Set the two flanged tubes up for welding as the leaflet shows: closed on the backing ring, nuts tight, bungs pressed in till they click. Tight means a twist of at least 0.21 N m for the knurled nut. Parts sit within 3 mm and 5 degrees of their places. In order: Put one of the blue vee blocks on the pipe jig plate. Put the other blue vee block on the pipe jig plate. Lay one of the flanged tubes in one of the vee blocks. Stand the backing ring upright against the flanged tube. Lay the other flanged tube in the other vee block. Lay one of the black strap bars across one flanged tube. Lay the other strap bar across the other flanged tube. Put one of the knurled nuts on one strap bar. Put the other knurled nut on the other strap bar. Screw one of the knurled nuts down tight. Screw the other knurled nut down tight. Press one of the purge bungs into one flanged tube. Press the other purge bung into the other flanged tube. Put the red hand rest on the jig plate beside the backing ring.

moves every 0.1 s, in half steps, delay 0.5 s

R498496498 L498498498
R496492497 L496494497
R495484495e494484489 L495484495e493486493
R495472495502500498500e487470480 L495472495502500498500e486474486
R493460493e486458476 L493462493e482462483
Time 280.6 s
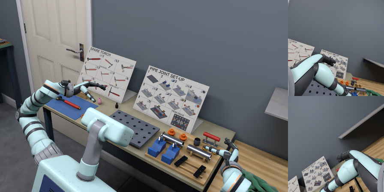C530 R579644425452513587588502548081t513490603i518589604m503590605e578707346 L461641495592532476470516406081t513510603i518411604m503411605e369685506

R495456493e485450478 L493456493e483454481
R499450496e485442478 L497450495e481444479
R498444498e485432478 L498444500e480436475
R498450500e487440480 L498450500e481444479
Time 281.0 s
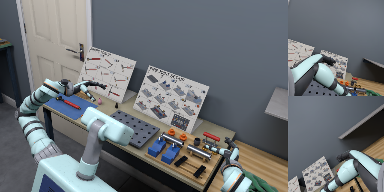C530 R578642424452512587588502548081t513490603i518589604m503590605e578706345 L461639495592532476470516406081t513510603i518411604m503411605e368684506

R498456500e488448484 L498458500e485450481
R500462500e488454484 L498462500e484456483
R500464498e488458486 L498464500e486456484
R498460498e488452486 L498460498e484452483
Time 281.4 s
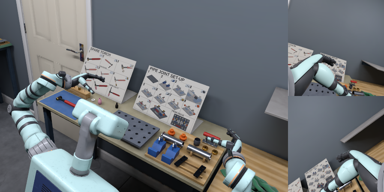C530 R578630423452512587587501548081t513490603i518589604m503590605e574690339 L460627493592532476470517406081t513510603i518411604m503411605e363669499

R498452498e488444484 L496452497e483444479
R498460498e490450486 L496460497e485450481
R498462500e490452486 L498462500e486452484
R500460502e490452488 L500460502e486450484
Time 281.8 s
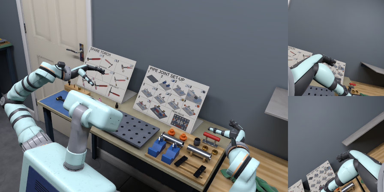C530 R578622423452512587587502548081t513490603i518589604m503590605e572682336 L460619493592532476470517406081t513510603i518411604m503411605e360661496

R500456500e490446488 L500456502e485442479
R498458498e490448486 L498458500e487444482
R498458498e490448486 L498458498e487444482
R498458500e492448489 L498458498e487442480
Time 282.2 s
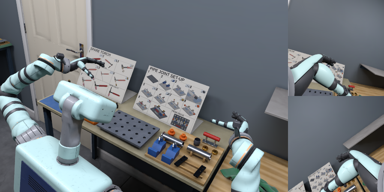C530 R578614423452512587587502548081t513490603i518589604m503590605e569671333 L460610493592532476470517406081t513510603i518411604m503411605e357650492

R500462502e491450491 L498462502e489446482
R500460500e491448491 L500460502e489444482
R500458500e492446489 L500458500e489438480
R500460500e491446491 L498460500e489440480
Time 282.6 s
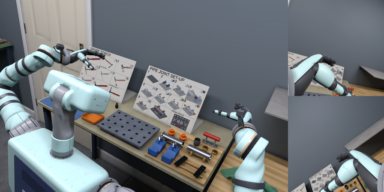C530 R578604423452512587587501548081t513490603i518589604m503590605e567659330 L460601494592532476470517406081t513510603i518411604m503411605e354638488

R500460500e492448489 L498462502e489440482
R500468500e492452489 L500468502498500502500e490446484
R500478500498500502500e493464491 L500476500e494460489
R500488502e497476493 L500486500e495478493
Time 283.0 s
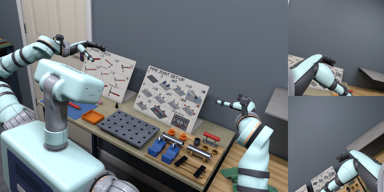C530 R578596424452512587587502548081t513490603i518589604m503590605e565648327 L460593494592532476470517406081t513510603i518411604m503411605e351625484

Re499488496 L500496502e499490496
hold
hold
hold
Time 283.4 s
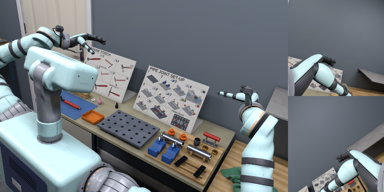C530 R578589424452512587587502548081t513490603i518589604m503590605e563636325 L461585494592532476469516406081t513510603i518411604m503411605e349613480

hold
B502502501
B510507503
B521515505
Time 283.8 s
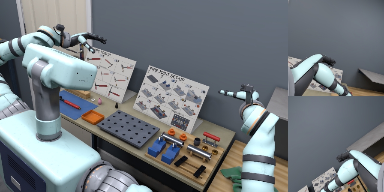C530 R579589425452513587587503548081t513490603i518589604m503590605e563633324 L461585495592532476470516406081t513510603i518411604m503411605e348610479

B531522508
B539529511
B545533513
B548535514
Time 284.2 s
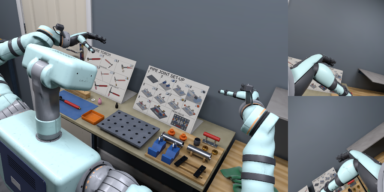C530 R578588425451512587587502549081t513490603i518589604m503590605e563633326 L460584495592532477470517406081t513510603i518411604m503411605e348610481

B548535514
B544532512
B537527510
B528521508
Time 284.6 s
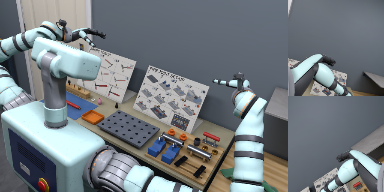C530 R578588452449513585586503551081t513490603i518589604m503590605e565633351 L458585518592532479473516405081t513510603i518411604m503411605e346610499

B518513505
hold
hold
hold
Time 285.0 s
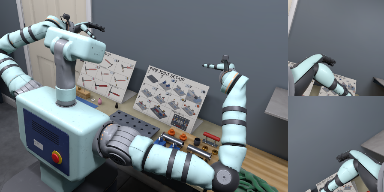C530 R576588480446513583584503554081t513490603i518589604m503590605e567633373 L454585542593532482476516404081t513510603i518411604m503411605e343610515

hold
hold
hold
hold
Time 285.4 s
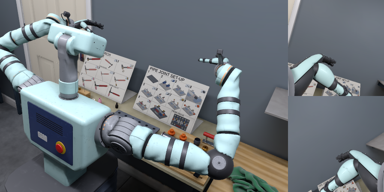C530 R574588489445513582583503555081t513490603i518589604m503590605e567634385 L451585549593532483477516404081t513510603i518411604m503411605e341610524

hold
hold
hold
hold
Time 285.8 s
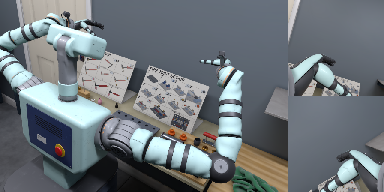C530 R575588487445513582583503555081t513490603i518589604m503590605e567633386 L452585548593532484477516404081t513510603i518411604m503411605e341610523

R493498503501498504500
R482502511502492512500e501500504
R467504519503486523500e501496504
R452506523505478535500e503498509
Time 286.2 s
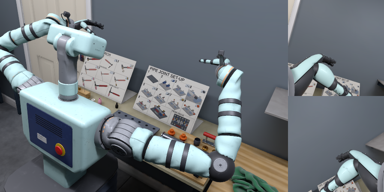C530 R575588487445513582583503555081t513490603i518589604m503590605e567633386 L452585548593532484477516404081t513510603i518411604m503411605e341610523

R441510527505472549500e504506511
R437514531503470563500e504506511
R436514535500468579500e505504517
R440516537496468592500e505502517
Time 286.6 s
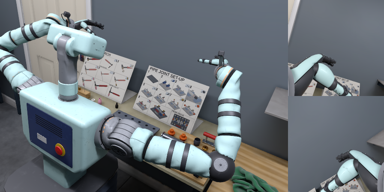C530 R572589489441508580580508559081t513490603i518589604m503590605e568633386 L452585548593532483477516404081t513510603i518411604m503411605e341610523

R450522537488470603500e505504517
R464532539481474614500e505506517
R477548545471480623500e505504517
R490568549462488630500e505502519
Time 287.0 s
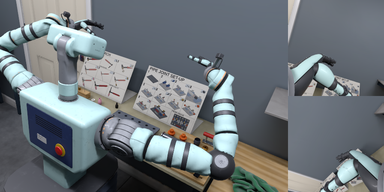C530 R559591496428478566557536574081t513490603i518589604m503590605e568634388 L452585548593532484477516404081t513510603i518411604m503411605e341610523

R499592548452494630500e505502519
R499620544444502629500e505496517
R497642534437508622500
R489658519430514613500
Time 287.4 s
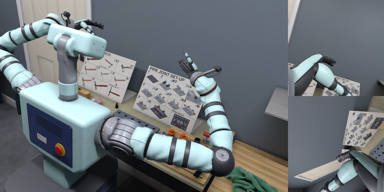C530 R550596505454433558496567574081t513490603i518589604m503590605e569634392 L452585548593532484477516404081t513510603i518411604m503411605e341610523

R478666499428518602500
R467662479427520592500e504490511
R461648462429522578500e502494512
R457630451433520565500e502492510
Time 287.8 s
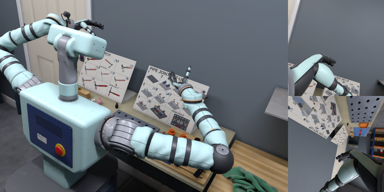C530 R552619516519447583430552549081t513490603i518589604m503590605e571636396 L452585548593532484477516404081t513510603i518411604m503411605e341610523

R457604449443518552500e502490510
R463582452454516539500
R470554459463510529500
R480532473477506517500
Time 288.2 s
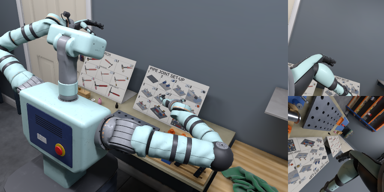C530 R548659515546522586411513544081t513490603i518589604m503590605e571636399 L452585548593532483477516404081t513510603i518411604m503411605e341610523

R490512488489502508500
R497500495
R500496498500500500500
hold
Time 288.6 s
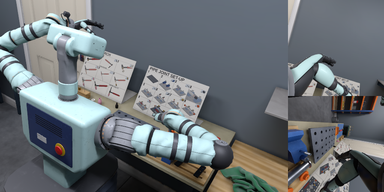C530 R539682504540568562415500553081t513490603i518589604m503590605e571635400 L452585548593532483477516404081t513510603i518411604m503411605e341610523

Rt500501500i500499500m500499500
R497502495t500506501i500494501m500493500 L498498498
R493508491t500511501i500489501m500488500
R492516487t500508501i500493501m500489500
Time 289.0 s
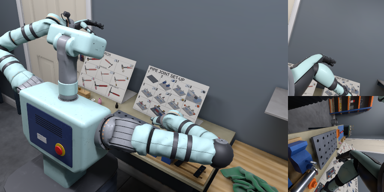C530 R538685501536575556416500555081t513490603i518589604m503590605e572634401 L452585548593532483477516404081t513510603i518411604m503411605e341610523

R491524482t500506500i500495500m500495500
R489528482i500499500
R489530482t500514501i500491501m500496500
R490532484t500501500i500498500m500499500
R492534487
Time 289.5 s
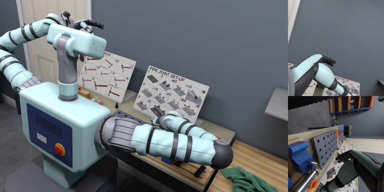C530 R537686501537574556416500555075t513495604i518583605m503583605e571635400 L452585548593532483477516404081t513510603i518411604m503411605e341610523

R494534489i500503499
R495536491
R497538495500500498500
R498540498
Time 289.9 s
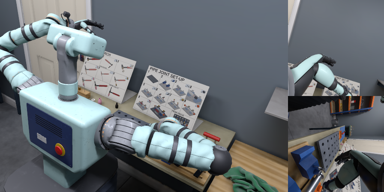C530 R535693497537574556416500555062t513503605i518577606m503577605e571640398 L452585548593532483477516404081t513510603i518411604m503411605e341610523

R502542502
R505540507t500501500i500498500m500499500
R505534505t500505500i500494500m500495500
R501522504
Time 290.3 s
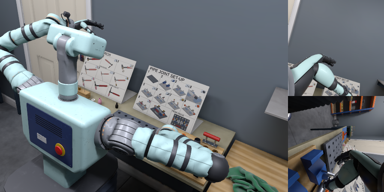C530 R534701495537574556416500555062t513502605i518576605m504577605e569647397 L452585548593532483477516404081t513510603i518411604m503411605e341610523

R502510502t500505500i500494500m500495500
Rt500505500i500495500m500495500
Rt500505500i500495500m500495500
Rt500504500i500500501m500495500
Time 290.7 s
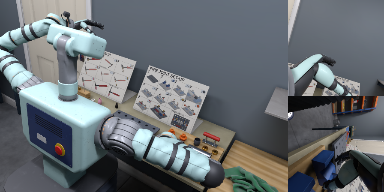C530 R534712496537574556416500555061t513502604i518576605m504576605e567655398 L452585548593532483477516404081t513510603i518411604m503411605e341610523

Rt500501500i500499500m500499500
Rt501517498i500488499m500495499
Rt502532492i499478495m500489497
Rt503540487i499473493m500485496
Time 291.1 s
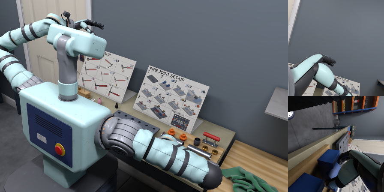C530 R535715497537574556416500555049t513508605i518570605m504570605e567656398 L452585548593532483477516404081t513510603i518411604m503411605e341610523

Rt503538487
Rt504539486i500472492m500484496
hold
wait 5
R499496496
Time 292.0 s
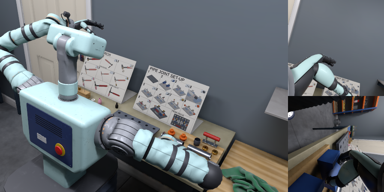C530 R535715497537574556416500555044t513512605i518568605m503568605e567656398 L452585548593532483477516404081t513510603i518411604m503411605e341610523

R499494496
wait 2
R498488498
R498480498
R494470501
R489460506
R479452517t501540485
R469452528
R462456535
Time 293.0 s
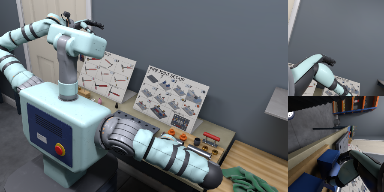C530 R535714497537574556416500555044t515512605i518568605m503568605e568655398 L452585548593532483477516404081t513510603i518411604m503411605e341610523

R458462538
R455468542
R453474543
R453480543
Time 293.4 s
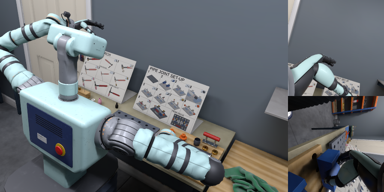C530 R532706500537574556416500555044t515512605i518568605m503568605e569653403 L452585548593532483477516404081t513510603i518411604m503411605e341610523

R453482545t500540485m501485496
R451486545
R451492545
R451494545
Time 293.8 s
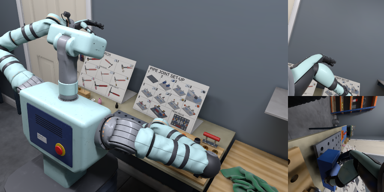C530 R524700508537574556416501555044t515512605i518568605m503568605e568657412 L452585548593532484477516404081t513510603i518411604m503411605e341610523

R451496543
R453500543
R453500543
R453502543
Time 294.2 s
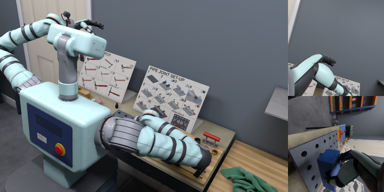C530 R514697518537574556416501555044t514512605i518567605m504568605e565663427 L452585548593532484478516404081t513510603i518411604m503411605e341610523

R453506543
R453508543
R453508541
R455512542
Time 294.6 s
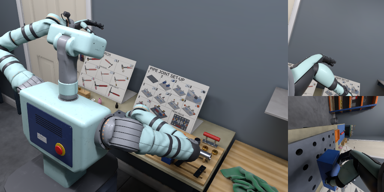C530 R503698529537574556416501555044t513512605i519567605m504568605e558668441 L452585548593532484478516404081t513510603i518411604m503411605e341610523

R458512538
R467510529
R477506521
R489500508
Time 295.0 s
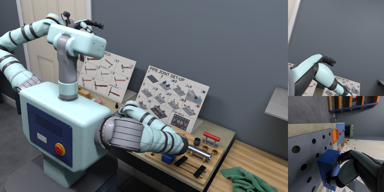C530 R492700540537574556416501555044t513512605i519567605m504568605e548671453 L452585548593532484478516404081t513510603i518411604m503411605e341610523

hold
hold
hold
hold
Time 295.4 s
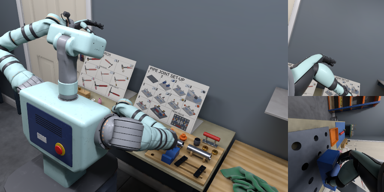C530 R483704549537574556416501555044t513511605i519567605m505568605e539673461 L452585549593532484478516404081t513510603i518411604m503411605e341610523

hold
Rt503540486i498473493
hold
hold
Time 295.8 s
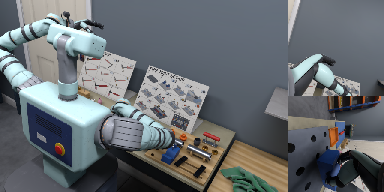C530 R482705551537574556416500555044t513511605i519567605m505568605e537673463 L452585548593532483477516404081t513510603i518411604m503411605e341610523

R501498496502504500500
R500502498502506500500
R500502498502504498500
R498502498
R499504496
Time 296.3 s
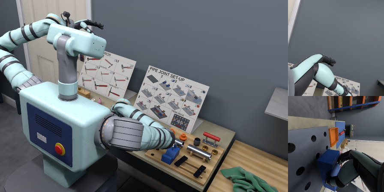C530 R482705551537574556416500555044t513511605i518567605m504568605e537673463 L452585549593532483477516404081t513510603i518411604m503411605e341610523

R501504496
R501506496
R501506496
R501504496
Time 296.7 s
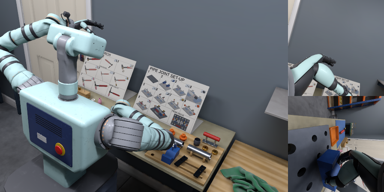C530 R482706551539573556418500557044t513511605i517567605m504568605e536675462 L452585548593532483477516404081t513510603i518411604m503411605e341610523

R501502496
hold
hold
R501498496t502531491i500479496m500489498
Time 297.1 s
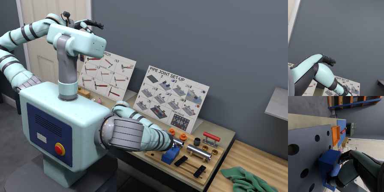C530 R482708551539573556418500557044t513511605i517567605m504568605e535676462 L452585548593532483477516404081t513510603i518411604m503411605e341610523

Rt501511499i500493500m500496500
Rt500499500i500501500m500501500
Rt500499500
Rt500498500i500501500m500501500
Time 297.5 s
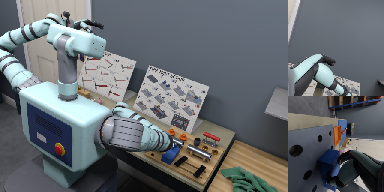C530 R482710551539573556418500557044t513512605i517567605m504568605e535676461 L451585548593532483477516404081t513510603i518411604m503411605e341610523

Rt500498500i500502500m500502500
Rt501494500i500505500m500505500
Rt501491499i500510499m500510499
Rt500494500i500507500m500507500
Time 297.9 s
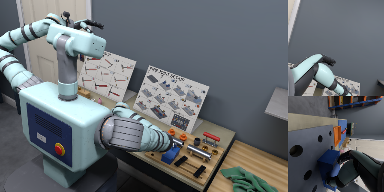C530 R482710551539573556418500557046t513510605i518569606m504569606e535676461 L452585548593532483477516404081t513510603i518411604m503411605e341610523

Rt500498500i500502500m500502500
Ri500498500m500498500
Ri500497500m500497500
Rt500501500
hold
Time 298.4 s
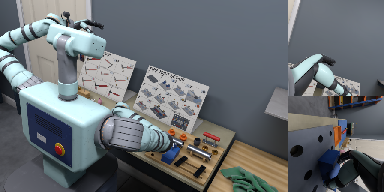C530 R482710551539573556418500557058t513504605i517575605m504575605e535676461 L452585548593532483477516404081t513510603i518411604m503411605e341610523

hold
R499482494
R498466490i500501500m500501500
R501448478
R509432467
R525426453t500499500
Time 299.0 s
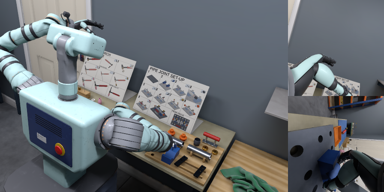C530 R482710551539573556418500557061t513502605i517576605m504576605e535676461 L452585548593532483477516404081t513510603i518411604m503411605e341610523

R539424443500500502500
R552430437
R561436434
R565444431498500500500
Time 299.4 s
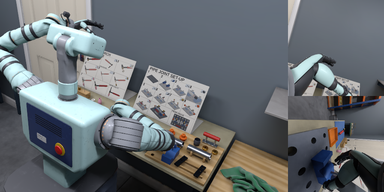C530 R482701548539573556418500557061t513503605i517576605m504576605e537675461 L451585548593532483477516404081t513510603i518411604m503411605e341610523

R569452430
R574462428
R578470427498498500500
R580480427
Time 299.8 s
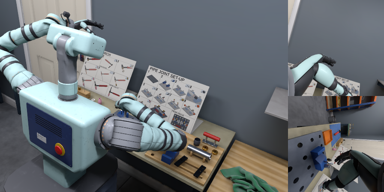C530 R491686535538573556418499557062t513502605i517577605m504577605e548669455 L452585548593532483477516404081t513510603i518411604m503411605e341610523

R580492427
R580504427
R582516430
R579530433500500500500
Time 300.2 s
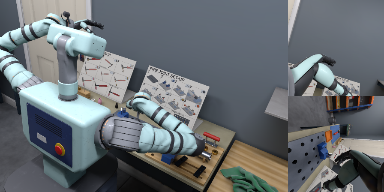C530 R507677520538573556417500556062t513502605i517577605m504577605e562660440 L452585548593532483477516404081t513510603i518411604m503411605e341610524

R574542437
R568556442
R561566447498498500500
R552574451
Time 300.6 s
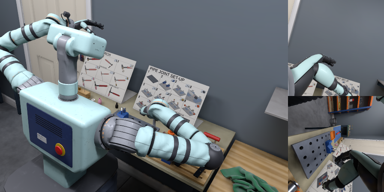C530 R527677503538574556417500556062t513502605i517577605m504577605e571647406 L452585548593532483477516404081t513510603i518411604m503411605e341610524

R545578458
R533566469
R521546479
R510524487
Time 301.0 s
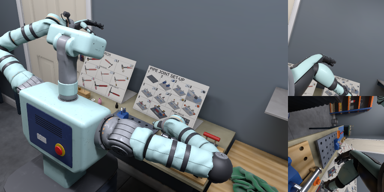C530 R540687491537574556417500555062t513502605i517577605m504577605e569639390 L452585548593532483477516404081t513510603i518411604m503411605e341610524

hold
hold
hold
hold
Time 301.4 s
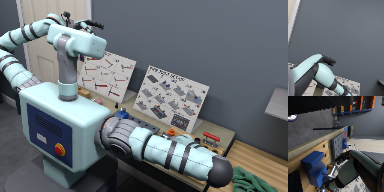C530 R550703484537574556416500555062t513502605i517577605m504577605e567637384 L452585548593532483477516404081t513510603i518411604m503411605e341610523

R498498500
R496498501
hold
hold
hold
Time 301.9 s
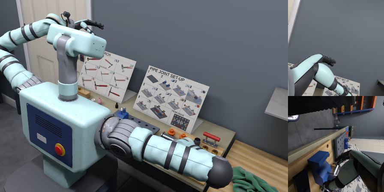C530 R550705483537574556416500555062t513502605i517577605m504577605e566637384 L452585548593532483477516404081t513510603i518411604m503411605e341610523

R500508502
R501520506502500502500
R503530509
R505534509t500503500i500497500m500497500
R503528505t500505500i500495500m500495500
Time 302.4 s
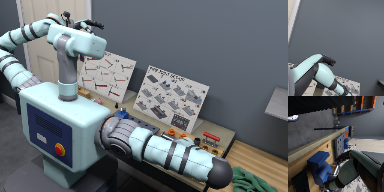C530 R550705483537574556416500555062t513502605i517577605m504577605e566638384 L452585548593532483477516404081t513510603i518411604m503411605e341610523

R502516502i500495500
R502506500t500505500i500495500m500495500
Rt500504500i500495500m500495500
Rt500504500i500495500m500495500
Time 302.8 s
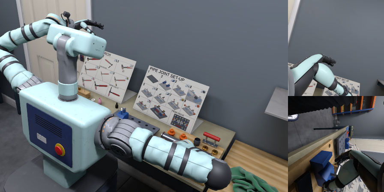C530 R550710485536574556416499555062t513502605i517577605m504577605e567642385 L452585548593532483477516404081t513510603i518411604m503411605e341610523

Rt500504500i501500500m499500500
Rt499500500i500501500
Rt500514498i500491499m500495499
Rt502529494i499480497m500488498
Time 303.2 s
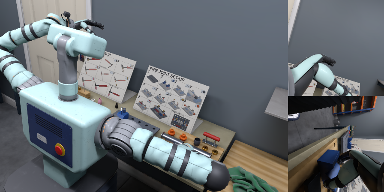C530 R551715486536574557416499555052t513507605i517571605m504572605e567645387 L452585548593532483477516404081t513510603i518411604m503411605e341610523

Rt504539487i499472493m501484496
hold
Rt504539486i500472492m500483495
Rm500483496
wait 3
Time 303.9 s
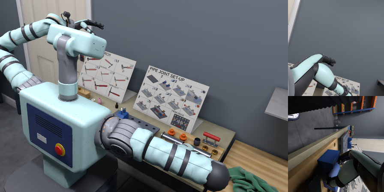C530 R551715486536574556416499555044t513512604i517568605m504568605e567645387 L452585548593532483477516404081t513510603i518411604m503411605e341610523

R498498498
R498496498
R498490498
R498482500
R495468503
R491456507
R481450517
R472444526
R464446535
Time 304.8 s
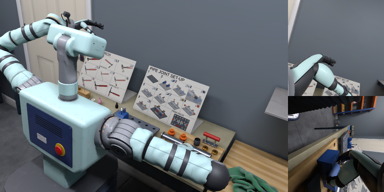C530 R551714486536574556416499555044t514512605i519567605m504568605e567645387 L452585548593532483477516404081t513510603i518411604m503411605e341610523

R461452541
R461460545
R457466546
R454474548
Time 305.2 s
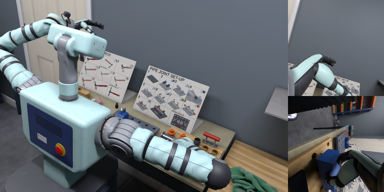C530 R550707488536574556416499555044t515511605i519567605m504568605e567643387 L452585548593532483477516404081t513510603i518411604m503411605e341610523

R454478550
R454484550
R452492549
R452498549
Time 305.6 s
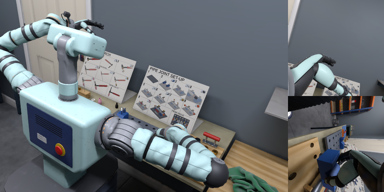C530 R542697497536574556416499555044t515511605i519567605m504568605e568648394 L452585548593532484477516404081t513510603i518411604m503411605e341610523

R452504547e478546565
R455510546
R457516544t501540486m500485496
R459524542
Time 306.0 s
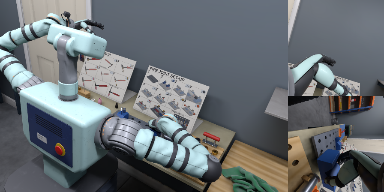C530 R532694509536574556417499555044t515511605i519567605m504568605e568657407 L452585548593532484477516404081t513510603i518411604m503411605e341610523

R464528537
R472526526
R481520517
R491510507
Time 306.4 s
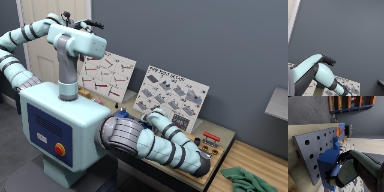C530 R522696520536574556417499555044t515511605i519567605m504567605e563667422 L452585548593532484478516404081t513510603i518411604m503411605e341610523

hold
R499496496500500500500
hold
hold
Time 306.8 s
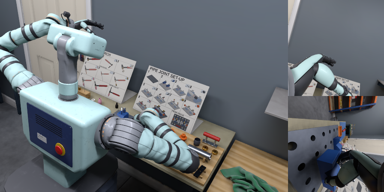C530 R514703529536574556417499555044t514511605i519567605m504568605e557674431 L452585549593532484477516404081t513510603i518411604m503411605e341610524

R501496496501500496500
R501500496501502494500
R498502498
R498502498500500498500
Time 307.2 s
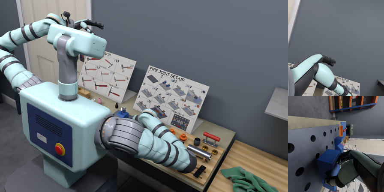C530 R513705530536574556416499555044t514511605i519567605m504568605e556676433 L452585548593532483477516404081t513510603i518411604m503411605e341610524

R499502496
R499504496
R501506496
R501508496
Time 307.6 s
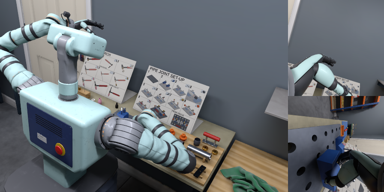C530 R513706530539573556417501556044t514511605i519567605m504568605e555676433 L452585548593532483477516404081t513510603i518411604m503411605e341610524

R499506496
R499502496
hold
hold
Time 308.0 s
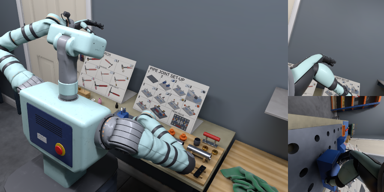C530 R513708530539573556417502555044t514511605i519567605m504568605e554677433 L452585548593532483477516404081t513510603i518411604m503411605e341610524

hold
R500498498t499522496i498486498m501492498
Rt501500500i500500501m500499500
Rt500499500i500501500m500501500
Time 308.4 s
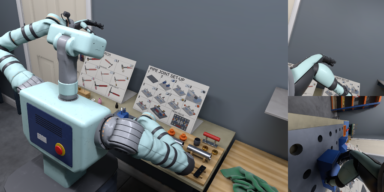C530 R513709530539573556417502555044t514511605i519567605m504568605e554678432 L452585548593532483477516404081t513510603i518411604m503411605e341610524

Rt500499500i501501500m500502500
Rt500499500i501502500m500502500
Rt500498500i500502500m500503500
Rt499491499i500508500m500508500
Rt499493500i499508500
Rt499496500i499505500m499504500
Rt499500500i499500500m499500500
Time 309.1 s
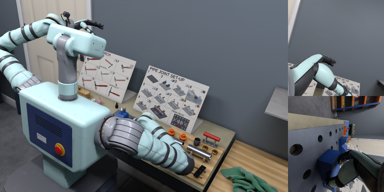C530 R513709530539573556417502555049t514508605i519570605m504570606e554678432 L452585548593532483477516404081t513510603i518411604m503411605e341610523

hold
Rt500501500
Rt500501500i500499500
hold
hold
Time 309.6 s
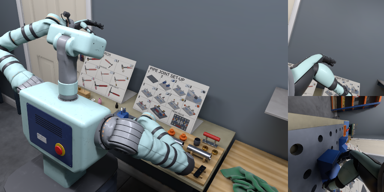C530 R513709530539573556417502555062t513502605i518577605m503577606e554678432 L452585548593532483477516404081t513510603i518411604m503411605e341610524

hold
hold
R503498496
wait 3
R497482493
R496466489t500503500i500498500m500497500
R496452489501506504500t500504500m500499499
R500440490501512508500t500517499i500490500m500495499
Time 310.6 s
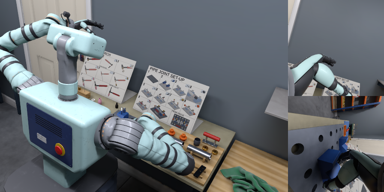C530 R513710530539573556417502555061t513503605i518576605m503576606e554678432 L452585548593532483477516404081t513510603i518411604m503411605e341610524

R505436491498520514500t500502500i500497500m500497500
R513438492497526518500t500513499i500491500m500494500
R519442493499530518500t500494500i500503500m500499500
R524444491499532520500i500503500m500501500
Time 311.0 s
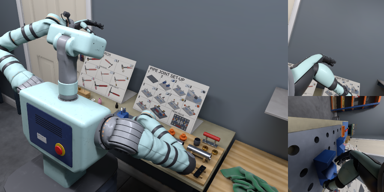C530 R513705529539573556417501556058t513504605i518575605m503575606e555677432 L452585548593532483477516404081t513510603i518411604m503411605e341610524

R530446488497532520500
R534450487497532520500
R539454484499532520500
R543460482499532520500
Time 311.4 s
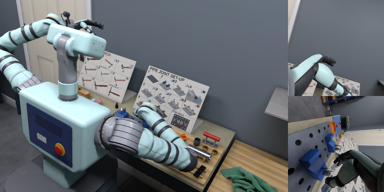C530 R515691527539579547430492571041t513515604i518567606m503570605e556674433 L452585548593532483477516404081t513510603i518411604m503411605e341610524

R547468481499532520500e510492485
R550474477499530520500e509494481
R552484476497530520500
R554494476497532520500
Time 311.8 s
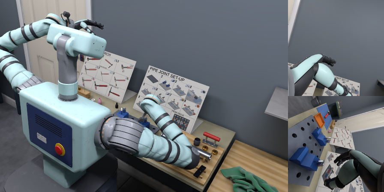C530 R521681525537585537449485585052t513507604i518571606m503572605e558672434 L452585548593532483477516404081t513510603i518411604m503411605e341610524

R552506478497532520500
R550514477497532520500
R548524479499532520500
R543532480499532518500
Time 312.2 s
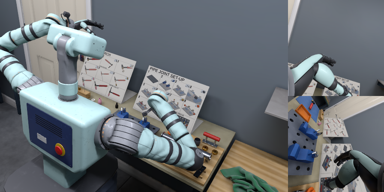C530 R532675520530591528473480594052t513507604i518572606m503572605e561669430 L452585548593532483477516404081t513510603i518411604m503411605e341610524

R539538484497532518500
R533544485497532520500
R528546486499530520500
R526548488499530520500
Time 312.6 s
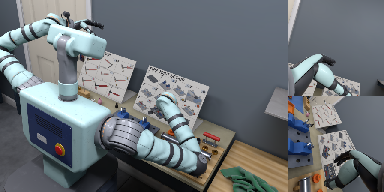C530 R544679515520596519504480598052t513507604i518572606m503572605e562670421 L452585548593532483477516404081t513510603i518411604m503411605e341610524

R522550489497532520500
R518550491497530518500
R513542494498524514500
R507528495500516510500
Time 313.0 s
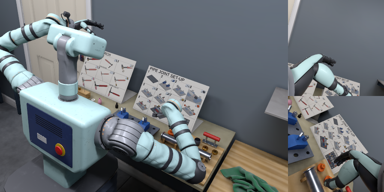C530 R552689512508599514530484594052t513507604i518572606m503572605e560674416 L452585548593532483477516404081t513510603i518411604m503411605e341610523

R505514497501510506500
R500502498500504502500
hold
hold
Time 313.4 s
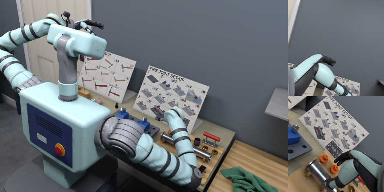C530 R556699510498599511549491586052t513507604i518572606m503572605e557678415 L452585548593532483477516404081t513510603i518411604m503411605e341610523

R498510500
R498524500
R498532502500498500500
R498536502t500504500i500498500m500497500
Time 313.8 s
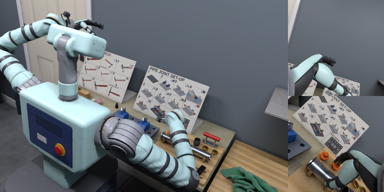C530 R556702510495599511555493583052t513507604i518572606m503572605e555681414 L452585548593532483477516404081t513510603i518411604m503411605e341610523

R498530500t500506500i500496500m500495500
R498520500i500496500
R498510498t500505500i500496500m500495500
Rt500504500i500495500m500495500
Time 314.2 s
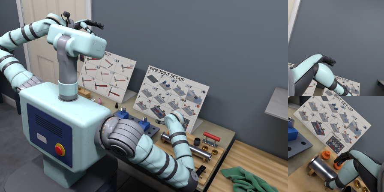C530 R556706510495599511555493583052t513507604i518572606m503572605e554682414 L452585548593532483477516404081t513510603i518411604m503411605e341610523

Rt500504500i500495500m500495500
Rt500504500i500495500m500495500
Ri500499500m500501500
Rt499500500i500498500m500499500
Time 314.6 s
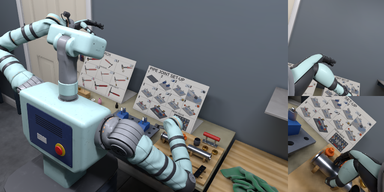C530 R556712511495599511554494584043t513512604i518568606m503567605e552684414 L452585548593532483477516404081t513510603i518411604m503411605e341610523

Rt500513497i500490498m500495498
Rt502526492i499481495m500489497
Rt504534487i499475492m501486496
hold
Rt504533487i500475492m501486496
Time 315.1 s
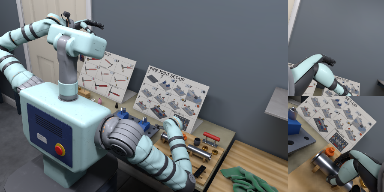C530 R556713511495599511554493584036t513516605i518564606m503564606e552684413 L452585548593532483477516404081t513510603i518411604m503411605e341610523

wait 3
R496484499
R492468501
R481450505
R468436511
R455430515
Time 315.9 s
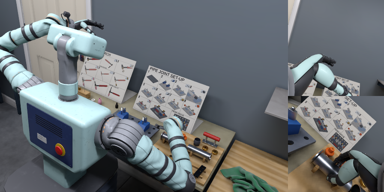C530 R556712511495599511555493584031t514519604i520562605m504562605e552684413 L452585548593532483477516404081t513510603i518411604m503411605e341610523

R446434520500500502500t501518491i498488495m500490497
R442438523t502513494m500493499
R449448518498500502500t499487507i500504503m499503504
R472472508t500489507i501504503m499502504
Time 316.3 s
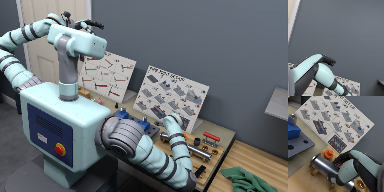C530 R554707512495599511555493584030t514519604i520560605m504562605e553683415 L452585548593532483477516404081t513510603i518411604m503411605e341610523

Rt500492505i502502502m499501503
Rt500500502i501499501m500497501
Rt500503501i500497501m500496501
Rm500497500
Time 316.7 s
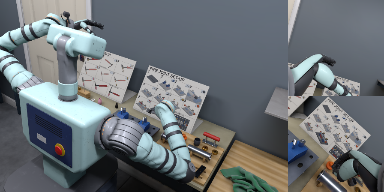C530 R543693516494599511555494583000t513542597i516547602m504547601e554681427 L452585548593532484477516404081t513510603i518411604m503411605e341610523

R505498497t500490500i500506500m500508500
R511500494t500484500i500512500m500514500
R522504487t500480500i500517500m500515500
R533506483t500480500i500519500m500518500
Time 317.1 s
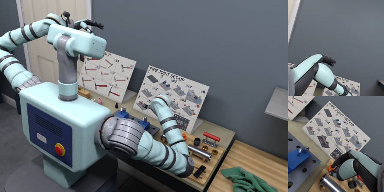C530 R539689518494599510555495584004t513532604i518549605m503548605e553680431 L452585548593532483477516404081t513510603i518411604m503411605e341610524

R537510481502500498500m500514500
R535516481
R535520483
R533524485
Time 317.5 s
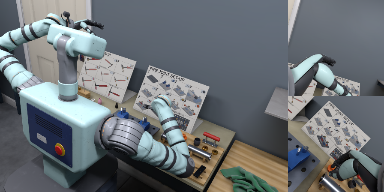C530 R540690517494599510555495584013t513527605i518553606m503553605e554680430 L452585548593532483477516404081t513510603i518411604m503411605e341610523

R528528486
R524530488
R518526491502500498500
R511520492
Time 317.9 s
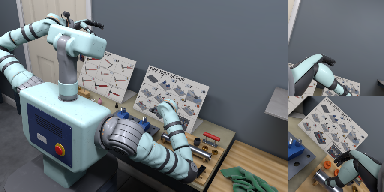C530 R548693514494599511555494584050t513509605i518571606m503570606e555680423 L452585548593532483477516404081t513510603i518411604m503411605e341610524

R507512495
hold
R500498498
hold
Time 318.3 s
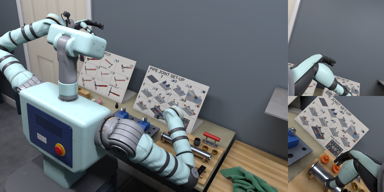C530 R555699511494599511555494584052t513507605i518572606m503572606e555681417 L452585548593532483477516404081t513510603i518411604m503411605e341610523

hold
R498506498
R498518498
R498528500
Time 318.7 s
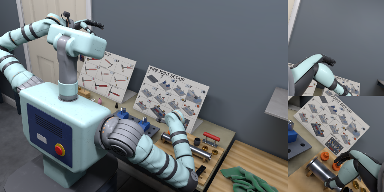C530 R556703510495599512554493584052t513507605i518572606m503572606e554682415 L452585548593532483477516404081t513510603i518411604m503411605e341610523

R498536500m500499500
R496536499t500504500i500496500m500495500
R498526500
R500512498500500500500t500504500i500496500m500495500
R498502498t500504500i500495500m500494500
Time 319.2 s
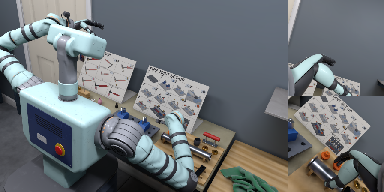C530 R556705510495599512554493584052t513507605i518572606m503572606e554683414 L452585548593532483477516404081t513510603i518411604m503411605e341610523

Rt500504500i500495500m500494500
Rt500504500i500495500m500497500
Rt500504500i500499500m500500499
Rt500505500
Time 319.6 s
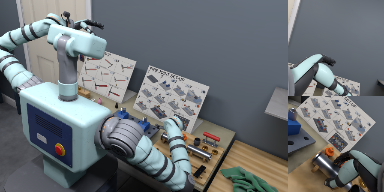C530 R556713511495599512554493584045t513510605i518568606m503567606e551686413 L452585548593532483477516404081t513510603i518411604m503411605e341610523

Rt500505500
Rt500501500i500498500m500499500
Rt501514497i500488498m500494499
Rt502527491i499479494m501489497
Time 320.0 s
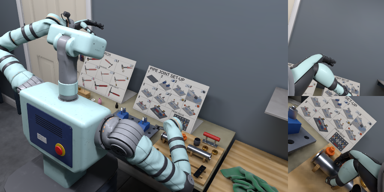C530 R556713511495599512554493584038t513514605i518564606m503564606e551686413 L452585548593532483477516404081t513510603i518411604m503411605e341610523

Rt503534486i499474492m501486496
Ri499476492
Rt504535485i499475492m500487496
hold
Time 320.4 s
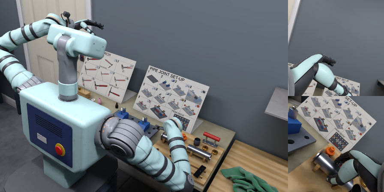C530 R556713511495599512554493584036t513517605i518565606m503565605e551686413 L452585548593532483477516404081t513510603i518411604m503411605e341610524

hold
R500492498
R500486498
R496474499
R492462501
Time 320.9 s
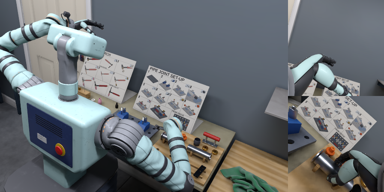C530 R556713511495599512554493584031t513519604i517563605m504563605e551686413 L452585548593532483477516404081t513510603i518411604m503411605e341610523

R483454505
R470446512500500502500
R461444514
R455446517
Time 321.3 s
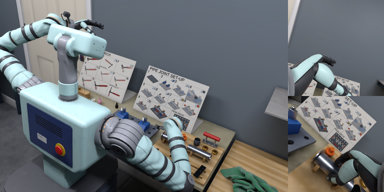C530 R556712511495599512554493584031t513519605i516563605m503563605e551685413 L452585548593532483477516404081t513510603i518411604m503411605e341610523

R451446519498500502500
R449448518
R447452518500500502500
R444454520t502534485
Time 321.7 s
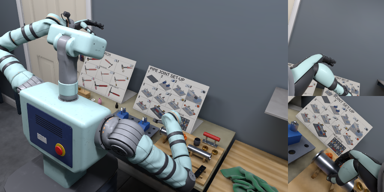C530 R552703512494599512554493584031t513519605i516563605m503563605e553684417 L452585548593532483477516404081t513510603i518411604m503411605e341610523

R444456522500500502500
R442460522
R440464521500500502500
R440468521
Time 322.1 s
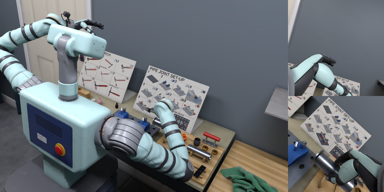C530 R540691517494599510555495584031t513519605i516563605m503563605e552681431 L452585548593532484477516404081t513510603i518411604m503411605e341610523

R438472523500498502500
R438476525
R436482525499500504500
R436490525
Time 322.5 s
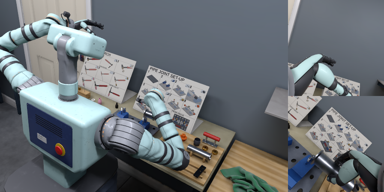C530 R529684522493599510555495583031t512519604i516562605m503563605e549679441 L452585548593532484477516404081t513510603i518411604m503411605e341610523

R437498527
R437504527500500502500
R439514527
R445524526e476490525
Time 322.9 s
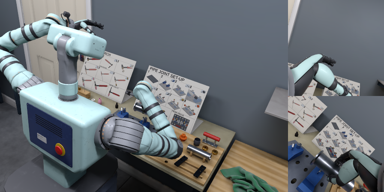C530 R515678528492599510554496584031t511519604i516562605m503563605e543676453 L452585548593532484477516404081t513510603i518411604m503411605e341610523

R452534525502500502500e489484521
R456542524e495480517
R464548521e494486515
R473552520499500504500e487500508
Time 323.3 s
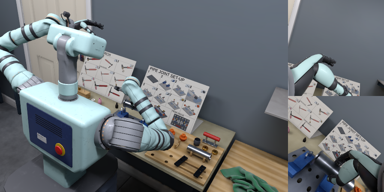C530 R499679535490599508555498584031t511518604i516562605m503563605e532675465 L452585548593532484478516404081t513510603i518411604m503411605e341610523

R479548515e485508504
R484536510t505535485
R491520505
hold
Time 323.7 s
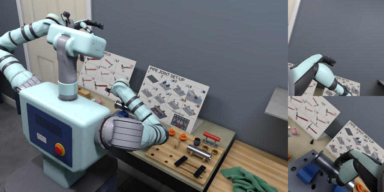C530 R489687541490599508555499583031t511518604i516562605m503563605e531672469 L452585548593532484477516404081t513510603i518411604m503411605e341610523

hold
hold
hold
R502502498
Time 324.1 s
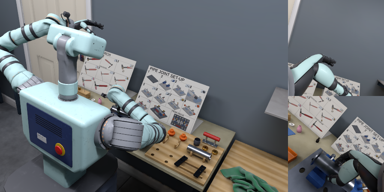C530 R483698545488599507555500583031t511518604i516562605m503563605e527672470 L452585548593532483477516404081t513510603i518411604m503411605e341610523

R502508498
R502512498
R503514496
R501512496500502500500
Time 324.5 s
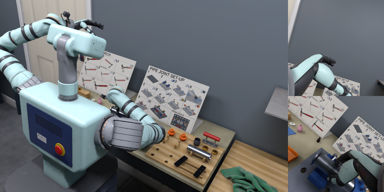C530 R483699545488599508555500583031t511518604i516562605m503563605e527673470 L452585548593532483477516404081t513510603i518411604m503411605e341610523

R500506498
R500500498
hold
R501498496
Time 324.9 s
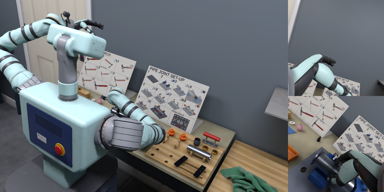C530 R483702546488599508555500583031t511518604i516562605m503563605e527674469 L452585548593532483477516404081t513510603i518411604m503411605e341610523

hold
R500500498t504527491i501481495m500491498
Rt501510498i501493499m500497499
Rt500499500i500501500m500501500
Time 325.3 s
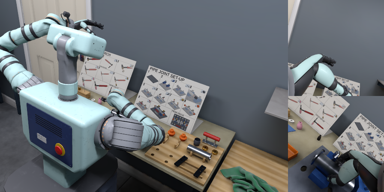C530 R484704546488599508556500583031t512518604i516562605m503562604e527674469 L452585548593532483477516404081t513510603i518411604m503411605e341610523

Ri499501500
Rt500499500i499502500m500502501
Rt500498500i499502500m500503501
Rt500494500i500506500m500507501
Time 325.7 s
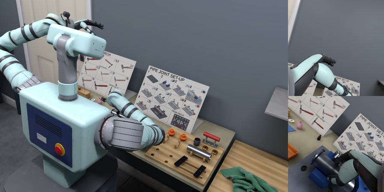C530 R484704546488599508556500583031t512518604i517562605m503562604e527674469 L451585548593532483477516404081t513510603i518411604m503411605e341610523

Rt500491500i500506500m500511501
Rt501491500i501503500m501513501
Rt501496500i501500500m501513501
Rt500501500m501511501
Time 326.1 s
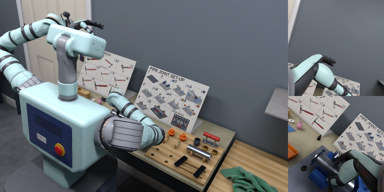C530 R483704546488599508556500583036t512516604i517564605m503563604e527674469 L451585548593532483477516404081t513510603i518411604m503411605e341610523

hold
Rt500502500
Rm500504501
Rt500501500m500503501
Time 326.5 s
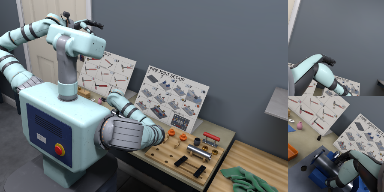C530 R483704545488599508556500583048t512508604i517570605m503569604e527674469 L451585548593532483477516404081t513510603i518411604m503411605e341610523

R500498498m500502501 L502500498t500498501i500502501m500503500
R501486496 L504520501500502502500t500492501i500508501m500508500
R505472497t500501500i500499500m500499501 L508544503501502506500t500489501i500511501m500512500
R515456492499496496500m500495500 L511568506500504510500t500488500i500512500m500512500
R528446486497494491500m500497500 L515588508500506512500t500489500i500511500m500512500
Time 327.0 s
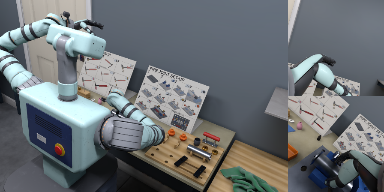C530 R483704545489599508556500583051t513509604i517569605m504576605e527674469 L451585548593532483477516404081t513510603i518411604m503411605e341610523

R550448479498490486500t501510499i500494499e539472496 L519598509500506512500t500488500i500511500m500512500
R571456474497484477500t500501500i500499500m500498500 L519600509500506512500t500486500i500512500m500512500
R585468471494482473500m500495500 L519600511502506512500t500496500i500504500m500505500
R592478468492482472500 L517600511502504514500t500488498i500506499m500503499e511544520
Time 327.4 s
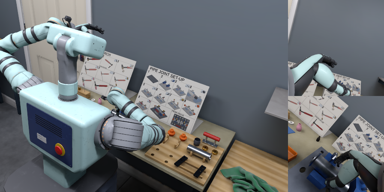C530 R485698545489599507555500584049t513510604i517568605m504576606e528673469 L453595550592536482475515404065t513500605i518422606m503422605e341615525

R594486466494480473500t500501500i501500500m500499500 L515602508500504514500t499500500i500503500m500502500
R594492466494480473500t500499500i500501500m499497500 L513602508500506514500t500497500i500504500m500504500
R594498466494482471500i500501500 L511600508502506514500t501490499i500508499m500505500
R594502466494482471500 L511600508502506512500t503472491i499518495m500510497
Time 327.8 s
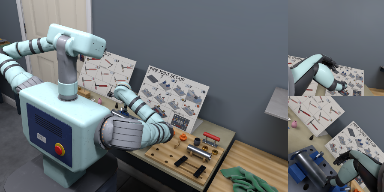C530 R497690541502600506547494588043t513514604i517565605m504573606e535669468 L456615552588543478470513406040t513487605i518435606m503434605e341620527

R596506466494482473500 L509602505500504512500t500497500i500503500m500502500
R594510466494482473500 L510602503500504514500t499509502i500494502m500498501
R594514466494482473500 L508602503500506514500
R594518466494480473500e537474433 L508602503500506514500
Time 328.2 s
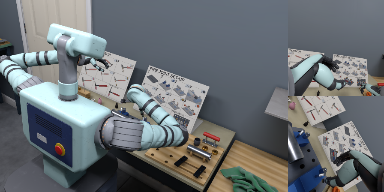C530 R519688534522597503531490594043t513512604i518567605m503569606e549664458 L460639555582551474465510407033t512483604i518439605m504438605e343631531

R592520466494480471500e532472434 L508602503502504514500i500498500
R592522466494482471500 L506602503502504512500
R592526466496482473500 L504600503500506512500
R590530467496482473500 L504596503500506512500
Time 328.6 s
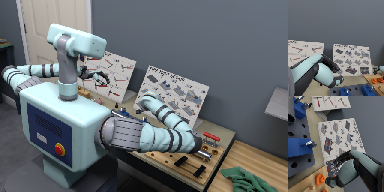C530 R541690527542591504515489598044t513512604i518568605m503567606e560660444 L462662557575559471460507409023t513477604i517443605m504440605e346645533

R588534469494482473500 L504576503500504510500
R581536470494482475500 L502554500501502508500
R565530473497484479500 L500528500
R543522480498490486500 L498506498502500502500
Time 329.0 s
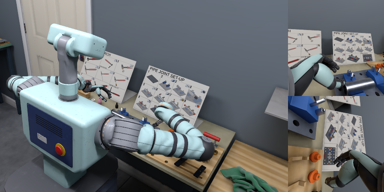C530 R562695520560580507498492600044t513511604i518568605m503567606e568655429 L463686558568566468455503411030t512482605i517440606m504439605e350657532

R524510489499496492500
hold
hold
hold
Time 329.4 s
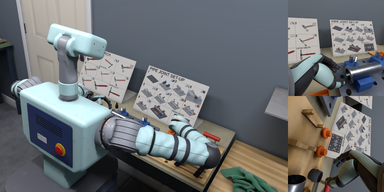C530 R581702514573567514483498599044t513511604i518568605m503567606e570652417 L464702558563570466452500412030t512482605i517439606m504439605e354665532

hold
hold
L498494498
hold
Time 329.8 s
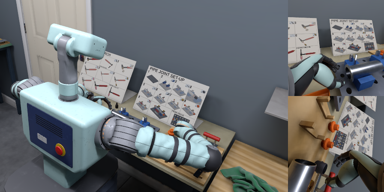C530 R586705512576563516480500598044t513511604i518568605m503567606e570652414 L464703558562571467452500412030t512482605i517439606m504439605e354665532

hold
hold
R500508500
R504518501
R508526499e497510508
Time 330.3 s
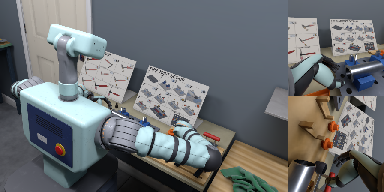C530 R586705513576563516480500598044t513511604i518568605m503567606e570652414 L464702558562571467453500412030t512482605i517439606m504439605e354665532

R508532499500498500500t500503500i500497500m500496500
R506526501t500505500i500495500m500494500
R504516499i500495500
R502506498t500504500i500495500m500494500 L498496498
Rt500504500i500495500m500494500
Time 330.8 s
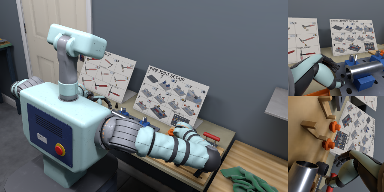C530 R586707513576563516480500598044t513511604i518568605m503567606e569654415 L464702558562571467453500412030t512482605i517439606m504439605e354665532

Rt500504500i500495500m500494500
Rt500499500i500495500m500499499
Rt500502500i500498500m501498499
Rt500510498i500495498m501496498
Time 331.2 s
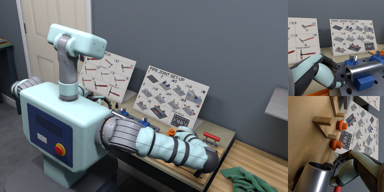C530 R588713513576563516479500598035t513515604i518564605m503562606e569656416 L464702558562571467453500412030t512482605i517439606m504439605e354665532

Rt501517496i500492497m500494498
Rt501518495i500491497m500494498
Rt501517496m500493498
Ri499490498
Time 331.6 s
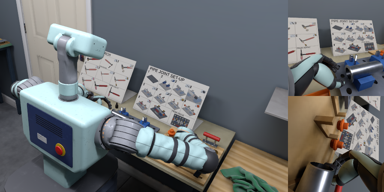C530 R588713513576563516479500598030t513516605i518559606m503558606e569657416 L463702558562571467453500412030t512482605i517439606m504439605e354665532

R498494498
R496484499 L503500496
R494468499502502502500 L505502497
R486448500504502511500 L507504495
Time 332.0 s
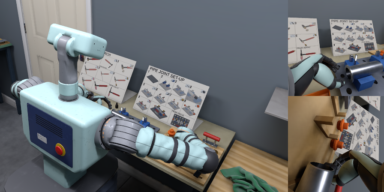C530 R588713513576563516479500598027t513518604i518558605m503558605e569657416 L464702558562571467453500412030t512482605i517439606m504439605e354665532

R473434504509502520500 L507504493
R461426506512504526500 L507504495
R450424507514506530500 L507502495
R442428507515506533500 L505500493
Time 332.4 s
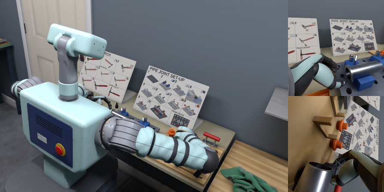C530 R588711514576563516479499598027t513518604i517558605m503558605e569655415 L464703558562571467452500412030t512482605i517439606m504439605e354666532

R438434509515506533500e506472501 L505498495
R434440508515504533500e503480505 L505498497
R430446510515504533500e501492504 L503498496
R426452509515506535500 L501496496
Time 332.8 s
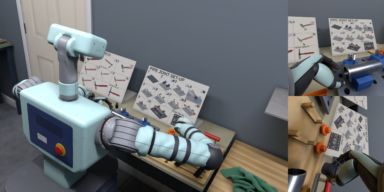C530 R582699515567572519482491598027t513518604i517558605m503558605e571649414 L466704557562571467452500412030t512482605i517439606m504439605e356667531

R422458508515506535500
R420466510517504533500
R417472512517504533500
R417482514515506533500
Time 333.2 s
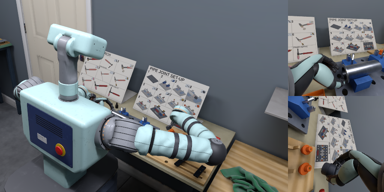C530 R568686517549584525490476597027t513518604i517558605m503558605e572644413 L467704557562571467452500412030t512482605i517439606m504439605e357669531

R417492514515506533500
R415504513515504533500
R417512514515504533500
R421524514517504533500e464576525
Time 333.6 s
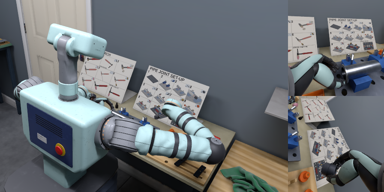C530 R551677519527590534502464593027t513518604i517558605m503558605e571646416 L467704556562571467452500412030t512482605i517439606m504439605e357669531

R427536515517504533500e457582516
R433548514515506533500e446588506
R441558515515506533500e440588495
R449566515517504533500e436582484
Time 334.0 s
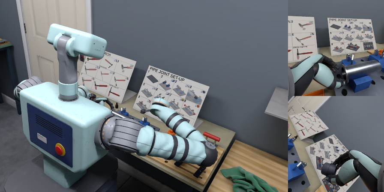C530 R531676523506590544516456588027t513518604i517558605m503558605e568657423 L467704556562571467452500412030t512482605i517439606m504439605e357669531

R458568512516504531500e437572476
R470558510512504524500e446554480
R481544505509504518500
R492524501505502509500
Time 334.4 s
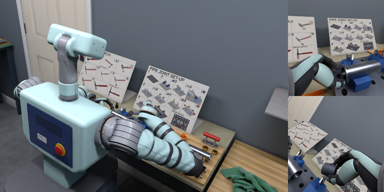C530 R513685528483582555534452581027t513518604i517558605m503558605e555680426 L467704556562571467452500412030t512482605i517439606m504439605e357669531

hold
hold
R500496498
hold
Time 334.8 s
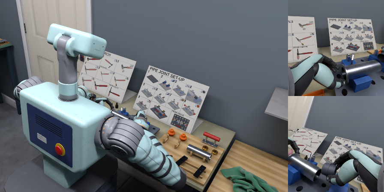C530 R504699531469571564546453575027t513518604i517558605m503558605e543692422 L467704556562571467452500412030t512482605i517439606m504439605e357669531

hold
hold
R502496498
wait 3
R500502498502500502500
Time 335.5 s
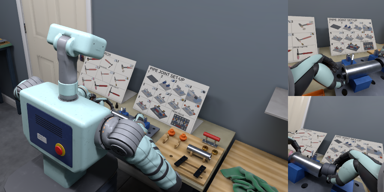C530 R503701531468569565548453574027t513518604i517558605m503558605e542693421 L467704556562571467452500412030t512482605i517439606m504439605e357669531

R500506498503498505500
R500510500505498507500
R498514502505498507500
R493510503503498505500
R491504505503498505500
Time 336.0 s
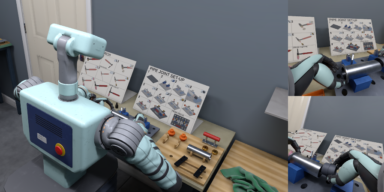C530 R503701532468569565548453574027t513518604i517558605m503558605e542693421 L467704556562571467452500412030t512482605i517439606m504439605e357669531

R489500506502500502500
R487498508
R485496508
R487496506
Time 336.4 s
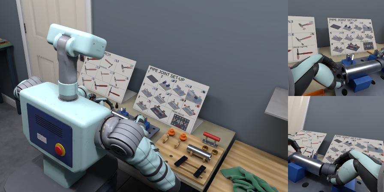C530 R503704532464565566549453573027t513518604i517558605m503558605e540694420 L467704556562571467452500412030t512482605i517439606m504439605e357669531

R489496504
R493496503
R496498501i500490497m500494499
hold
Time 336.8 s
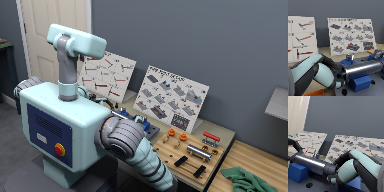C530 R500705534462564567550453573027t513518604i517558605m503558605e538696421 L467704556562571467453500412030t512482605i517439606m504439605e357669531

hold
hold
Rt501508499i500495499m500497499
Rt501500500i500500501m500500499
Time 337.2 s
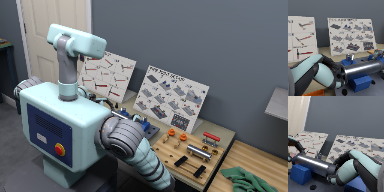C530 R498704536462564567550453573027t513518604i517558605m503557605e536697423 L467704556562571467452500412030t512482605i517439606m504439605e357669531

Rt500499500i500501500m500501500
Rt500499500i500502500m500502500
Rt500499499i500502499m500502500
Rt500498500i500503500m500503500
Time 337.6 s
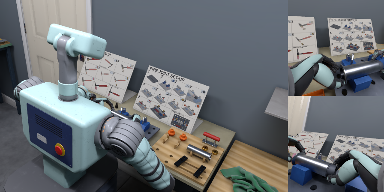C530 R498705536462564567550453573027t513518604i517558605m503557606e536697423 L467704556562571467452500412030t512482605i517439606m504439605e357669531

Rt500492500i500508500m500510500
Rt500493500
Rt500496500i500506500
Rm501502499
Rt500501500
hold
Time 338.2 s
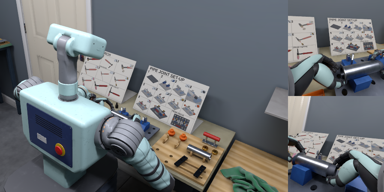C530 R498705536462564567550453573033t513515604i518561605m503560606e536697423 L467704556562571467452500412030t512482605i517439606m504439605e357669531

hold
hold
R497484491
R498468488t500497500i500503500m500503500e516488502
R503454480498500500500
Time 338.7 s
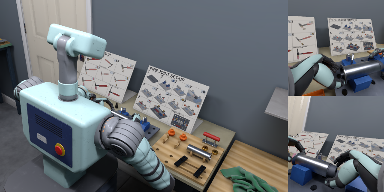C530 R498705536462564567550453573046t513510604i518569605m504569605e536697423 L467704556562571467452500412030t512482605i517439606m504439605e357669531

R512446474496500497500
R535446469492502497500
R558452464487504494500
R575462459483504493500e573438475
R586472456483504493500e576424465
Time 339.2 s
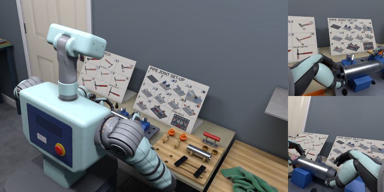C530 R498699533463565566550454573050t513508604i518571605m504571605e539695423 L467704556562571467452500412030t512482605i517439606m504439605e357669531

R592480455481504491500
R594486456481504491500
R592494455481504493500
R592498455481504491500
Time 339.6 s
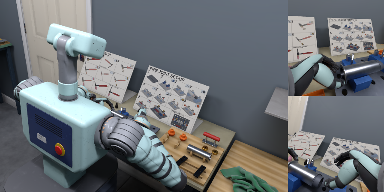C530 R510689526467572561550458576052t512507604i518571605m504572605e551685419 L467704556562571467452500412030t512482605i517439606m504439605e357669531

R592502455481506491500
R591506457481506491500
R590510457481504491500
R590514457481504493500e511430469
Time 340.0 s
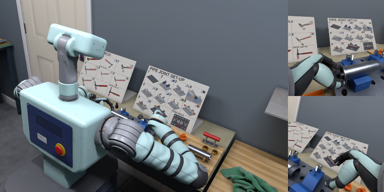C530 R528687517472580552550465580052t512507604i518571605m504572605e561672412 L467704556562571467452500412030t512482605i517439606m504439605e357669531

R590516457481506493500e508436475
R590518457481506491500
R588522457479504491500
R587526459479504491500
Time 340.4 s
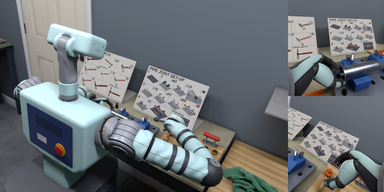C530 R551689506480590540551475582052t512507604i518571605m504572605e569652398 L467704556562571467452500412030t512482605i517439606m504439605e357669531

R583530460481506491500
R577532461483506491500
R561526469487504494500
R544520478489502494500
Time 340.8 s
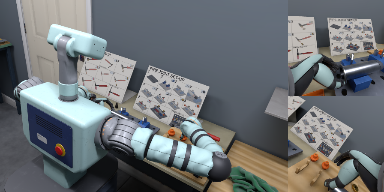C530 R569694498486595528552483583052t512507604i518571605m504572605e570642394 L467704556562571467452500412030t512482605i517439606m504439605e357669531

R522510489
hold
R498496498
hold
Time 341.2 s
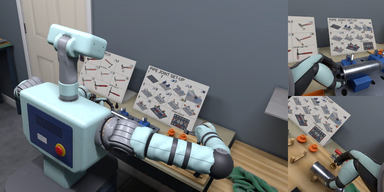C530 R587701489492598516554491583052t512507604i518571605m504572605e570637393 L467704556562571467452500412031t512482605i517439606m504439605e357669531

R498498500
R498510502
R498522502498502500500
R498530502
R498534502500500498500t500504500i500497500m500497500
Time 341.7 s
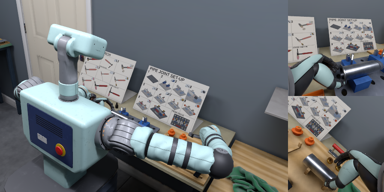C530 R592703487494599512555493583052t512507604i518571605m504572605e570638393 L467704556562571467452500412031t512482605i517439606m504439605e357669531

R496528501t500506500i500495500m500495500
R496518499t500506500i500495500
R498508500t500505500i500495500m500495500
Rt500504500i500495500m500495500
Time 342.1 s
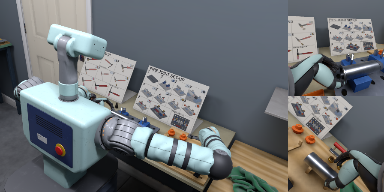C530 R592707488494599511555494583052t512507604i518571605m504572605e570640394 L467704556562571467453500412031t512482605i517439606m504439605e357669531

Rt500504500i500495500
Rt500504500i500495500m500496500
Rt500499500i500499500m500495500
Rt500505499i500496499m500499499
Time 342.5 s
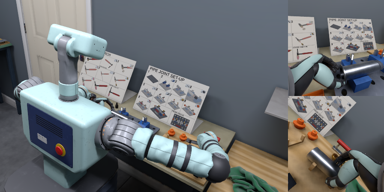C530 R592713488495599512555493583042t513512604i518567605m504567605e569644395 L467704556562571467452500412031t512482605i517439606m504439605e357669531

Rt502520495i500487497m500495498
Rt503533489i499480494m500492497
Rt503535487i499478493m500489497
Ri499476492m500488496
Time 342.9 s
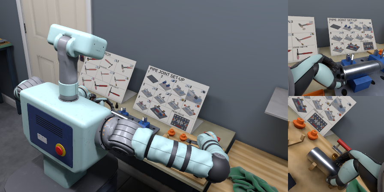C530 R592713488495599512555493583035t513515604i518563606m504563605e569645395 L467704556562571467452500412031t512482605i517439606m504439605e357669531

Rt504534487m500487496
hold
hold
hold
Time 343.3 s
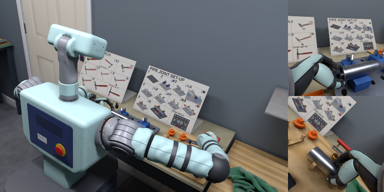C530 R592713488495599512555493583032t513517604i517561605m504562605e569645395 L467704556562571467452500412031t512482605i517439606m504439605e357669531

R498490498
R496480499
R490472502
R481468507
R463466515
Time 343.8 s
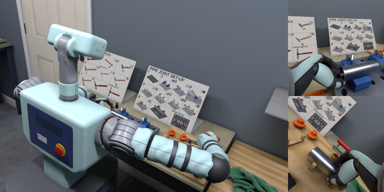C530 R592713488495599512555493583031t512517604i517561605m503561605e569645395 L467704556562571467452500412031t512482605i517439606m504439605e357669531

R448466520500500502500
R442464523
R438462523
R438460523
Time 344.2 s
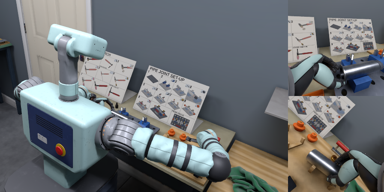C530 R590710489495599512555493583031t512517604i517561605m503561605e570643395 L467704556562571467452500412031t512482605i517439606m504439605e357669531

R438458523500500502500
R440460523
R440460523500500502500
R438460523
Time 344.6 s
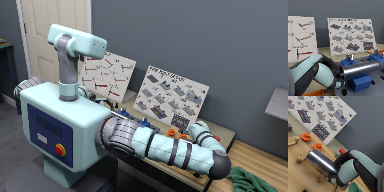C530 R580703493495599511555493583031t512517604i517561605m503561604e570642396 L467704556562571467452500412031t512482605i517439606m504439605e357669531

R438462523
R438464525500500502500e503502547
R438466525e502500551
R435470527500498502500e500504555
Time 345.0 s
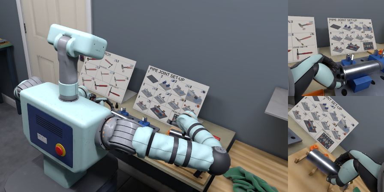C530 R564694499494599511556494583031t512517604i517561605m503561604e571642402 L467704556562571467452500412031t512482605i517439606m504439605e357669531

R435476529e497510562
R435480529e494510564
R433488528500500502500
R435498530
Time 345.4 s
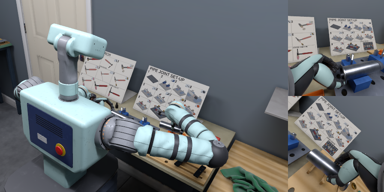C530 R553687504493599511556495583031t512517604i517561605m503561604e572643409 L467704556562571467452500412031t512482605i517439606m504439605e357669531

R439512531502500502500
R445524530
R449534529500500502500
R458544526
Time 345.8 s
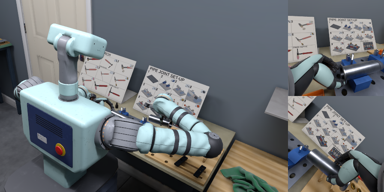C530 R538683511492599511555495583031t512517604i517561605m503561604e571644422 L467704556562571467452500412031t512482605i517439606m504439605e357669531

R468550521502500502500t503535486m501489497
R478542515
R485530508
R493516503
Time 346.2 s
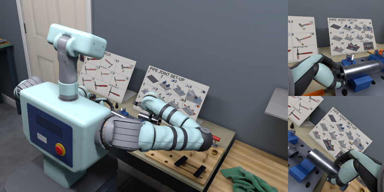C530 R525688518491599511556496583031t512517604i517561605m503561604e567650436 L467704556562571467453500412031t512482605i517439606m504439605e357669531

hold
R501496496
hold
hold
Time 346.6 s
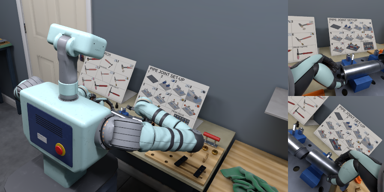C530 R518699523490599511556496583031t511517604i517561605m503561605e561659444 L467704556562571467453500412031t512482605i517439606m504439605e357669531

hold
R498500498
R498504498
R496508497502502502500
R494510499
R494508501502502502500
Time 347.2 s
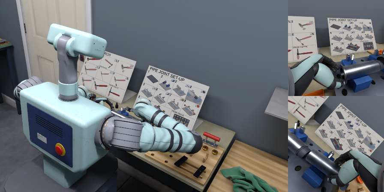C530 R518700523490599511556496583031t511517604i517561605m504562605e560660444 L467704556562571467453500412031t512482605i517439606m504439605e357669531

R492504501
R490500502502500502500
R491498503
R494498501502500502500
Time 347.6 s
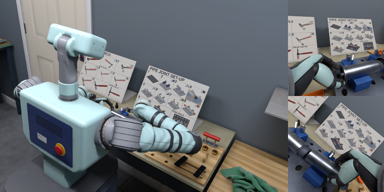C530 R518702523490599511556496583031t511517604i517561605m504562605e560661443 L467704556562571467452500412031t512482605i517439606m504439605e357669531

R496500501502500502500t506534486m500488496
R496500499502500502500
hold
hold
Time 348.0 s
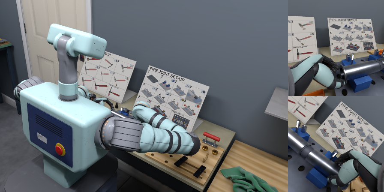C530 R516704524488599512557497582031t511518604i517561605m504562605e559663444 L467704556562571467452500412031t512482605i517439606m504439605e357669531

Rt505526492i500482495m500490497
Rt502509498i500494499m500497499
Rt500499500i500501500m500501500
Ri500501500
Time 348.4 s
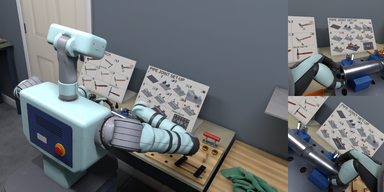C530 R515704525487598513557497582031t510518604i517561605m503562605e558663445 L467704556562571467452500412031t512482605i517439606m504439605e357669531

R500502498t499499500i500502500m500502500
Rt500498500i500502500m500502500
R500502498t500493500i500505500m500506500
Rt501491500i500506500m501508500
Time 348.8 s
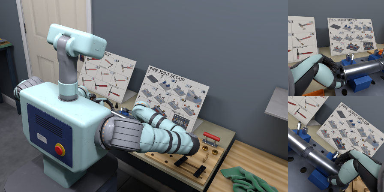C530 R515704525486598513557497582033t511517604i517562605m503562605e558663445 L467704556562571467452500412031t512482605i517439606m504439605e357669531

Rt502491501i500504500m501508501
Rt503492501i501501500m501506500
Rm501504500
Rt503495501m500503500
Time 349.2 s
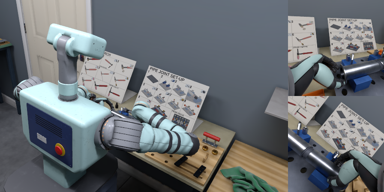C530 R515704525486598513557497582036t510516604i517564605m503564605e558664445 L467704556562571467452500412031t512482605i517439606m504439605e357669531

Rm500497500
Rm499495500
hold
R498500498t502495500i500502500m500499500
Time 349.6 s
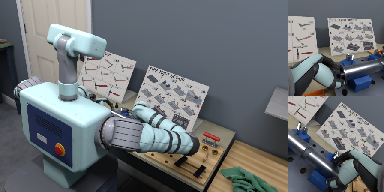C530 R515704525486598513557497582049t512510604i517569605m504573605e558663445 L467704556562571467452500412031t512482605i517439606m504439605e357669531

R499488496
R501472494t500499500i500497500m500497500
R509462491504502503500t499509500i500495500m500495500
R516462486509502509500t498511500
R525474480513502518500t499510500i500495500m500495500
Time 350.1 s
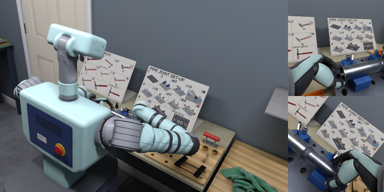C530 R515703525486598513557497582048t513508605i518569605m503570605e558663445 L467704556562571467452500412031t512482605i517439606m504439605e357669531

R534488473516504525500t499504499i500495500m500495500
R539496470518506527500t500504499
R539500470520506529500t500508498i500495499e519500414
R536506473518504527500t500501500i500499500m500499500
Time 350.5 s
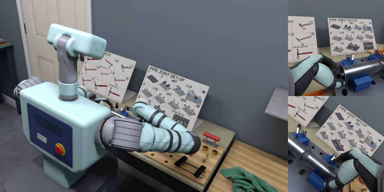C530 R516698524485598515558496582045t514509605i518566605m503567605e561661442 L467704557562571467452500412031t512482605i517439606m504439605e357669531

R530514478515504522500t500506499i500495499m500497499
R516528486510504516500t500498501i500501500m500499500
R505538493507502509500
R498534500m500501501
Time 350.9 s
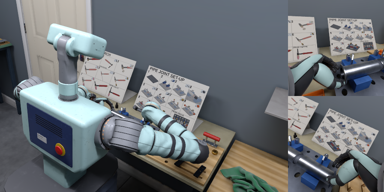C530 R522695520470592526561497580033t513516604i518561605m503562605e565661429 L467704556562571467452500412031t512482605i517439606m504439605e357669531

R491526505
R487514508
R482504509
R483498507
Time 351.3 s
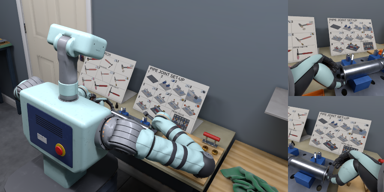C530 R528699516456582536563499577025t513521604i518558605m504560605e566663415 L467704556562571467452500412031t512482605i517439606m504439605e357669531

R485498506
R489498504
R493498503t500499500
R496498501
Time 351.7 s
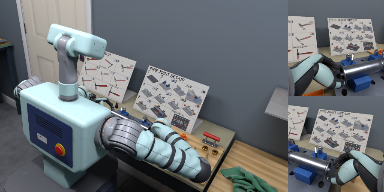C530 R526705517455581538563499577029t512519605i518560605m503561606e563669416 L467704556562571467452500412031t512482605i517439606m504439605e357669531

Rt501499500i500501501
hold
hold
R505494495 L491494503
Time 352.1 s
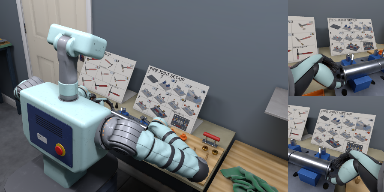C530 R524706519455581538563499577029t512519605i518560605m503561606e563670417 L467704556562571467452500412031t512482605i517439606m504439605e357669531

R512490490 L485490508
R519480483500498498500 L480482511
R526472478501494496500t500498500i500502500m500502500 L478472511504504503500t500502500i500498500m500498500
R529470472500486490500t500496500i500504500m500504500 L482466509509510507500t500506500i500494500m500494500
R527474470500478486500 L489466506514516512500
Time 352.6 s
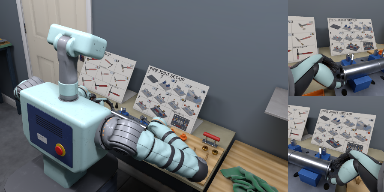C530 R523705519455581538564499577030t512518604i518561606m503561606e563670417 L467704556562571467452500412031t512482605i517439606m504439605e357669531

R527480470501472482500 L494468501518520517500
R527486468501468480500 L496472499519522519500
R526488465501468480500 L496474499519524519500
R525490467501468480500 L496472499522524517500
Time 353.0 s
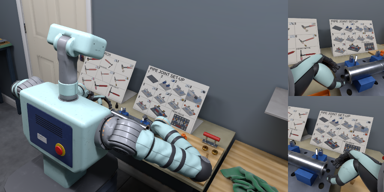C530 R528702516455581537562498578031t513517605i518561606m503561606e565665414 L463701559561572467451501413031t512482605i517439606m503439605e354663533

R525494467501468480500 L494472499522524517500
R526496465501468482500 L492476499521522519500
R524496465499468480500 L492476499521522519500
R524496465499468480500 L492476499519524519500
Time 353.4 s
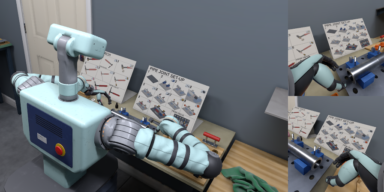C530 R534698509460587529544491589038t513514604i518565606m503565606e570653407 L461695560547582469439505421042t512488605i517434606m503433605e354653537

R526498465501468480500e500450490 L490476500520524517500
R525498467501468480500e499456494 L490478500522522517500
R523500467501468480500e498472490 L488480500521522519500
R522504465501468480500 L488482500519522519500
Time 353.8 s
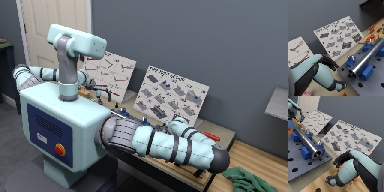C530 R540697502468592521519485597038t513514604i518565606m503565606e571641402 L459690560530592476425507434042t512488605i517434606m503433605e356645541

R524504465499468478500 L490482500516518515500
R524506465499466478500 L492490499511512510500
R523506467501466480500 L496492497505506505500
R523508467501468480500
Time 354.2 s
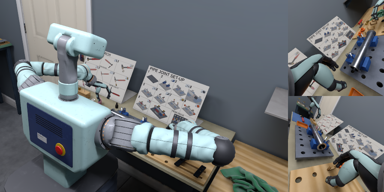C530 R546697494478596515493483598038t513514604i518565606m503565606e571629399 L457686561513598488414505449042t512488605i517434606m503433605e358640543

R521510467501468478500 L498498500
R521512467501468480500
R521516469499470480500
R521518471501470480500
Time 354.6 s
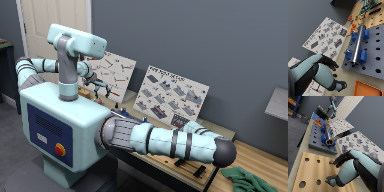C530 R552699487491599512467486593038t513514604i518565606m503565606e570628395 L455683562501600499408501462042t512488605i517434606m503433605e359637544

R516514476500476484500
R509510483500482488500
R503504490
hold
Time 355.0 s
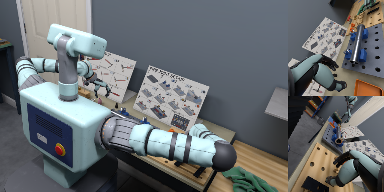C530 R559702479505599513441493580038t513514604i518565606m503565606e569629391 L455683562500600500407500463042t512488605i517434606m503433605e359636544

hold
hold
hold
R498498498
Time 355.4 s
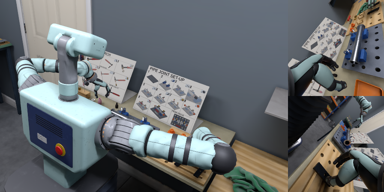C530 R562706475513598514428499570038t513514604i518565606m503565606e569629390 L455683562500600500407500463042t512488605i517434606m503433605e359636544

hold
R498498500
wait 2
R498508500
R500522502
R502532502
R502534502t500504500i500495500m500497500
R502528500t500506500i500493500m500494500
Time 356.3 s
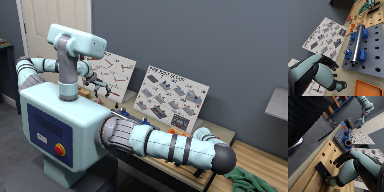C530 R562706475513598514428500569038t513514604i518565606m503565606e569629390 L455683562500600500407500463042t512488605i517434606m503433605e359636544

R500518500i500493500
R498508500t500505500i500493500m500494500
Rt500504500i500493500m500494500
Rt500504500i500493500m500494500
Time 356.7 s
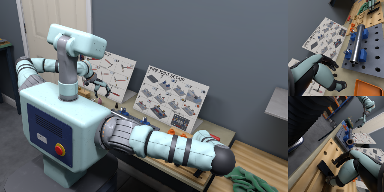C530 R562711475513598514428499569038t513514604i518565606m503565606e569633391 L454683562500600500407500463042t512488605i517434606m503433605e359636544

Rt499500500i500497499m500494500
Rt500503499i500495498m500499499
Rt500510497i499492497m500498498
Rt501517496i499489497m500497498
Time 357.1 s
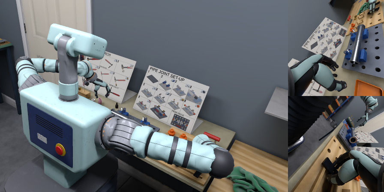C530 R563716476513598514428499569026t513520605i518557606m503559606e570636392 L455683562500600500407500463042t512488605i517434606m503433605e359636544

Rt502519495i499488496m500495498
R498496498
Rt502517495
R498494500
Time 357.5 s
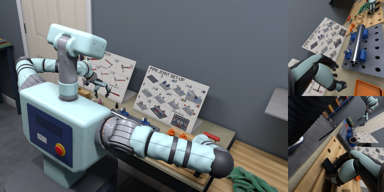C530 R563716476513598514428500569021t513520605i518553605m503554606e570636392 L454683562500600500407500463042t512488605i517434606m503433605e359636544

R496484501
R493470505498498500500
R481456517
R465446531500498500500
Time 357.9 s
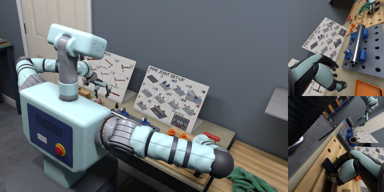C530 R563716476513598514428500569019t513522604i517553606m503554605e570636392 L455683562500600500407500463042t512488605i517434606m503433605e359636544

R449442545502496500500e508484529
R437444557500496500500e511488548
R432450562500496500500
R431454564500494500500
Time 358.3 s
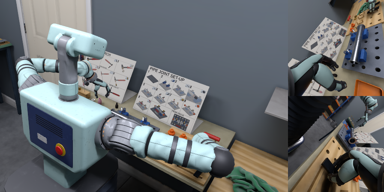C530 R562713476513598514427500569019t513522604i517553606m503554605e570635392 L455683562500600500407500463042t512488605i517434606m503433605e359636544

R429460566500494500500
R427464568502496500500
R427466568502496500500
R427470568502496500500
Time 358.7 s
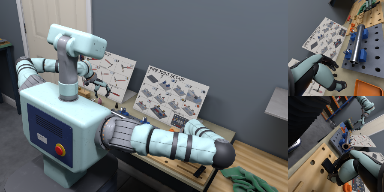C530 R552702486513598514426500567019t513522604i517553606m503554605e571631399 L455683562500600500407500463042t512488605i517434606m503433605e359636544

R425474567502496500500
R425476567500494500500
R427480568500494500500
R427484570502496500500
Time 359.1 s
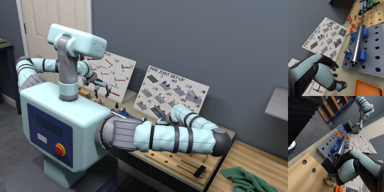C530 R537693501513598514424501564019t513522604i517553606m503554605e573633415 L455683562500600500407500463042t512488605i517434606m503433605e359636544

R425488569502496500500
R425492569502496500500
R427498568502496500500e447504583
R427502568502496500500
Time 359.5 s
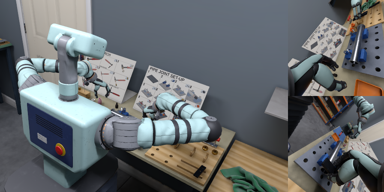C530 R520688517512598514421501561019t513522604i517553606m503554605e570634435 L454683562500600500407500463042t512488605i517434606m503433605e359636544

R429510566502494500500
R434516561
R448518549504498503500 L501496496
R465514533504498501500
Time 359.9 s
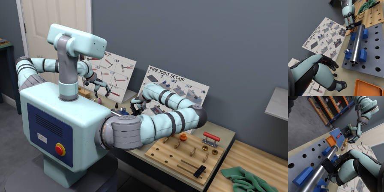C530 R504686533512598514419501559019t513522604i517553606m503554605e561636455 L454683562500600500407500463042t512488605i517434606m503433605e359636544

R481508515502498500500
hold
hold
hold
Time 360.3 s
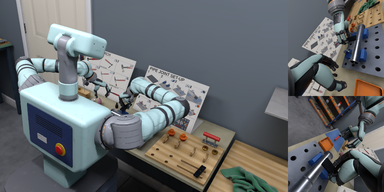C530 R488689548512598514417502556019t513522604i517553606m503554605e546638472 L454683562500600500407500463042t512488605i517434606m503433605e359636544

hold
hold
R501496496
R503496496
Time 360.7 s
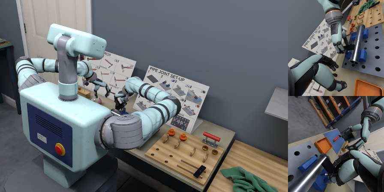C530 R482692553511598515416501555019t513522604i517553606m503554605e540640476 L454683562500600500407500463042t512488605i517434606m503433605e359636544

hold
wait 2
R501498496502504502500
R500502498503508505500
R502504498503506505500
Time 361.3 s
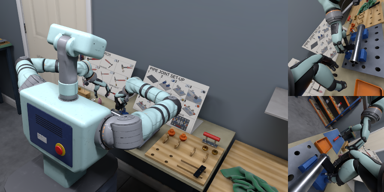C530 R483692553511598516416501555019t513522604i517553606m503554605e541640476 L454683562500600500407500463042t512488605i517434606m503433605e359636544

R503504496
R501506496
R500510498
R500512498
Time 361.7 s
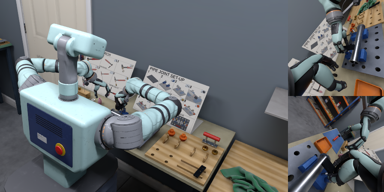C530 R483692553510598516418499557019t513522604i517553606m503554605e541641476 L454683562500600500407500463042t512488605i517434606m503433605e359636544

R501512496
R501510496
R501510496
R501508496
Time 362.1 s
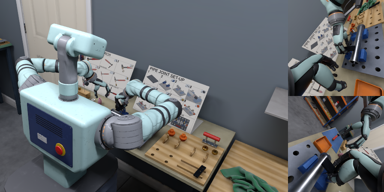C530 R483694553509598517419497558019t513522604i517553606m503554605e541642475 L454683562500600500407500463042t512488605i517434606m503433605e359636544

R499504496
hold
hold
hold
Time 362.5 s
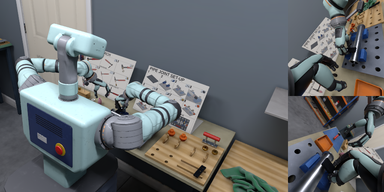C530 R483697553509598517419497558019t513522604i517553606m503554605e541644475 L454683562500600500407500463042t512488605i517434606m503433605e359636544

R500498498t501509498i500494498m500498499
Rt499500500i500499500m500499500
Rt500499500i500501500m500501500
Rt500499500i500502500m500502500
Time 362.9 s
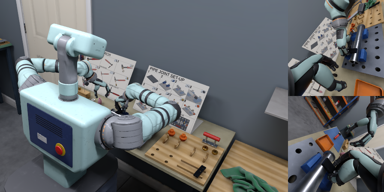C530 R483699553509598517419497558019t513522604i517553606m503554605e541645475 L454683562500600500407500463042t512488605i517434606m503433605e359636544

Rt500498500i500502500m500503500
Rt500498500i500503500m500503500
Rt500493500i500509500m500507500
Rt500495500
R501496496t500498500m500505500
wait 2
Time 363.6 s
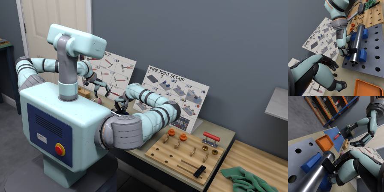C530 R483699553509598517419497558024t512519605i517555606m503556605e540646475 L454683562500600500407500463042t512488605i517434606m503433605e359636544

hold
hold
hold
R501482496
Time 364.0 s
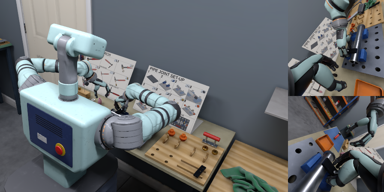C530 R483699553509598517419497558036t512515605i517564606m503564605e541646475 L454683562500600500407500463042t512488605i517434606m503433605e359636544

R501466492t500499500m500501500
R511458483
R525456471
R544464452
R562478437498502500500
R574488428e563482431
R578492425
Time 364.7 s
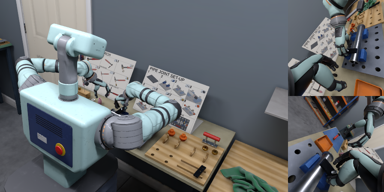C530 R483696553509598517419497558036t512515605i517564606m503564605e541644474 L454683562500600500407500463042t512488605i517434606m503433605e359636544

R579496423498502500500
R579498423
R579500423
R578502425498502500500
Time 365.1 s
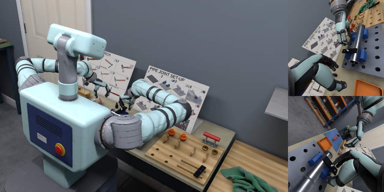C530 R492689544509598517419497559037t512514605i517564606m503564605e552639466 L454683562500600500407500463042t512488605i517434606m503433605e359636544

R580504425
R579504423
R579506423498502500500
R578508425
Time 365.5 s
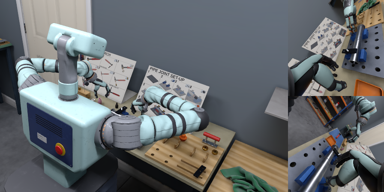C530 R509688528510598517420498560037t512514605i517564606m503564605e565636447 L454683562500600500407500463042t512488605i517434606m503433605e359636544

R578508425
R578510427
R578512425498502498500
R578514425
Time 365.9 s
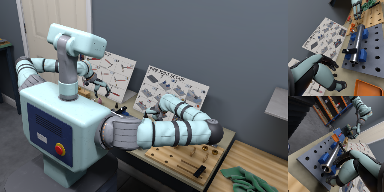C530 R527689511510598517420498560037t512514605i517564606m503564605e572634426 L454683562500600500407500463042t512488605i517434606m503433605e359636544

R576518427498502500500
R576520427e487480450
R576522429500502498500e486478459
R573526430
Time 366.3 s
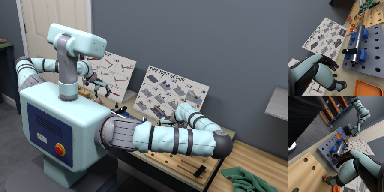C530 R544691495510598516421498561037t512514605i517564606m503564605e572631406 L454683562500600500407500463042t512488605i517434606m503433605e359636544

R569530430498502500500
R567532435
R553528447
R536520463
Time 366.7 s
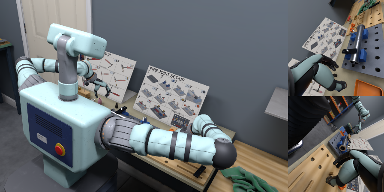C530 R562695479511598516422499562037t512514605i517564606m503564605e569627392 L455683562500600500407500463042t512488605i517434606m503433605e359636544

R517510480498502498500
hold
R498498498
hold
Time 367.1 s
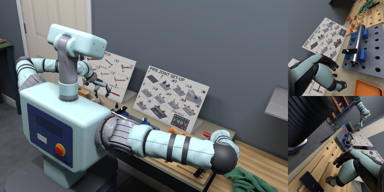C530 R578702464511598516423499563037t512514605i517564606m503564605e567625386 L455683562500600500407500463042t512488605i517434606m503433605e359636544

R498498500
R498510502
R497522504
R499532504
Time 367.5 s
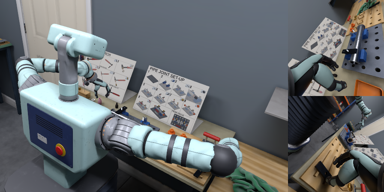C530 R583705459512598515423499564037t512514605i517564606m503564605e567626385 L455683562500600500407500463042t512488605i517434606m503433605e359636544

R499538506t500503500i500496500m500497500
R499530504t500505500i500493500m500495500
R498518500t500506500i500493500m500495500
R498508500t500505500i500493500m500495500
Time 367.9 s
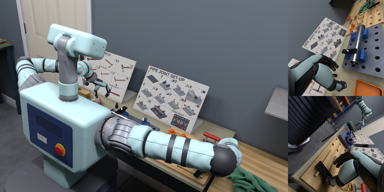C530 R583706459512598515423500564037t512514605i517564606m503564605e567627385 L455683562500600500407500463042t512488605i517434606m503433605e359636544

Rt500505500i500493500m500495500
Rt500505500i500493499m500495500
Rt501500500i500498499m500495500
Rm500495500
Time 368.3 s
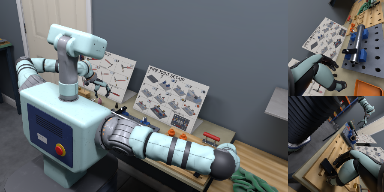C530 R583714461512598515423500564033t512516605i517561606m503562605e568633387 L455683562500600500407500463042t512488605i517434606m503433605e359636544

Rt501505499i500496499m500499500
Rt501512497i500492498m500499499
Rt501518495i500488497m501497498
Rt501519494i499487496m501495497
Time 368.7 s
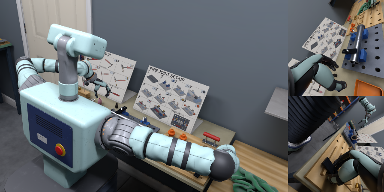C530 R583716461512598515423500564022t512521605i518554606m503556605e568634388 L455683562500600500407500463042t512488605i517434606m503433605e359636544

Rt501518495
Rm500495498
hold
R496496499
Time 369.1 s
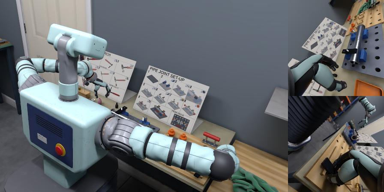C530 R583716461512598515423500564020t513521605i518553606m503554605e568634388 L455683562500600500407500463042t512488605i517434606m503433605e359636544

hold
hold
hold
R496484501
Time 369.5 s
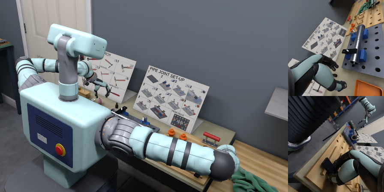C530 R583716461512598515423500564019t512522604i517553606m504554605e568634388 L455683562500600500407500463042t512488605i517434606m503433605e359636544

R491468505500498500500
R481454517
R467442531500498500500
R453440545
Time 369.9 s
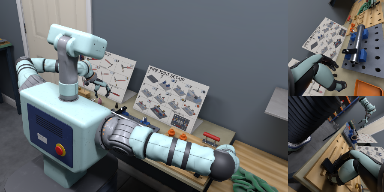C530 R583716461512598515423500564019t512522604i517553606m504554605e568634388 L455683562500600500407500463042t512488605i517434606m503433605e359636544

R440442560500498500500e507484521
R435448565500496500500e511492532
R433452567500496500500e512502540
R433458569502496500500e513508547
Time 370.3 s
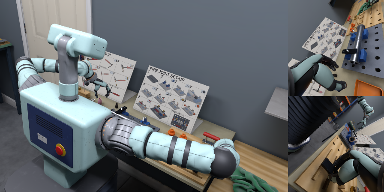C530 R580709464512598515422500563019t512522604i517553606m504554605e568631387 L455683562500600500407500463042t512488605i517434606m503433605e359636544

R431460570502496500500
R429466570
R429470570502498500500
R427476570502496502500
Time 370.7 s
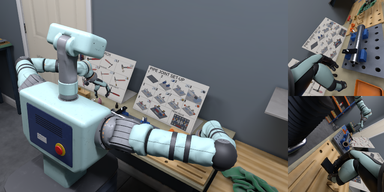C530 R567697477512598514421501562019t512522604i517553606m504554605e569627391 L455683562500600500407500463042t512488605i517434606m503433605e359636544

R428478572
R428482572500498500500
R428488572500496500500e492508592
R426494572502496500500e486508593
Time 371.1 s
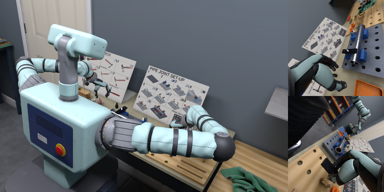C530 R552690493512598515420501560019t512522604i517553606m504554605e572629402 L455683562500600500407500463042t512488605i517434606m503433605e359636544

R426500572
R431510570502498500500
R435516565502496500500t503518495
R448518551
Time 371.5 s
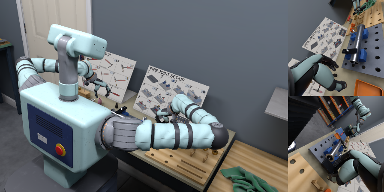C530 R534686512511598515418500557019t512522604i517553606m504554605e572632425 L455683562500600500407500463042t512488605i517434606m503433605e359636544

R462516535
R481508515
hold
hold
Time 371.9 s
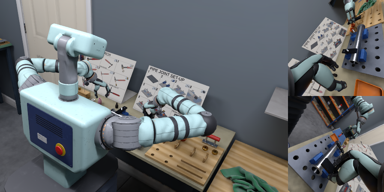C530 R521688526511598515417500556019t512522604i517553606m504554605e568634440 L454683562500600500407500463042t512488605i517434606m503433605e359636544

hold
hold
hold
R501498496
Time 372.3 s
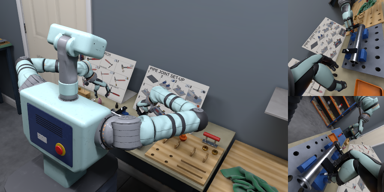C530 R514691533511598516417500555019t513522604i517553606m504554605e563638451 L454683562500600500407500463042t512488605i517434606m503433605e359636544

R503498496
hold
hold
hold
R500500498499502504500
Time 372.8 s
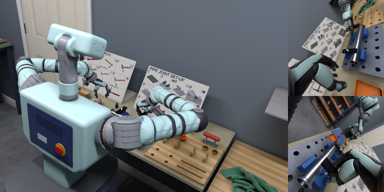C530 R514691533510598516417500555019t513522604i517553606m504554605e563638451 L454683562500600500407500463042t512488605i517434606m503433605e359636544

R500504498497506508500
R500504498
R501504496
R501506496
R500510498
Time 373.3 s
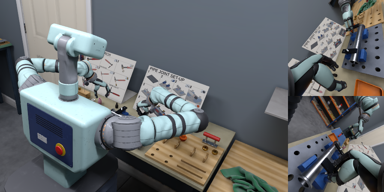C530 R514691532510598516417500555019t513522604i517553606m504554605e563638450 L454683562500600500407500463042t512488605i517434606m503433605e359636544

R498512498
R499512496
R501512496
R500510498
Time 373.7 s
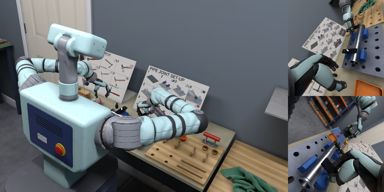C530 R514693532507599514418498557019t513522604i517553606m504554605e563640450 L454683562500600500407500463042t512488605i517434606m503433605e359636544

R500506498
R500504498
hold
R499498496
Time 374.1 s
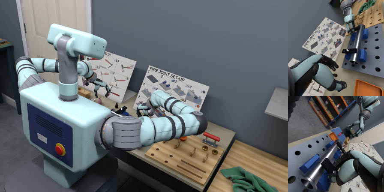C530 R514696532507599514418498557019t512522604i517553606m504554605e563641450 L454683562500600500407500463042t512488605i517434606m503433605e359636544

hold
hold
R500498498500500502500t501513497i500490497m500497499
Rt500504499i500497499m500499500
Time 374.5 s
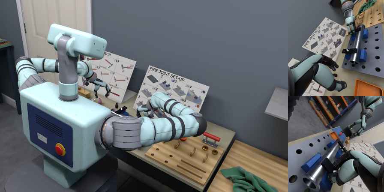C530 R514699533507599514418498557019t513522604i517553606m504554605e563643450 L454683562500600500407500463042t512488605i517434606m503433605e359636544

Rt500499500i500501500m500501500
Rt500499500i500501500m500501500
Rt500498500i500502500m500502500
Rt500498500i500502500m500503500
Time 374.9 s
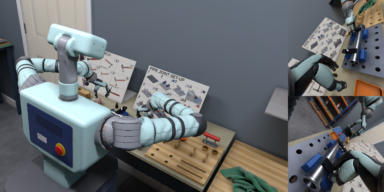C530 R514699532508599514418498557019t512522604i517553606m504554605e563643450 L454683562500600500407500463042t512488605i517434606m503433605e359636544

Rt500495500i500507500m500506500
Rt500494500i500509500m500507500
Rt501497500
Ri500503499
hold
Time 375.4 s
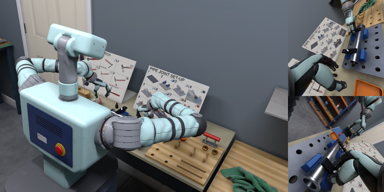C530 R514699532507599514418497557024t512519605i517555606m503556605e563643450 L454683562500600500407500463042t512488605i517434606m503433605e359636544

hold
hold
hold
R499484496
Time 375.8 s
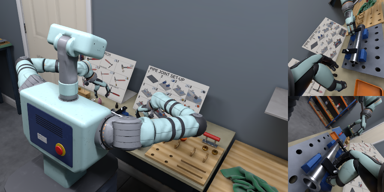C530 R514699532507599514418497557036t512515605i517564606m503563605e563643450 L454683562500600500407500463042t512488605i517434606m503433605e359636544

R501470494t500498500i500503500m500503500
R509456491500502500500t500497500
R522446487500504500500
R545450481498508502500
R569460474495512503500
R583472470497514504500e519478452
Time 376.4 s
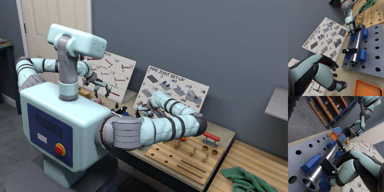C530 R514697532507599514418497557036t513515605i517564605m503564605e563643450 L454683562500600500407500463042t512488605i517434606m503433605e359636544

R592482468497514504500
R596492466495514503500
R596500468496514501500
R594506468496514501500
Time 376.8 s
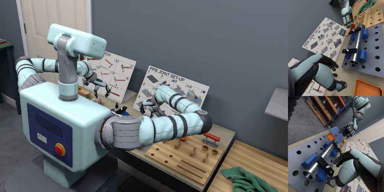C530 R522687529507599513421498561041t513512605i517566605m503566605e566637446 L454683562500600500407500463042t512488605i517434606m503433605e359636544

R594512468495514503500
R592518469495516503500
R592522469496516501500
R590526467496514501500
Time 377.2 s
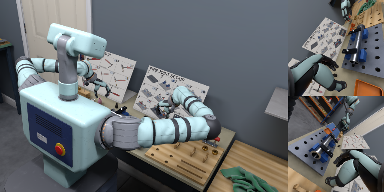C530 R545684522505599509429497570042t513512605i517566605m503566605e571633431 L454683562500600500407500463042t512488605i517434606m503433605e359636544

R590528469496514501500e500512490
R587534471496516501500e498514498
R585538471496516501500e497522508
R581544472496514501500e494528515
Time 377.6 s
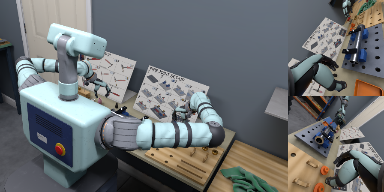C530 R563688516503600506437498577042t513512605i517566605m503566605e572635426 L454683562500600500407500463042t512488605i517434606m503433605e359636544

R573546475498514502500e492530523
R556540480498512500500
R536528487498508500500
R517514493
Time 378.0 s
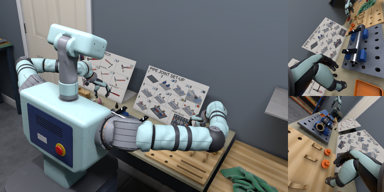C530 R583696509502600502446499584042t513512605i517566605m503566605e572638423 L455683562500600500407500463042t512488605i517434606m503433605e359636544

hold
hold
hold
hold
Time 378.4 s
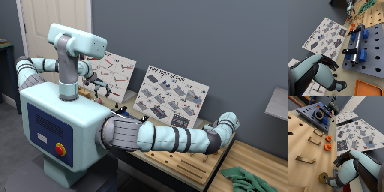C530 R598705505500600500454500589042t513512605i518566605m503566605e570644427 L455683562500600500407500463042t512488605i517434606m503433605e359636544

hold
R496496501
hold
hold
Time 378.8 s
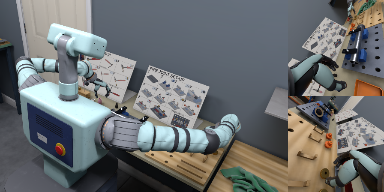C530 R600706504500600500455500589042t513512605i517566605m503566605e570646428 L454683562500600500407500463042t512488605i517434606m503433605e359636544

hold
R499510496
R499524496500502500500
R496534497
R499538496t500504500i500498500m500497500
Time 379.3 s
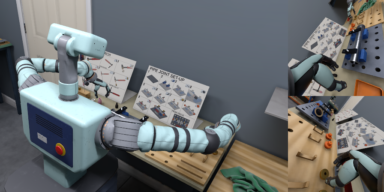C530 R599706505500600500455500589042t513512605i518566605m503566605e570645429 L455683562500600500407500463042t512488605i517434606m503433605e359636544

R498532498t500506500i500495500m500495500
R498520498m500495500
R496508497t500505500i500496500m500495500
Rt500504500i500496500m500495500
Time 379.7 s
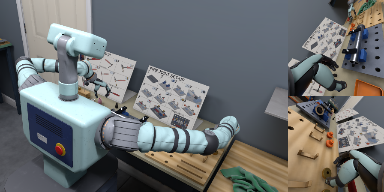C530 R599710504500600500455500589042t513512605i517566605m503566605e569647429 L455683562500600500407500463042t512488605i517434606m503433605e359636544

Rt500504500i500496500m500495500
Rt500504500i500496500m500495500
Rt499500500i500496500m500499500
Rt500504499i500499500m500499499
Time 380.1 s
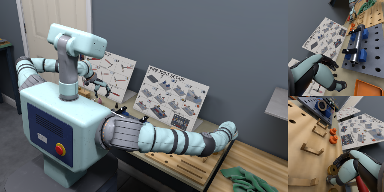C530 R599717504500600500455500589032t513517605i517562605m503562605e568652431 L455683562500600500407500463042t512488605i517434606m503433605e359636544

Rt501511498i500496499m500497499
Rt501517495i500492498m500495498
Rt501517495i500491497m500494498
Rt501517495i500490497m500493498
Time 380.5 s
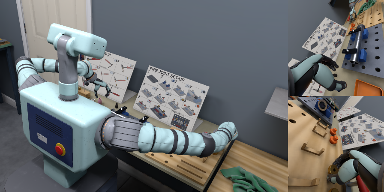C530 R599717504500600500455500589026t513519605i517558605m503557606e568652431 L454683562500600500407500463042t512488605i517434606m503433605e359636544

R498494500t501516496
R496484499m501492498
R490470502
R472456508500496500500
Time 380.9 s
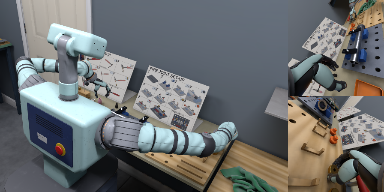C530 R599717504500600500455500589023t513522604i518558605m503558605e568652431 L455683562500600500407500463042t512488605i517434606m503433605e359636544

R453446517500490500500
R433444528500486500500e509466497
R418448534500484500500e506466503
R411454537500484500500
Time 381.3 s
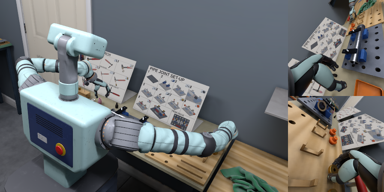C530 R599715504500600500455500590023t513522605i518557605m503557606e568651430 L455683562500600500407500463042t512488605i517434606m503433605e359636544

R407458538500484502500
R407464538500484502500
R405468540500482500500
R405472540502482502500e492488541
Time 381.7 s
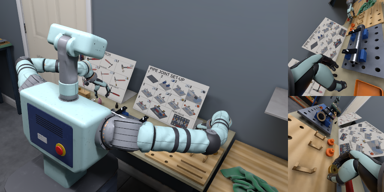C530 R587705509501600500448501586023t513522605i518557605m504557606e570645427 L455683562500600500407500463042t512488605i517434606m503433605e359636544

R405474540502484502500
R405478540500484500500
R403480540500484500500
R403482540500484502500
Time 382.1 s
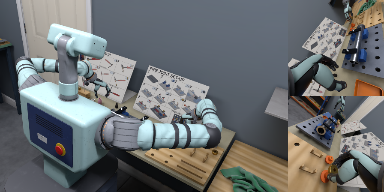C530 R567697518501600499438501579023t513522605i518557605m504557606e570640430 L455683562500600500407500463042t512488605i517434606m503433605e359636544

R405484540500484502500
R405486540502484500500
R405488538502484500500e464496561
R405490538500484500500
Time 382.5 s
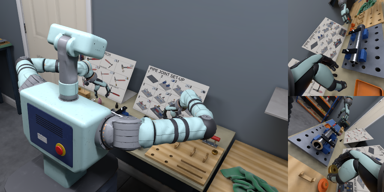C530 R546692527501600500429501570023t513522605i518557605m504557606e568638439 L454683562500600500407500463042t512488605i517434606m503433605e359636544

R403492540500484500500
R405494540502484500500
R405496538502484500500
R407498536502484500500
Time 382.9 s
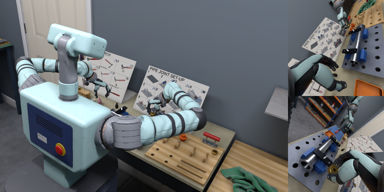C530 R525690537500600500421501561023t513522605i518557605m504557606e562638452 L454683562500600500407500463042t512488605i517434606m503433605e359636544

R412498535502486500500
R429500528502488500500e436502545
R449500518502492500500t502516495i499491498m500492497
R474498508502496500500
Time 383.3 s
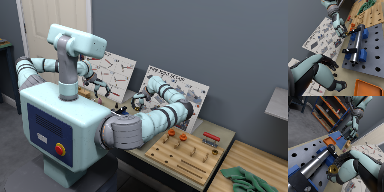C530 R504689546501600499414501550023t513522605i518557605m504557606e551638467 L454683562500600500407500463042t512488605i517434606m503433605e359636544

hold
hold
hold
R500496498
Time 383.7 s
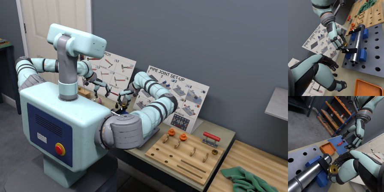C530 R486690554501600499409501541023t513522605i518557605m504557606e537639479 L454683562500600500407500463042t512488605i517434606m503433605e359636544

hold
R501498496502500500500
R501500494504500501500
R503502494504500501500
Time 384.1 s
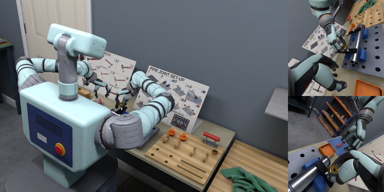C530 R484690554501600500408501540023t514522604i518557605m503557606e533639480 L454683562500600500407500463042t512488605i517434606m503433605e359636544

R503506494504500501500
R501508494
R501508496
R500506498
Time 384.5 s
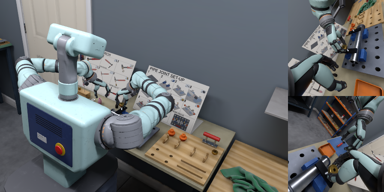C530 R484690555500600501408500540023t514522604i518557605m503557606e534639480 L454683562500600500407500463042t512488605i517434606m503433605e359636544

R500504498
R501502496
hold
hold
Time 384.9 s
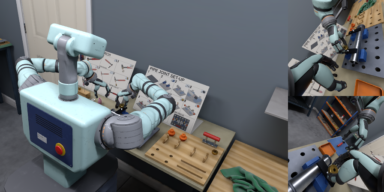C530 R484692554500600503408499540023t514522604i518557605m503557605e535641479 L454683562500600500407500463042t512488605i517434606m503433605e359636544

Rt499516495
hold
R501498496
R503498494
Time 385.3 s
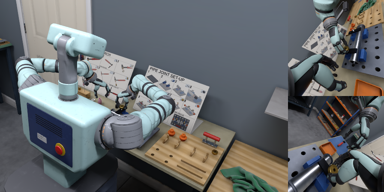C530 R484694554500600503408499540023t514521604i518557605m503556605e535642479 L454683562500600500407500463042t512488605i517434606m503433605e359636544

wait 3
Rt500508498i500495499m500496499
Rt500499500i500499500m500499500
Ri500501500m500501500
Rt500498500i500501500m500501500
Rt500498500i500502500m500502500
Rt500497500i500502500m500503500
Rt500494500i500506500m500507499
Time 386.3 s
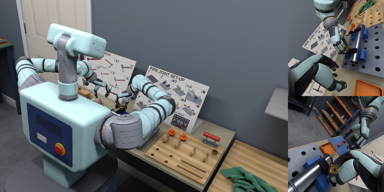C530 R484694554500600503408499540024t514521604i518558605m503557606e535642479 L454683562500600500407500463042t512488605i517434606m503433605e359636544

Rt499495500
Ri500503500m500503500
hold
hold
hold
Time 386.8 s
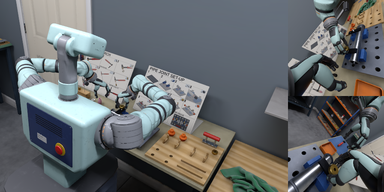C530 R485694554500600503408499540030t514518604i518561605m503561606e535642479 L454683562500600500407500463042t512488605i517434606m503433605e359636544

R503482496
R509468493502504500500t500498500i500501500m500502500
R529460484500512500500
R549456473500520500500
R570462464500528500500i500501500e564464455
R588474457500534502500e570466440
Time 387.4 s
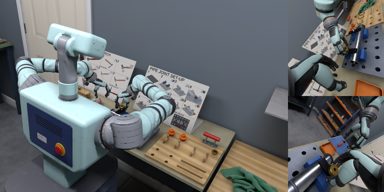C530 R484694554500600503408499540039t513514604i518565605m503565606e535642479 L454683562500600500407500463042t512488605i517434606m503433605e359636544

R596482454500536502500
R596488452498536502500
R596494454498536502500
R596498454498536500500
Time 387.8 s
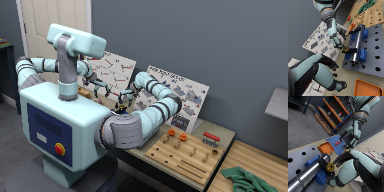C530 R490686551501600503412499548041t513512604i518566605m503567606e543637475 L454683562500600500407500463042t512488605i517434606m503433605e359636544

R596502454498536500500
R596504454498538500500
R596506454498538500500e526486433
R596508454500536502500e519484440
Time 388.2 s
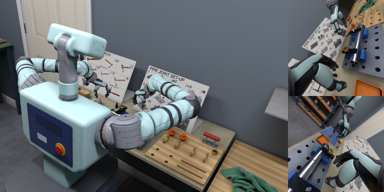C530 R511682542500600503428498570042t513512604i518566605m503567606e558630459 L454683562500600500407500463042t512488605i517434606m503433605e359636544

R594510454500536502500e515488444
R594512454498536500500e512494447
R594518454498538500500
R594518456500538500500
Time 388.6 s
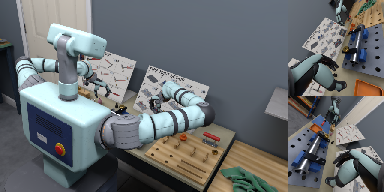C530 R532683532501600502451499587042t513512604i518566605m503567606e567627443 L454683562500600500407500463042t512488605i517434606m503433605e359636544

R593518458500536500500
R591522457498536500500
R592526455498536500500
R592528455500538500500
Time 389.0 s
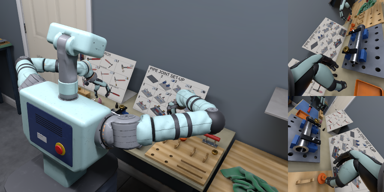C530 R554686522500600501477499597042t513512604i518566605m503567606e571624429 L454683562500600500407500463042t512488605i517434606m503433605e359636544

R590530457500538498500
R587534459498538498500
R585538460498536500500e500512500
R580540464500534500500
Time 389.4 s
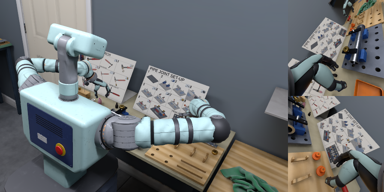C530 R575691513500600501506499600042t513512604i518566605m503567606e572625420 L455683562500600500407500463042t512488605i517434606m503433605e359636544

R563534469500528498500
R544526476500520498500
R522512487500512498500
hold
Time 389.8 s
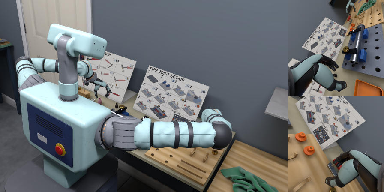C530 R595698504500600500534500594042t513512604i518566605m503567606e573627415 L455683562500600500407500463042t512488605i517434606m503433605e359636544

R498496500
hold
hold
hold
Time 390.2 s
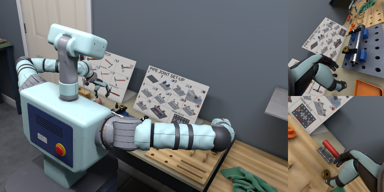C530 R610707497499600500553500585042t513512604i518566605m503567606e573631415 L455683562500600500407500463042t512488605i517434606m503433605e359636544

R496496501
hold
hold
hold
R498510500
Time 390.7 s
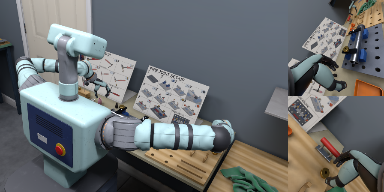C530 R611707497500600500555500583042t513512604i518566605m503567606e573631416 L455683562500600500407500463042t512488605i517434606m503433605e359636544

R498522500
R496532499
R496536499t500503500i500497500m500497500
R498530500t500505500i500495500m500494500
R498518500500500500500i500495500
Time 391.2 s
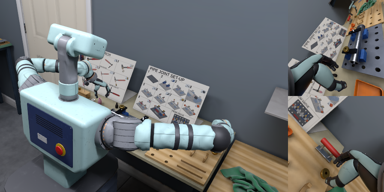C530 R611707497500600500555500583042t513512604i518566605m503567606e573632416 L455683562500600500407500463042t512488605i517434606m503433605e359636544

R498508498t500504500i500495500m500494500
Rt500504500i500494500m500494500
Rt500504500i500494500m500494500
Rt500504500i500494500m500494500
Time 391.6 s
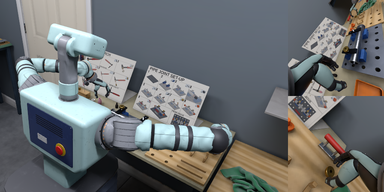C530 R610714497500600500555500583041t513513604i518566605m503566606e573635418 L455683562500600500407500463042t512488605i517434606m503433605e359636544

Rt499500500i500499500m500499500
Rt500506499i499496499m500498499
Rt501513497i499492498m501496498
Rt501517495i499490496m501495497
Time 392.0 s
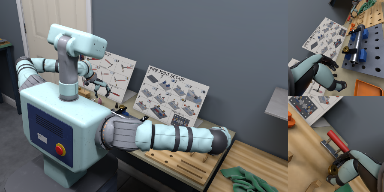C530 R611717497500600500555500583029t513518604i518559606m503559606e572637419 L455683562500600500407500463042t512488605i517434606m503433605e359636544

Rt501516496i500490497
Rt501517496i500489497m500493498
R496494499 L500496498500502500500
R494482499500498500500 L513494494500508500500
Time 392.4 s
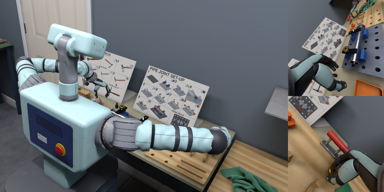C530 R611717497500600500555500583026t513518605i518557606m503556606e572637419 L455683562500600500407500463042t512488605i517434606m503433605e359636544

R490468500 L530492490500516500500
R473454504500494500500 L547492487500524500500
R452444507500488500500 L561496483500532500500
R431442514500482500500 L568500480500534498500
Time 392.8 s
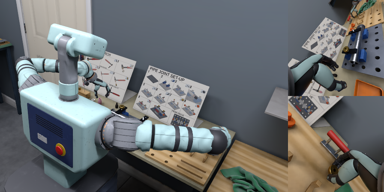C530 R611717497500600500555500583023t513520604i518556605m504556605e572637419 L455683562500600500407500463042t512488605i517434606m503433605e359636544

R416444520500480502500e499466492 L568506480500534498500
R407448526500478502500e499472504 L566514482502536498500
R404456530500478500500e498478510 L559522483502534500500
R402462532500478500500 L545522487500526500500
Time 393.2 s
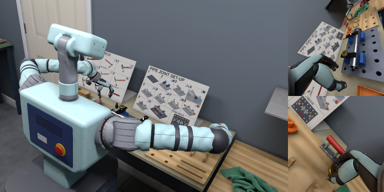C530 R608711498500600500553500585023t513520604i518555605m503555606e573633417 L461682560500600500404500474042t512488605i517434606m503433605e365639547

R402464536500478502500 L530516490500518498500
R401472538500478502500 L513510494500510498500
R401474539500476502500 L503500496
R401478539500476502500
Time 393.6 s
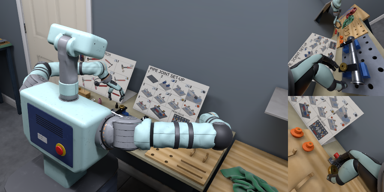C530 R591700502500600500540500592023t513520604i518555605m503555606e573626414 L477684556500600500400500501042t512488605i517434606m503433605e380645551

R399482539500478500500
R401484539500478500500
R403486540500478500500e489502561
R403488542502478500500e484500566
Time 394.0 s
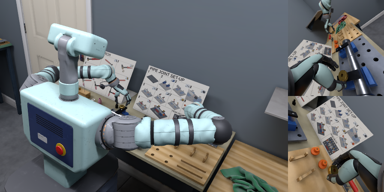C530 R570693510500600500525500597023t513520604i518555605m503555606e572624418 L484689554500600500401500516042t512488605i517434606m503433605e389649552

R403492542502478502500
R403496538500480502500
R410498535500480500500
R427500529500484500500
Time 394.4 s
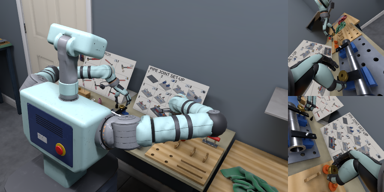C530 R548690519500600500507500600023t513520604i518555605m503555606e571624429 L484689554500600500401500516042t512488605i517434606m503433605e389649552

R446500520502488500500
R472498510
R492496501
hold
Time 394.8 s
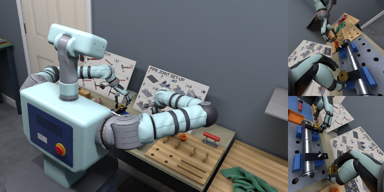C530 R525689530500600499489501599023t513520604i518555605m503555606e565626448 L484689554500600500401500516042t512488605i517434606m503433605e389649552

Rt502517496
hold
hold
R501498496
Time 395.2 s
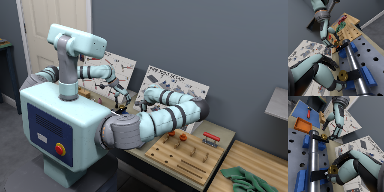C530 R515689534500600500482500598023t513520604i518555605m503555606e562627453 L484689554500600500401500516042t512488605i517434606m503433605e389649552

hold
hold
hold
R498500498 L498502498
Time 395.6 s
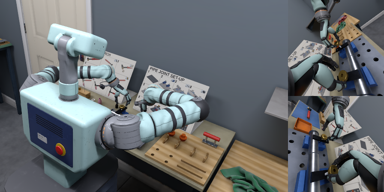C530 R515689534500600500482500598023t513520605i518555605m503555606e562627453 L484689554500600500401500516042t512488605i517434606m503433605e389649552

R498504498498500500500t502516496i499490497m500494498 L498508498
R500506498t502515496 L500512498
R500508498 L501516496t500496500i500503500m500503500
R498510498i499491497 L501514496t500493500i500505500m500505500
R498510498m501495498 L501510496i500506500m500505500
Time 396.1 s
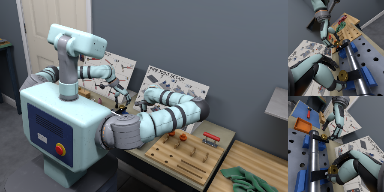C530 R515689534500600500482500598023t513520605i518555605m503555606e562627453 L484689554500600500401500516042t512488605i517434606m503433605e389649552

R500508498 Lt500495500i500506500m500505500
R500504498 L498498498t500495500i500506500m500505500
Lt500495500i500506500m500505500
Rt500514496 Lt500498500i500502500m500505500
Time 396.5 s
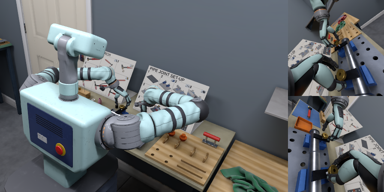C530 R515691534500600499482501598023t514520605i518555605m503555606e562628453 L484692554500600500401500516041t512488605i517434606m503434605e389651551

Lt500500499m500505500
Lt500498499i500504499m500501499
Lt501492498i500508498m500501499
R499496496 Lt501487498i500510498m500502499
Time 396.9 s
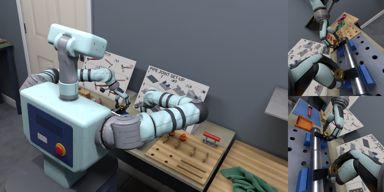C530 R515694534500600499482501598023t514520605i518556605m503555606e562630453 L484694554500600500401500516028t512481605i517441606m504440605e389652551

R499496494500506500500 L498496498502508500500m500503499
R501496494500544500500 L498496498502548500500
R501496496500586500500 L498498498500588502500i499510497
R498496498500606500500 L498498498500606502500t500488497i499512497m500504499
R498496498500610498500t500510498i500492498m500495498e444482572 L500498498500610500500t500491498i500509498m500503499
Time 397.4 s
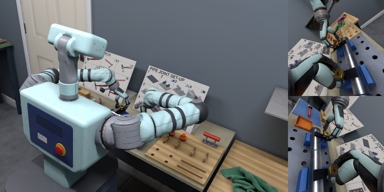C530 R515694534500600499482501598023t514520604i518556605m504555606e562630453 L484694554500600500401500516025t513480604i518442606m503444605e389652551

R498496498500612498500t500503499i500497499m500498499 L500498498500610500500t500497500i500503500m500501500
R498496498500602498500t500499500i500501500m500501500 L498496498500602500500t500501500i500499500m500499500
R499496496501564496500i499502500m500502500 L500496498500562502500t500501500i500498500m500498500
Rt501499500i500502500m500502500 L500496498502520502500t500502500i500498500m500498500
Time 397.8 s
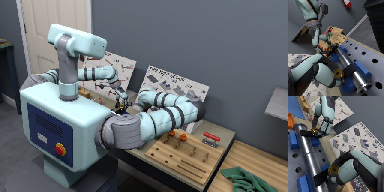C530 R515694533499600499525501597023t513521604i518557605m504556606e560630456 L484694554500600500418500557023t513478605i518442606m503443605e394653551

Rt501498500i500503500m500503500 Lt500502500i500498500m500497500
R498496498498494500500t500495500i500506500m500507500 L499496496502492500500t500505500i500495500m501494500
R500496498498454500500t500496500i500506500m500506500 L499498496502454500500t500506499i500495499
R500498498500412502500i500503500 L498500498500412500500t500504500i500498499
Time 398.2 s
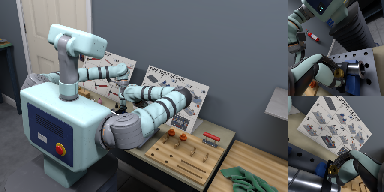C530 R515694534499600500585501553026t513519604i518557605m503557606e548625471 L484693554501600499481501598026t513479605i518440606m503442606e414650551

R499498496502394502500t500499500m500501500e565530429 L498498498500394500500
R501496494502390500500 L498496498500390498500
R501496496502390500500 L499496496500390498500
R501498496502390502500 L500496498500390498500e438496497
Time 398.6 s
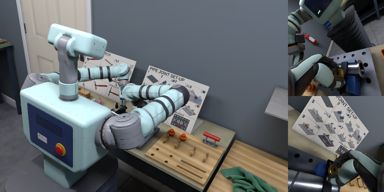C530 R515694534500600499584500555034t513516604i518562605m503562606e545624473 L484693554500600500477500597033t513482605i518436606m503438606e416649550

R503498496502394502500 L500496498501396496500
R504494501502402502500e505512491 L501496496501402496500
R502496502502402502500e498552502 L501498496500400498500
R500496500501394504500 L500498498500394498500
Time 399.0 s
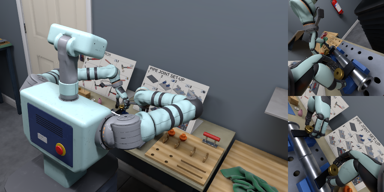C530 R515694533501600498520502598037t513515604i518564605m503565606e558630459 L484694554499600501415498552038t513485605i518435605m504436605e397652552

R500496498501390504500 L500496498503392496500
R498496498501390504500t499501500i500499500m500498500 L500494498502390498500t500497500i500501500m500502500
R496496497500390502500t499505500i500495500m500494500 L500496500502390500500t500493500i500505500m500505500
R496496499500392500500i500495500 L500496500502392500500m500505500
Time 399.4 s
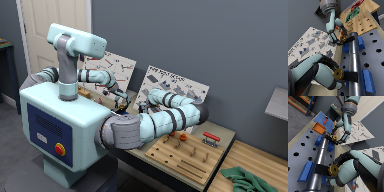C530 R516694533502600498445502584038t513514604i518564605m503565606e562630452 L484694554499600500403499477038t513485605i518435605m504435605e388650551

R496496499500424500500t500504500i500495500m500494500e436510561 L500494498504424501500t499494500i500505500m500505500
R498496498500468498500t500504500i500494500m500494500 L500494498504468501500t500499500i500505500m500506500
R499498496i500494500m500494500 Lt500499499i500505500m500506500
Rt500499500i500498499m500499499 Li500505500m500506500
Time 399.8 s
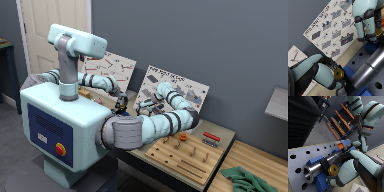C530 R516694533500600500401500516036t513515604i518564605m503564606e557642460 L484694554500600499451499413036t513484605i518436605m504436605e397652552

R500498498498532500500t501505499i499496499m500498499 L501498496500534502500t501495499i500501499m500501499
R500498498498578500500t501511497i499494498m500497498 L501498496500578502500t501490499i499504499m500502499
R501498496500604498500t502514497i499491498m500496499 L499498496500602500500t501485497i499507498m500503498
R501496496500610500500 L499496496500610500500t501483496i499509498m500504498
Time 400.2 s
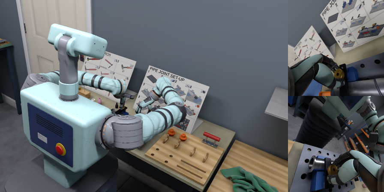C530 R515694533499600500404500471025t512519605i518558606m503556606e546644471 L484694554501600500494500400026t512482605i518443606m504444606e410650551

R501498496502610500500t502513497m500495498 L499498496500612500500i500510497m500505498
R501498496502610500500i500490497 L498498498500610500500t500486496
R499498496502608500500 L498498498498608500500
R499498496502606502500 L498498500498606500500
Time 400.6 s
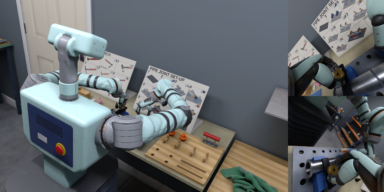C530 R515694533501600499402501520024t512520604i518557605m503556605e555645461 L484694554500600500448500414024t513480605i518443605m504445605e399653551

R499498496502606502500 L498498500498606498500
R499496496502608500500 L498496500498608500500
R498496498502610500500 L498496498498610500500
R496498497500612498500t503511498 L500498498498610500500t499488497
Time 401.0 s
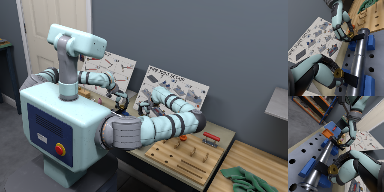C530 R515694533501600499448502586023t512521604i518557605m503556605e563638451 L484694554499600501402499482023t512479605i518443605m503444605e388651551

R496496497500610498500t501505499i499495499m500498499e442478576 L500496498500610502500t500494499i500505499m500503499
R496496497500608498500t499500500i500501500m500501500 L498496498500610502500t500499500i500499500m500499500
R498496498500580498500t500499500 L498496498500580500500t500501500
R498496498501536496500t500499500i500502500m500502500 L500496498500536500500t500501500i500498500m500498500
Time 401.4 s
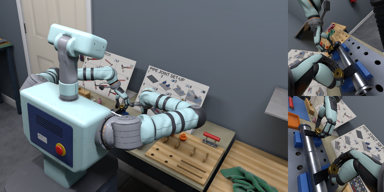C530 R516694533499600499527501596023t512521604i519557605m503556605e560636457 L484694554500600501419500559023t513478604i518442605m503444605e396652552

Rt501498500i500502500m500502500 Lt500502500i500498500m500498500
Rt501497500i500504500m500504500 L499496496t500503500i500497500m500497500
R498496498500472500500t501495500i500505500m500506500 L499498496502472502500t500505500i500495500m500494500
R498498498500428502500t501497500 L499498496502426502500i499497500
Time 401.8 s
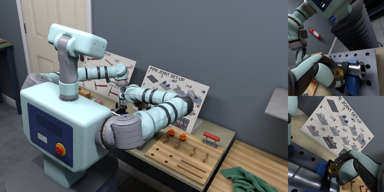C530 R515694533499600500585501552026t511520604i519558605m503557605e548631470 L484694554501600500481500598025t513479605i518441605m503443605e415649550

R500498498500400502500t501498500i499502500m501503500 L498496498500398500500
R501496496502390500500e556524428 L498496498500390498500
R499496496502388500500 L499496496500390498500m501500500
R499498496502390500500 L499496496501390496500
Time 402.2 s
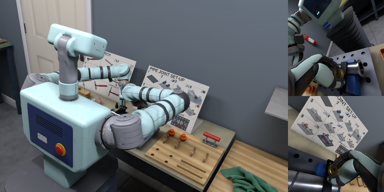C530 R515694533500600500586500552031t511517604i519561605m503560605e547630472 L484694554501600500482500598030t513482605i518438605m503440605e416649550

R503498496502392502500 L500498498501392496500
R504496499502394502500 L500498498501394496500
R504496501502396502500 L500496498500394498500e496502499
R502496502500394502500 L500496498500392498500
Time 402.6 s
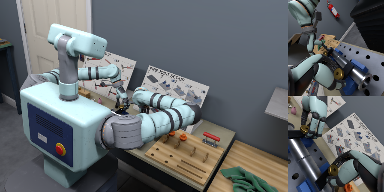C530 R515694533500600498528501596037t512515604i518564605m503564605e558636459 L484694554499600501419498559037t513485605i517436605m503436605e399651552

R498496500499390504500 L500496498501390496500
R496496497499388504500 L502496498502390498500
R498496498501390504500t500505500i500495500m500495500 L502496498502390500500t500494500i500505500m500505500
R498496500500390502500 L500494498502390500500
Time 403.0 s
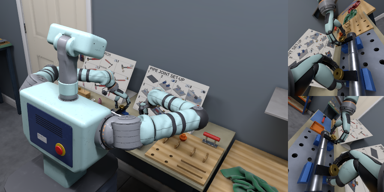C530 R515694533502600499449502586037t512515604i518564605m504564605e563636451 L484694554499600500402499482037t513485605i517436605m504436605e388648552

R496496499500414500500t500505500i500495500m500495500 L500494498504416501500i500505500m500505500
R496496497500458500500t500504500i500495500m500495500 L500494498506460501500t500495500i500505500m500505500
Rt500504500i500497500m500495500 Lt500500499i500505500m500505500
Rt500498500i501500500m500495500 Li500506500m500505500
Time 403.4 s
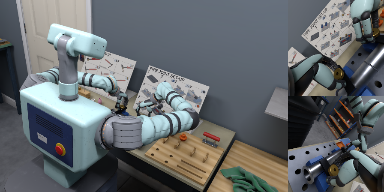C530 R516694533501600500402501520037t512515604i518564605m504564605e557643459 L484694554500600499448499415037t513485605i517436605m504436605e396650552

Rt500502500i500497500m500500499 L500496498500500500500t500495499i500503499m500501499
Rt501508498i500494498m500499499 Lt501489498i500505498m500502498
Rt501511498i499492498 Lt501484497i500508497m500503498
Rm500497499 Lt502484496m500504498
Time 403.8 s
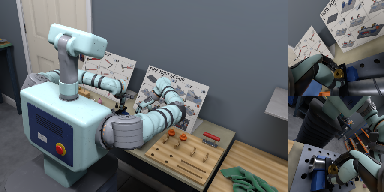C530 R515694533499600500404499471026t513520604i517559606m504557605e545644471 L484694554500600501494501400026t512481605i518442606m504443606e411648552

R498496498500508500500 L498496498500508500500
R498496498500546500500 L498496498500546500500
R499496496500588500500 L498498498500586502500t501486497i499509498
R499496496500606500500t501511497e566494425 L499498496500604500500
R501496496500610500500t502512497i500492498m500497499 L499498496500610500500
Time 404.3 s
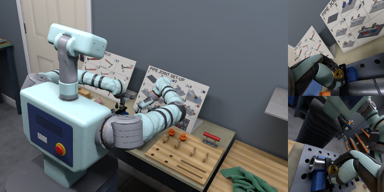C530 R515694533500600500404500471024t512520604i518558605m503557605e545644471 L484694554500600500494500400024t512480604i518443605m504443605e411648552

R500496498500610500500t503514497i500491498m500496499 L498498498500612500500
R500498498502610500500 L498498498498610500500
R499496496502606500500 L498498498498606498500
R497496495502600502500 L498498500498602498500
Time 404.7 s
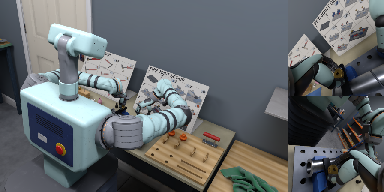C530 R515694533500600499400500505024t512520604i517557605m503556605e552645464 L484694554500600500461500408024t513479604i518443605m504444605e402651552

R497498495502602502500 L498498500498604500500
R498498498502608500500 L498498498498606500500
R498496498500610498500 L498498498498610500500
R498496498500610498500t503510498i499491498 L498498498500610500500t499489497i500509497m500504499
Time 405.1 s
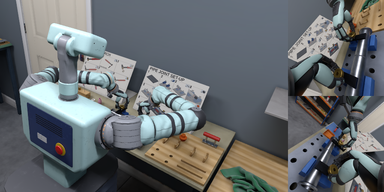C530 R515694533501600499437502578023t512521604i518557605m503556605e562636452 L484694554498600500405499467024t513478604i517442606m504443605e389649552

R498498500500610498500t501504499i500496499m500498499 L500498498500610500500t500496499i500504499m500502500
R498496498500608498500t499500500i500501500m500501500e430472576 L498498498500608502500t501500500i500499500m500499500
R498496498499572496500t499499500m500502500 L498498498500572502500t500501500
R498496498499530496500t500499500i500502500m500502500 L501496496502528502500t500501500i500498500m500498500
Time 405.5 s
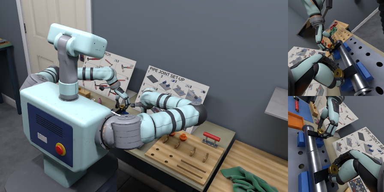C530 R515694533499600499521501598023t512522604i518558606m503557605e559632458 L484694554500600500415500553023t513478604i517442606m504443605e397650552

Rt501498500i500503500m500503500 L499496496t500502500i500498500m500497500
R498494498500498500500t501496500i500505500m500504500 L495496493502496500500t500505500i500496500m500495500
R500496498500462500500t501495500m500505500 L497498493500462500500t499505500i500496500
R500498498500418500500 L498498498500418500500m500497500
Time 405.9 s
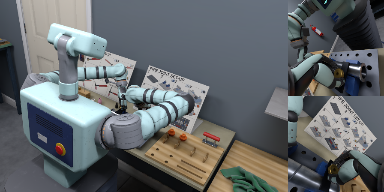C530 R515694533498600500580501559025t512521605i518559606m503557605e549629469 L484694554501600500473500596025t513479605i517441605m503443605e413649551

R500498498500396500500 L498498498500396500500
R501496496502390500500 L499496496500390498500
R501496496502390502500 L498496498500390498500
R501498496502388502500 L500496498500390498500
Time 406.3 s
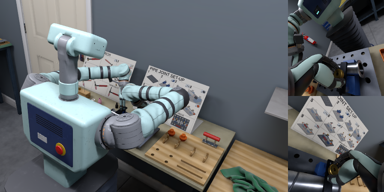C530 R515694533499600500587501549030t512518605i518562606m503561605e546627472 L484694554500600500484500599031t514482605i517438606m503439605e416648551

R501498496502392502500 L500496498501394496500
R502496498502398502500 L500496498501398496500
R502496500502398502500 L501496496500398498500
R502496500502394502500 L500496498500394498500
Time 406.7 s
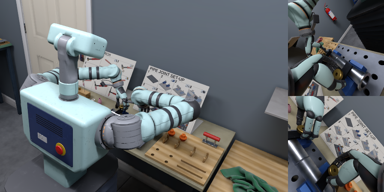C530 R515694534500600499534501594037t512515605i518564606m503564605e558633459 L484694554499600501423499564037t513485605i517436606m503436605e398651552

R500496500501390504500 L502496498501390496500
R498496500501390504500t501502500i500498500 L502494498503388496500t500498500i500501500
R496498497500390502500t501507500i500494500m500495500 L500494498502388498500t500494500i500506500m500505500
R496496497500390500500i500494500 L500496498502390500500
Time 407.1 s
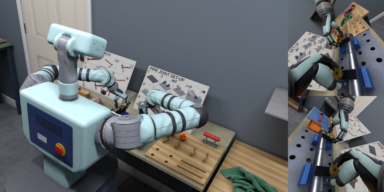C530 R515694533501600498447502585037t512515605i518564606m503564605e562635452 L484694554499600500402499480037t513486605i517436606m503436605e388647552

R498496498500418500500i500493500m500495500 L500494498504420501500t500495500i500506500m500505500
R498496498500462500500t500505500i500493500m500495500 L500494498504464501500t500495500i500500499m500505500
Rt500499500i499498499m500495500 Lt500498500i500499500m500505500
Rm500495500 Lt500501500m500505500
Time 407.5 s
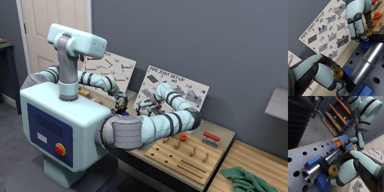C530 R516694533500600500404500528037t512515605i518564606m503564605e557642460 L484694554500600499440499420037t513485605i517436606m503436605e396648553

R498498498500530498500t500502499i499495499m501500500e517514482 L501496496500528502500t500496499i500504500m500500499
R498498498498574498500t500509498i500492499m501500499 L501498496500574502500t500491498i500507499m500502499
R501498496500602500500t501514497i500490498m500499499 L499498496500602500500
R501496496502610500500t502517496i500489497m500496498 L499498496500608500500t501494499
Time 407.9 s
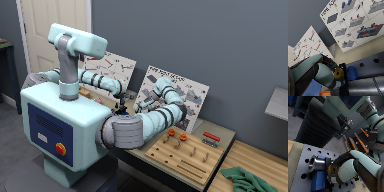C530 R515694533499600500404499471025t513520605i518558606m503558605e545643471 L484694554501600500494500400026t513480605i517440605m503443605e410646552

R501496496502610500500m500496499 L499498496500610500500t501493499i500506499m501503499
R501498496502610500500t504516496 L499498496500610498500t501492498i500508498m501504498
R499498496502608502500i499489497 L499498496498608498500t501491498i500509498
R499498496502606502500 L501498496498606500500t502490497m501505499
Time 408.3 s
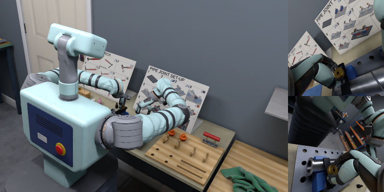C530 R515694534501600499400501507024t512520604i518557606m504557605e554645462 L484694554499600499459499409024t513478604i518440606m503443605e399650552

R497498495502606502500 L501498496498606500500t503488497i499510498m500506499
R497496495502608500500 L499498496498608500500m500505499
R496496497502610500500 L499498494500610500500
R496498497500610498500t506515497 L499498494500610500500
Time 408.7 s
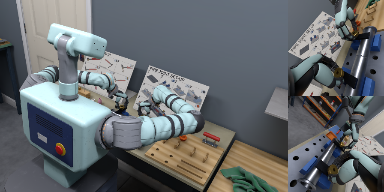C530 R515694534502600499431502572023t511521604i519557606m504556605e562641452 L484694554499600501408499460024t512477604i518440606m503443605e389648552

R496496497500610498500t503508499i499494499m500498500e444482574 L497498493500610502500t501493498i500504499m501502499
R496496497500610498500t499500500i500500501m500500501 L497498495500610502500t500499500i500499500m500499500
R496496497501584496500t499499500i500501500m500501500 L497496495500586502500t501500500i500498500
R496496497499540496500t500499500i500502500m500502500 L497496495502542502500t501500500i500497500m500498500
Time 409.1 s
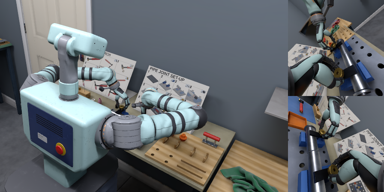C530 R515694533499600499505501600023t511521604i518557606m504556605e561636454 L484694554500600500408500539023t512478604i517441605m503444605e392648552

Rt501498499i500502499m500502499 Lt500501500i500497500m500497500
Rt501497499i500502499m500502499 Lt499502500i500497500m500497500
R500498498500476500500t501495500i500507499m500506499 L500498498502474500500t500505499i500496500m500494500
R500498498500430500500i499505500 L500498498502430500500t500505499i500498500
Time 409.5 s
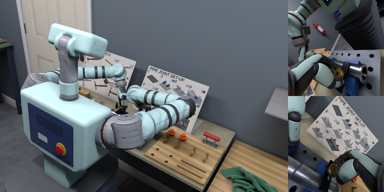C530 R515694533498600500578501563024t511520605i518557606m503557606e551633468 L484694554501600499467501594025t512479605i517442605m503443605e411648551

R499498496500400500500t501497500m500503500 L498498498502402500500t500504500m501497500
R499496496502392502500t501499500i499500500e558524428 L498496498500392500500t500501500
R501496496502390502500 L498496498500390498500
R501496496502390502500t501500500 L498496498501390496500
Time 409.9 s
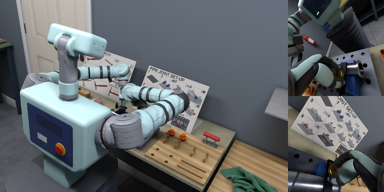C530 R515694533500600500587500549029t511518604i519560606m503560605e547631472 L484694554500600500485500599030t513482605i517438605m503440605e416647551

R503498496502390502500 L498496498501392496500
R502496498502394502500 L498498498500394498500
R504496501502396502500 L501498496500394498500
R502496502502394502500 L503496496500392498500
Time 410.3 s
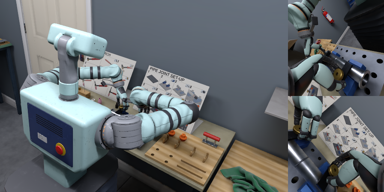C530 R515694533500600499540501592038t512514604i518565606m503564605e558637460 L484694554499600501428499569038t512486604i517436605m503436605e399649552

R498494502501390504500 L502494498502390498500
R498496498499390504500 L500494500502390498500
R498496498500390502500t500505500i500495500m500496500 L500494500502390498500t500495500i501505500m500505500
R496496497500390502500 L500496498504390501500
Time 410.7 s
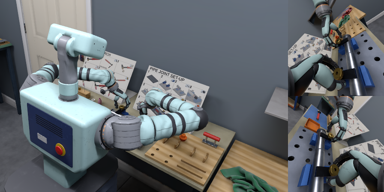C530 R515694533501600498459502591037t513514604i517564605m503564605e563637451 L484694554499600500400499494038t512486604i517436605m504436605e388645553

R496496497500412502500i500494500m500496500 L500494498506410501500t500495500i500505500m500505500
R496496497500454500500t500504500i500494500m500496500 L500492498506456501500t500496500i500503500m500505500
Rt500504500i500494500m500496500 L500494498502488500500t500497500i499500500m500505500
Rt500499500i500499499m500496500 Lt500501500i500499500m500505500
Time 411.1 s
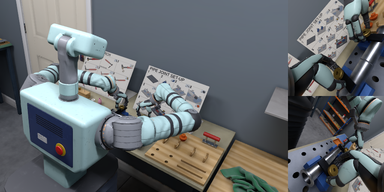C530 R516694533501600499405501532037t513514604i517564605m503564605e557644459 L484694553500600498437499422038t512486604i517436605m504436605e396646553

Ri500500499m500496500 Lt500497499i500504499m500501499
Rm500496501 Lt501492498i500508498m500502498
R500498498500506500500m500498500 L500496498502506500500t501494499i500506499m500502499
R500498498500542498500t500506499i500497499m500500499 L499496496500542500500t501494499m500503499
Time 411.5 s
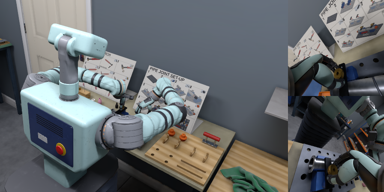C530 R515694533499600500404499472028t513519604i517559606m503559605e545644471 L484694554501600500493500400027t513481604i518441606m504442605e411644553

R501498496500584498500t501509498i500495499m500499498e560500440 L499498496500584502500t500493499i500505499
R501496496500606500500t501510498i500495499m500498499 L499498496500604502500t500492499i500507499
R501496496500610502500t502510498i500494499m500497499 L499498496500610500500t500490498i500508498m500504499
R501496496502610500500t502511498m500496499 L499498496500612498500t500489498i499509498
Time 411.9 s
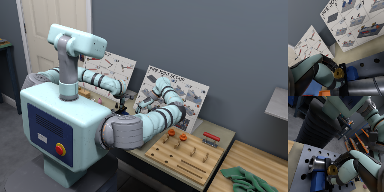C530 R515694533499600500404499471027t513518605i517558605m503555605e545644471 L484694554501600500494500400025t513480604i518442605m503443605e411644552

R499496496502610500500t503512498i500493499m500495499 L497498495500610500500t501489497m501505498
R497496495502606502500i499492498 L496498497498606500500
R497496493502600502500 L498498498498602498500m501506498
R497498495500602500500t503512497m501495498 L498498498498602498500
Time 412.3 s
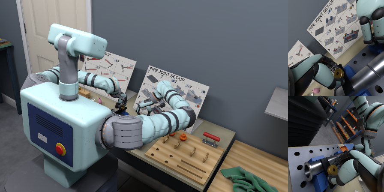C530 R515694534501600499406501534024t512520604i518557605m503556605e558642457 L484694554499600500436499423024t513479604i518442605m503443605e394648553

R496496497502608500500t503511497i500491498 L498498498498606500500
R496496497502610500500 L498498498498610500500
R496496497500612498500t503510498i500492498m500495498 L499498496500612500500t500490498i500508498m500504499
R494496497500612498500t501505499i500496499m500498499 L499498496500610500500t500495499i500503499m500502499
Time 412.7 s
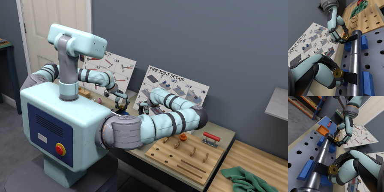C530 R515694534501600499452502588023t512521604i518557605m503556605e563634452 L484694553499600501401499485024t512478604i517442605m503442605e388645553

R494496499500608498500t499500500i499500500m500501500 L498496498500608502500t500499500i500499500m500499500
R496496499501576496500t500499500i499501500m500501500 L498496498502576502500t501500500i500498500m500498500
R496496497501532496500t501498500i499502500m500502500 L499498496502530500500t500501500i500498500m500498500
R498496498t502498500i500503500m500502500 L499498496t499501500i500497500m500497500
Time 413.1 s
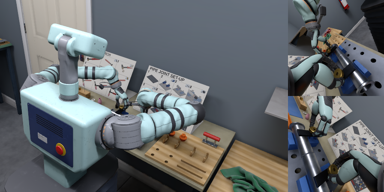C530 R516694533499600499529501596023t512521604i518557605m504556605e559633458 L484694554500600500421500561024t513479604i517442605m503443605e396648553

Rt501497500i500504500m500503500 L500496498502500502500t499503500i500496500m500496500
R502498498500468500500t501496500i500505500m500506500 L500498500502468502500t499504500i500496500m500495500
R502498498500422502500i500503500m500504500 L500498498502422500500t500504500i500497500
R501498496500396500500e563530431 L498498498502396500500t500502500
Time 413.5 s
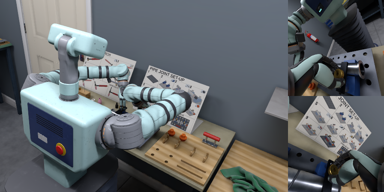C530 R515694534499600500586501551026t510519604i517558605m503558605e547629471 L484694554501600499482501598027t513481604i517441605m503442605e415647551

R499496496502390500500 L498496498500390500500
R499496496502390500500 L498496498500390498500
R501496496502390502500 L498496498501390496500
R503498496500392502500 L498496498501392496500
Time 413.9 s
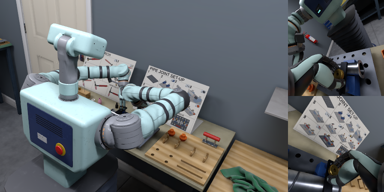C530 R515694534500600500582500557033t512517604i517563605m503562605e548630470 L484694554500600500475500597033t513483604i517437605m503438605e413647551

R502496498502396502500 L501496496501398496500
R504496501502398502500 L501498496500398498500
R502496502502394502500 L500496498500394498500
R500496500501390504500 L502494498503390496500
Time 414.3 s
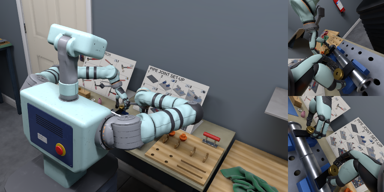C530 R515694533501600498506502600037t512515604i517564605m503564605e562634454 L484694554498600501408498539037t513485604i517436605m503436605e391646553

R498496498501390504500 L502494498503388496500
R498496498502390502500t500505500i501495500m500495500 L500494498502388498500t500494500i500505500m500505500
R498496498500390500500 L500494498502390500500
R496496497500414500500t500505500i500495500m500495500 L500494500504416501500i500505500
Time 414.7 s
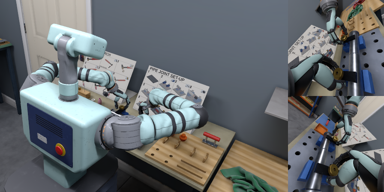C530 R516694533501600498441502580037t512515604i517564605m503564605e562635452 L484695554498600500404498472037t513485604i517436605m503436605e388644553

R496496497500458500500t500504500i500495500m500495500 L500494498504460501500t500496500i500505500m500505500
Rt500504500i500499500m500495500 Lt500501500i500505500
Rt500499500m500494500 L498496498502498500500i500501500m500505500
R499498496498526498500t500501499i500497499m500499499e512512486 L498498498502524500500m500505500
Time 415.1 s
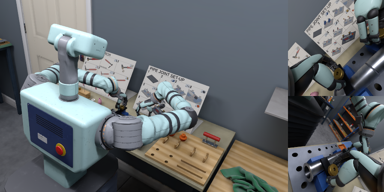C530 R516694533500600500400500510035t512516604i517563605m503563605e554643463 L484695554500600498457499410035t513484604i517437605m503437605e401645553

R500498498498570498500t501507499i500493499m500498499 L499498496500568500500m500505500
R500498498500600500500t502513497i500491498m500497498 L499498496500598500500t500495499i500504499m500500499e417516503
R501496496502608500500t502514497i499491498m500495498 L499498496500610500500t501490498i500508498m501501499
R501496494502610500500 L501496494500612500500t501485496i500511497m501503498
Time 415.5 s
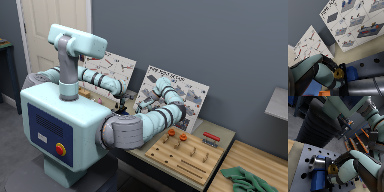C530 R515694534499600500404499471025t513520604i518559606m503557606e545643471 L484694554500600500494500400026t512481605i518442606m503443605e411643553

R501498496502610500500t503514497 L499498494498610500500t501487497
R499498496502608500500 L499498494498608500500m500505498
R497496493502606502500i500491498 L499496496498606498500i499511497
R497496495502606502500 L499496496498606500500t504490498
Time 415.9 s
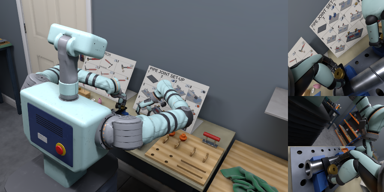C530 R515694534501600499401501516024t512520604i518557605m503556605e554645462 L484694554500600500452500412025t513481604i517442606m503446605e400645553

R496496497502608500500 L499496496498608500500
R496496497502610500500 L499496496498610500500
R496496499502610498500 L497496495498610500500
R496498499500610498500t502507499i499495499m500498500 L497496495498610502500t501493499i500506499m501502500
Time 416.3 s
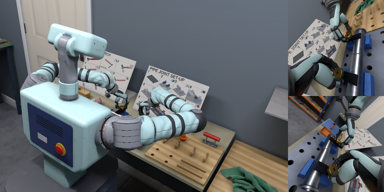C530 R516695534501600498445502584023t512521604i518557605m503555605e563638452 L484694554499600501403499477023t511478604i518442605m503444605e388643553

R496496499498610498500t500501500i500499500m500500501 L497496495500610502500t500499500i500501500m501500500
R496496499499588496500t500499500i500501500m500501500 L497496495500588500500t500500499i500498500m500499500
R496496499501544496500i500502500m500502500 L496496497500544500500t500501500i500498500m499498500
Rt502499500i500503500m500503499 L498496498502512502500t500501500i500497500m499497500
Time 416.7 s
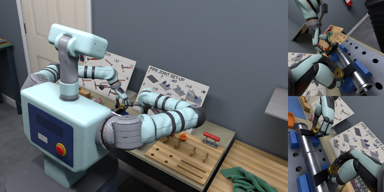C530 R516694533499600499524501597023t512521604i519557605m503556605e560636456 L484694554500600501417499556023t512479604i517442605m503445605e395646553

Rt502498500i500504500m500503500 Lt500502500i500497500m500497500
R500498498498480500500t501495500i500506500m500506500 L501498496502478502500t500504500i500496500m500494500
R500498498500436500500t501496500i500504500 L498498498502434500500m501495500
R499498496500402500500i499502500m501504500 L498498498502402500500m501496500
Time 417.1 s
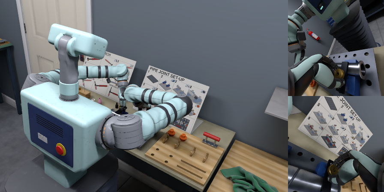C530 R516694534499600500585501553025t510519605i519557606m503556606e548633470 L484694554501600499480501598026t512481605i517442605m503444605e414646551

R499496496500392500500e558524428 L499496496500392498500
R501496496502390502500 L498496498500390498500
R501496496502390502500 L498496500500390498500
R501498496502390502500 L500498498500392498500
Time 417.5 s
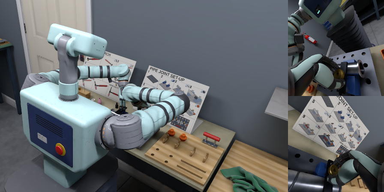C530 R515694534500600499584501554032t512517605i519562606m503560605e548633471 L484694554500600500478500598031t512483604i517438605m503440605e414646551

R502498498502392502500 L501496496501394496500
R504496501502396502500 L501496496501394496500
R502496500502394502500 L500496498501392496500
R498494500501390504500 L502494498503390496500
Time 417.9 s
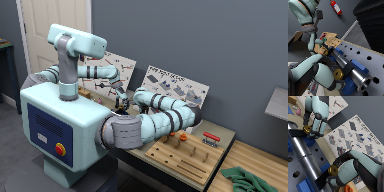C530 R515694534500600498522502598037t512515605i518564606m504564605e560638456 L484694554499600501416498554037t512485604i517436605m504436605e395646553

R496496499499390504500 L502494498502390498500
R498496498500390502500t500506500i500495500m500495500 L502494500502390498500t501495500i500505500m500504500
R498496498500390502500i500494500 L500494498502390500500t501494500m500505500e596486496
R496496497500406502500t500506500i500494500m500495500 L500494498504408501500i500505500m500505500
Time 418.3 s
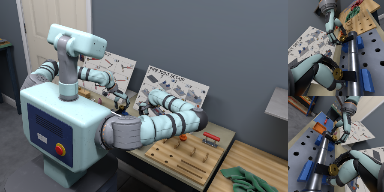C530 R516695533502600499436502577037t512515605i518564606m504564605e562640453 L484695553499600499406499466037t512485604i517436605m504436605e389642553

R496496497500450500500t500505500i500499500m500495500 L500494498506450501500t500496500i500506500m500505500
Rt500505500m500495500 Lt500501500i500506500m500505500
R497496495t500499500m500495500 Li501500500m500505500
Rt500503499i500496499m500499499 Lt500496499i500504499m500501499
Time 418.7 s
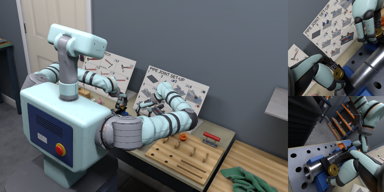C530 R516695533500600500401500514035t512515605i518563606m504564605e554645462 L484695554500600499453499412035t512485604i517437605m504437605e400643554

R499496496500516500500t501509498i500493499m500498499 L499496496500518500500t501490498i500507498m500502499
R499498496498560500500t501515496i500491498m500497498 L499498496498560502500t501485497i499510497m500504498
R499498496498596498500t502516496i500491498 L499498496498594502500t500488497
R499496496500608498500m500496499e564492427 L497496495500608500500t500488497
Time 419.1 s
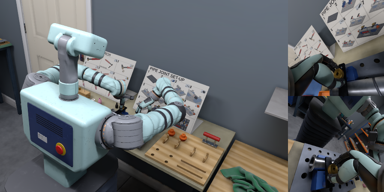C530 R516694534499600500404499471025t512521605i518560606m504557606e545644471 L484694554501600501494501400026t513481605i518442606m504442606e412640553

R499496496502610500500 L497496495500612498500i500510497
R498496498502610500500t504515496i499491498 L496498497500612498500
R499498496502608500500 L496498497498608500500m501505498
R497498495502604502500 L496498499498604500500
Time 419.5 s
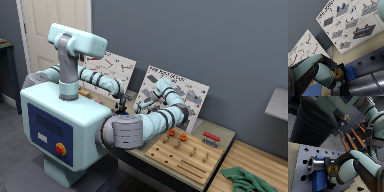C530 R515695534500600499400500501023t511521604i518558605m504556605e553645463 L484695554499600499465499406024t513479604i518443605m503443605e402643553

R497498495502600502500 L498498500498602498500
R496496497502604500500 L498496500498604498500
R496496499502608500500 L498496500498608500500
R496496499500610500500 L498496498498610500500
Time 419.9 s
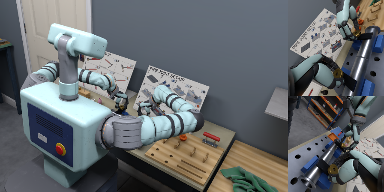C530 R516695534502600499427502568023t511522604i518558605m504556605e561640453 L484695553499600500411499454023t513478604i518443605m503442605e390643553

R496498499500610498500t503510498i500493498m500496499 L500496498498610500500t501492498i499507498m500504499
R498498500501610496500t501503500i500498500m500499500e433476581 L500496498500610500500t500497500i500502500m500501500
R498496500501600496500t500499500i500501500m500501500 L500496498500600500500t500499500i500499500m500499500
R498496500500560498500t500499500i500502500m500502500 L500496498500558500500t499500500i500498500m500498500
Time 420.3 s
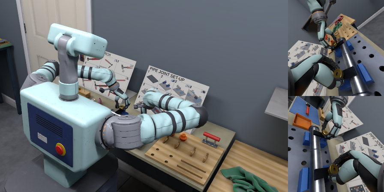C530 R515695533500600499496501600023t511522604i518558606m503557605e562634453 L484695554499600501405499531023t513479604i518443605m504442605e391643553

R498496500498520498500t501499500i500503500m500502500 L500496498502520502500t500501500i500497500m500497500
Rt501499500i500503500m500503500 L499496496502504502500t499502500i500497500m500497500
R499496496500490500500t501494500i500506500m500506500 L499496496502490500500t499504500i500495500m500495500
R499496496500450500500t502494500i500504500m500505500 L498496498502448500500t499505500
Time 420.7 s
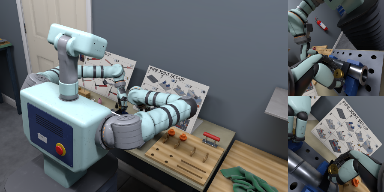C530 R515695533499600500578501563024t511521605i518558606m503557605e548630470 L484695554501600500468500595025t513480604i518443605m504443605e413646552

R501496496500410500500t502496500i500502500 L498496498500408500500t500503500
R501496496502394500500 L498496498500394500500e410500508
R499496496502390502500 L500496498500390498500
R501498496502388502500 L500496498500390498500
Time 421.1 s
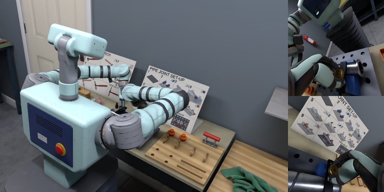C530 R515695534500600500587500549029t511519605i518561606m503559606e546629472 L484694554500600500485500599029t513482605i518440605m504440605e416645551

R503498496502390502500 L498498498500390498500
R503498496502394502500 L499498496501394496500
R502496500502398502500 L499496496501400496500
R502496502502398502500 L500496498500398498500
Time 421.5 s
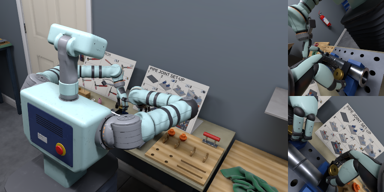C530 R515694533500600499548501588038t513514605i518565606m503564606e556634462 L484695554499600501434499575037t513485605i518436605m504436605e401646553

R500494500502392502500 L502496498501392496500
R498496498502390502500 L502494498503388496500
R498496498499390504500t500504500i500497500m500497500 L502494498502390498500t500497500i500502500m500502500
R498496498500390502500t500507500i500494500m500494500 L502496498502390500500t500494500i500505500m500504500
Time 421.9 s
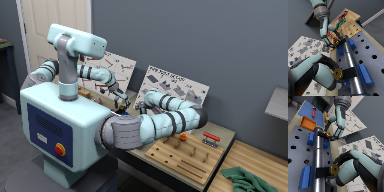C530 R515695533501600498467502594038t513514605i518564606m503564606e563635452 L484695554498600501400498502037t513485605i518436605m504436605e388640553

R496496499500396500500i500494500 L500496498502396500500m500504500e598480493
R496496499500432500500t500506500i500494500m500494500 L500494498504432501500t500495500i500505500m500504500
R496496497500474500500t499500500i500494500m500494500 Lt500496500i500505500m500504500
Ri500499500m500494500 Lt500501500i500505500m500504500
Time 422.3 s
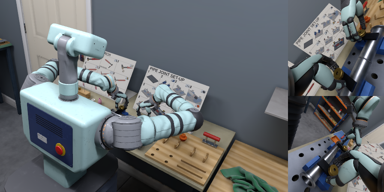C530 R515695533501600500409501542038t513514605i518564606m503564606e559642457 L484695554500600499430499429037t513485605i518436605m504436605e394641554

R499496496498506498500t500503499i500497499m500499499 L498496498502504500500t500501500i499500500m500504500
R500498498498542498500t500509498i499495499m500499499e527518472 L498498498500540502500t500496499i499503499m499500500
R500498498500584498500t501514497i499492498m500498498 L499498496500584502500t501490498i499506498m500501499
R499496496500606500500m500497499 L499496496500606500500t501485497i500510498m500503499
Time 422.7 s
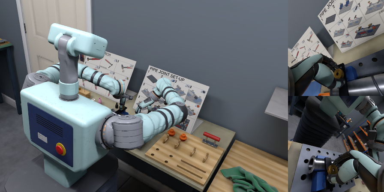C530 R515694533499600500404499472026t513520605i518558606m503557606e545643471 L484694554501600500493500400027t513480605i518441605m504441605e412638553

R499496496502610500500t502514497i499491498m500496499 L497496495500610500500t500486496i500510497m501505498
R500496498502610500500t503515496i499490497 L496498497500610500500
R501498496500610500500m501495498 L498498498498612500500t500488497i500511497
R499498496500608500500i500489497 L498498498498610500500
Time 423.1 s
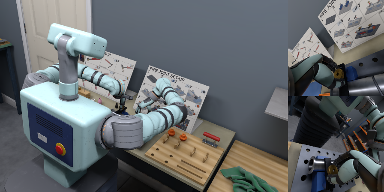C530 R515695533500600499401500484025t513519605i518557606m503556605e548645469 L484695554500600500481500402026t513481605i517442606m503443605e409639553

R499498496502604502500 L498498500498606498500
R497496495502606502500 L498496500498604498500
R497496495502610500500 L498496498498608498500
R498496498502610498500 L498496498498610500500
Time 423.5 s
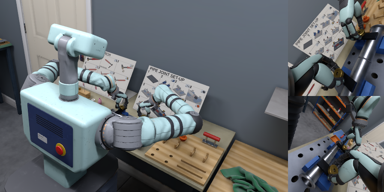C530 R515695533501600499421502561023t512521605i518557606m503556605e561643454 L484695553498600500416499446023t513477604i518442605m504442605e391641554

R498496498500610498500t503511497i498490497 L499496496498610500500t501489497i499509498m500504499
R498496498500610498500t501505499i499496499m500498499 L501496496500610500500t501495499i499503499m500502499
R496496497500608498500t499500500i500501500m500501500 L501496496500608500500t501500500i500499500m500499500
R496496497499572496500t499499500i501501500m500502500 L501496496500574502500t500501500i500498500
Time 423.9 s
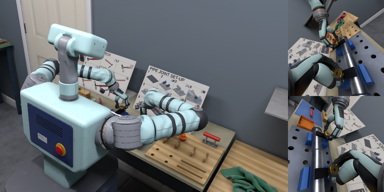C530 R515695533499600498490502599023t512522604i519557606m503557605e562637452 L484695554499600501403499525023t512478604i519442605m504442605e390641554

R498496498499528496500t500499500i501502500m500502500 Lt499501500i501498500m500498500
Rt501498500i500502500m500502500 L499496496502506500500t499502500i500498500m500497500
R499496496500498500500t501496500i500505500m500504500 L499496496502498500500t499504500i500496500m500495500
R498496498500462500500t501495500i499505500m500505500 L501496496500462502500t499505499i500496500
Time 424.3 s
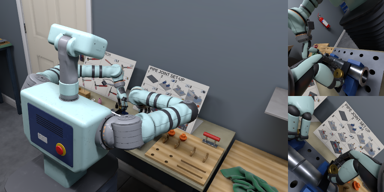C530 R515695533498600500567501574023t513521604i518558606m504557605e553636465 L484695554501600500454500589024t512479604i518443605m504442605e406645553

R500498498500418500500i499503500e549526447 L500498498500418500500t500504500i500497500e429502511
R501498496500396500500m500502500 L498498498500396500500t500502500
R499496496502390500500 L499496496500390498500i499499500
R501496496502390502500 L499496496500390498500
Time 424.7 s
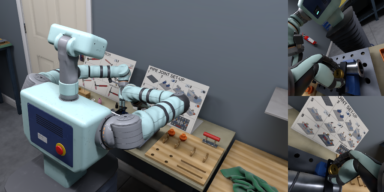C530 R515695533500600500587500549029t512519604i519561606m503560605e547633471 L484695554501600500485500599030t513482605i518440605m504440605e415645552

R501498496502390502500 L498496498500390498500
R503498496502390502500 L500498498500392498500
R504496499502394502500 L501498496501396496500
R504496501502396502500 L501496496501394496500
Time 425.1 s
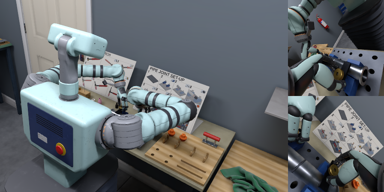C530 R515695533500600499553501585037t512515604i518565606m503564605e555637462 L484695554499600501438499579037t513486604i518436605m504436605e402644553

R500496500502392502500 L500494498501390496500
R498496500501390504500 L502494498503390496500
R498496500499390504500t500501500i500497499m500499500 L502494498502390498500t500498500i500501500
R498496498500390502500t500505500i500493499m500495500 L502494498502390498500t500495500i500505500m500504500e589492499
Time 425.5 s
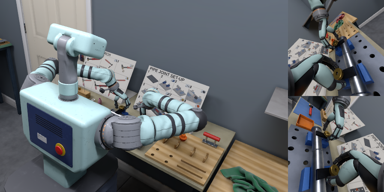C530 R515695533501600498472502596037t512515604i518565606m503564605e563638451 L484695554498600500400498507037t513486605i518436605m504436605e389638554

R498496498500390500500 L500496498502390500500t500495500
R498496498500422500500t500505500m500495500 L500494498504422501500t500495500i500505500m500504500
R496496497500468500500t500504500i500496500m500495500 L500494498t500495500i500505500m500504500
Rt500499500i500501500m500495500 L499496496502494502500t500496500i500499500m500504500
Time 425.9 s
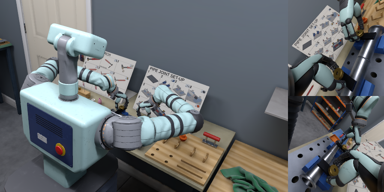C530 R515695533501600499411501546037t512515604i518565606m503564605e559643456 L484695553500600499426499432037t513486605i517436605m504436605e394639554

Rt500498500m500495500 Lt500501500i500499500m500504501
R498496498t500502500i499500500m500499500 Lt500498499i500503499m500499500
Rt501509499i499496500m500499499 Lt500494498i500508498m500501499
R498498498500534500500 L498498498500532500500t500492499i500507499
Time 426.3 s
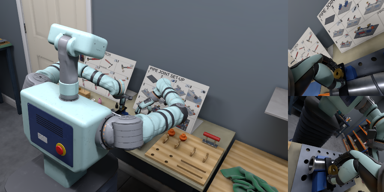C530 R515695533499600500403499474028t513519604i518559605m503560605e546644471 L484695554501600500491500400029t513481605i518440605m504440605e411636553

R499498496500578500500i500496499m500498499 L498498498500578500500t500493499m500502499
R499496496500602498500t500509498i500496499e566498427 L497496495500604500500t500492498m500502499
R498496498500610500500t501510498i500495499m500497499 L496498497500610500500t501490498i500506499m500503500
R498498498502610500500t502511498i500494499 L496498497500610500500t501490497i499508498m500504499
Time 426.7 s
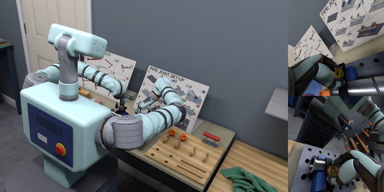C530 R515695533500600500404500471027t513518605i518559605m503556606e545644471 L484695554500600500494500400027t513480605i518440605m504442606e413636553

R501498496502610500500t503512497i500493498m500496498 L496498497498612500500t500489497i499509498
R499498496502606502500t503513497i499492498 L498500498498608500500t500488497i499510497m500505498
R497498495502602502500 L498498500498602498500t500489497
R497498495500602500500t503512497m501495499 L498498500498602500500
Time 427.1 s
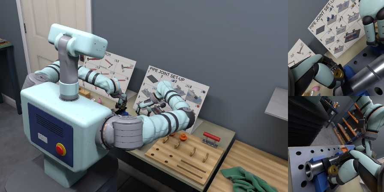C530 R515695533501600499402501520024t512520605i518557605m503556605e555644461 L484695553499600500448500415024t513478604i518442605m503442605e400639554

R498496498500606500500t504512497 L500498500498606500500m501504499
R498496498502610500500t504511497i500490497 L500498498498610498500
R498498498502610498500 L498498498498610498500
R498498498500610498500t501505499i500495499m500497499 L500498498498610500500t500494499i500504499m500502500
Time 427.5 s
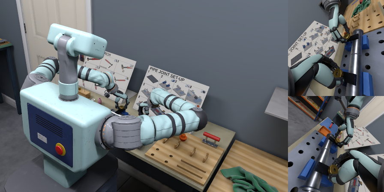C530 R515695533501600499448501586023t511521604i518557605m503557605e563636452 L484695553498600500402498481023t513477604i517442605m503442605e389637554

R498496498498610498500t499500500i499500500m500501500e431472579 L501496496500610502500t501500500i500500501m499500500
R496496497499584496500t499499500i499501500 L501496496500586500500t500501500i500499500m500499500
R496496497499540496500t500499500i499502500m500502500 L501496496500542500500t500501500i500498500m500498500
R498496498t500498500i500502500m500502500 Lt499502500i500498500m500497500
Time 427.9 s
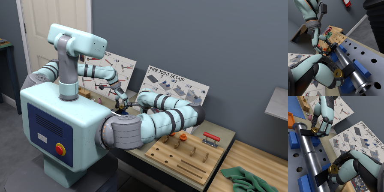C530 R515695533499600499526501597023t512522604i518558605m504558606e560635457 L484695554500600501418499557023t514478604i517443605m503443605e395642554

R502496498t500497500i500502500m500503500 L498496498t499502500i500497500m500497500
R502496498500476500500t501494500i500505500m500505500 L500498498502474502500t499504500i500497500m500497500
R500496498500432500500i500503500 L500498498500430500500
R500498498502400500500m500502500 L498498498500400500500t499503500i500498500m500498500e411498513
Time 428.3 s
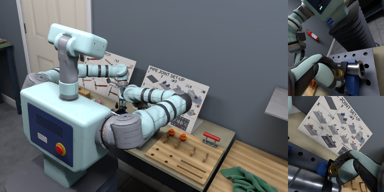C530 R515695533499600500585501553026t511521604i518559605m503559606e548630471 L484695554501600500480500598026t515480604i518441606m503442605e414644552

R501498496502390500500 L498496498500392500500
R501496496502390500500 L498496498500390498500
R501496496502390502500 L498496498502390498500i500499500m501499500
R501498496500392502500 L498498498500392498500
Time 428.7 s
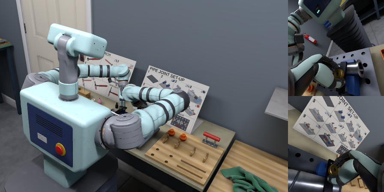C530 R515695534499600499584501555032t511518604i518563605m503562606e548630471 L484695554500600500477500597031t514482604i518438605m503439605e414644552

R502496498502396502500 L501496496501398496500
R504496503502398502500 L501496496501400496500
R504496503502396502500 L500496498501394496500
R500496500501392504500 L500496498503390496500
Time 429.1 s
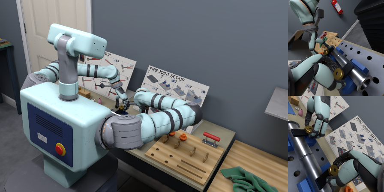C530 R515695533500600499520501598037t512515604i518564605m503564606e560636456 L484695554499600501415498552036t513485604i518437605m503437605e395641554

R496496497499392504500 L502494498502390498500
R496496497500390502500t500505500i500495500m500495500 L502494500502390498500t500495500i500504500m500504500
R498496498500390502500m500494500 L500496498502390500500i500505500e598486495
R498496498500408500500t500505500i500494500m500494500 L500494498504408501500t500495500i500505500m500504500
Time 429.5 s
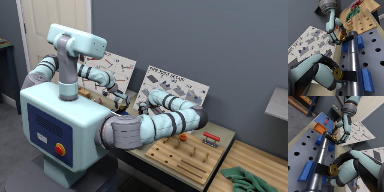C530 R515695533502600499443502582037t512515604i518564605m503564606e562636452 L484695554499600500403499476037t513485604i518436605m504436605e389634554

R496496497500450498500t500504500i500494500m500494499 L500494498504450503500t500496500i500505500m500504500
Rt500504500i500499500m500494500 Lt500501500i500505500m500504500
R499496496498498498500t500499500m500494500 Li500503500m500504500
R499496496498518500500t500502499i500496499m500499499e505512493 L498496498502516500500i500500499m500504500
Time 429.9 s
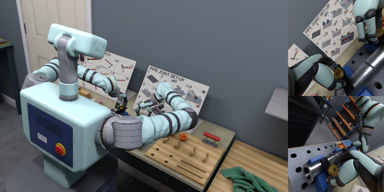C530 R515695533500600500401500513036t512515604i518564606m503563606e554644463 L484695554501600498453499412035t513484604i518437605m504437605e401637554

R498498498498560500500t501508498i500493498m500498498 L498498498500560500500t500499500i500502499m499500500
R501498496500594498500t501512497i500492498 L501498496500596500500t500494499i500505499m500500499
R501496496500608498500t502513497i500492498m500498499 L499496496500608500500t501488498i500509499m500502499
R501496496502612500500t503513497i499491498m500497499 L499496496500610500500t501485497i500510498m500505499
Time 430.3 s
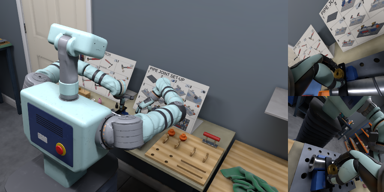C530 R515695534499600500404499471026t512519605i518559606m503556606e545644471 L484695554500600499494499400027t513481605i518442606m504442605e413633553

R501498496502610500500t504513497 L497498495500610500500t500488497i499511497m500505499
R499498496502608500500 L497498495498610500500t500488497i499512497m500506498
R497496495502604502500 L496498497498606498500t501489497
R497498495502600502500 L498498500498602498500
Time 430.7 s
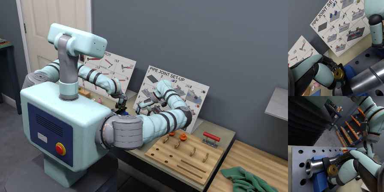C530 R515695534501600499401501511024t511520604i518557605m503555605e553646463 L484695554500600499455499411026t513481605i518442605m503443605e403636554

R497498495500604500500 L498498500498602500500
R496496497500608500500 L498498498498608500500
R496496499502610498500 L496496497498610500500
R496498499500610498500t503508498i500492498m500497499 L496496497498610500500t500491498i500508498m501503499
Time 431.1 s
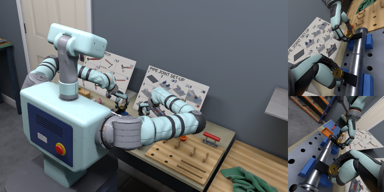C530 R516695534501600499442502581023t512521604i518557605m503555605e562640451 L484695554498600500404498474023t512478604i517442606m503443605e390635554

R496498499500610498500t501503500i500498500m500499500e437476579 L498498498498610500500t500497500i500502500m500501500
R496496499499600496500t500499500i500501500m500501500 L498496498500600500500t501500500i500499500m500499500
R496496499499560496500i500502500m500502500 L498496498502558500500t501501500i500498500m500498500
Rt501499500i500503500m500503500 L498496498502518502500t500501500i500498500m500498500
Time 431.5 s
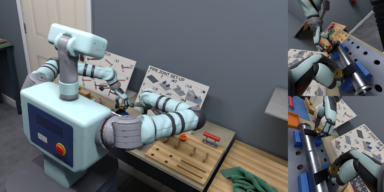C530 R516695533499600499517502599023t511521604i518558605m503556605e560638455 L484695554499600501414499550023t513479604i517443606m503444605e394639554

Rt501498500i500503500m500503500 Lt500502500i500498500m500497500
R498496498500490500500t501495500i500505500m500506500 L498498498502490500500t500505500i500494500m500494500
R498496498500450500500t501496500 L498498498502448500500t499505500i500495500
R501498496500410500500 L499498496500408500500t499503500i500497499e419496514
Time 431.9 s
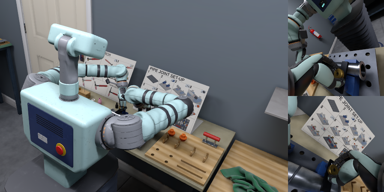C530 R515695534499600500583501556025t511520604i518558606m503556605e549634470 L484695554501600499477501597025t513480605i517442606m503444605e413643552

R501498496502394500500m501502500 L499496496500392500500
R501496496502390500500 L498496498500390498500
R501496496502390502500 L500496498500390498500
R501498496502390502500 L498498498500392498500
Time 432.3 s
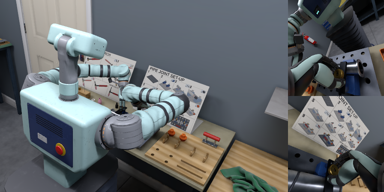C530 R515695534500600500586501552031t512517604i518562606m503560605e547633471 L484695554501600500482500598031t514482605i517438606m503440605e415643552

R502498498502396502500 L498496498501398496500
R502496498502402502500 L501496494501402496500
R504494501502400502500 L501496494500400498500e508518499
R502496500502396502500 L502496498501394496500
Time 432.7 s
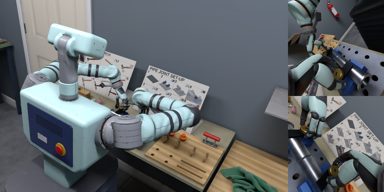C530 R515695534500600499528501596037t512515604i518564606m503564605e559639457 L484695554499600501419499559037t513485605i517436605m503436605e396640554

R498496500501392504500 L502496500503390496500
R496496497500390502500t500501500i500498500m500498500 L500494498502390498500t500497500i500501500m500501500
R498496498500390502500t500505500i500494500m500495500 L500494498502390498500t500494500i500504500m500505500
R498496498500392502500 L500496498502394500500t500494500e598480493
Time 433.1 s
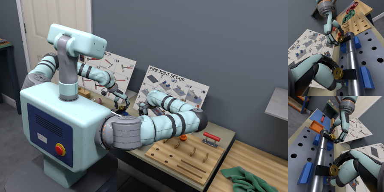C530 R515695533501600499443502582037t512515604i518564606m504565605e562640452 L484695554498600500403498475037t513485605i517435605m503436605e390634554

R496496497500426500500i500494500m500495500 L500496498504428503500t500495500i500504500m500505500
Rt500503501i500494500m500495500 L501494496504472503500t500500499i500504500m500505500
R498496498500494498500t500498500i500499499m500495500 L499494496502494500500t500500499i500504500m500505500
Ri500499499m500495500 Li500504500m500502500
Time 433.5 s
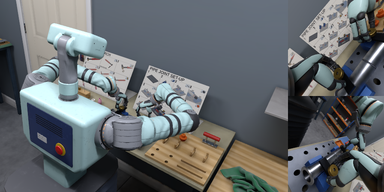C530 R515695533500600500403500524037t512515604i518564606m504564605e556645460 L484695554500600499444499417037t513485605i517436605m503436605e399637554

Rt500501500i500497500m499500500 Lt500498500i501500500
R500496498498504500500t501507499i500494499m500499499 L501498496500504502500t501493499i500503499m501502499
R501498496498536500500t501509499i500493499m500499499 L501498496500536502500t501491499i500504499m501503499
R499498496500574498500t500507499 L498498498500580500500i499505499
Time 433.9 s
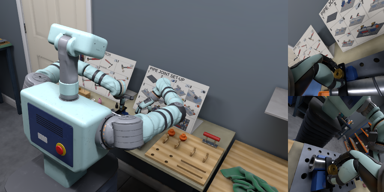C530 R515695534499600500404499472027t512519604i518558606m504558605e545645471 L484695554500600500493500400027t512481605i517440605m503442605e413633553

R499496496500594498500t501507499 L499498496500602500500
R501498496502600500500t502508499e557492432 L499498496500608500500t500491498i500506499m500504499
R500498498502602502500t503509498i499493498m500498499 L498498498498610500500m500505498
R500496498502602502500t503510498 L497500495498608500500
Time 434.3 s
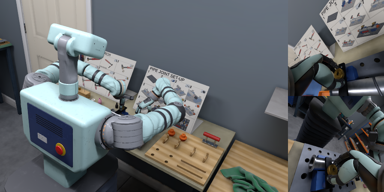C530 R515695534499600500404499472026t513519604i518557606m503556605e545644472 L484695554500600500493500400026t513481604i518442605m503443605e413633553

R499498496502598500500t503511498i499492498 L497500495498604498500
R499498496502594500500 L498498498498602498500i499507498
R497498495500592502500i499491498 L498498500500602500500
R497498495500596502500 L498498498498604500500t500493498
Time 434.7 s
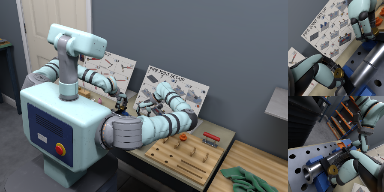C530 R515695534501600499407501536024t511520604i519556606m503556605e557644458 L484695554499600500431499428024t513479604i518442605m503443605e396637554

R496498497502600500500t502504499i499496499m500498500 L499498496496606499500t499497499i500504499m500502499
R498498500502602498500t501499500i500499500m500499500 L499498496498608500500t499500500i501500500m500499500
R496496497502576498500t502498500i500501500m500501500 L499496496500582498500t499501500i501499500m500498500
R496494497502534498500t502498500i500502500 L499496496500536500500t499502500i500498500m500498500
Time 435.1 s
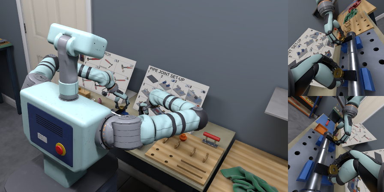C530 R515695534501600499456501590023t512520604i518557606m503556605e563636452 L484695554499600500400499499024t513478604i518442605m503443605e389635554

R498496498500508498500t501498500i500503500m500502500 Lt498502500i500497500m500497500
R501496496t501500500i500501500m500500499 L500496498t499500500i500499500m500499500
R501498496500474500500t501495500i500506500m500505500 L502496498500478500500t499506500i500494500m500493500
R501498496500434500500t501494500i500507500m500507500 L502498498500446500500t499506500
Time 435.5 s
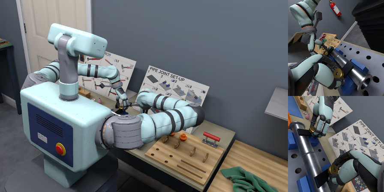C530 R515695534499600499535501594025t510519604i518557606m503557605e558635459 L484695554500600500436500577025t515480604i518441605m503442605e402642554

R501496496500408500500m500507500 L498498498500428500500m501494500
R501496496500402500500m500504500 L498496498500422498500t500503500
R500496498502400502500i499501499 L498496498500422498500e461464502
R502496500502402502500 L498496498500422498500
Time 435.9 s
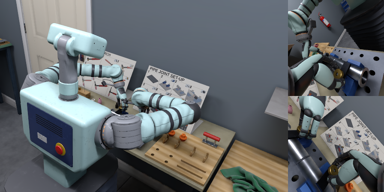C530 R515695534500600500542500591029t511518604i518560606m503559605e557635460 L484695554500600500443500582030t513481604i518439605m503440605e404642553

R502494500506426499500 L501496496504440499500
R498494500511464496500 L501496496510470498500
R499498496516486490500 L499498496520486499500
R497496493522492487500 L499496494526488500500
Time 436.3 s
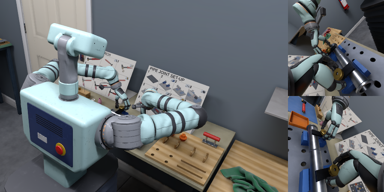C530 R515695533501600498483502598041t512512604i518566606m503566605e562635452 L484695554500600500411500545041t513487604i518434605m503434605e393640554

R497496493527492484500 L499496492531488499500
R497498493527490482500 L499498492533486499500
R497498493527488484500 L499498494533486499500
R497500493527490484500 L501498494535486499500
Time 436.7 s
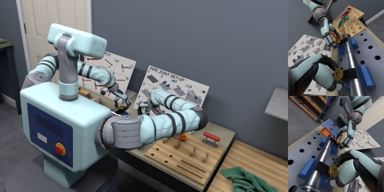C530 R515695533502600503435499576042t512512604i518566605m503566605e563637451 L484695554500600504400500504042t513487604i518433605m504433605e390632554

R499500494527490482500 L501498494535486499500
R497498495529490482500 L501498494533486499500
R497500493529490482500 L501498494533486499500
R497498493527490482500 L501500494535484499500
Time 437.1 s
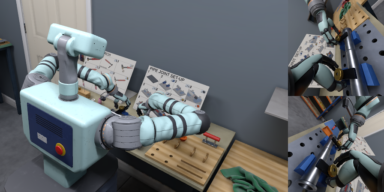C530 R515695533513597522429494571042t512512604i518566605m503566605e565638447 L484695553499597526400500494042t513487604i518433605m504433605e391633554

R499498496527490482500 L501500494535484499500
R499500496527490482500 L499500494532486501500e539530494
R499500496522492485500 L499500496526488500500
R499500496518494489500 L501498496522492499500
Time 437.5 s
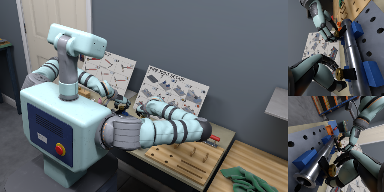C530 R515695533523587543423489563042t512512604i518566605m503566605e566645442 L484695554496587549401504484042t513487604i518433605m504433605e395638554

R496498497511496494500 L499500496514494500500
R496498497 L498498498
hold
hold
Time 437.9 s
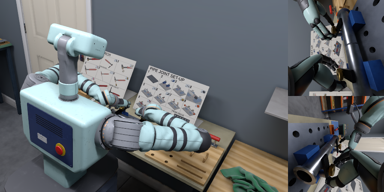C530 R515695533529573562417488554042t512512604i518566605m503566605e566653437 L484695553489573568404509475042t513487604i518433605m504433605e403646553

hold
hold
R498500500502500500500t500503500i500497500m500498500 L498500500500500502500t500498500i500503500m500503500
Rt501508499i500496500 Lt500492500i500505500m500502500
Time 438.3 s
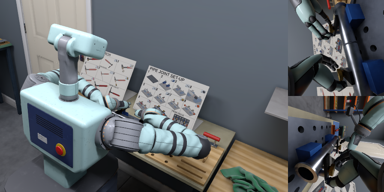C530 R515695533531566569414488550042t512512604i518566605m503566605e565657434 L484695553486565575405513471042t513487604i518433605m504433605e406650552

R498500500t500502500i500499500 L498498500t500498500i500502500
Rt500504500i500496500m500496500 Lt500496500i500504500m500505500
Rt500503500m500496500 Lt500497500i500504500
Rt500504500i500496500m500496500 Lm500505500
Rt500503500i500496500m500496500 Lt500497500i500504500m500505500
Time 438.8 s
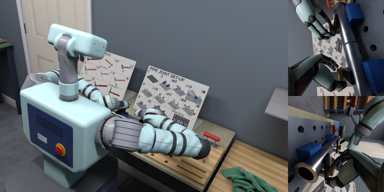C530 R515695533531565569414488550041t512512604i518566605m503566605e565658434 L484695553486565575405512471041t513487604i518434605m504434605e406650552

Rt500503500m500496500 Lt500502500i500504500m500505500
Rt500498500i500497500m500496500 Li500502500m500505500
Ri500501500m500496500 Li500499500m500502500
Rt500502500i500499500m500499500 Lt501484496i500509497m500504498
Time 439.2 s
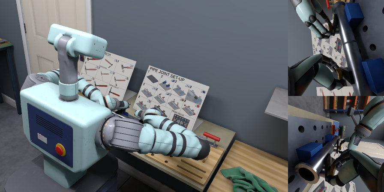C530 R515695533531565569414487550032t513517604i517562605m503562605e565658434 L484695554486565574405512471031t513482604i518439605m504438605e406650552

Rt501517496i500490498m500496498 Lt503470490i499518494m500508496
R498496498t503530489i500481494m501491496 L498498498t503469488i499520493m500510496
Rt503528490 Lt503473490i499519494m500508497
Ri499483494 Lt504470488i499521492m500508497
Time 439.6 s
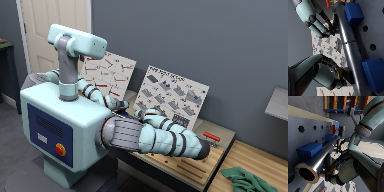C530 R515695533531565569414487550027t513518604i517559605m503557605e565658434 L484695554486565574405512471028t513483604i518442605m504444605e406650552

Rt503530488i498480493m500492498 L501498496500502500500t505467485i499523491
Rt504533485i498478491m500492497 Lt505465484i500525490
Rt505536482i498476490m500491497 Lt506463482i501527488m501509497
R496498497500506498500 L498496498500506500500
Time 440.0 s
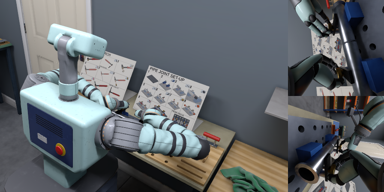C530 R515695533531565569414487550022t513522604i519557605m503554604e565658434 L484695554486565575405512471021t512478604i517443605m503447604e406650552

R496498499500514498500 L499496496500514500500
R496498499500522500500i503475490 L497498495500522500500
R494496501500528500500 L495500495500528500500
R494498501500532500500 L497500495498532500500e469460507
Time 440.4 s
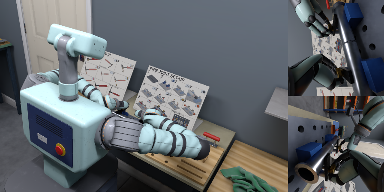C530 R515695533531565569414487550020t513522604i517557605m503553604e565658434 L484695554486565575405512472020t511478604i513444605m502449603e406649552

R496498501500534500500 L497500495498534502500
R496498501500534502500 L495500495498534502500i499528488m501506498
R496498499500532500500 L495500493498532502500
R496498499500528500500e470530522 L497500493498526502500
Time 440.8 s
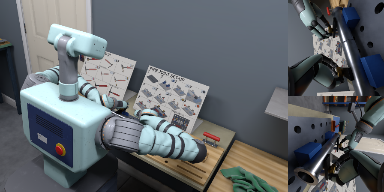C530 R515695533540565565421488560020t512522604i516557605m502553604e563663434 L484695554496564576402512484018t513477604i518443605m503450603e403646553

R496498499500520500500 L497500493498520502500t504466483i500530486
R498498498500510500500 L499500494500512500500
hold
hold
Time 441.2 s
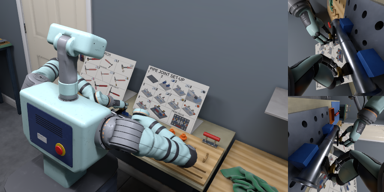C530 R515695533554565554438487577020t512522604i518557605m503552604e556673437 L484695554514565575401512508017t513476603i517442605m503451603e395639554

R498498498498508500500 L499500492498508502500
R498498500498512500500 L499500492498512502500
R498498500500516498500t507536482m501493498 L497500491498516502500
R498498500500518498500 L497500493500518500500
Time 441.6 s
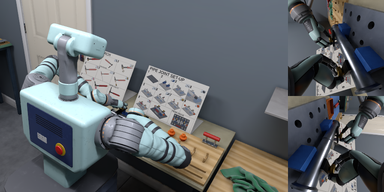C530 R515695533559565548447487584020t511522604i518556605m502552604e552677440 L484695554522564573403512519017t513476603i517442606m503451603e391635554

R498498500498516500500 L497500491500516500500
R498498498498514500500 L497500491498514502500
L497500491498510502500t502466483m501504498
hold
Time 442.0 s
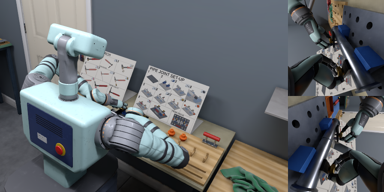C530 R515695533563565543453487587020t511522604i518556605m503552604e549680441 L484695554527565571404512526017t514475603i517442606m503451604e389634554

hold
R498498498500508500500 L500500490500508500500
R498498500500514500500 L498500490500512502500
R498498500498516500500 L497500491498516502500
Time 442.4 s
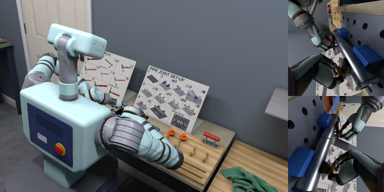C530 R515695533566565538460487591020t511522604i518556605m503552604e545683443 L484695555533565569407512534017t514475603i516442606m503451603e386632554

R498498500498518500500 L497500491498520500500
R498498498498518500500t508537481m501495498 L497500491498518500500e494490499
R498498498498514500500 L496500489498514502500e498490500
L496500489500510502500i500531485m501503499
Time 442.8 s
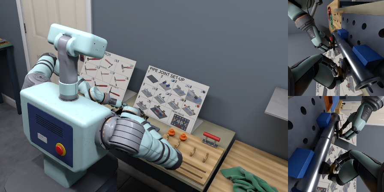C530 R515695533567565536463487592020t511522604i518556605m503552604e544683443 L484695555535564568408512537016t513475603i516442606m503451603e386632554

L498500490
hold
hold
R498498498500508500500 L498502490498508502500
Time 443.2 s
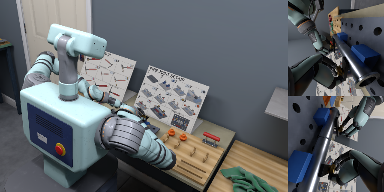C530 R515695533571565528474487596020t511522604i518556605m503552604e538687446 L484695555543565563412512546016t513475603i516442606m503451603e384631553

R498498498500514500500t509537481m501495499 L496502489498512502500t502467484m500503500
R500498498498518500500 L496500489500516502500
R498498500498518500500e469506518 L495500491500520502500
R498498500498518500500 L495502491498518502500
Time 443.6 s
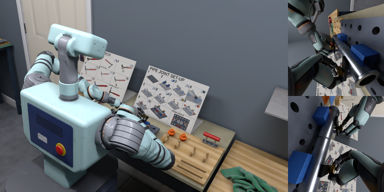C530 R515695533571565527475487596020t511522604i518556605m503552603e537688446 L484695555544564563413512548016t513475603i517442606m503451603e383630553

R498498498498516502500 L495502491498516502500
hold
Rt510538480i498476489
hold
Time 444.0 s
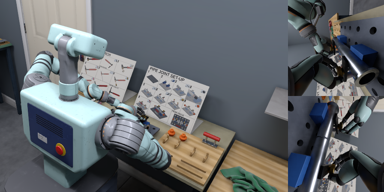C530 R515695533573565521483487598020t511522604i518556605m503552603e533689447 L484695555549564559417512555016t513475603i517442606m503452604e382630553

hold
Ri494475489
R496502497498504500500 Lt501467483m501501500
R496500497498508500500
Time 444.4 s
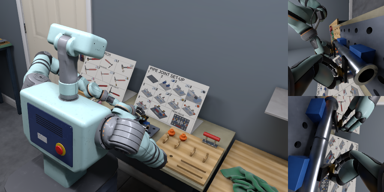C530 R515695533574565516490487599020t511522604i519556605m503553604e529691449 L484695555553565555422512561016t513475603i517442606m503452604e380630552

R498500498498512500500
R496500499498516500500t511537480i499475489m500496500
R494500499498518500500
R494500499500518502500 Lt506468485i499531485m500499502
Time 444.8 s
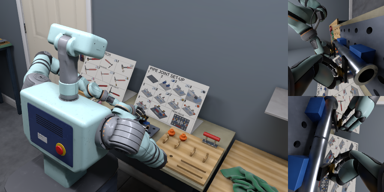C530 R515695533574565515492487599020t512522604i519556605m503552604e529691449 L484695555553565555422512561016t513475603i517442606m503452604e380630552

R494500497500514502500t510537480i497474488m501498501 L494502489500502502500
hold
Lt509468484m500497503
hold
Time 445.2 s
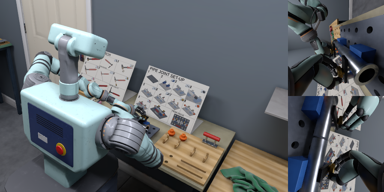C530 R515695534576565509500487599019t512522604i519556605m503551603e525692451 L484695555553565555422512561013t508474603i517443605m503453602e380631552

hold
Rt507524491i500484495m500499501 Lt506479492i499519492m500498501
Rt501504499i500497499m500499500 Lt501496499i500504499m500499500
Rt500499500i500501500m500501500 Lt500501500i500499500
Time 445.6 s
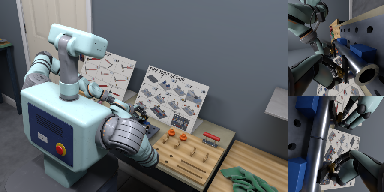C530 R515695533576565504507487599018t512523604i517556605m503550603e521693452 L485695555553565555422512561012t507473603i517444605m503454602e380631552

Rt500499500i499501500m500502500 Lt500501500i501499500m500499500
Rt501498500i499501500m500503500 Lt500502500i501499500m500498500
Rt501498500i500502500m500503500 Lt500502500i500499500m500497500
Rt501492500i500507500m500510501 Lt502508500i500495499m500489501
Rt501492500i501511500m500515502 L496500489t504511501i500490499m501483502
R498498498t501494500i500507500m501517502 Lt505509501i501490499m502479502
Rt500498500i500502500m501507501 Li501494500m501480502
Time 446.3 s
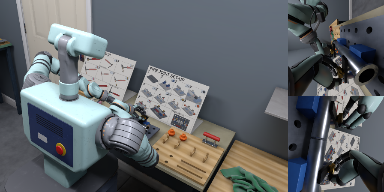C530 R515695533576565503507487599022t511520604i517559605m503551603e520693452 L484695555553565555422512562016t506475603i517441606m503453603e380631552

Ri500497500m501500500 Li500501500m501491500
Lt501501500i500505500m500501500
Rt500501500 Lm500505500
hold
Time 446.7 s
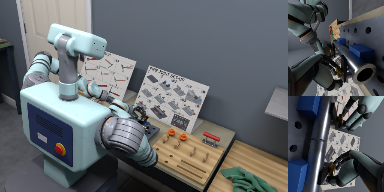C530 R514695534576565503507487599036t512514604i517565605m502560604e520693452 L483695555553565554422512562029t508482603i517435605m502446603e380630552

Lm500503500
hold
hold
Lt501500500
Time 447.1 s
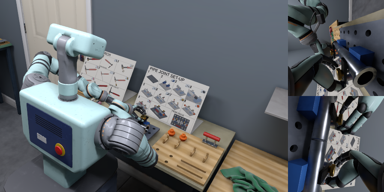C530 R515695533576565503507487599041t512512604i517566605m503566605e520693452 L484695554553565554422512562043t512487604i518432605m504430605e380630552

hold
R502498498 L503498496
hold
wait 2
Le494510499
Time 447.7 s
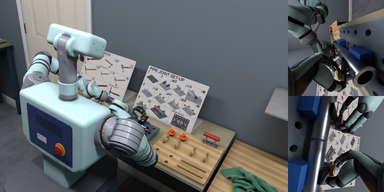C530 R514695533576565503507487599040t513513604i518566605m503566605e520693452 L483695554553565554422512562041t512487604i518434605m504434605e380630552

Le488528496
Le481534495
Le485536494
Le487538492
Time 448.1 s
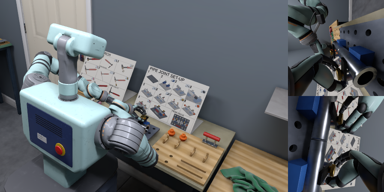C530 R515695534576565503507487599040t513513604i518566605m503566605e520693452 L484695554553565554422512562041t513487604i518434605m504434605e381631553

Le485538492
Le485540490
Le486544488
L500498498e491532491
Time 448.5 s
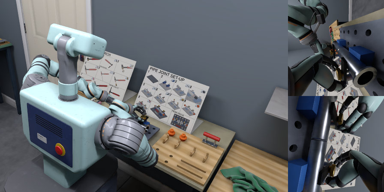C530 R515695534576565503507487599040t513513604i518566605m503566605e520693453 L484695554553565554422512562041t513487604i518434605m504434605e378635552

Le496514497
hold
hold
hold
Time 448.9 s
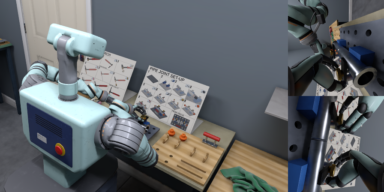C530 R515695534576565503507487599040t513513604i518566605m503566605e520692452 L484695554553565554422512562041t513487604i518434605m504434605e374645549

R499484496 L499482494
R501470494500498500500t500501500i500498500m500498500 L502466488t500498500i500502500m500502500
R518460487498494502500t500506500i500496500e520490501 L519456483500496502500t500493500i500504500
R542460478497490504500t500501500i500499500 L540450478497494506500t500499500i500502500
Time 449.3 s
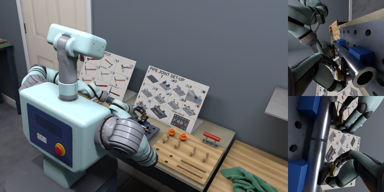C530 R515695534576565503507487599040t513513604i518566605m503566605e520693453 L484695554553565554422512562041t513487604i518434605m504434605e373647549

R569468472497486506500t501509499i500495499m500497499 L567456470497492508500t500492499i500505500m500502500
R592478466495482507500t500498500i500501500m500500501 L591468463497488508500t500502500i500499500m500500501
R603488461493480507500m500501500e595474436 L601480461495488507500
R603492461493480507500e596464426 L601492461495488507500
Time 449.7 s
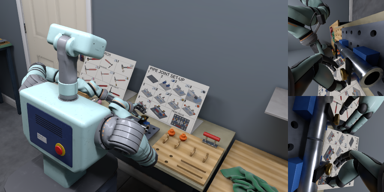C530 R516690532575566504505488599037t513514604i517564605m503564605e522692453 L485690552552566555422512561037t513485604i518436605m504436605e375644550

R601496461495482507500e589456419 L601504463495488507500
R599498461495482507500e580452413 L599512462497486508500
R599502461495480507500 L597520462497486506500
R601506463495480507500 L597526464495488505500
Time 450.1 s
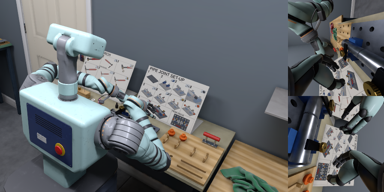C530 R531686527572569510494491599033t513518604i517562605m503563605e533690446 L500683546545570556417509555033t513482604i518438605m504437605e388645553

R601512463495480507500 L594534466495488507500
R597518464493480507500 L590540465495488507500
R592524466493480507500 L586546469497488506500
R588526467495480507500 L577550471497488506500
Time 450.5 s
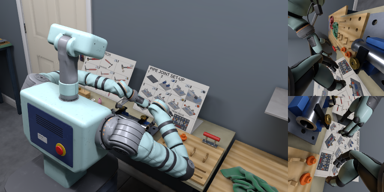C530 R554686519566573517480495598037t513514604i517564605m503564605e553681428 L523686539535574557412506547037t513485604i518436605m504436606e415649551

R569524474497484506500e508480477 L560544479497492504500
R547518483497490504500 L541534486498494502500
R522508491498494502500 L517516493
L502502498
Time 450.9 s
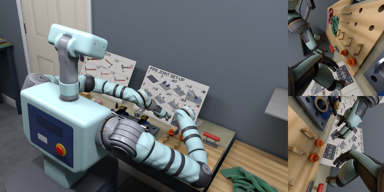C530 R579691511557579523463499593037t513514604i518564605m503564605e564667408 L546696531523579557407501537037t513485604i518436605m504436606e444653535

R496496499500500498500
L496498501500500500500
hold
hold
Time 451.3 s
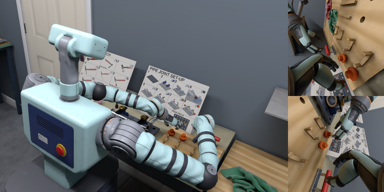C530 R591696507552581527455499590037t513514604i518564605m503564605e565664404 L556704527518581556405499532037t513485604i518436605m504436606e454655524

hold
L496496499
R494496501 L494496501
R492494501 L492494501
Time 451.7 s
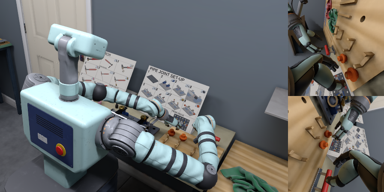C530 R591696507553581527455500589037t513514604i518564605m503564605e565663404 L556704527518581556405499532037t513485604i518436605m504436606e455655523

hold
R496496499 L494496499
hold
hold
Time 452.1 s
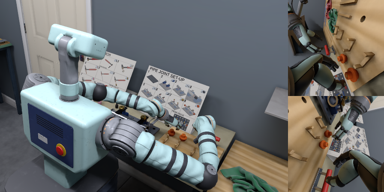C530 R591696507553581527455500589037t513514604i518564605m503564605e565663404 L556704527518581556405499532037t513485604i518436605m504436606e455655523

L499508504
L501520506
L501528506498498498500
L501532508t500498500i500502500m500504499
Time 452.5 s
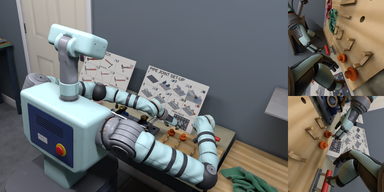C530 R590696507553581527455500589037t513514604i518564605m503564605e565663404 L555704527518581556405499532037t513485604i518436605m504436606e454655524

L499526506t500495500i500504500m500506499
L497516504e507496491
L496506501i500504500m500504500
Lt500497500i500504500m500504500
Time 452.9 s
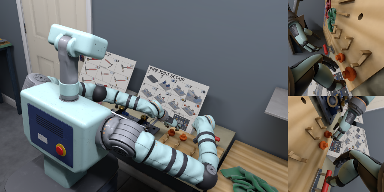C530 R590696507553581527455500589037t513514604i518564605m503564605e565663404 L556707528518581556405499532037t513485604i518436605m504436606e455656523

Lt500497500m500504500
Lt500497500i500504500m500504500
Lt500497500i500501500m500504500
Lt500501500i500499500m500504500
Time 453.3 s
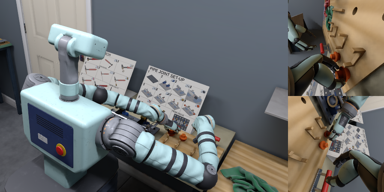C530 R590696507553581527455500589037t513514604i517564605m503564605e565663404 L557713530518581556405500531028t513481604i518439605m504441605e456658520

Lm500504500
Lt500499500i500501500m500499500
Lt500492499i500504500m500500499
Lt501489498i500506499m500501499
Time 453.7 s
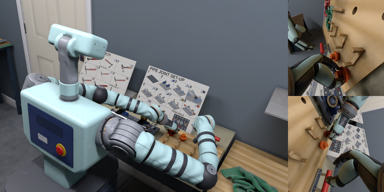C530 R590696507553581527455500589037t513514604i517564605m503564605e565663404 L557713530518581556405500531022t513479604i518442605m504446605e456657520

Lm500503499
L496484499t501490498i500508498m500504499
R494496501 L492470501498498500500t501488497i499509498
R482496509 L479456507490494497500i499509497m500504498
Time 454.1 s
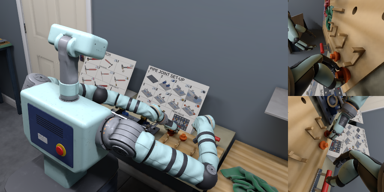C530 R590696507553581527455500589037t513514604i518564605m503564605e565663404 L557713530518581556405500531022t513480604i518442605m504448605e456657520

R466496521 L466444513483490493500t501486496i499511497m500506498
R448498533 L453440519477486490500t501487496i500507498m500508497
R435506539 L444442524471484490500t501485495i500507498m500509497
R433516540 L439444527469482489500t502483495i500508498
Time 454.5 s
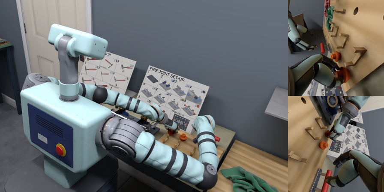C530 R590696507553581527455500589037t513514604i518564605m503564605e565663404 L556711530518581555405500531019t513477604i518442605m504448605e456657521

R437524539 L435450527469482491500
R451524529 L433454526469482491500t501483494
R467520519 L431456528469482489500e429494540
R480512509 L429458528469482489500
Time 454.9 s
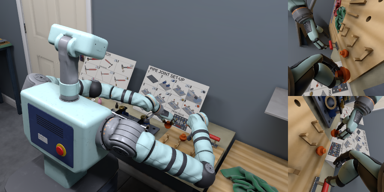C530 R582696512553581527455500589037t513514604i518564605m503564605e565666408 L549700533519587545403509522016t513475604i517447604m503448605e448655531

L429462530469482491500
L427468529469482491500
L425470529469482489500
L422472531467482489500
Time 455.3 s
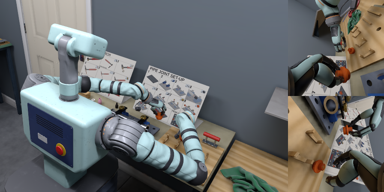C530 R570702520553581527455500589037t513514604i518564605m503564605e561672415 L535690538521594527402520505015t513475604i518446605m503448606e433655542

L422476531467482489500
L422480531469482491500
L421482528469482491500t500484495m501509496
L421488528469482489500
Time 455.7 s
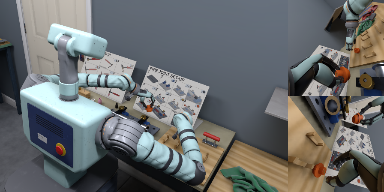C530 R569703521553581527455500589037t513514604i518564605m503564605e560674417 L518681545527596506405528484015t513475604i518446605m503448606e411655550

L421492528469482489500
L419498528469482489500
L421504526469482489500
L421512524469482491500
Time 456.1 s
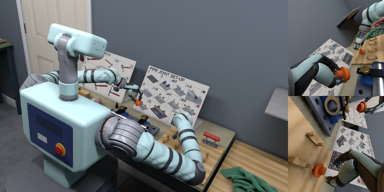C530 R569703521553581527455500589037t513514604i518564605m503564605e560674417 L501677551535593488411529464015t513475604i518446605m503448606e391654551

L424520523469482491500
L428530519469482489500
L433538516469482489500
L442550511469482489500
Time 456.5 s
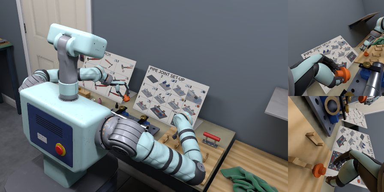C530 R569703521553581527455500589037t513514604i518564605m503564605e560674417 L486677556544586474419527448016t513475604i518447605m504448605e377654548

L450560507469482489500
L462566500471484492500
L474566498473484492500
L485558494477486492500
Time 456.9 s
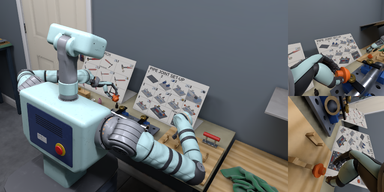C530 R569703521553581527455500589037t513514604i518564605m503564605e560674417 L470682561555574462429518432016t513475604i518447605m504448605e360652541

L491542493484490496500
L495520495492496497500
L498504498498498500500
hold
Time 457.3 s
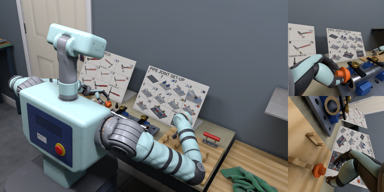C530 R569703521553581527455500589037t513514604i518564605m503564605e560674417 L460695562566560455440506420016t513475604i518447605m504448605e352658533

hold
hold
Lm500510495
R501498496 L503496496
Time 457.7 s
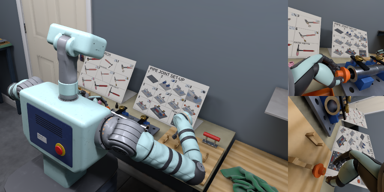C530 R569703521553581527455500589037t513514604i518564605m503564605e560674417 L459703562571552453445500416016t513475604i518447605m504448605e351666529

R503498496
hold
hold
hold
R502510498
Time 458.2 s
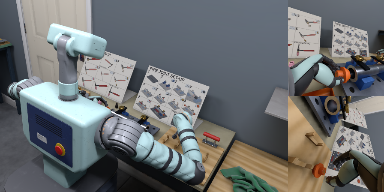C530 R569703521553581527455500589037t513514604i518564605m503564605e560674417 L459703562571553454445500416015t513475604i518447605m504448605e351666529

R504522499
R506530499
R506534501t500503500i500498500m500498500
R504530501t500505500i500495500m500496500
R502520500m500496500
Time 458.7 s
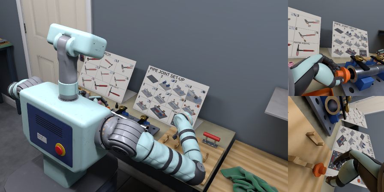C530 R569704521553581527455500589037t513514604i518564605m503564605e560674416 L459703562571553454445500416015t513475604i518447605m503448605e351665529

Rt500504500i500495500m500496500 L500496498
R500498498t500504500i500495500m500496500
Rm500496500
Rt500504500i500495500m500496500
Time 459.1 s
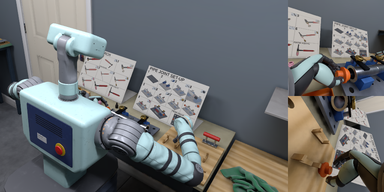C530 R571711521553581527455500589035t513515604i517563605m503564605e558677417 L459703562571553454445500416015t513475604i518447605m503448605e351665529

Rt500499500i501500500m500496500
Rm500496500
R500498498m500496501
Rm500496500
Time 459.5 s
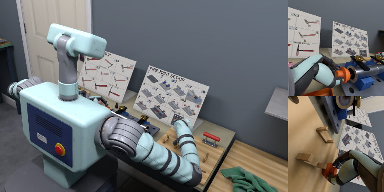C530 R571713521553581527455500589026t513520604i517558605m503559605e558677417 L459703562571553454445500416015t513475604i518447605m503448605e351665529

Ri499500500m500495500
Rm500494500
R498496498500500502500t500504499i499498499m500499499
R498486498500502502500t501509499i500495499m500499499
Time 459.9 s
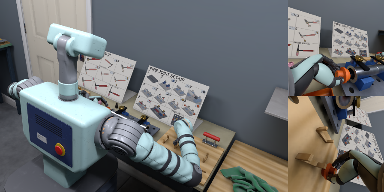C530 R571713521553581527455500589023t513520604i518557605m503554605e558677417 L459703562571553454445500416015t513475604i518447605m503448605e351665529

R498474498499502504500t501511498i500494499m500499498
R494468497500504510500i500495499m500497498
R488466496501508518500t500508498m500494497e502498502
R483472495502512527500t500509497i500496498e500502502
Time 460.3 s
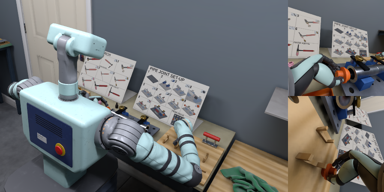C530 R571713521553581527455500589022t513519604i518557605m503550606e558677417 L459703562571553454445500416015t513475604i518447605m503448605e351665529

R481478495503514531500t500510497
R479480493503516533500t500511497i500494498m501492497
R477484492501516533500i500495499
R477486492501516533500
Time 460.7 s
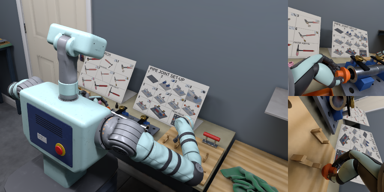C530 R570709521550583526457498590017t513523604i517553605m503552605e559675417 L459703562571553454445500416015t513475604i518447605m503448605e351665529

R477486494503516535500
R477488494503514535500
R477490492503514533500
R477492492503516533500
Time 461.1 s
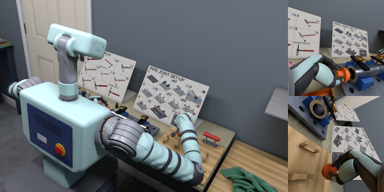C530 R565704520530593522470487595015t514523604i518552604m503551605e559676417 L459703562571553454445500416015t513475604i518447605m503448605e351665529

R475492492501516533500
R475492492501514533500
R475494492503514533500
R477496492503516535500t499511497
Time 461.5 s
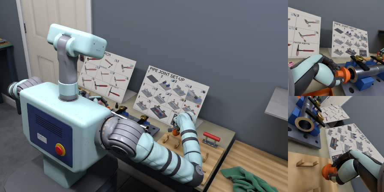C530 R560702519510597521484480597015t514523604i518551604m503551605e559676416 L459703562571553454445500416015t513475604i518447605m503448605e351665529

R475496492503516535500
R475498492503516533500
R475498492503516533500
R475500490503514533500
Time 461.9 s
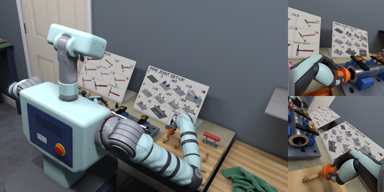C530 R554701518488597523501477597015t514523604i518551604m503551605e557678414 L459703562571553454445500416015t513475604i518447605m503448605e351665529

R473500492503514533500e477524488
R473500492501516533500e473526490
R475502490501516533500
R475504492503514533500
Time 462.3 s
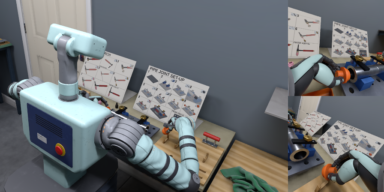C530 R548701517467590527519478596015t513523604i518551604m503551605e555681411 L459703562571553454445500416015t513475604i518447605m503448605e351665529

R473504492503514535500 Lt500483494i500506498
R475506492503516533500
R477508492503516531500
R479506493502512527500
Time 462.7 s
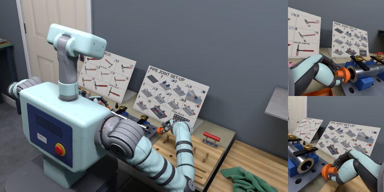C530 R541701515447577534537485592015t513523604i518551604m503551605e549687406 L459703562571553454445500416015t513475604i518447605m503448605e351665529

R485502494501508518500
R493500495501504508500
hold
hold
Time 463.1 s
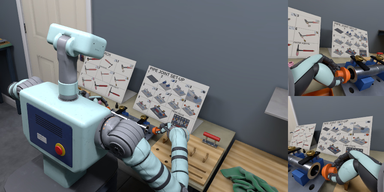C530 R535702514434561543550494586015t513523604i518551604m503551605e542693403 L459703562571553454445500416015t512475604i518447605m503448605e351665529

R496502501503502505500 L503500496497498495500
R491504505505504509500 L507502493495494491500
R489504506506504511500 L512504490494492489500
R485506508508504511500 L514504488494492489500
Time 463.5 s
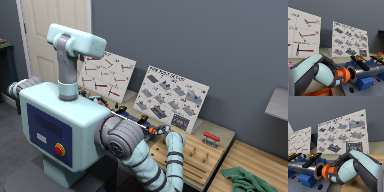C530 R532703513429553547555500583015t513523604i518551604m503551605e540694401 L459703562571553454445500416015t512475604i518447605m503448605e352665529

R482504509507504509500 L516502488495496493500
R482502509503504505500t498511497 L516500486497498495500
R485500508502502502500 L516498486
R485498508 L514498488
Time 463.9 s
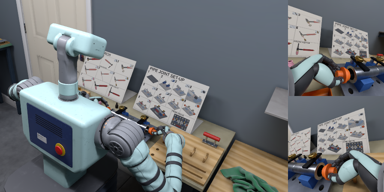C530 R531704514428550549556500583015t513523604i518551604m503551605e538696402 L460704561574550454447500415015t512475604i518447605m503448605e352668528

R485498508t499512497 L512496490
R487496508t499511497 L512496490
R487498506 L514496488
R485498508t500514496i500496499m500492496 L516498486
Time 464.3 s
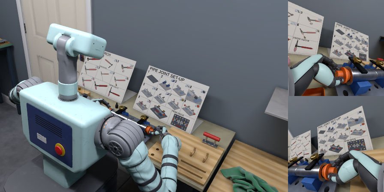C530 R528705517427543553559500581015t513523604i518551604m503551605e533699403 L464705559578543455450499413015t512475604i518447605m503448605e353671527

R483498507t503516495i500493498m500493497 L518498487t503482495i500508498m500507498
R481500507t503518495i500492498 L519500485
R480500509
hold
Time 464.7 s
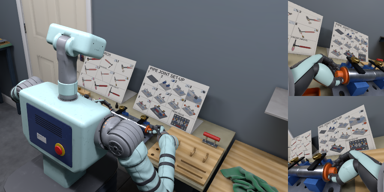C530 R525705519427542553559501581015t512523604i517551604m503551605e532700404 L466705557578543455451499413015t511476604i517447604m503448605e354669530

hold
Rt502509498i500496499m501496499 Lt502491498i500504499m501504499
Rt501500500i500500501m500499500 Lt501500500i500501500m500501500
Rt500499500i500501500m500501500 Lt500501500i500499500m500499500
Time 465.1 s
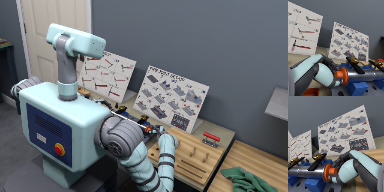C530 R525704519427542554560501580015t511523604i517550603m503551605e532700404 L466704557578544456451499413016t510476604i517448604m503448605e354667530

Rt500498500i500502500m500502500 L518502487t501502500i501498500m500498499
Rt501498500i500504500m500503499 Lt501502500i501496501m500498500
Rt501496500i501504501 Lt502503501i501495502m500497500
Rt502490501i501513503m500511500 Lt504510501i501487503m500490500
Rt504488501i501517503 Lt505511501i501483503
Rt505488502i502520504 Lt507512501i502480503m501493500
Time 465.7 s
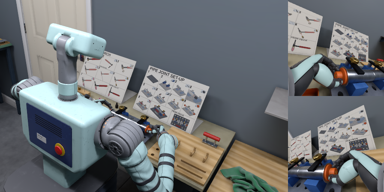C530 R525704519427542554560501580017t510521604i517550603m503552605e532700405 L466704557578544456451499413017t508477604i516448603m502447606e355667531

Rt503496501i502523504 Lt505506501i502478503
Rt500502500i503523503m501501500 Lt501500500i503477502
Rt499504500i503524503 Li504478502
R490502511i504522501 Lt499497500i504490500
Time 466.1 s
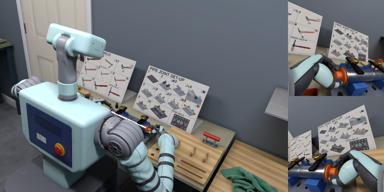C530 R525704519427542554559501580024t509518603i516551602m503559605e532700405 L467704557578544456451499413023t508479603i516447602m502440605e355667531

R500498502t500502500i501498500 L502500498i501508500
R503498494t500504500i499488500 L498496500t499495500i499514500
R507498493i498487500 L496496501t499494500i498512500
R509498493t500504500i499492500 L493498503t499494500
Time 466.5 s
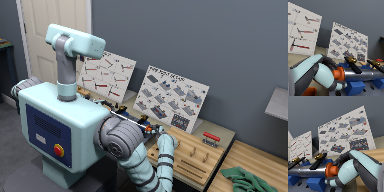C530 R524704518427542554560500580041t513512604i517567605m503564605e531700405 L468704556579543456451500413044t514488604i517427605m503437605e355668531

R509496493e501500496 L491498503t500496500i499501500m500501500
R509496493t500501500 L491498503t501492499i500504500m500504499
R505496493 L491496503
R503498494t500499500 L494496501t500501500i500501500m500499500
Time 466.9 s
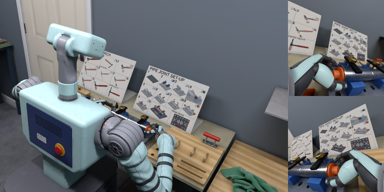C530 R523705519427542553559501581042t513513604i519570606m504564605e531700405 L468705556578543455450499413043t513489605i519432605m503436605e356668531

L496496501i500499500
hold
L498498498
hold
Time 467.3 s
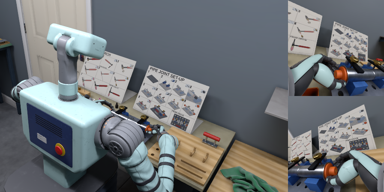C530 R525705518427542553559501581037t513515605i518565605m504564605e532700404 L466705557578543455450499413031t513481604i518437605m503439605e354670529

hold
hold
R509488491 L491488503
R522476485500500498500 L484478510
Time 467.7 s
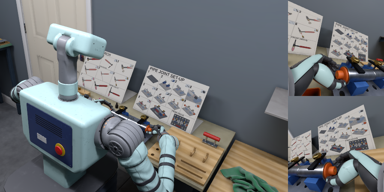C530 R525705518427542553559501581037t513515604i518564605m504564605e532700404 L466705558578543455450499413036t513485605i518436605m503436605e354670529

R541466484499500494500 L477462517501498504500
R559460485498500490500 L474446524505494509500
R576460489494500485500 L474434535506492513500
R590466495493500481500e557458511 L473428542507490517500
R600472497491500476500e552458514 L470432552509488520500
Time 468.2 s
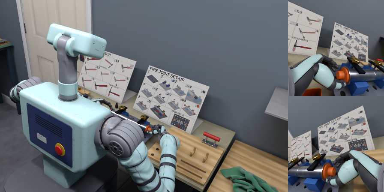C530 R527703517427542553559500581037t513514604i518564605m504564605e532699404 L464703559578543455450499413037t513485605i518436605m503436605e353670528

R600478497492500474500 L469438560511486520500
R600482497492502474500 L466450566511486520500
R600486497491502476500 L466462566509486520500
R599490499491502476500 L471474554508490515500
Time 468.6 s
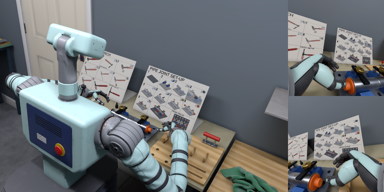C530 R542696515431551552559497581037t513514604i518564605m504564605e542693402 L458692566576551460455499411037t513485605i518436605m503436605e349654533

R601496499492502474500 L478482539506494511500
R601500499492500474500 L489490521503496507500
R599504499492500474500
R595508498492502474500 L498498498
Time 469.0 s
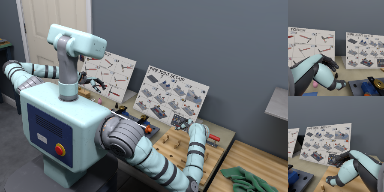C530 R565693515442566548558492581037t513514604i518564605m504564605e553683406 L451681580571565472464499407037t513485605i518436605m503436605e348639535

R591512498491504476500
R573514497493502481500
R549512499494502485500
R524506500
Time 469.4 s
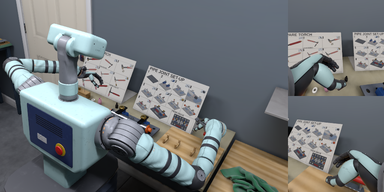C530 R591693515457579543555486582037t513514604i518564605m504564605e560674414 L447678588567571478469500405037t513485605i518436605m503436605e348635536

R506500499499500496500
hold
hold
R496510499
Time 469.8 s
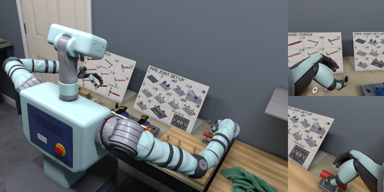C530 R606696515468586540554482582037t513514604i518564605m504564605e562670421 L447678588567571478469500405037t513485605i518436605m503436605e348635536

R496522501500502500500
R493530503500502498500
R493534503t500503500i500497500m500497500
R496528501t500505500i500495500m500495500
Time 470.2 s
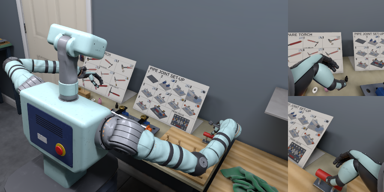C530 R609697515470587539553482583037t513514604i518564605m504564605e563669423 L447678587567571478469500405037t513485605i518436605m503436605e348635536

R496518501i500494500
R496508501t500505500i500494500m500495500
Rt500504500i500494500m500495500
Rt500504500i500494500m500495500
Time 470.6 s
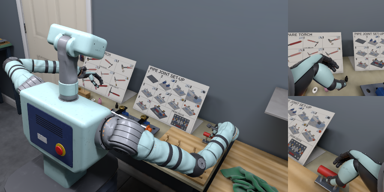C530 R608702516471588539554481582037t513514604i518564605m504564605e561671424 L447678588567571478469500405037t513485605i518436605m503436605e348635536

Rt500504500i500494500m500495500
Rt500505500i500499500m500495500
Rt499500500m500495500
Rt500504499i499495499m500499499
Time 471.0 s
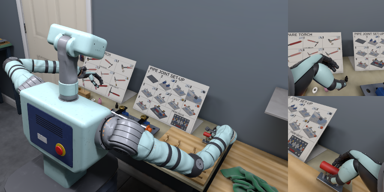C530 R607707516471588539554481582026t513520605i518557606m504558605e560673425 L447678588567571478469500405037t513485605i518436605m503436605e348635536

Rt501512497i499489497m500497498
Rt502520493i499485495m500495497
hold
Rt502519494i499485495m500493498
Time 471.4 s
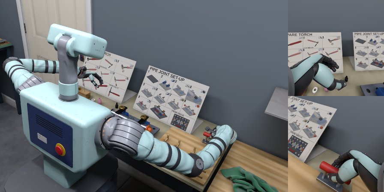C530 R607706516471588539554481582018t513523605i518554606m504553606e560673425 L447678588567571478469500405037t513485605i518436605m503436605e348635536

Rt502519494
Rt502520493m500493497
Ri500485494
R499492496t502521493
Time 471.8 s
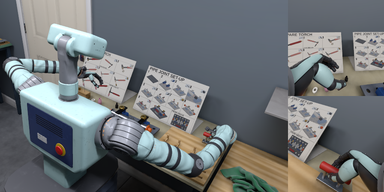C530 R607707516471588539554481582016t513524604i518552606m504553605e560673425 L447678588567571478469500405037t513485605i518436605m503436605e348635536

R499486496t502522492i499484494
R492476499t503522492i499485494
R482464499
R462458500
R435454500498500500500
R417454503e497508467
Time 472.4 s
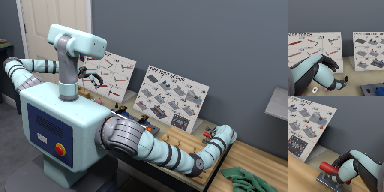C530 R607706516471588539554481582015t512524604i518551606m503552605e560673425 L447678588567571478469500405037t513485605i518436605m503436605e348635536

R406454504
R402454505
R402456505
R400458503
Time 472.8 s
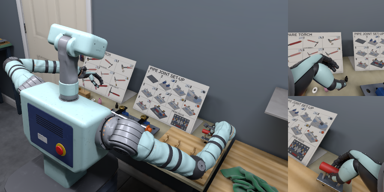C530 R603700516472588539554481582015t512524604i519551606m503552605e561672421 L447678588567571478468500405037t513485605i518436605m503436605e348635536

R398460503
R398462505
R398464507e492512523
R398468507
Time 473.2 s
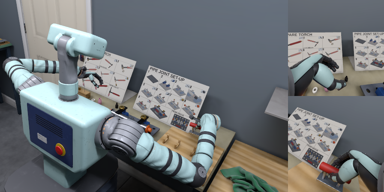C530 R581690518472588538554482582015t512524604i519551606m503552605e560674412 L447678587567571478469500405037t513485605i518436605m503436605e348635536

R396470504500500502500
R396474504
R396480504t505522492
R394488504
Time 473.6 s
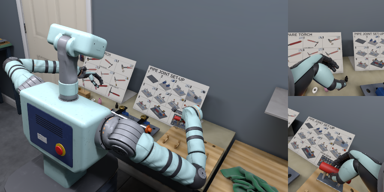C530 R559682519472588538554482582015t512524604i519551606m503552605e559675414 L447678587567571478469500405037t513485605i518436605m503436605e348635536

R396494502
R396502502
R398510505
R402522503
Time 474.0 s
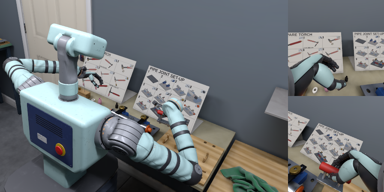C530 R539678520472588538555482582015t512524604i519551606m503552605e558677420 L447678588567571478469500405037t513485605i518436605m503436605e348635536

R407534502
R413546501
R423558500
R438556499
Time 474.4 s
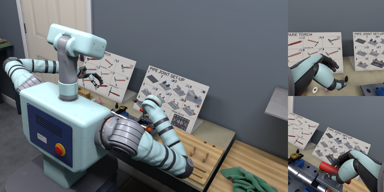C530 R513678522472588539555482582015t513524604i519551606m503552605e549683435 L447678588567571478469500405037t513485605i518436605m503436605e348635536

R456546499
R474530498
R490510497
hold
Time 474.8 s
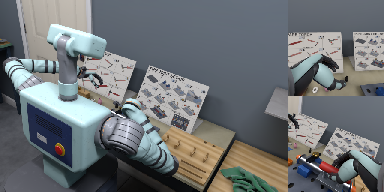C530 R495686523472588538555482582015t513524604i519551606m503552605e539690440 L447678588567571478469500405037t513485605i518436605m503436605e348635536

hold
hold
hold
R503496496
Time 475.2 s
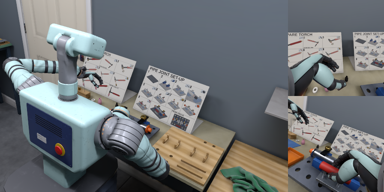C530 R484697523472588538555482582015t513524604i519551606m503552605e531695439 L447678588567571478469500405037t513485605i518436605m503436605e348635536

hold
hold
hold
R503498496500502502500
R503500494499504504500
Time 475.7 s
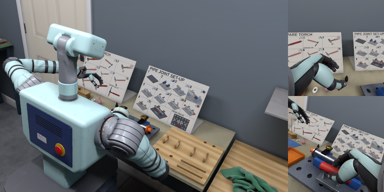C530 R484697523471588538555482582015t513524604i519551606m503552605e531695439 L447678588567571478469500405037t513485605i518436605m503436605e348635536

R503500494
R501502496
R500506498
R500508498
R501508496
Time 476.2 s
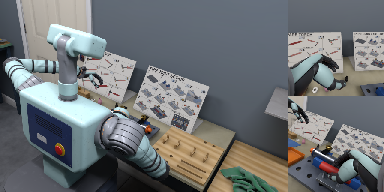C530 R484697523471588538555483582015t513524604i519551606m503552605e532695438 L447678588567571478469500405037t513485605i518436605m503436605e348635536

R501508496
R501506496e504496501
R501504496e506496501
Re502498502
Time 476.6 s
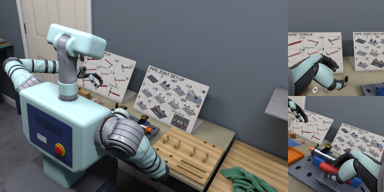C530 R485699523471588538556483581015t513524604i519551606m503552605e531696437 L447678588567571478469500405037t513485605i518436605m503436605e348635536

hold
hold
R500498498t501512497i498492498m500497499
Rt501500500i500499500m500499500
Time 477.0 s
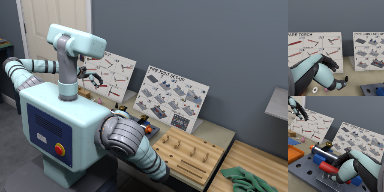C530 R484701523471588538556483581015t513524604i519551606m503552605e532696436 L447678588567571478469500405037t513485605i518436605m503436605e348635536

Rt500499500i500501500m500501500
Rt500499500i501501500m500502500
Rt500499500i500502500m500503500
Rt500498500i500503500m500503500
Rt500492499i500510499m500508500
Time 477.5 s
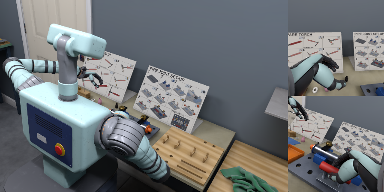C530 R484702523471587538556483581016t513524605i518552606m503552605e532695436 L447678588567571478469500405037t513485605i518436605m503436605e348635536

Rm500508500
Rt500495500i499507500
Rt500499500i499503500m500503500
hold
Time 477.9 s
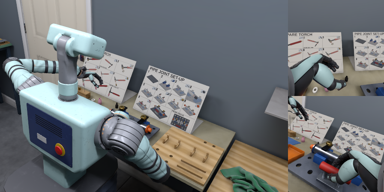C530 R484702523471588538556483581022t513521605i519554606m503555605e532695436 L447678588567571478469500405037t513485605i518436605m503436605e348635536

hold
hold
hold
R503482494
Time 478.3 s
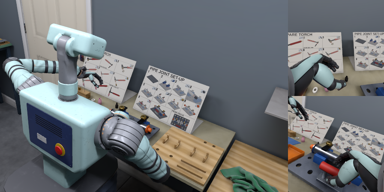C530 R484702523471588538556483581036t513514604i518564605m503563605e532695436 L447678588567571478469500405037t513485605i518436605m503436605e348635536

R507466491
R516450488498500502500
R529436484497500504500e513486508
R550432479499498506500e533478499
R571436474498498510500e547474485
R585448471496498512500e557472468
R594458470497498510500
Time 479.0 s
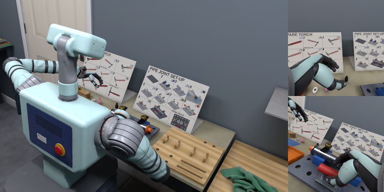C530 R485698522471588538556483581036t513515604i518564605m503563605e532695437 L447678588567571478469500405037t513485605i518436605m503436605e348635536

R598468468497498510500
R600476467496498512500
R598486466496500512500
R594496468498500510500
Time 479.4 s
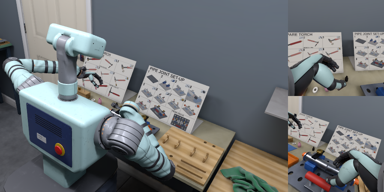C530 R496685518466587537556488582036t513515604i518564605m503563605e539692436 L447678588567570478469500405037t513485605i518436605m503436605e348635536

R579502474499498508500e510490445
R558502480499498506500
R528502488
R507500495
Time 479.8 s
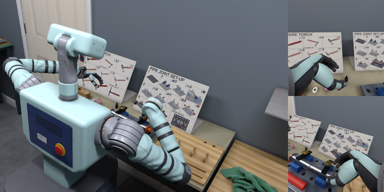C530 R517678512458584533555495583036t513515604i518564605m503563605e552684423 L447678588567571478468500405037t513485605i518436605m503436605e348635536

hold
hold
hold
hold
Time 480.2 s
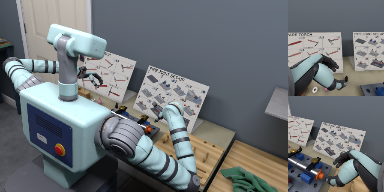C530 R534678506452582531554500584036t513515604i518564605m503563605e555681410 L447678587567571478469500405037t513485605i518436605m503436605e348635536

R500498498
hold
R498498498
hold
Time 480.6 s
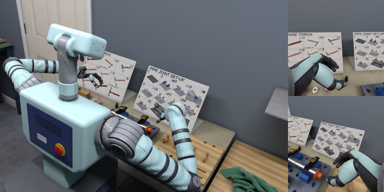C530 R535678506452582531555500584036t513515604i518564605m503563605e555681409 L447678588567571478469500405037t513485605i518436605m503436605e348635536

hold
R500498498
hold
hold
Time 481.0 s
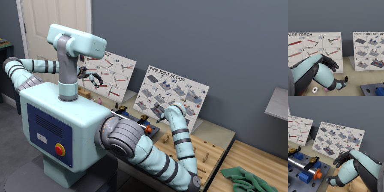C530 R535678506452582531555500584036t513515604i518564605m503563605e555681409 L447678588567571478469500405037t513485605i518436605m503436605e348635536

hold
hold
hold
hold
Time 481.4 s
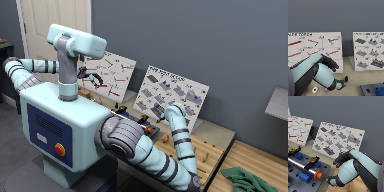C530 R535678506452582531555500584036t513515604i518564605m503563605e555681409 L447678588567571478469500405037t513485605i518436605m503436605e348635536

done
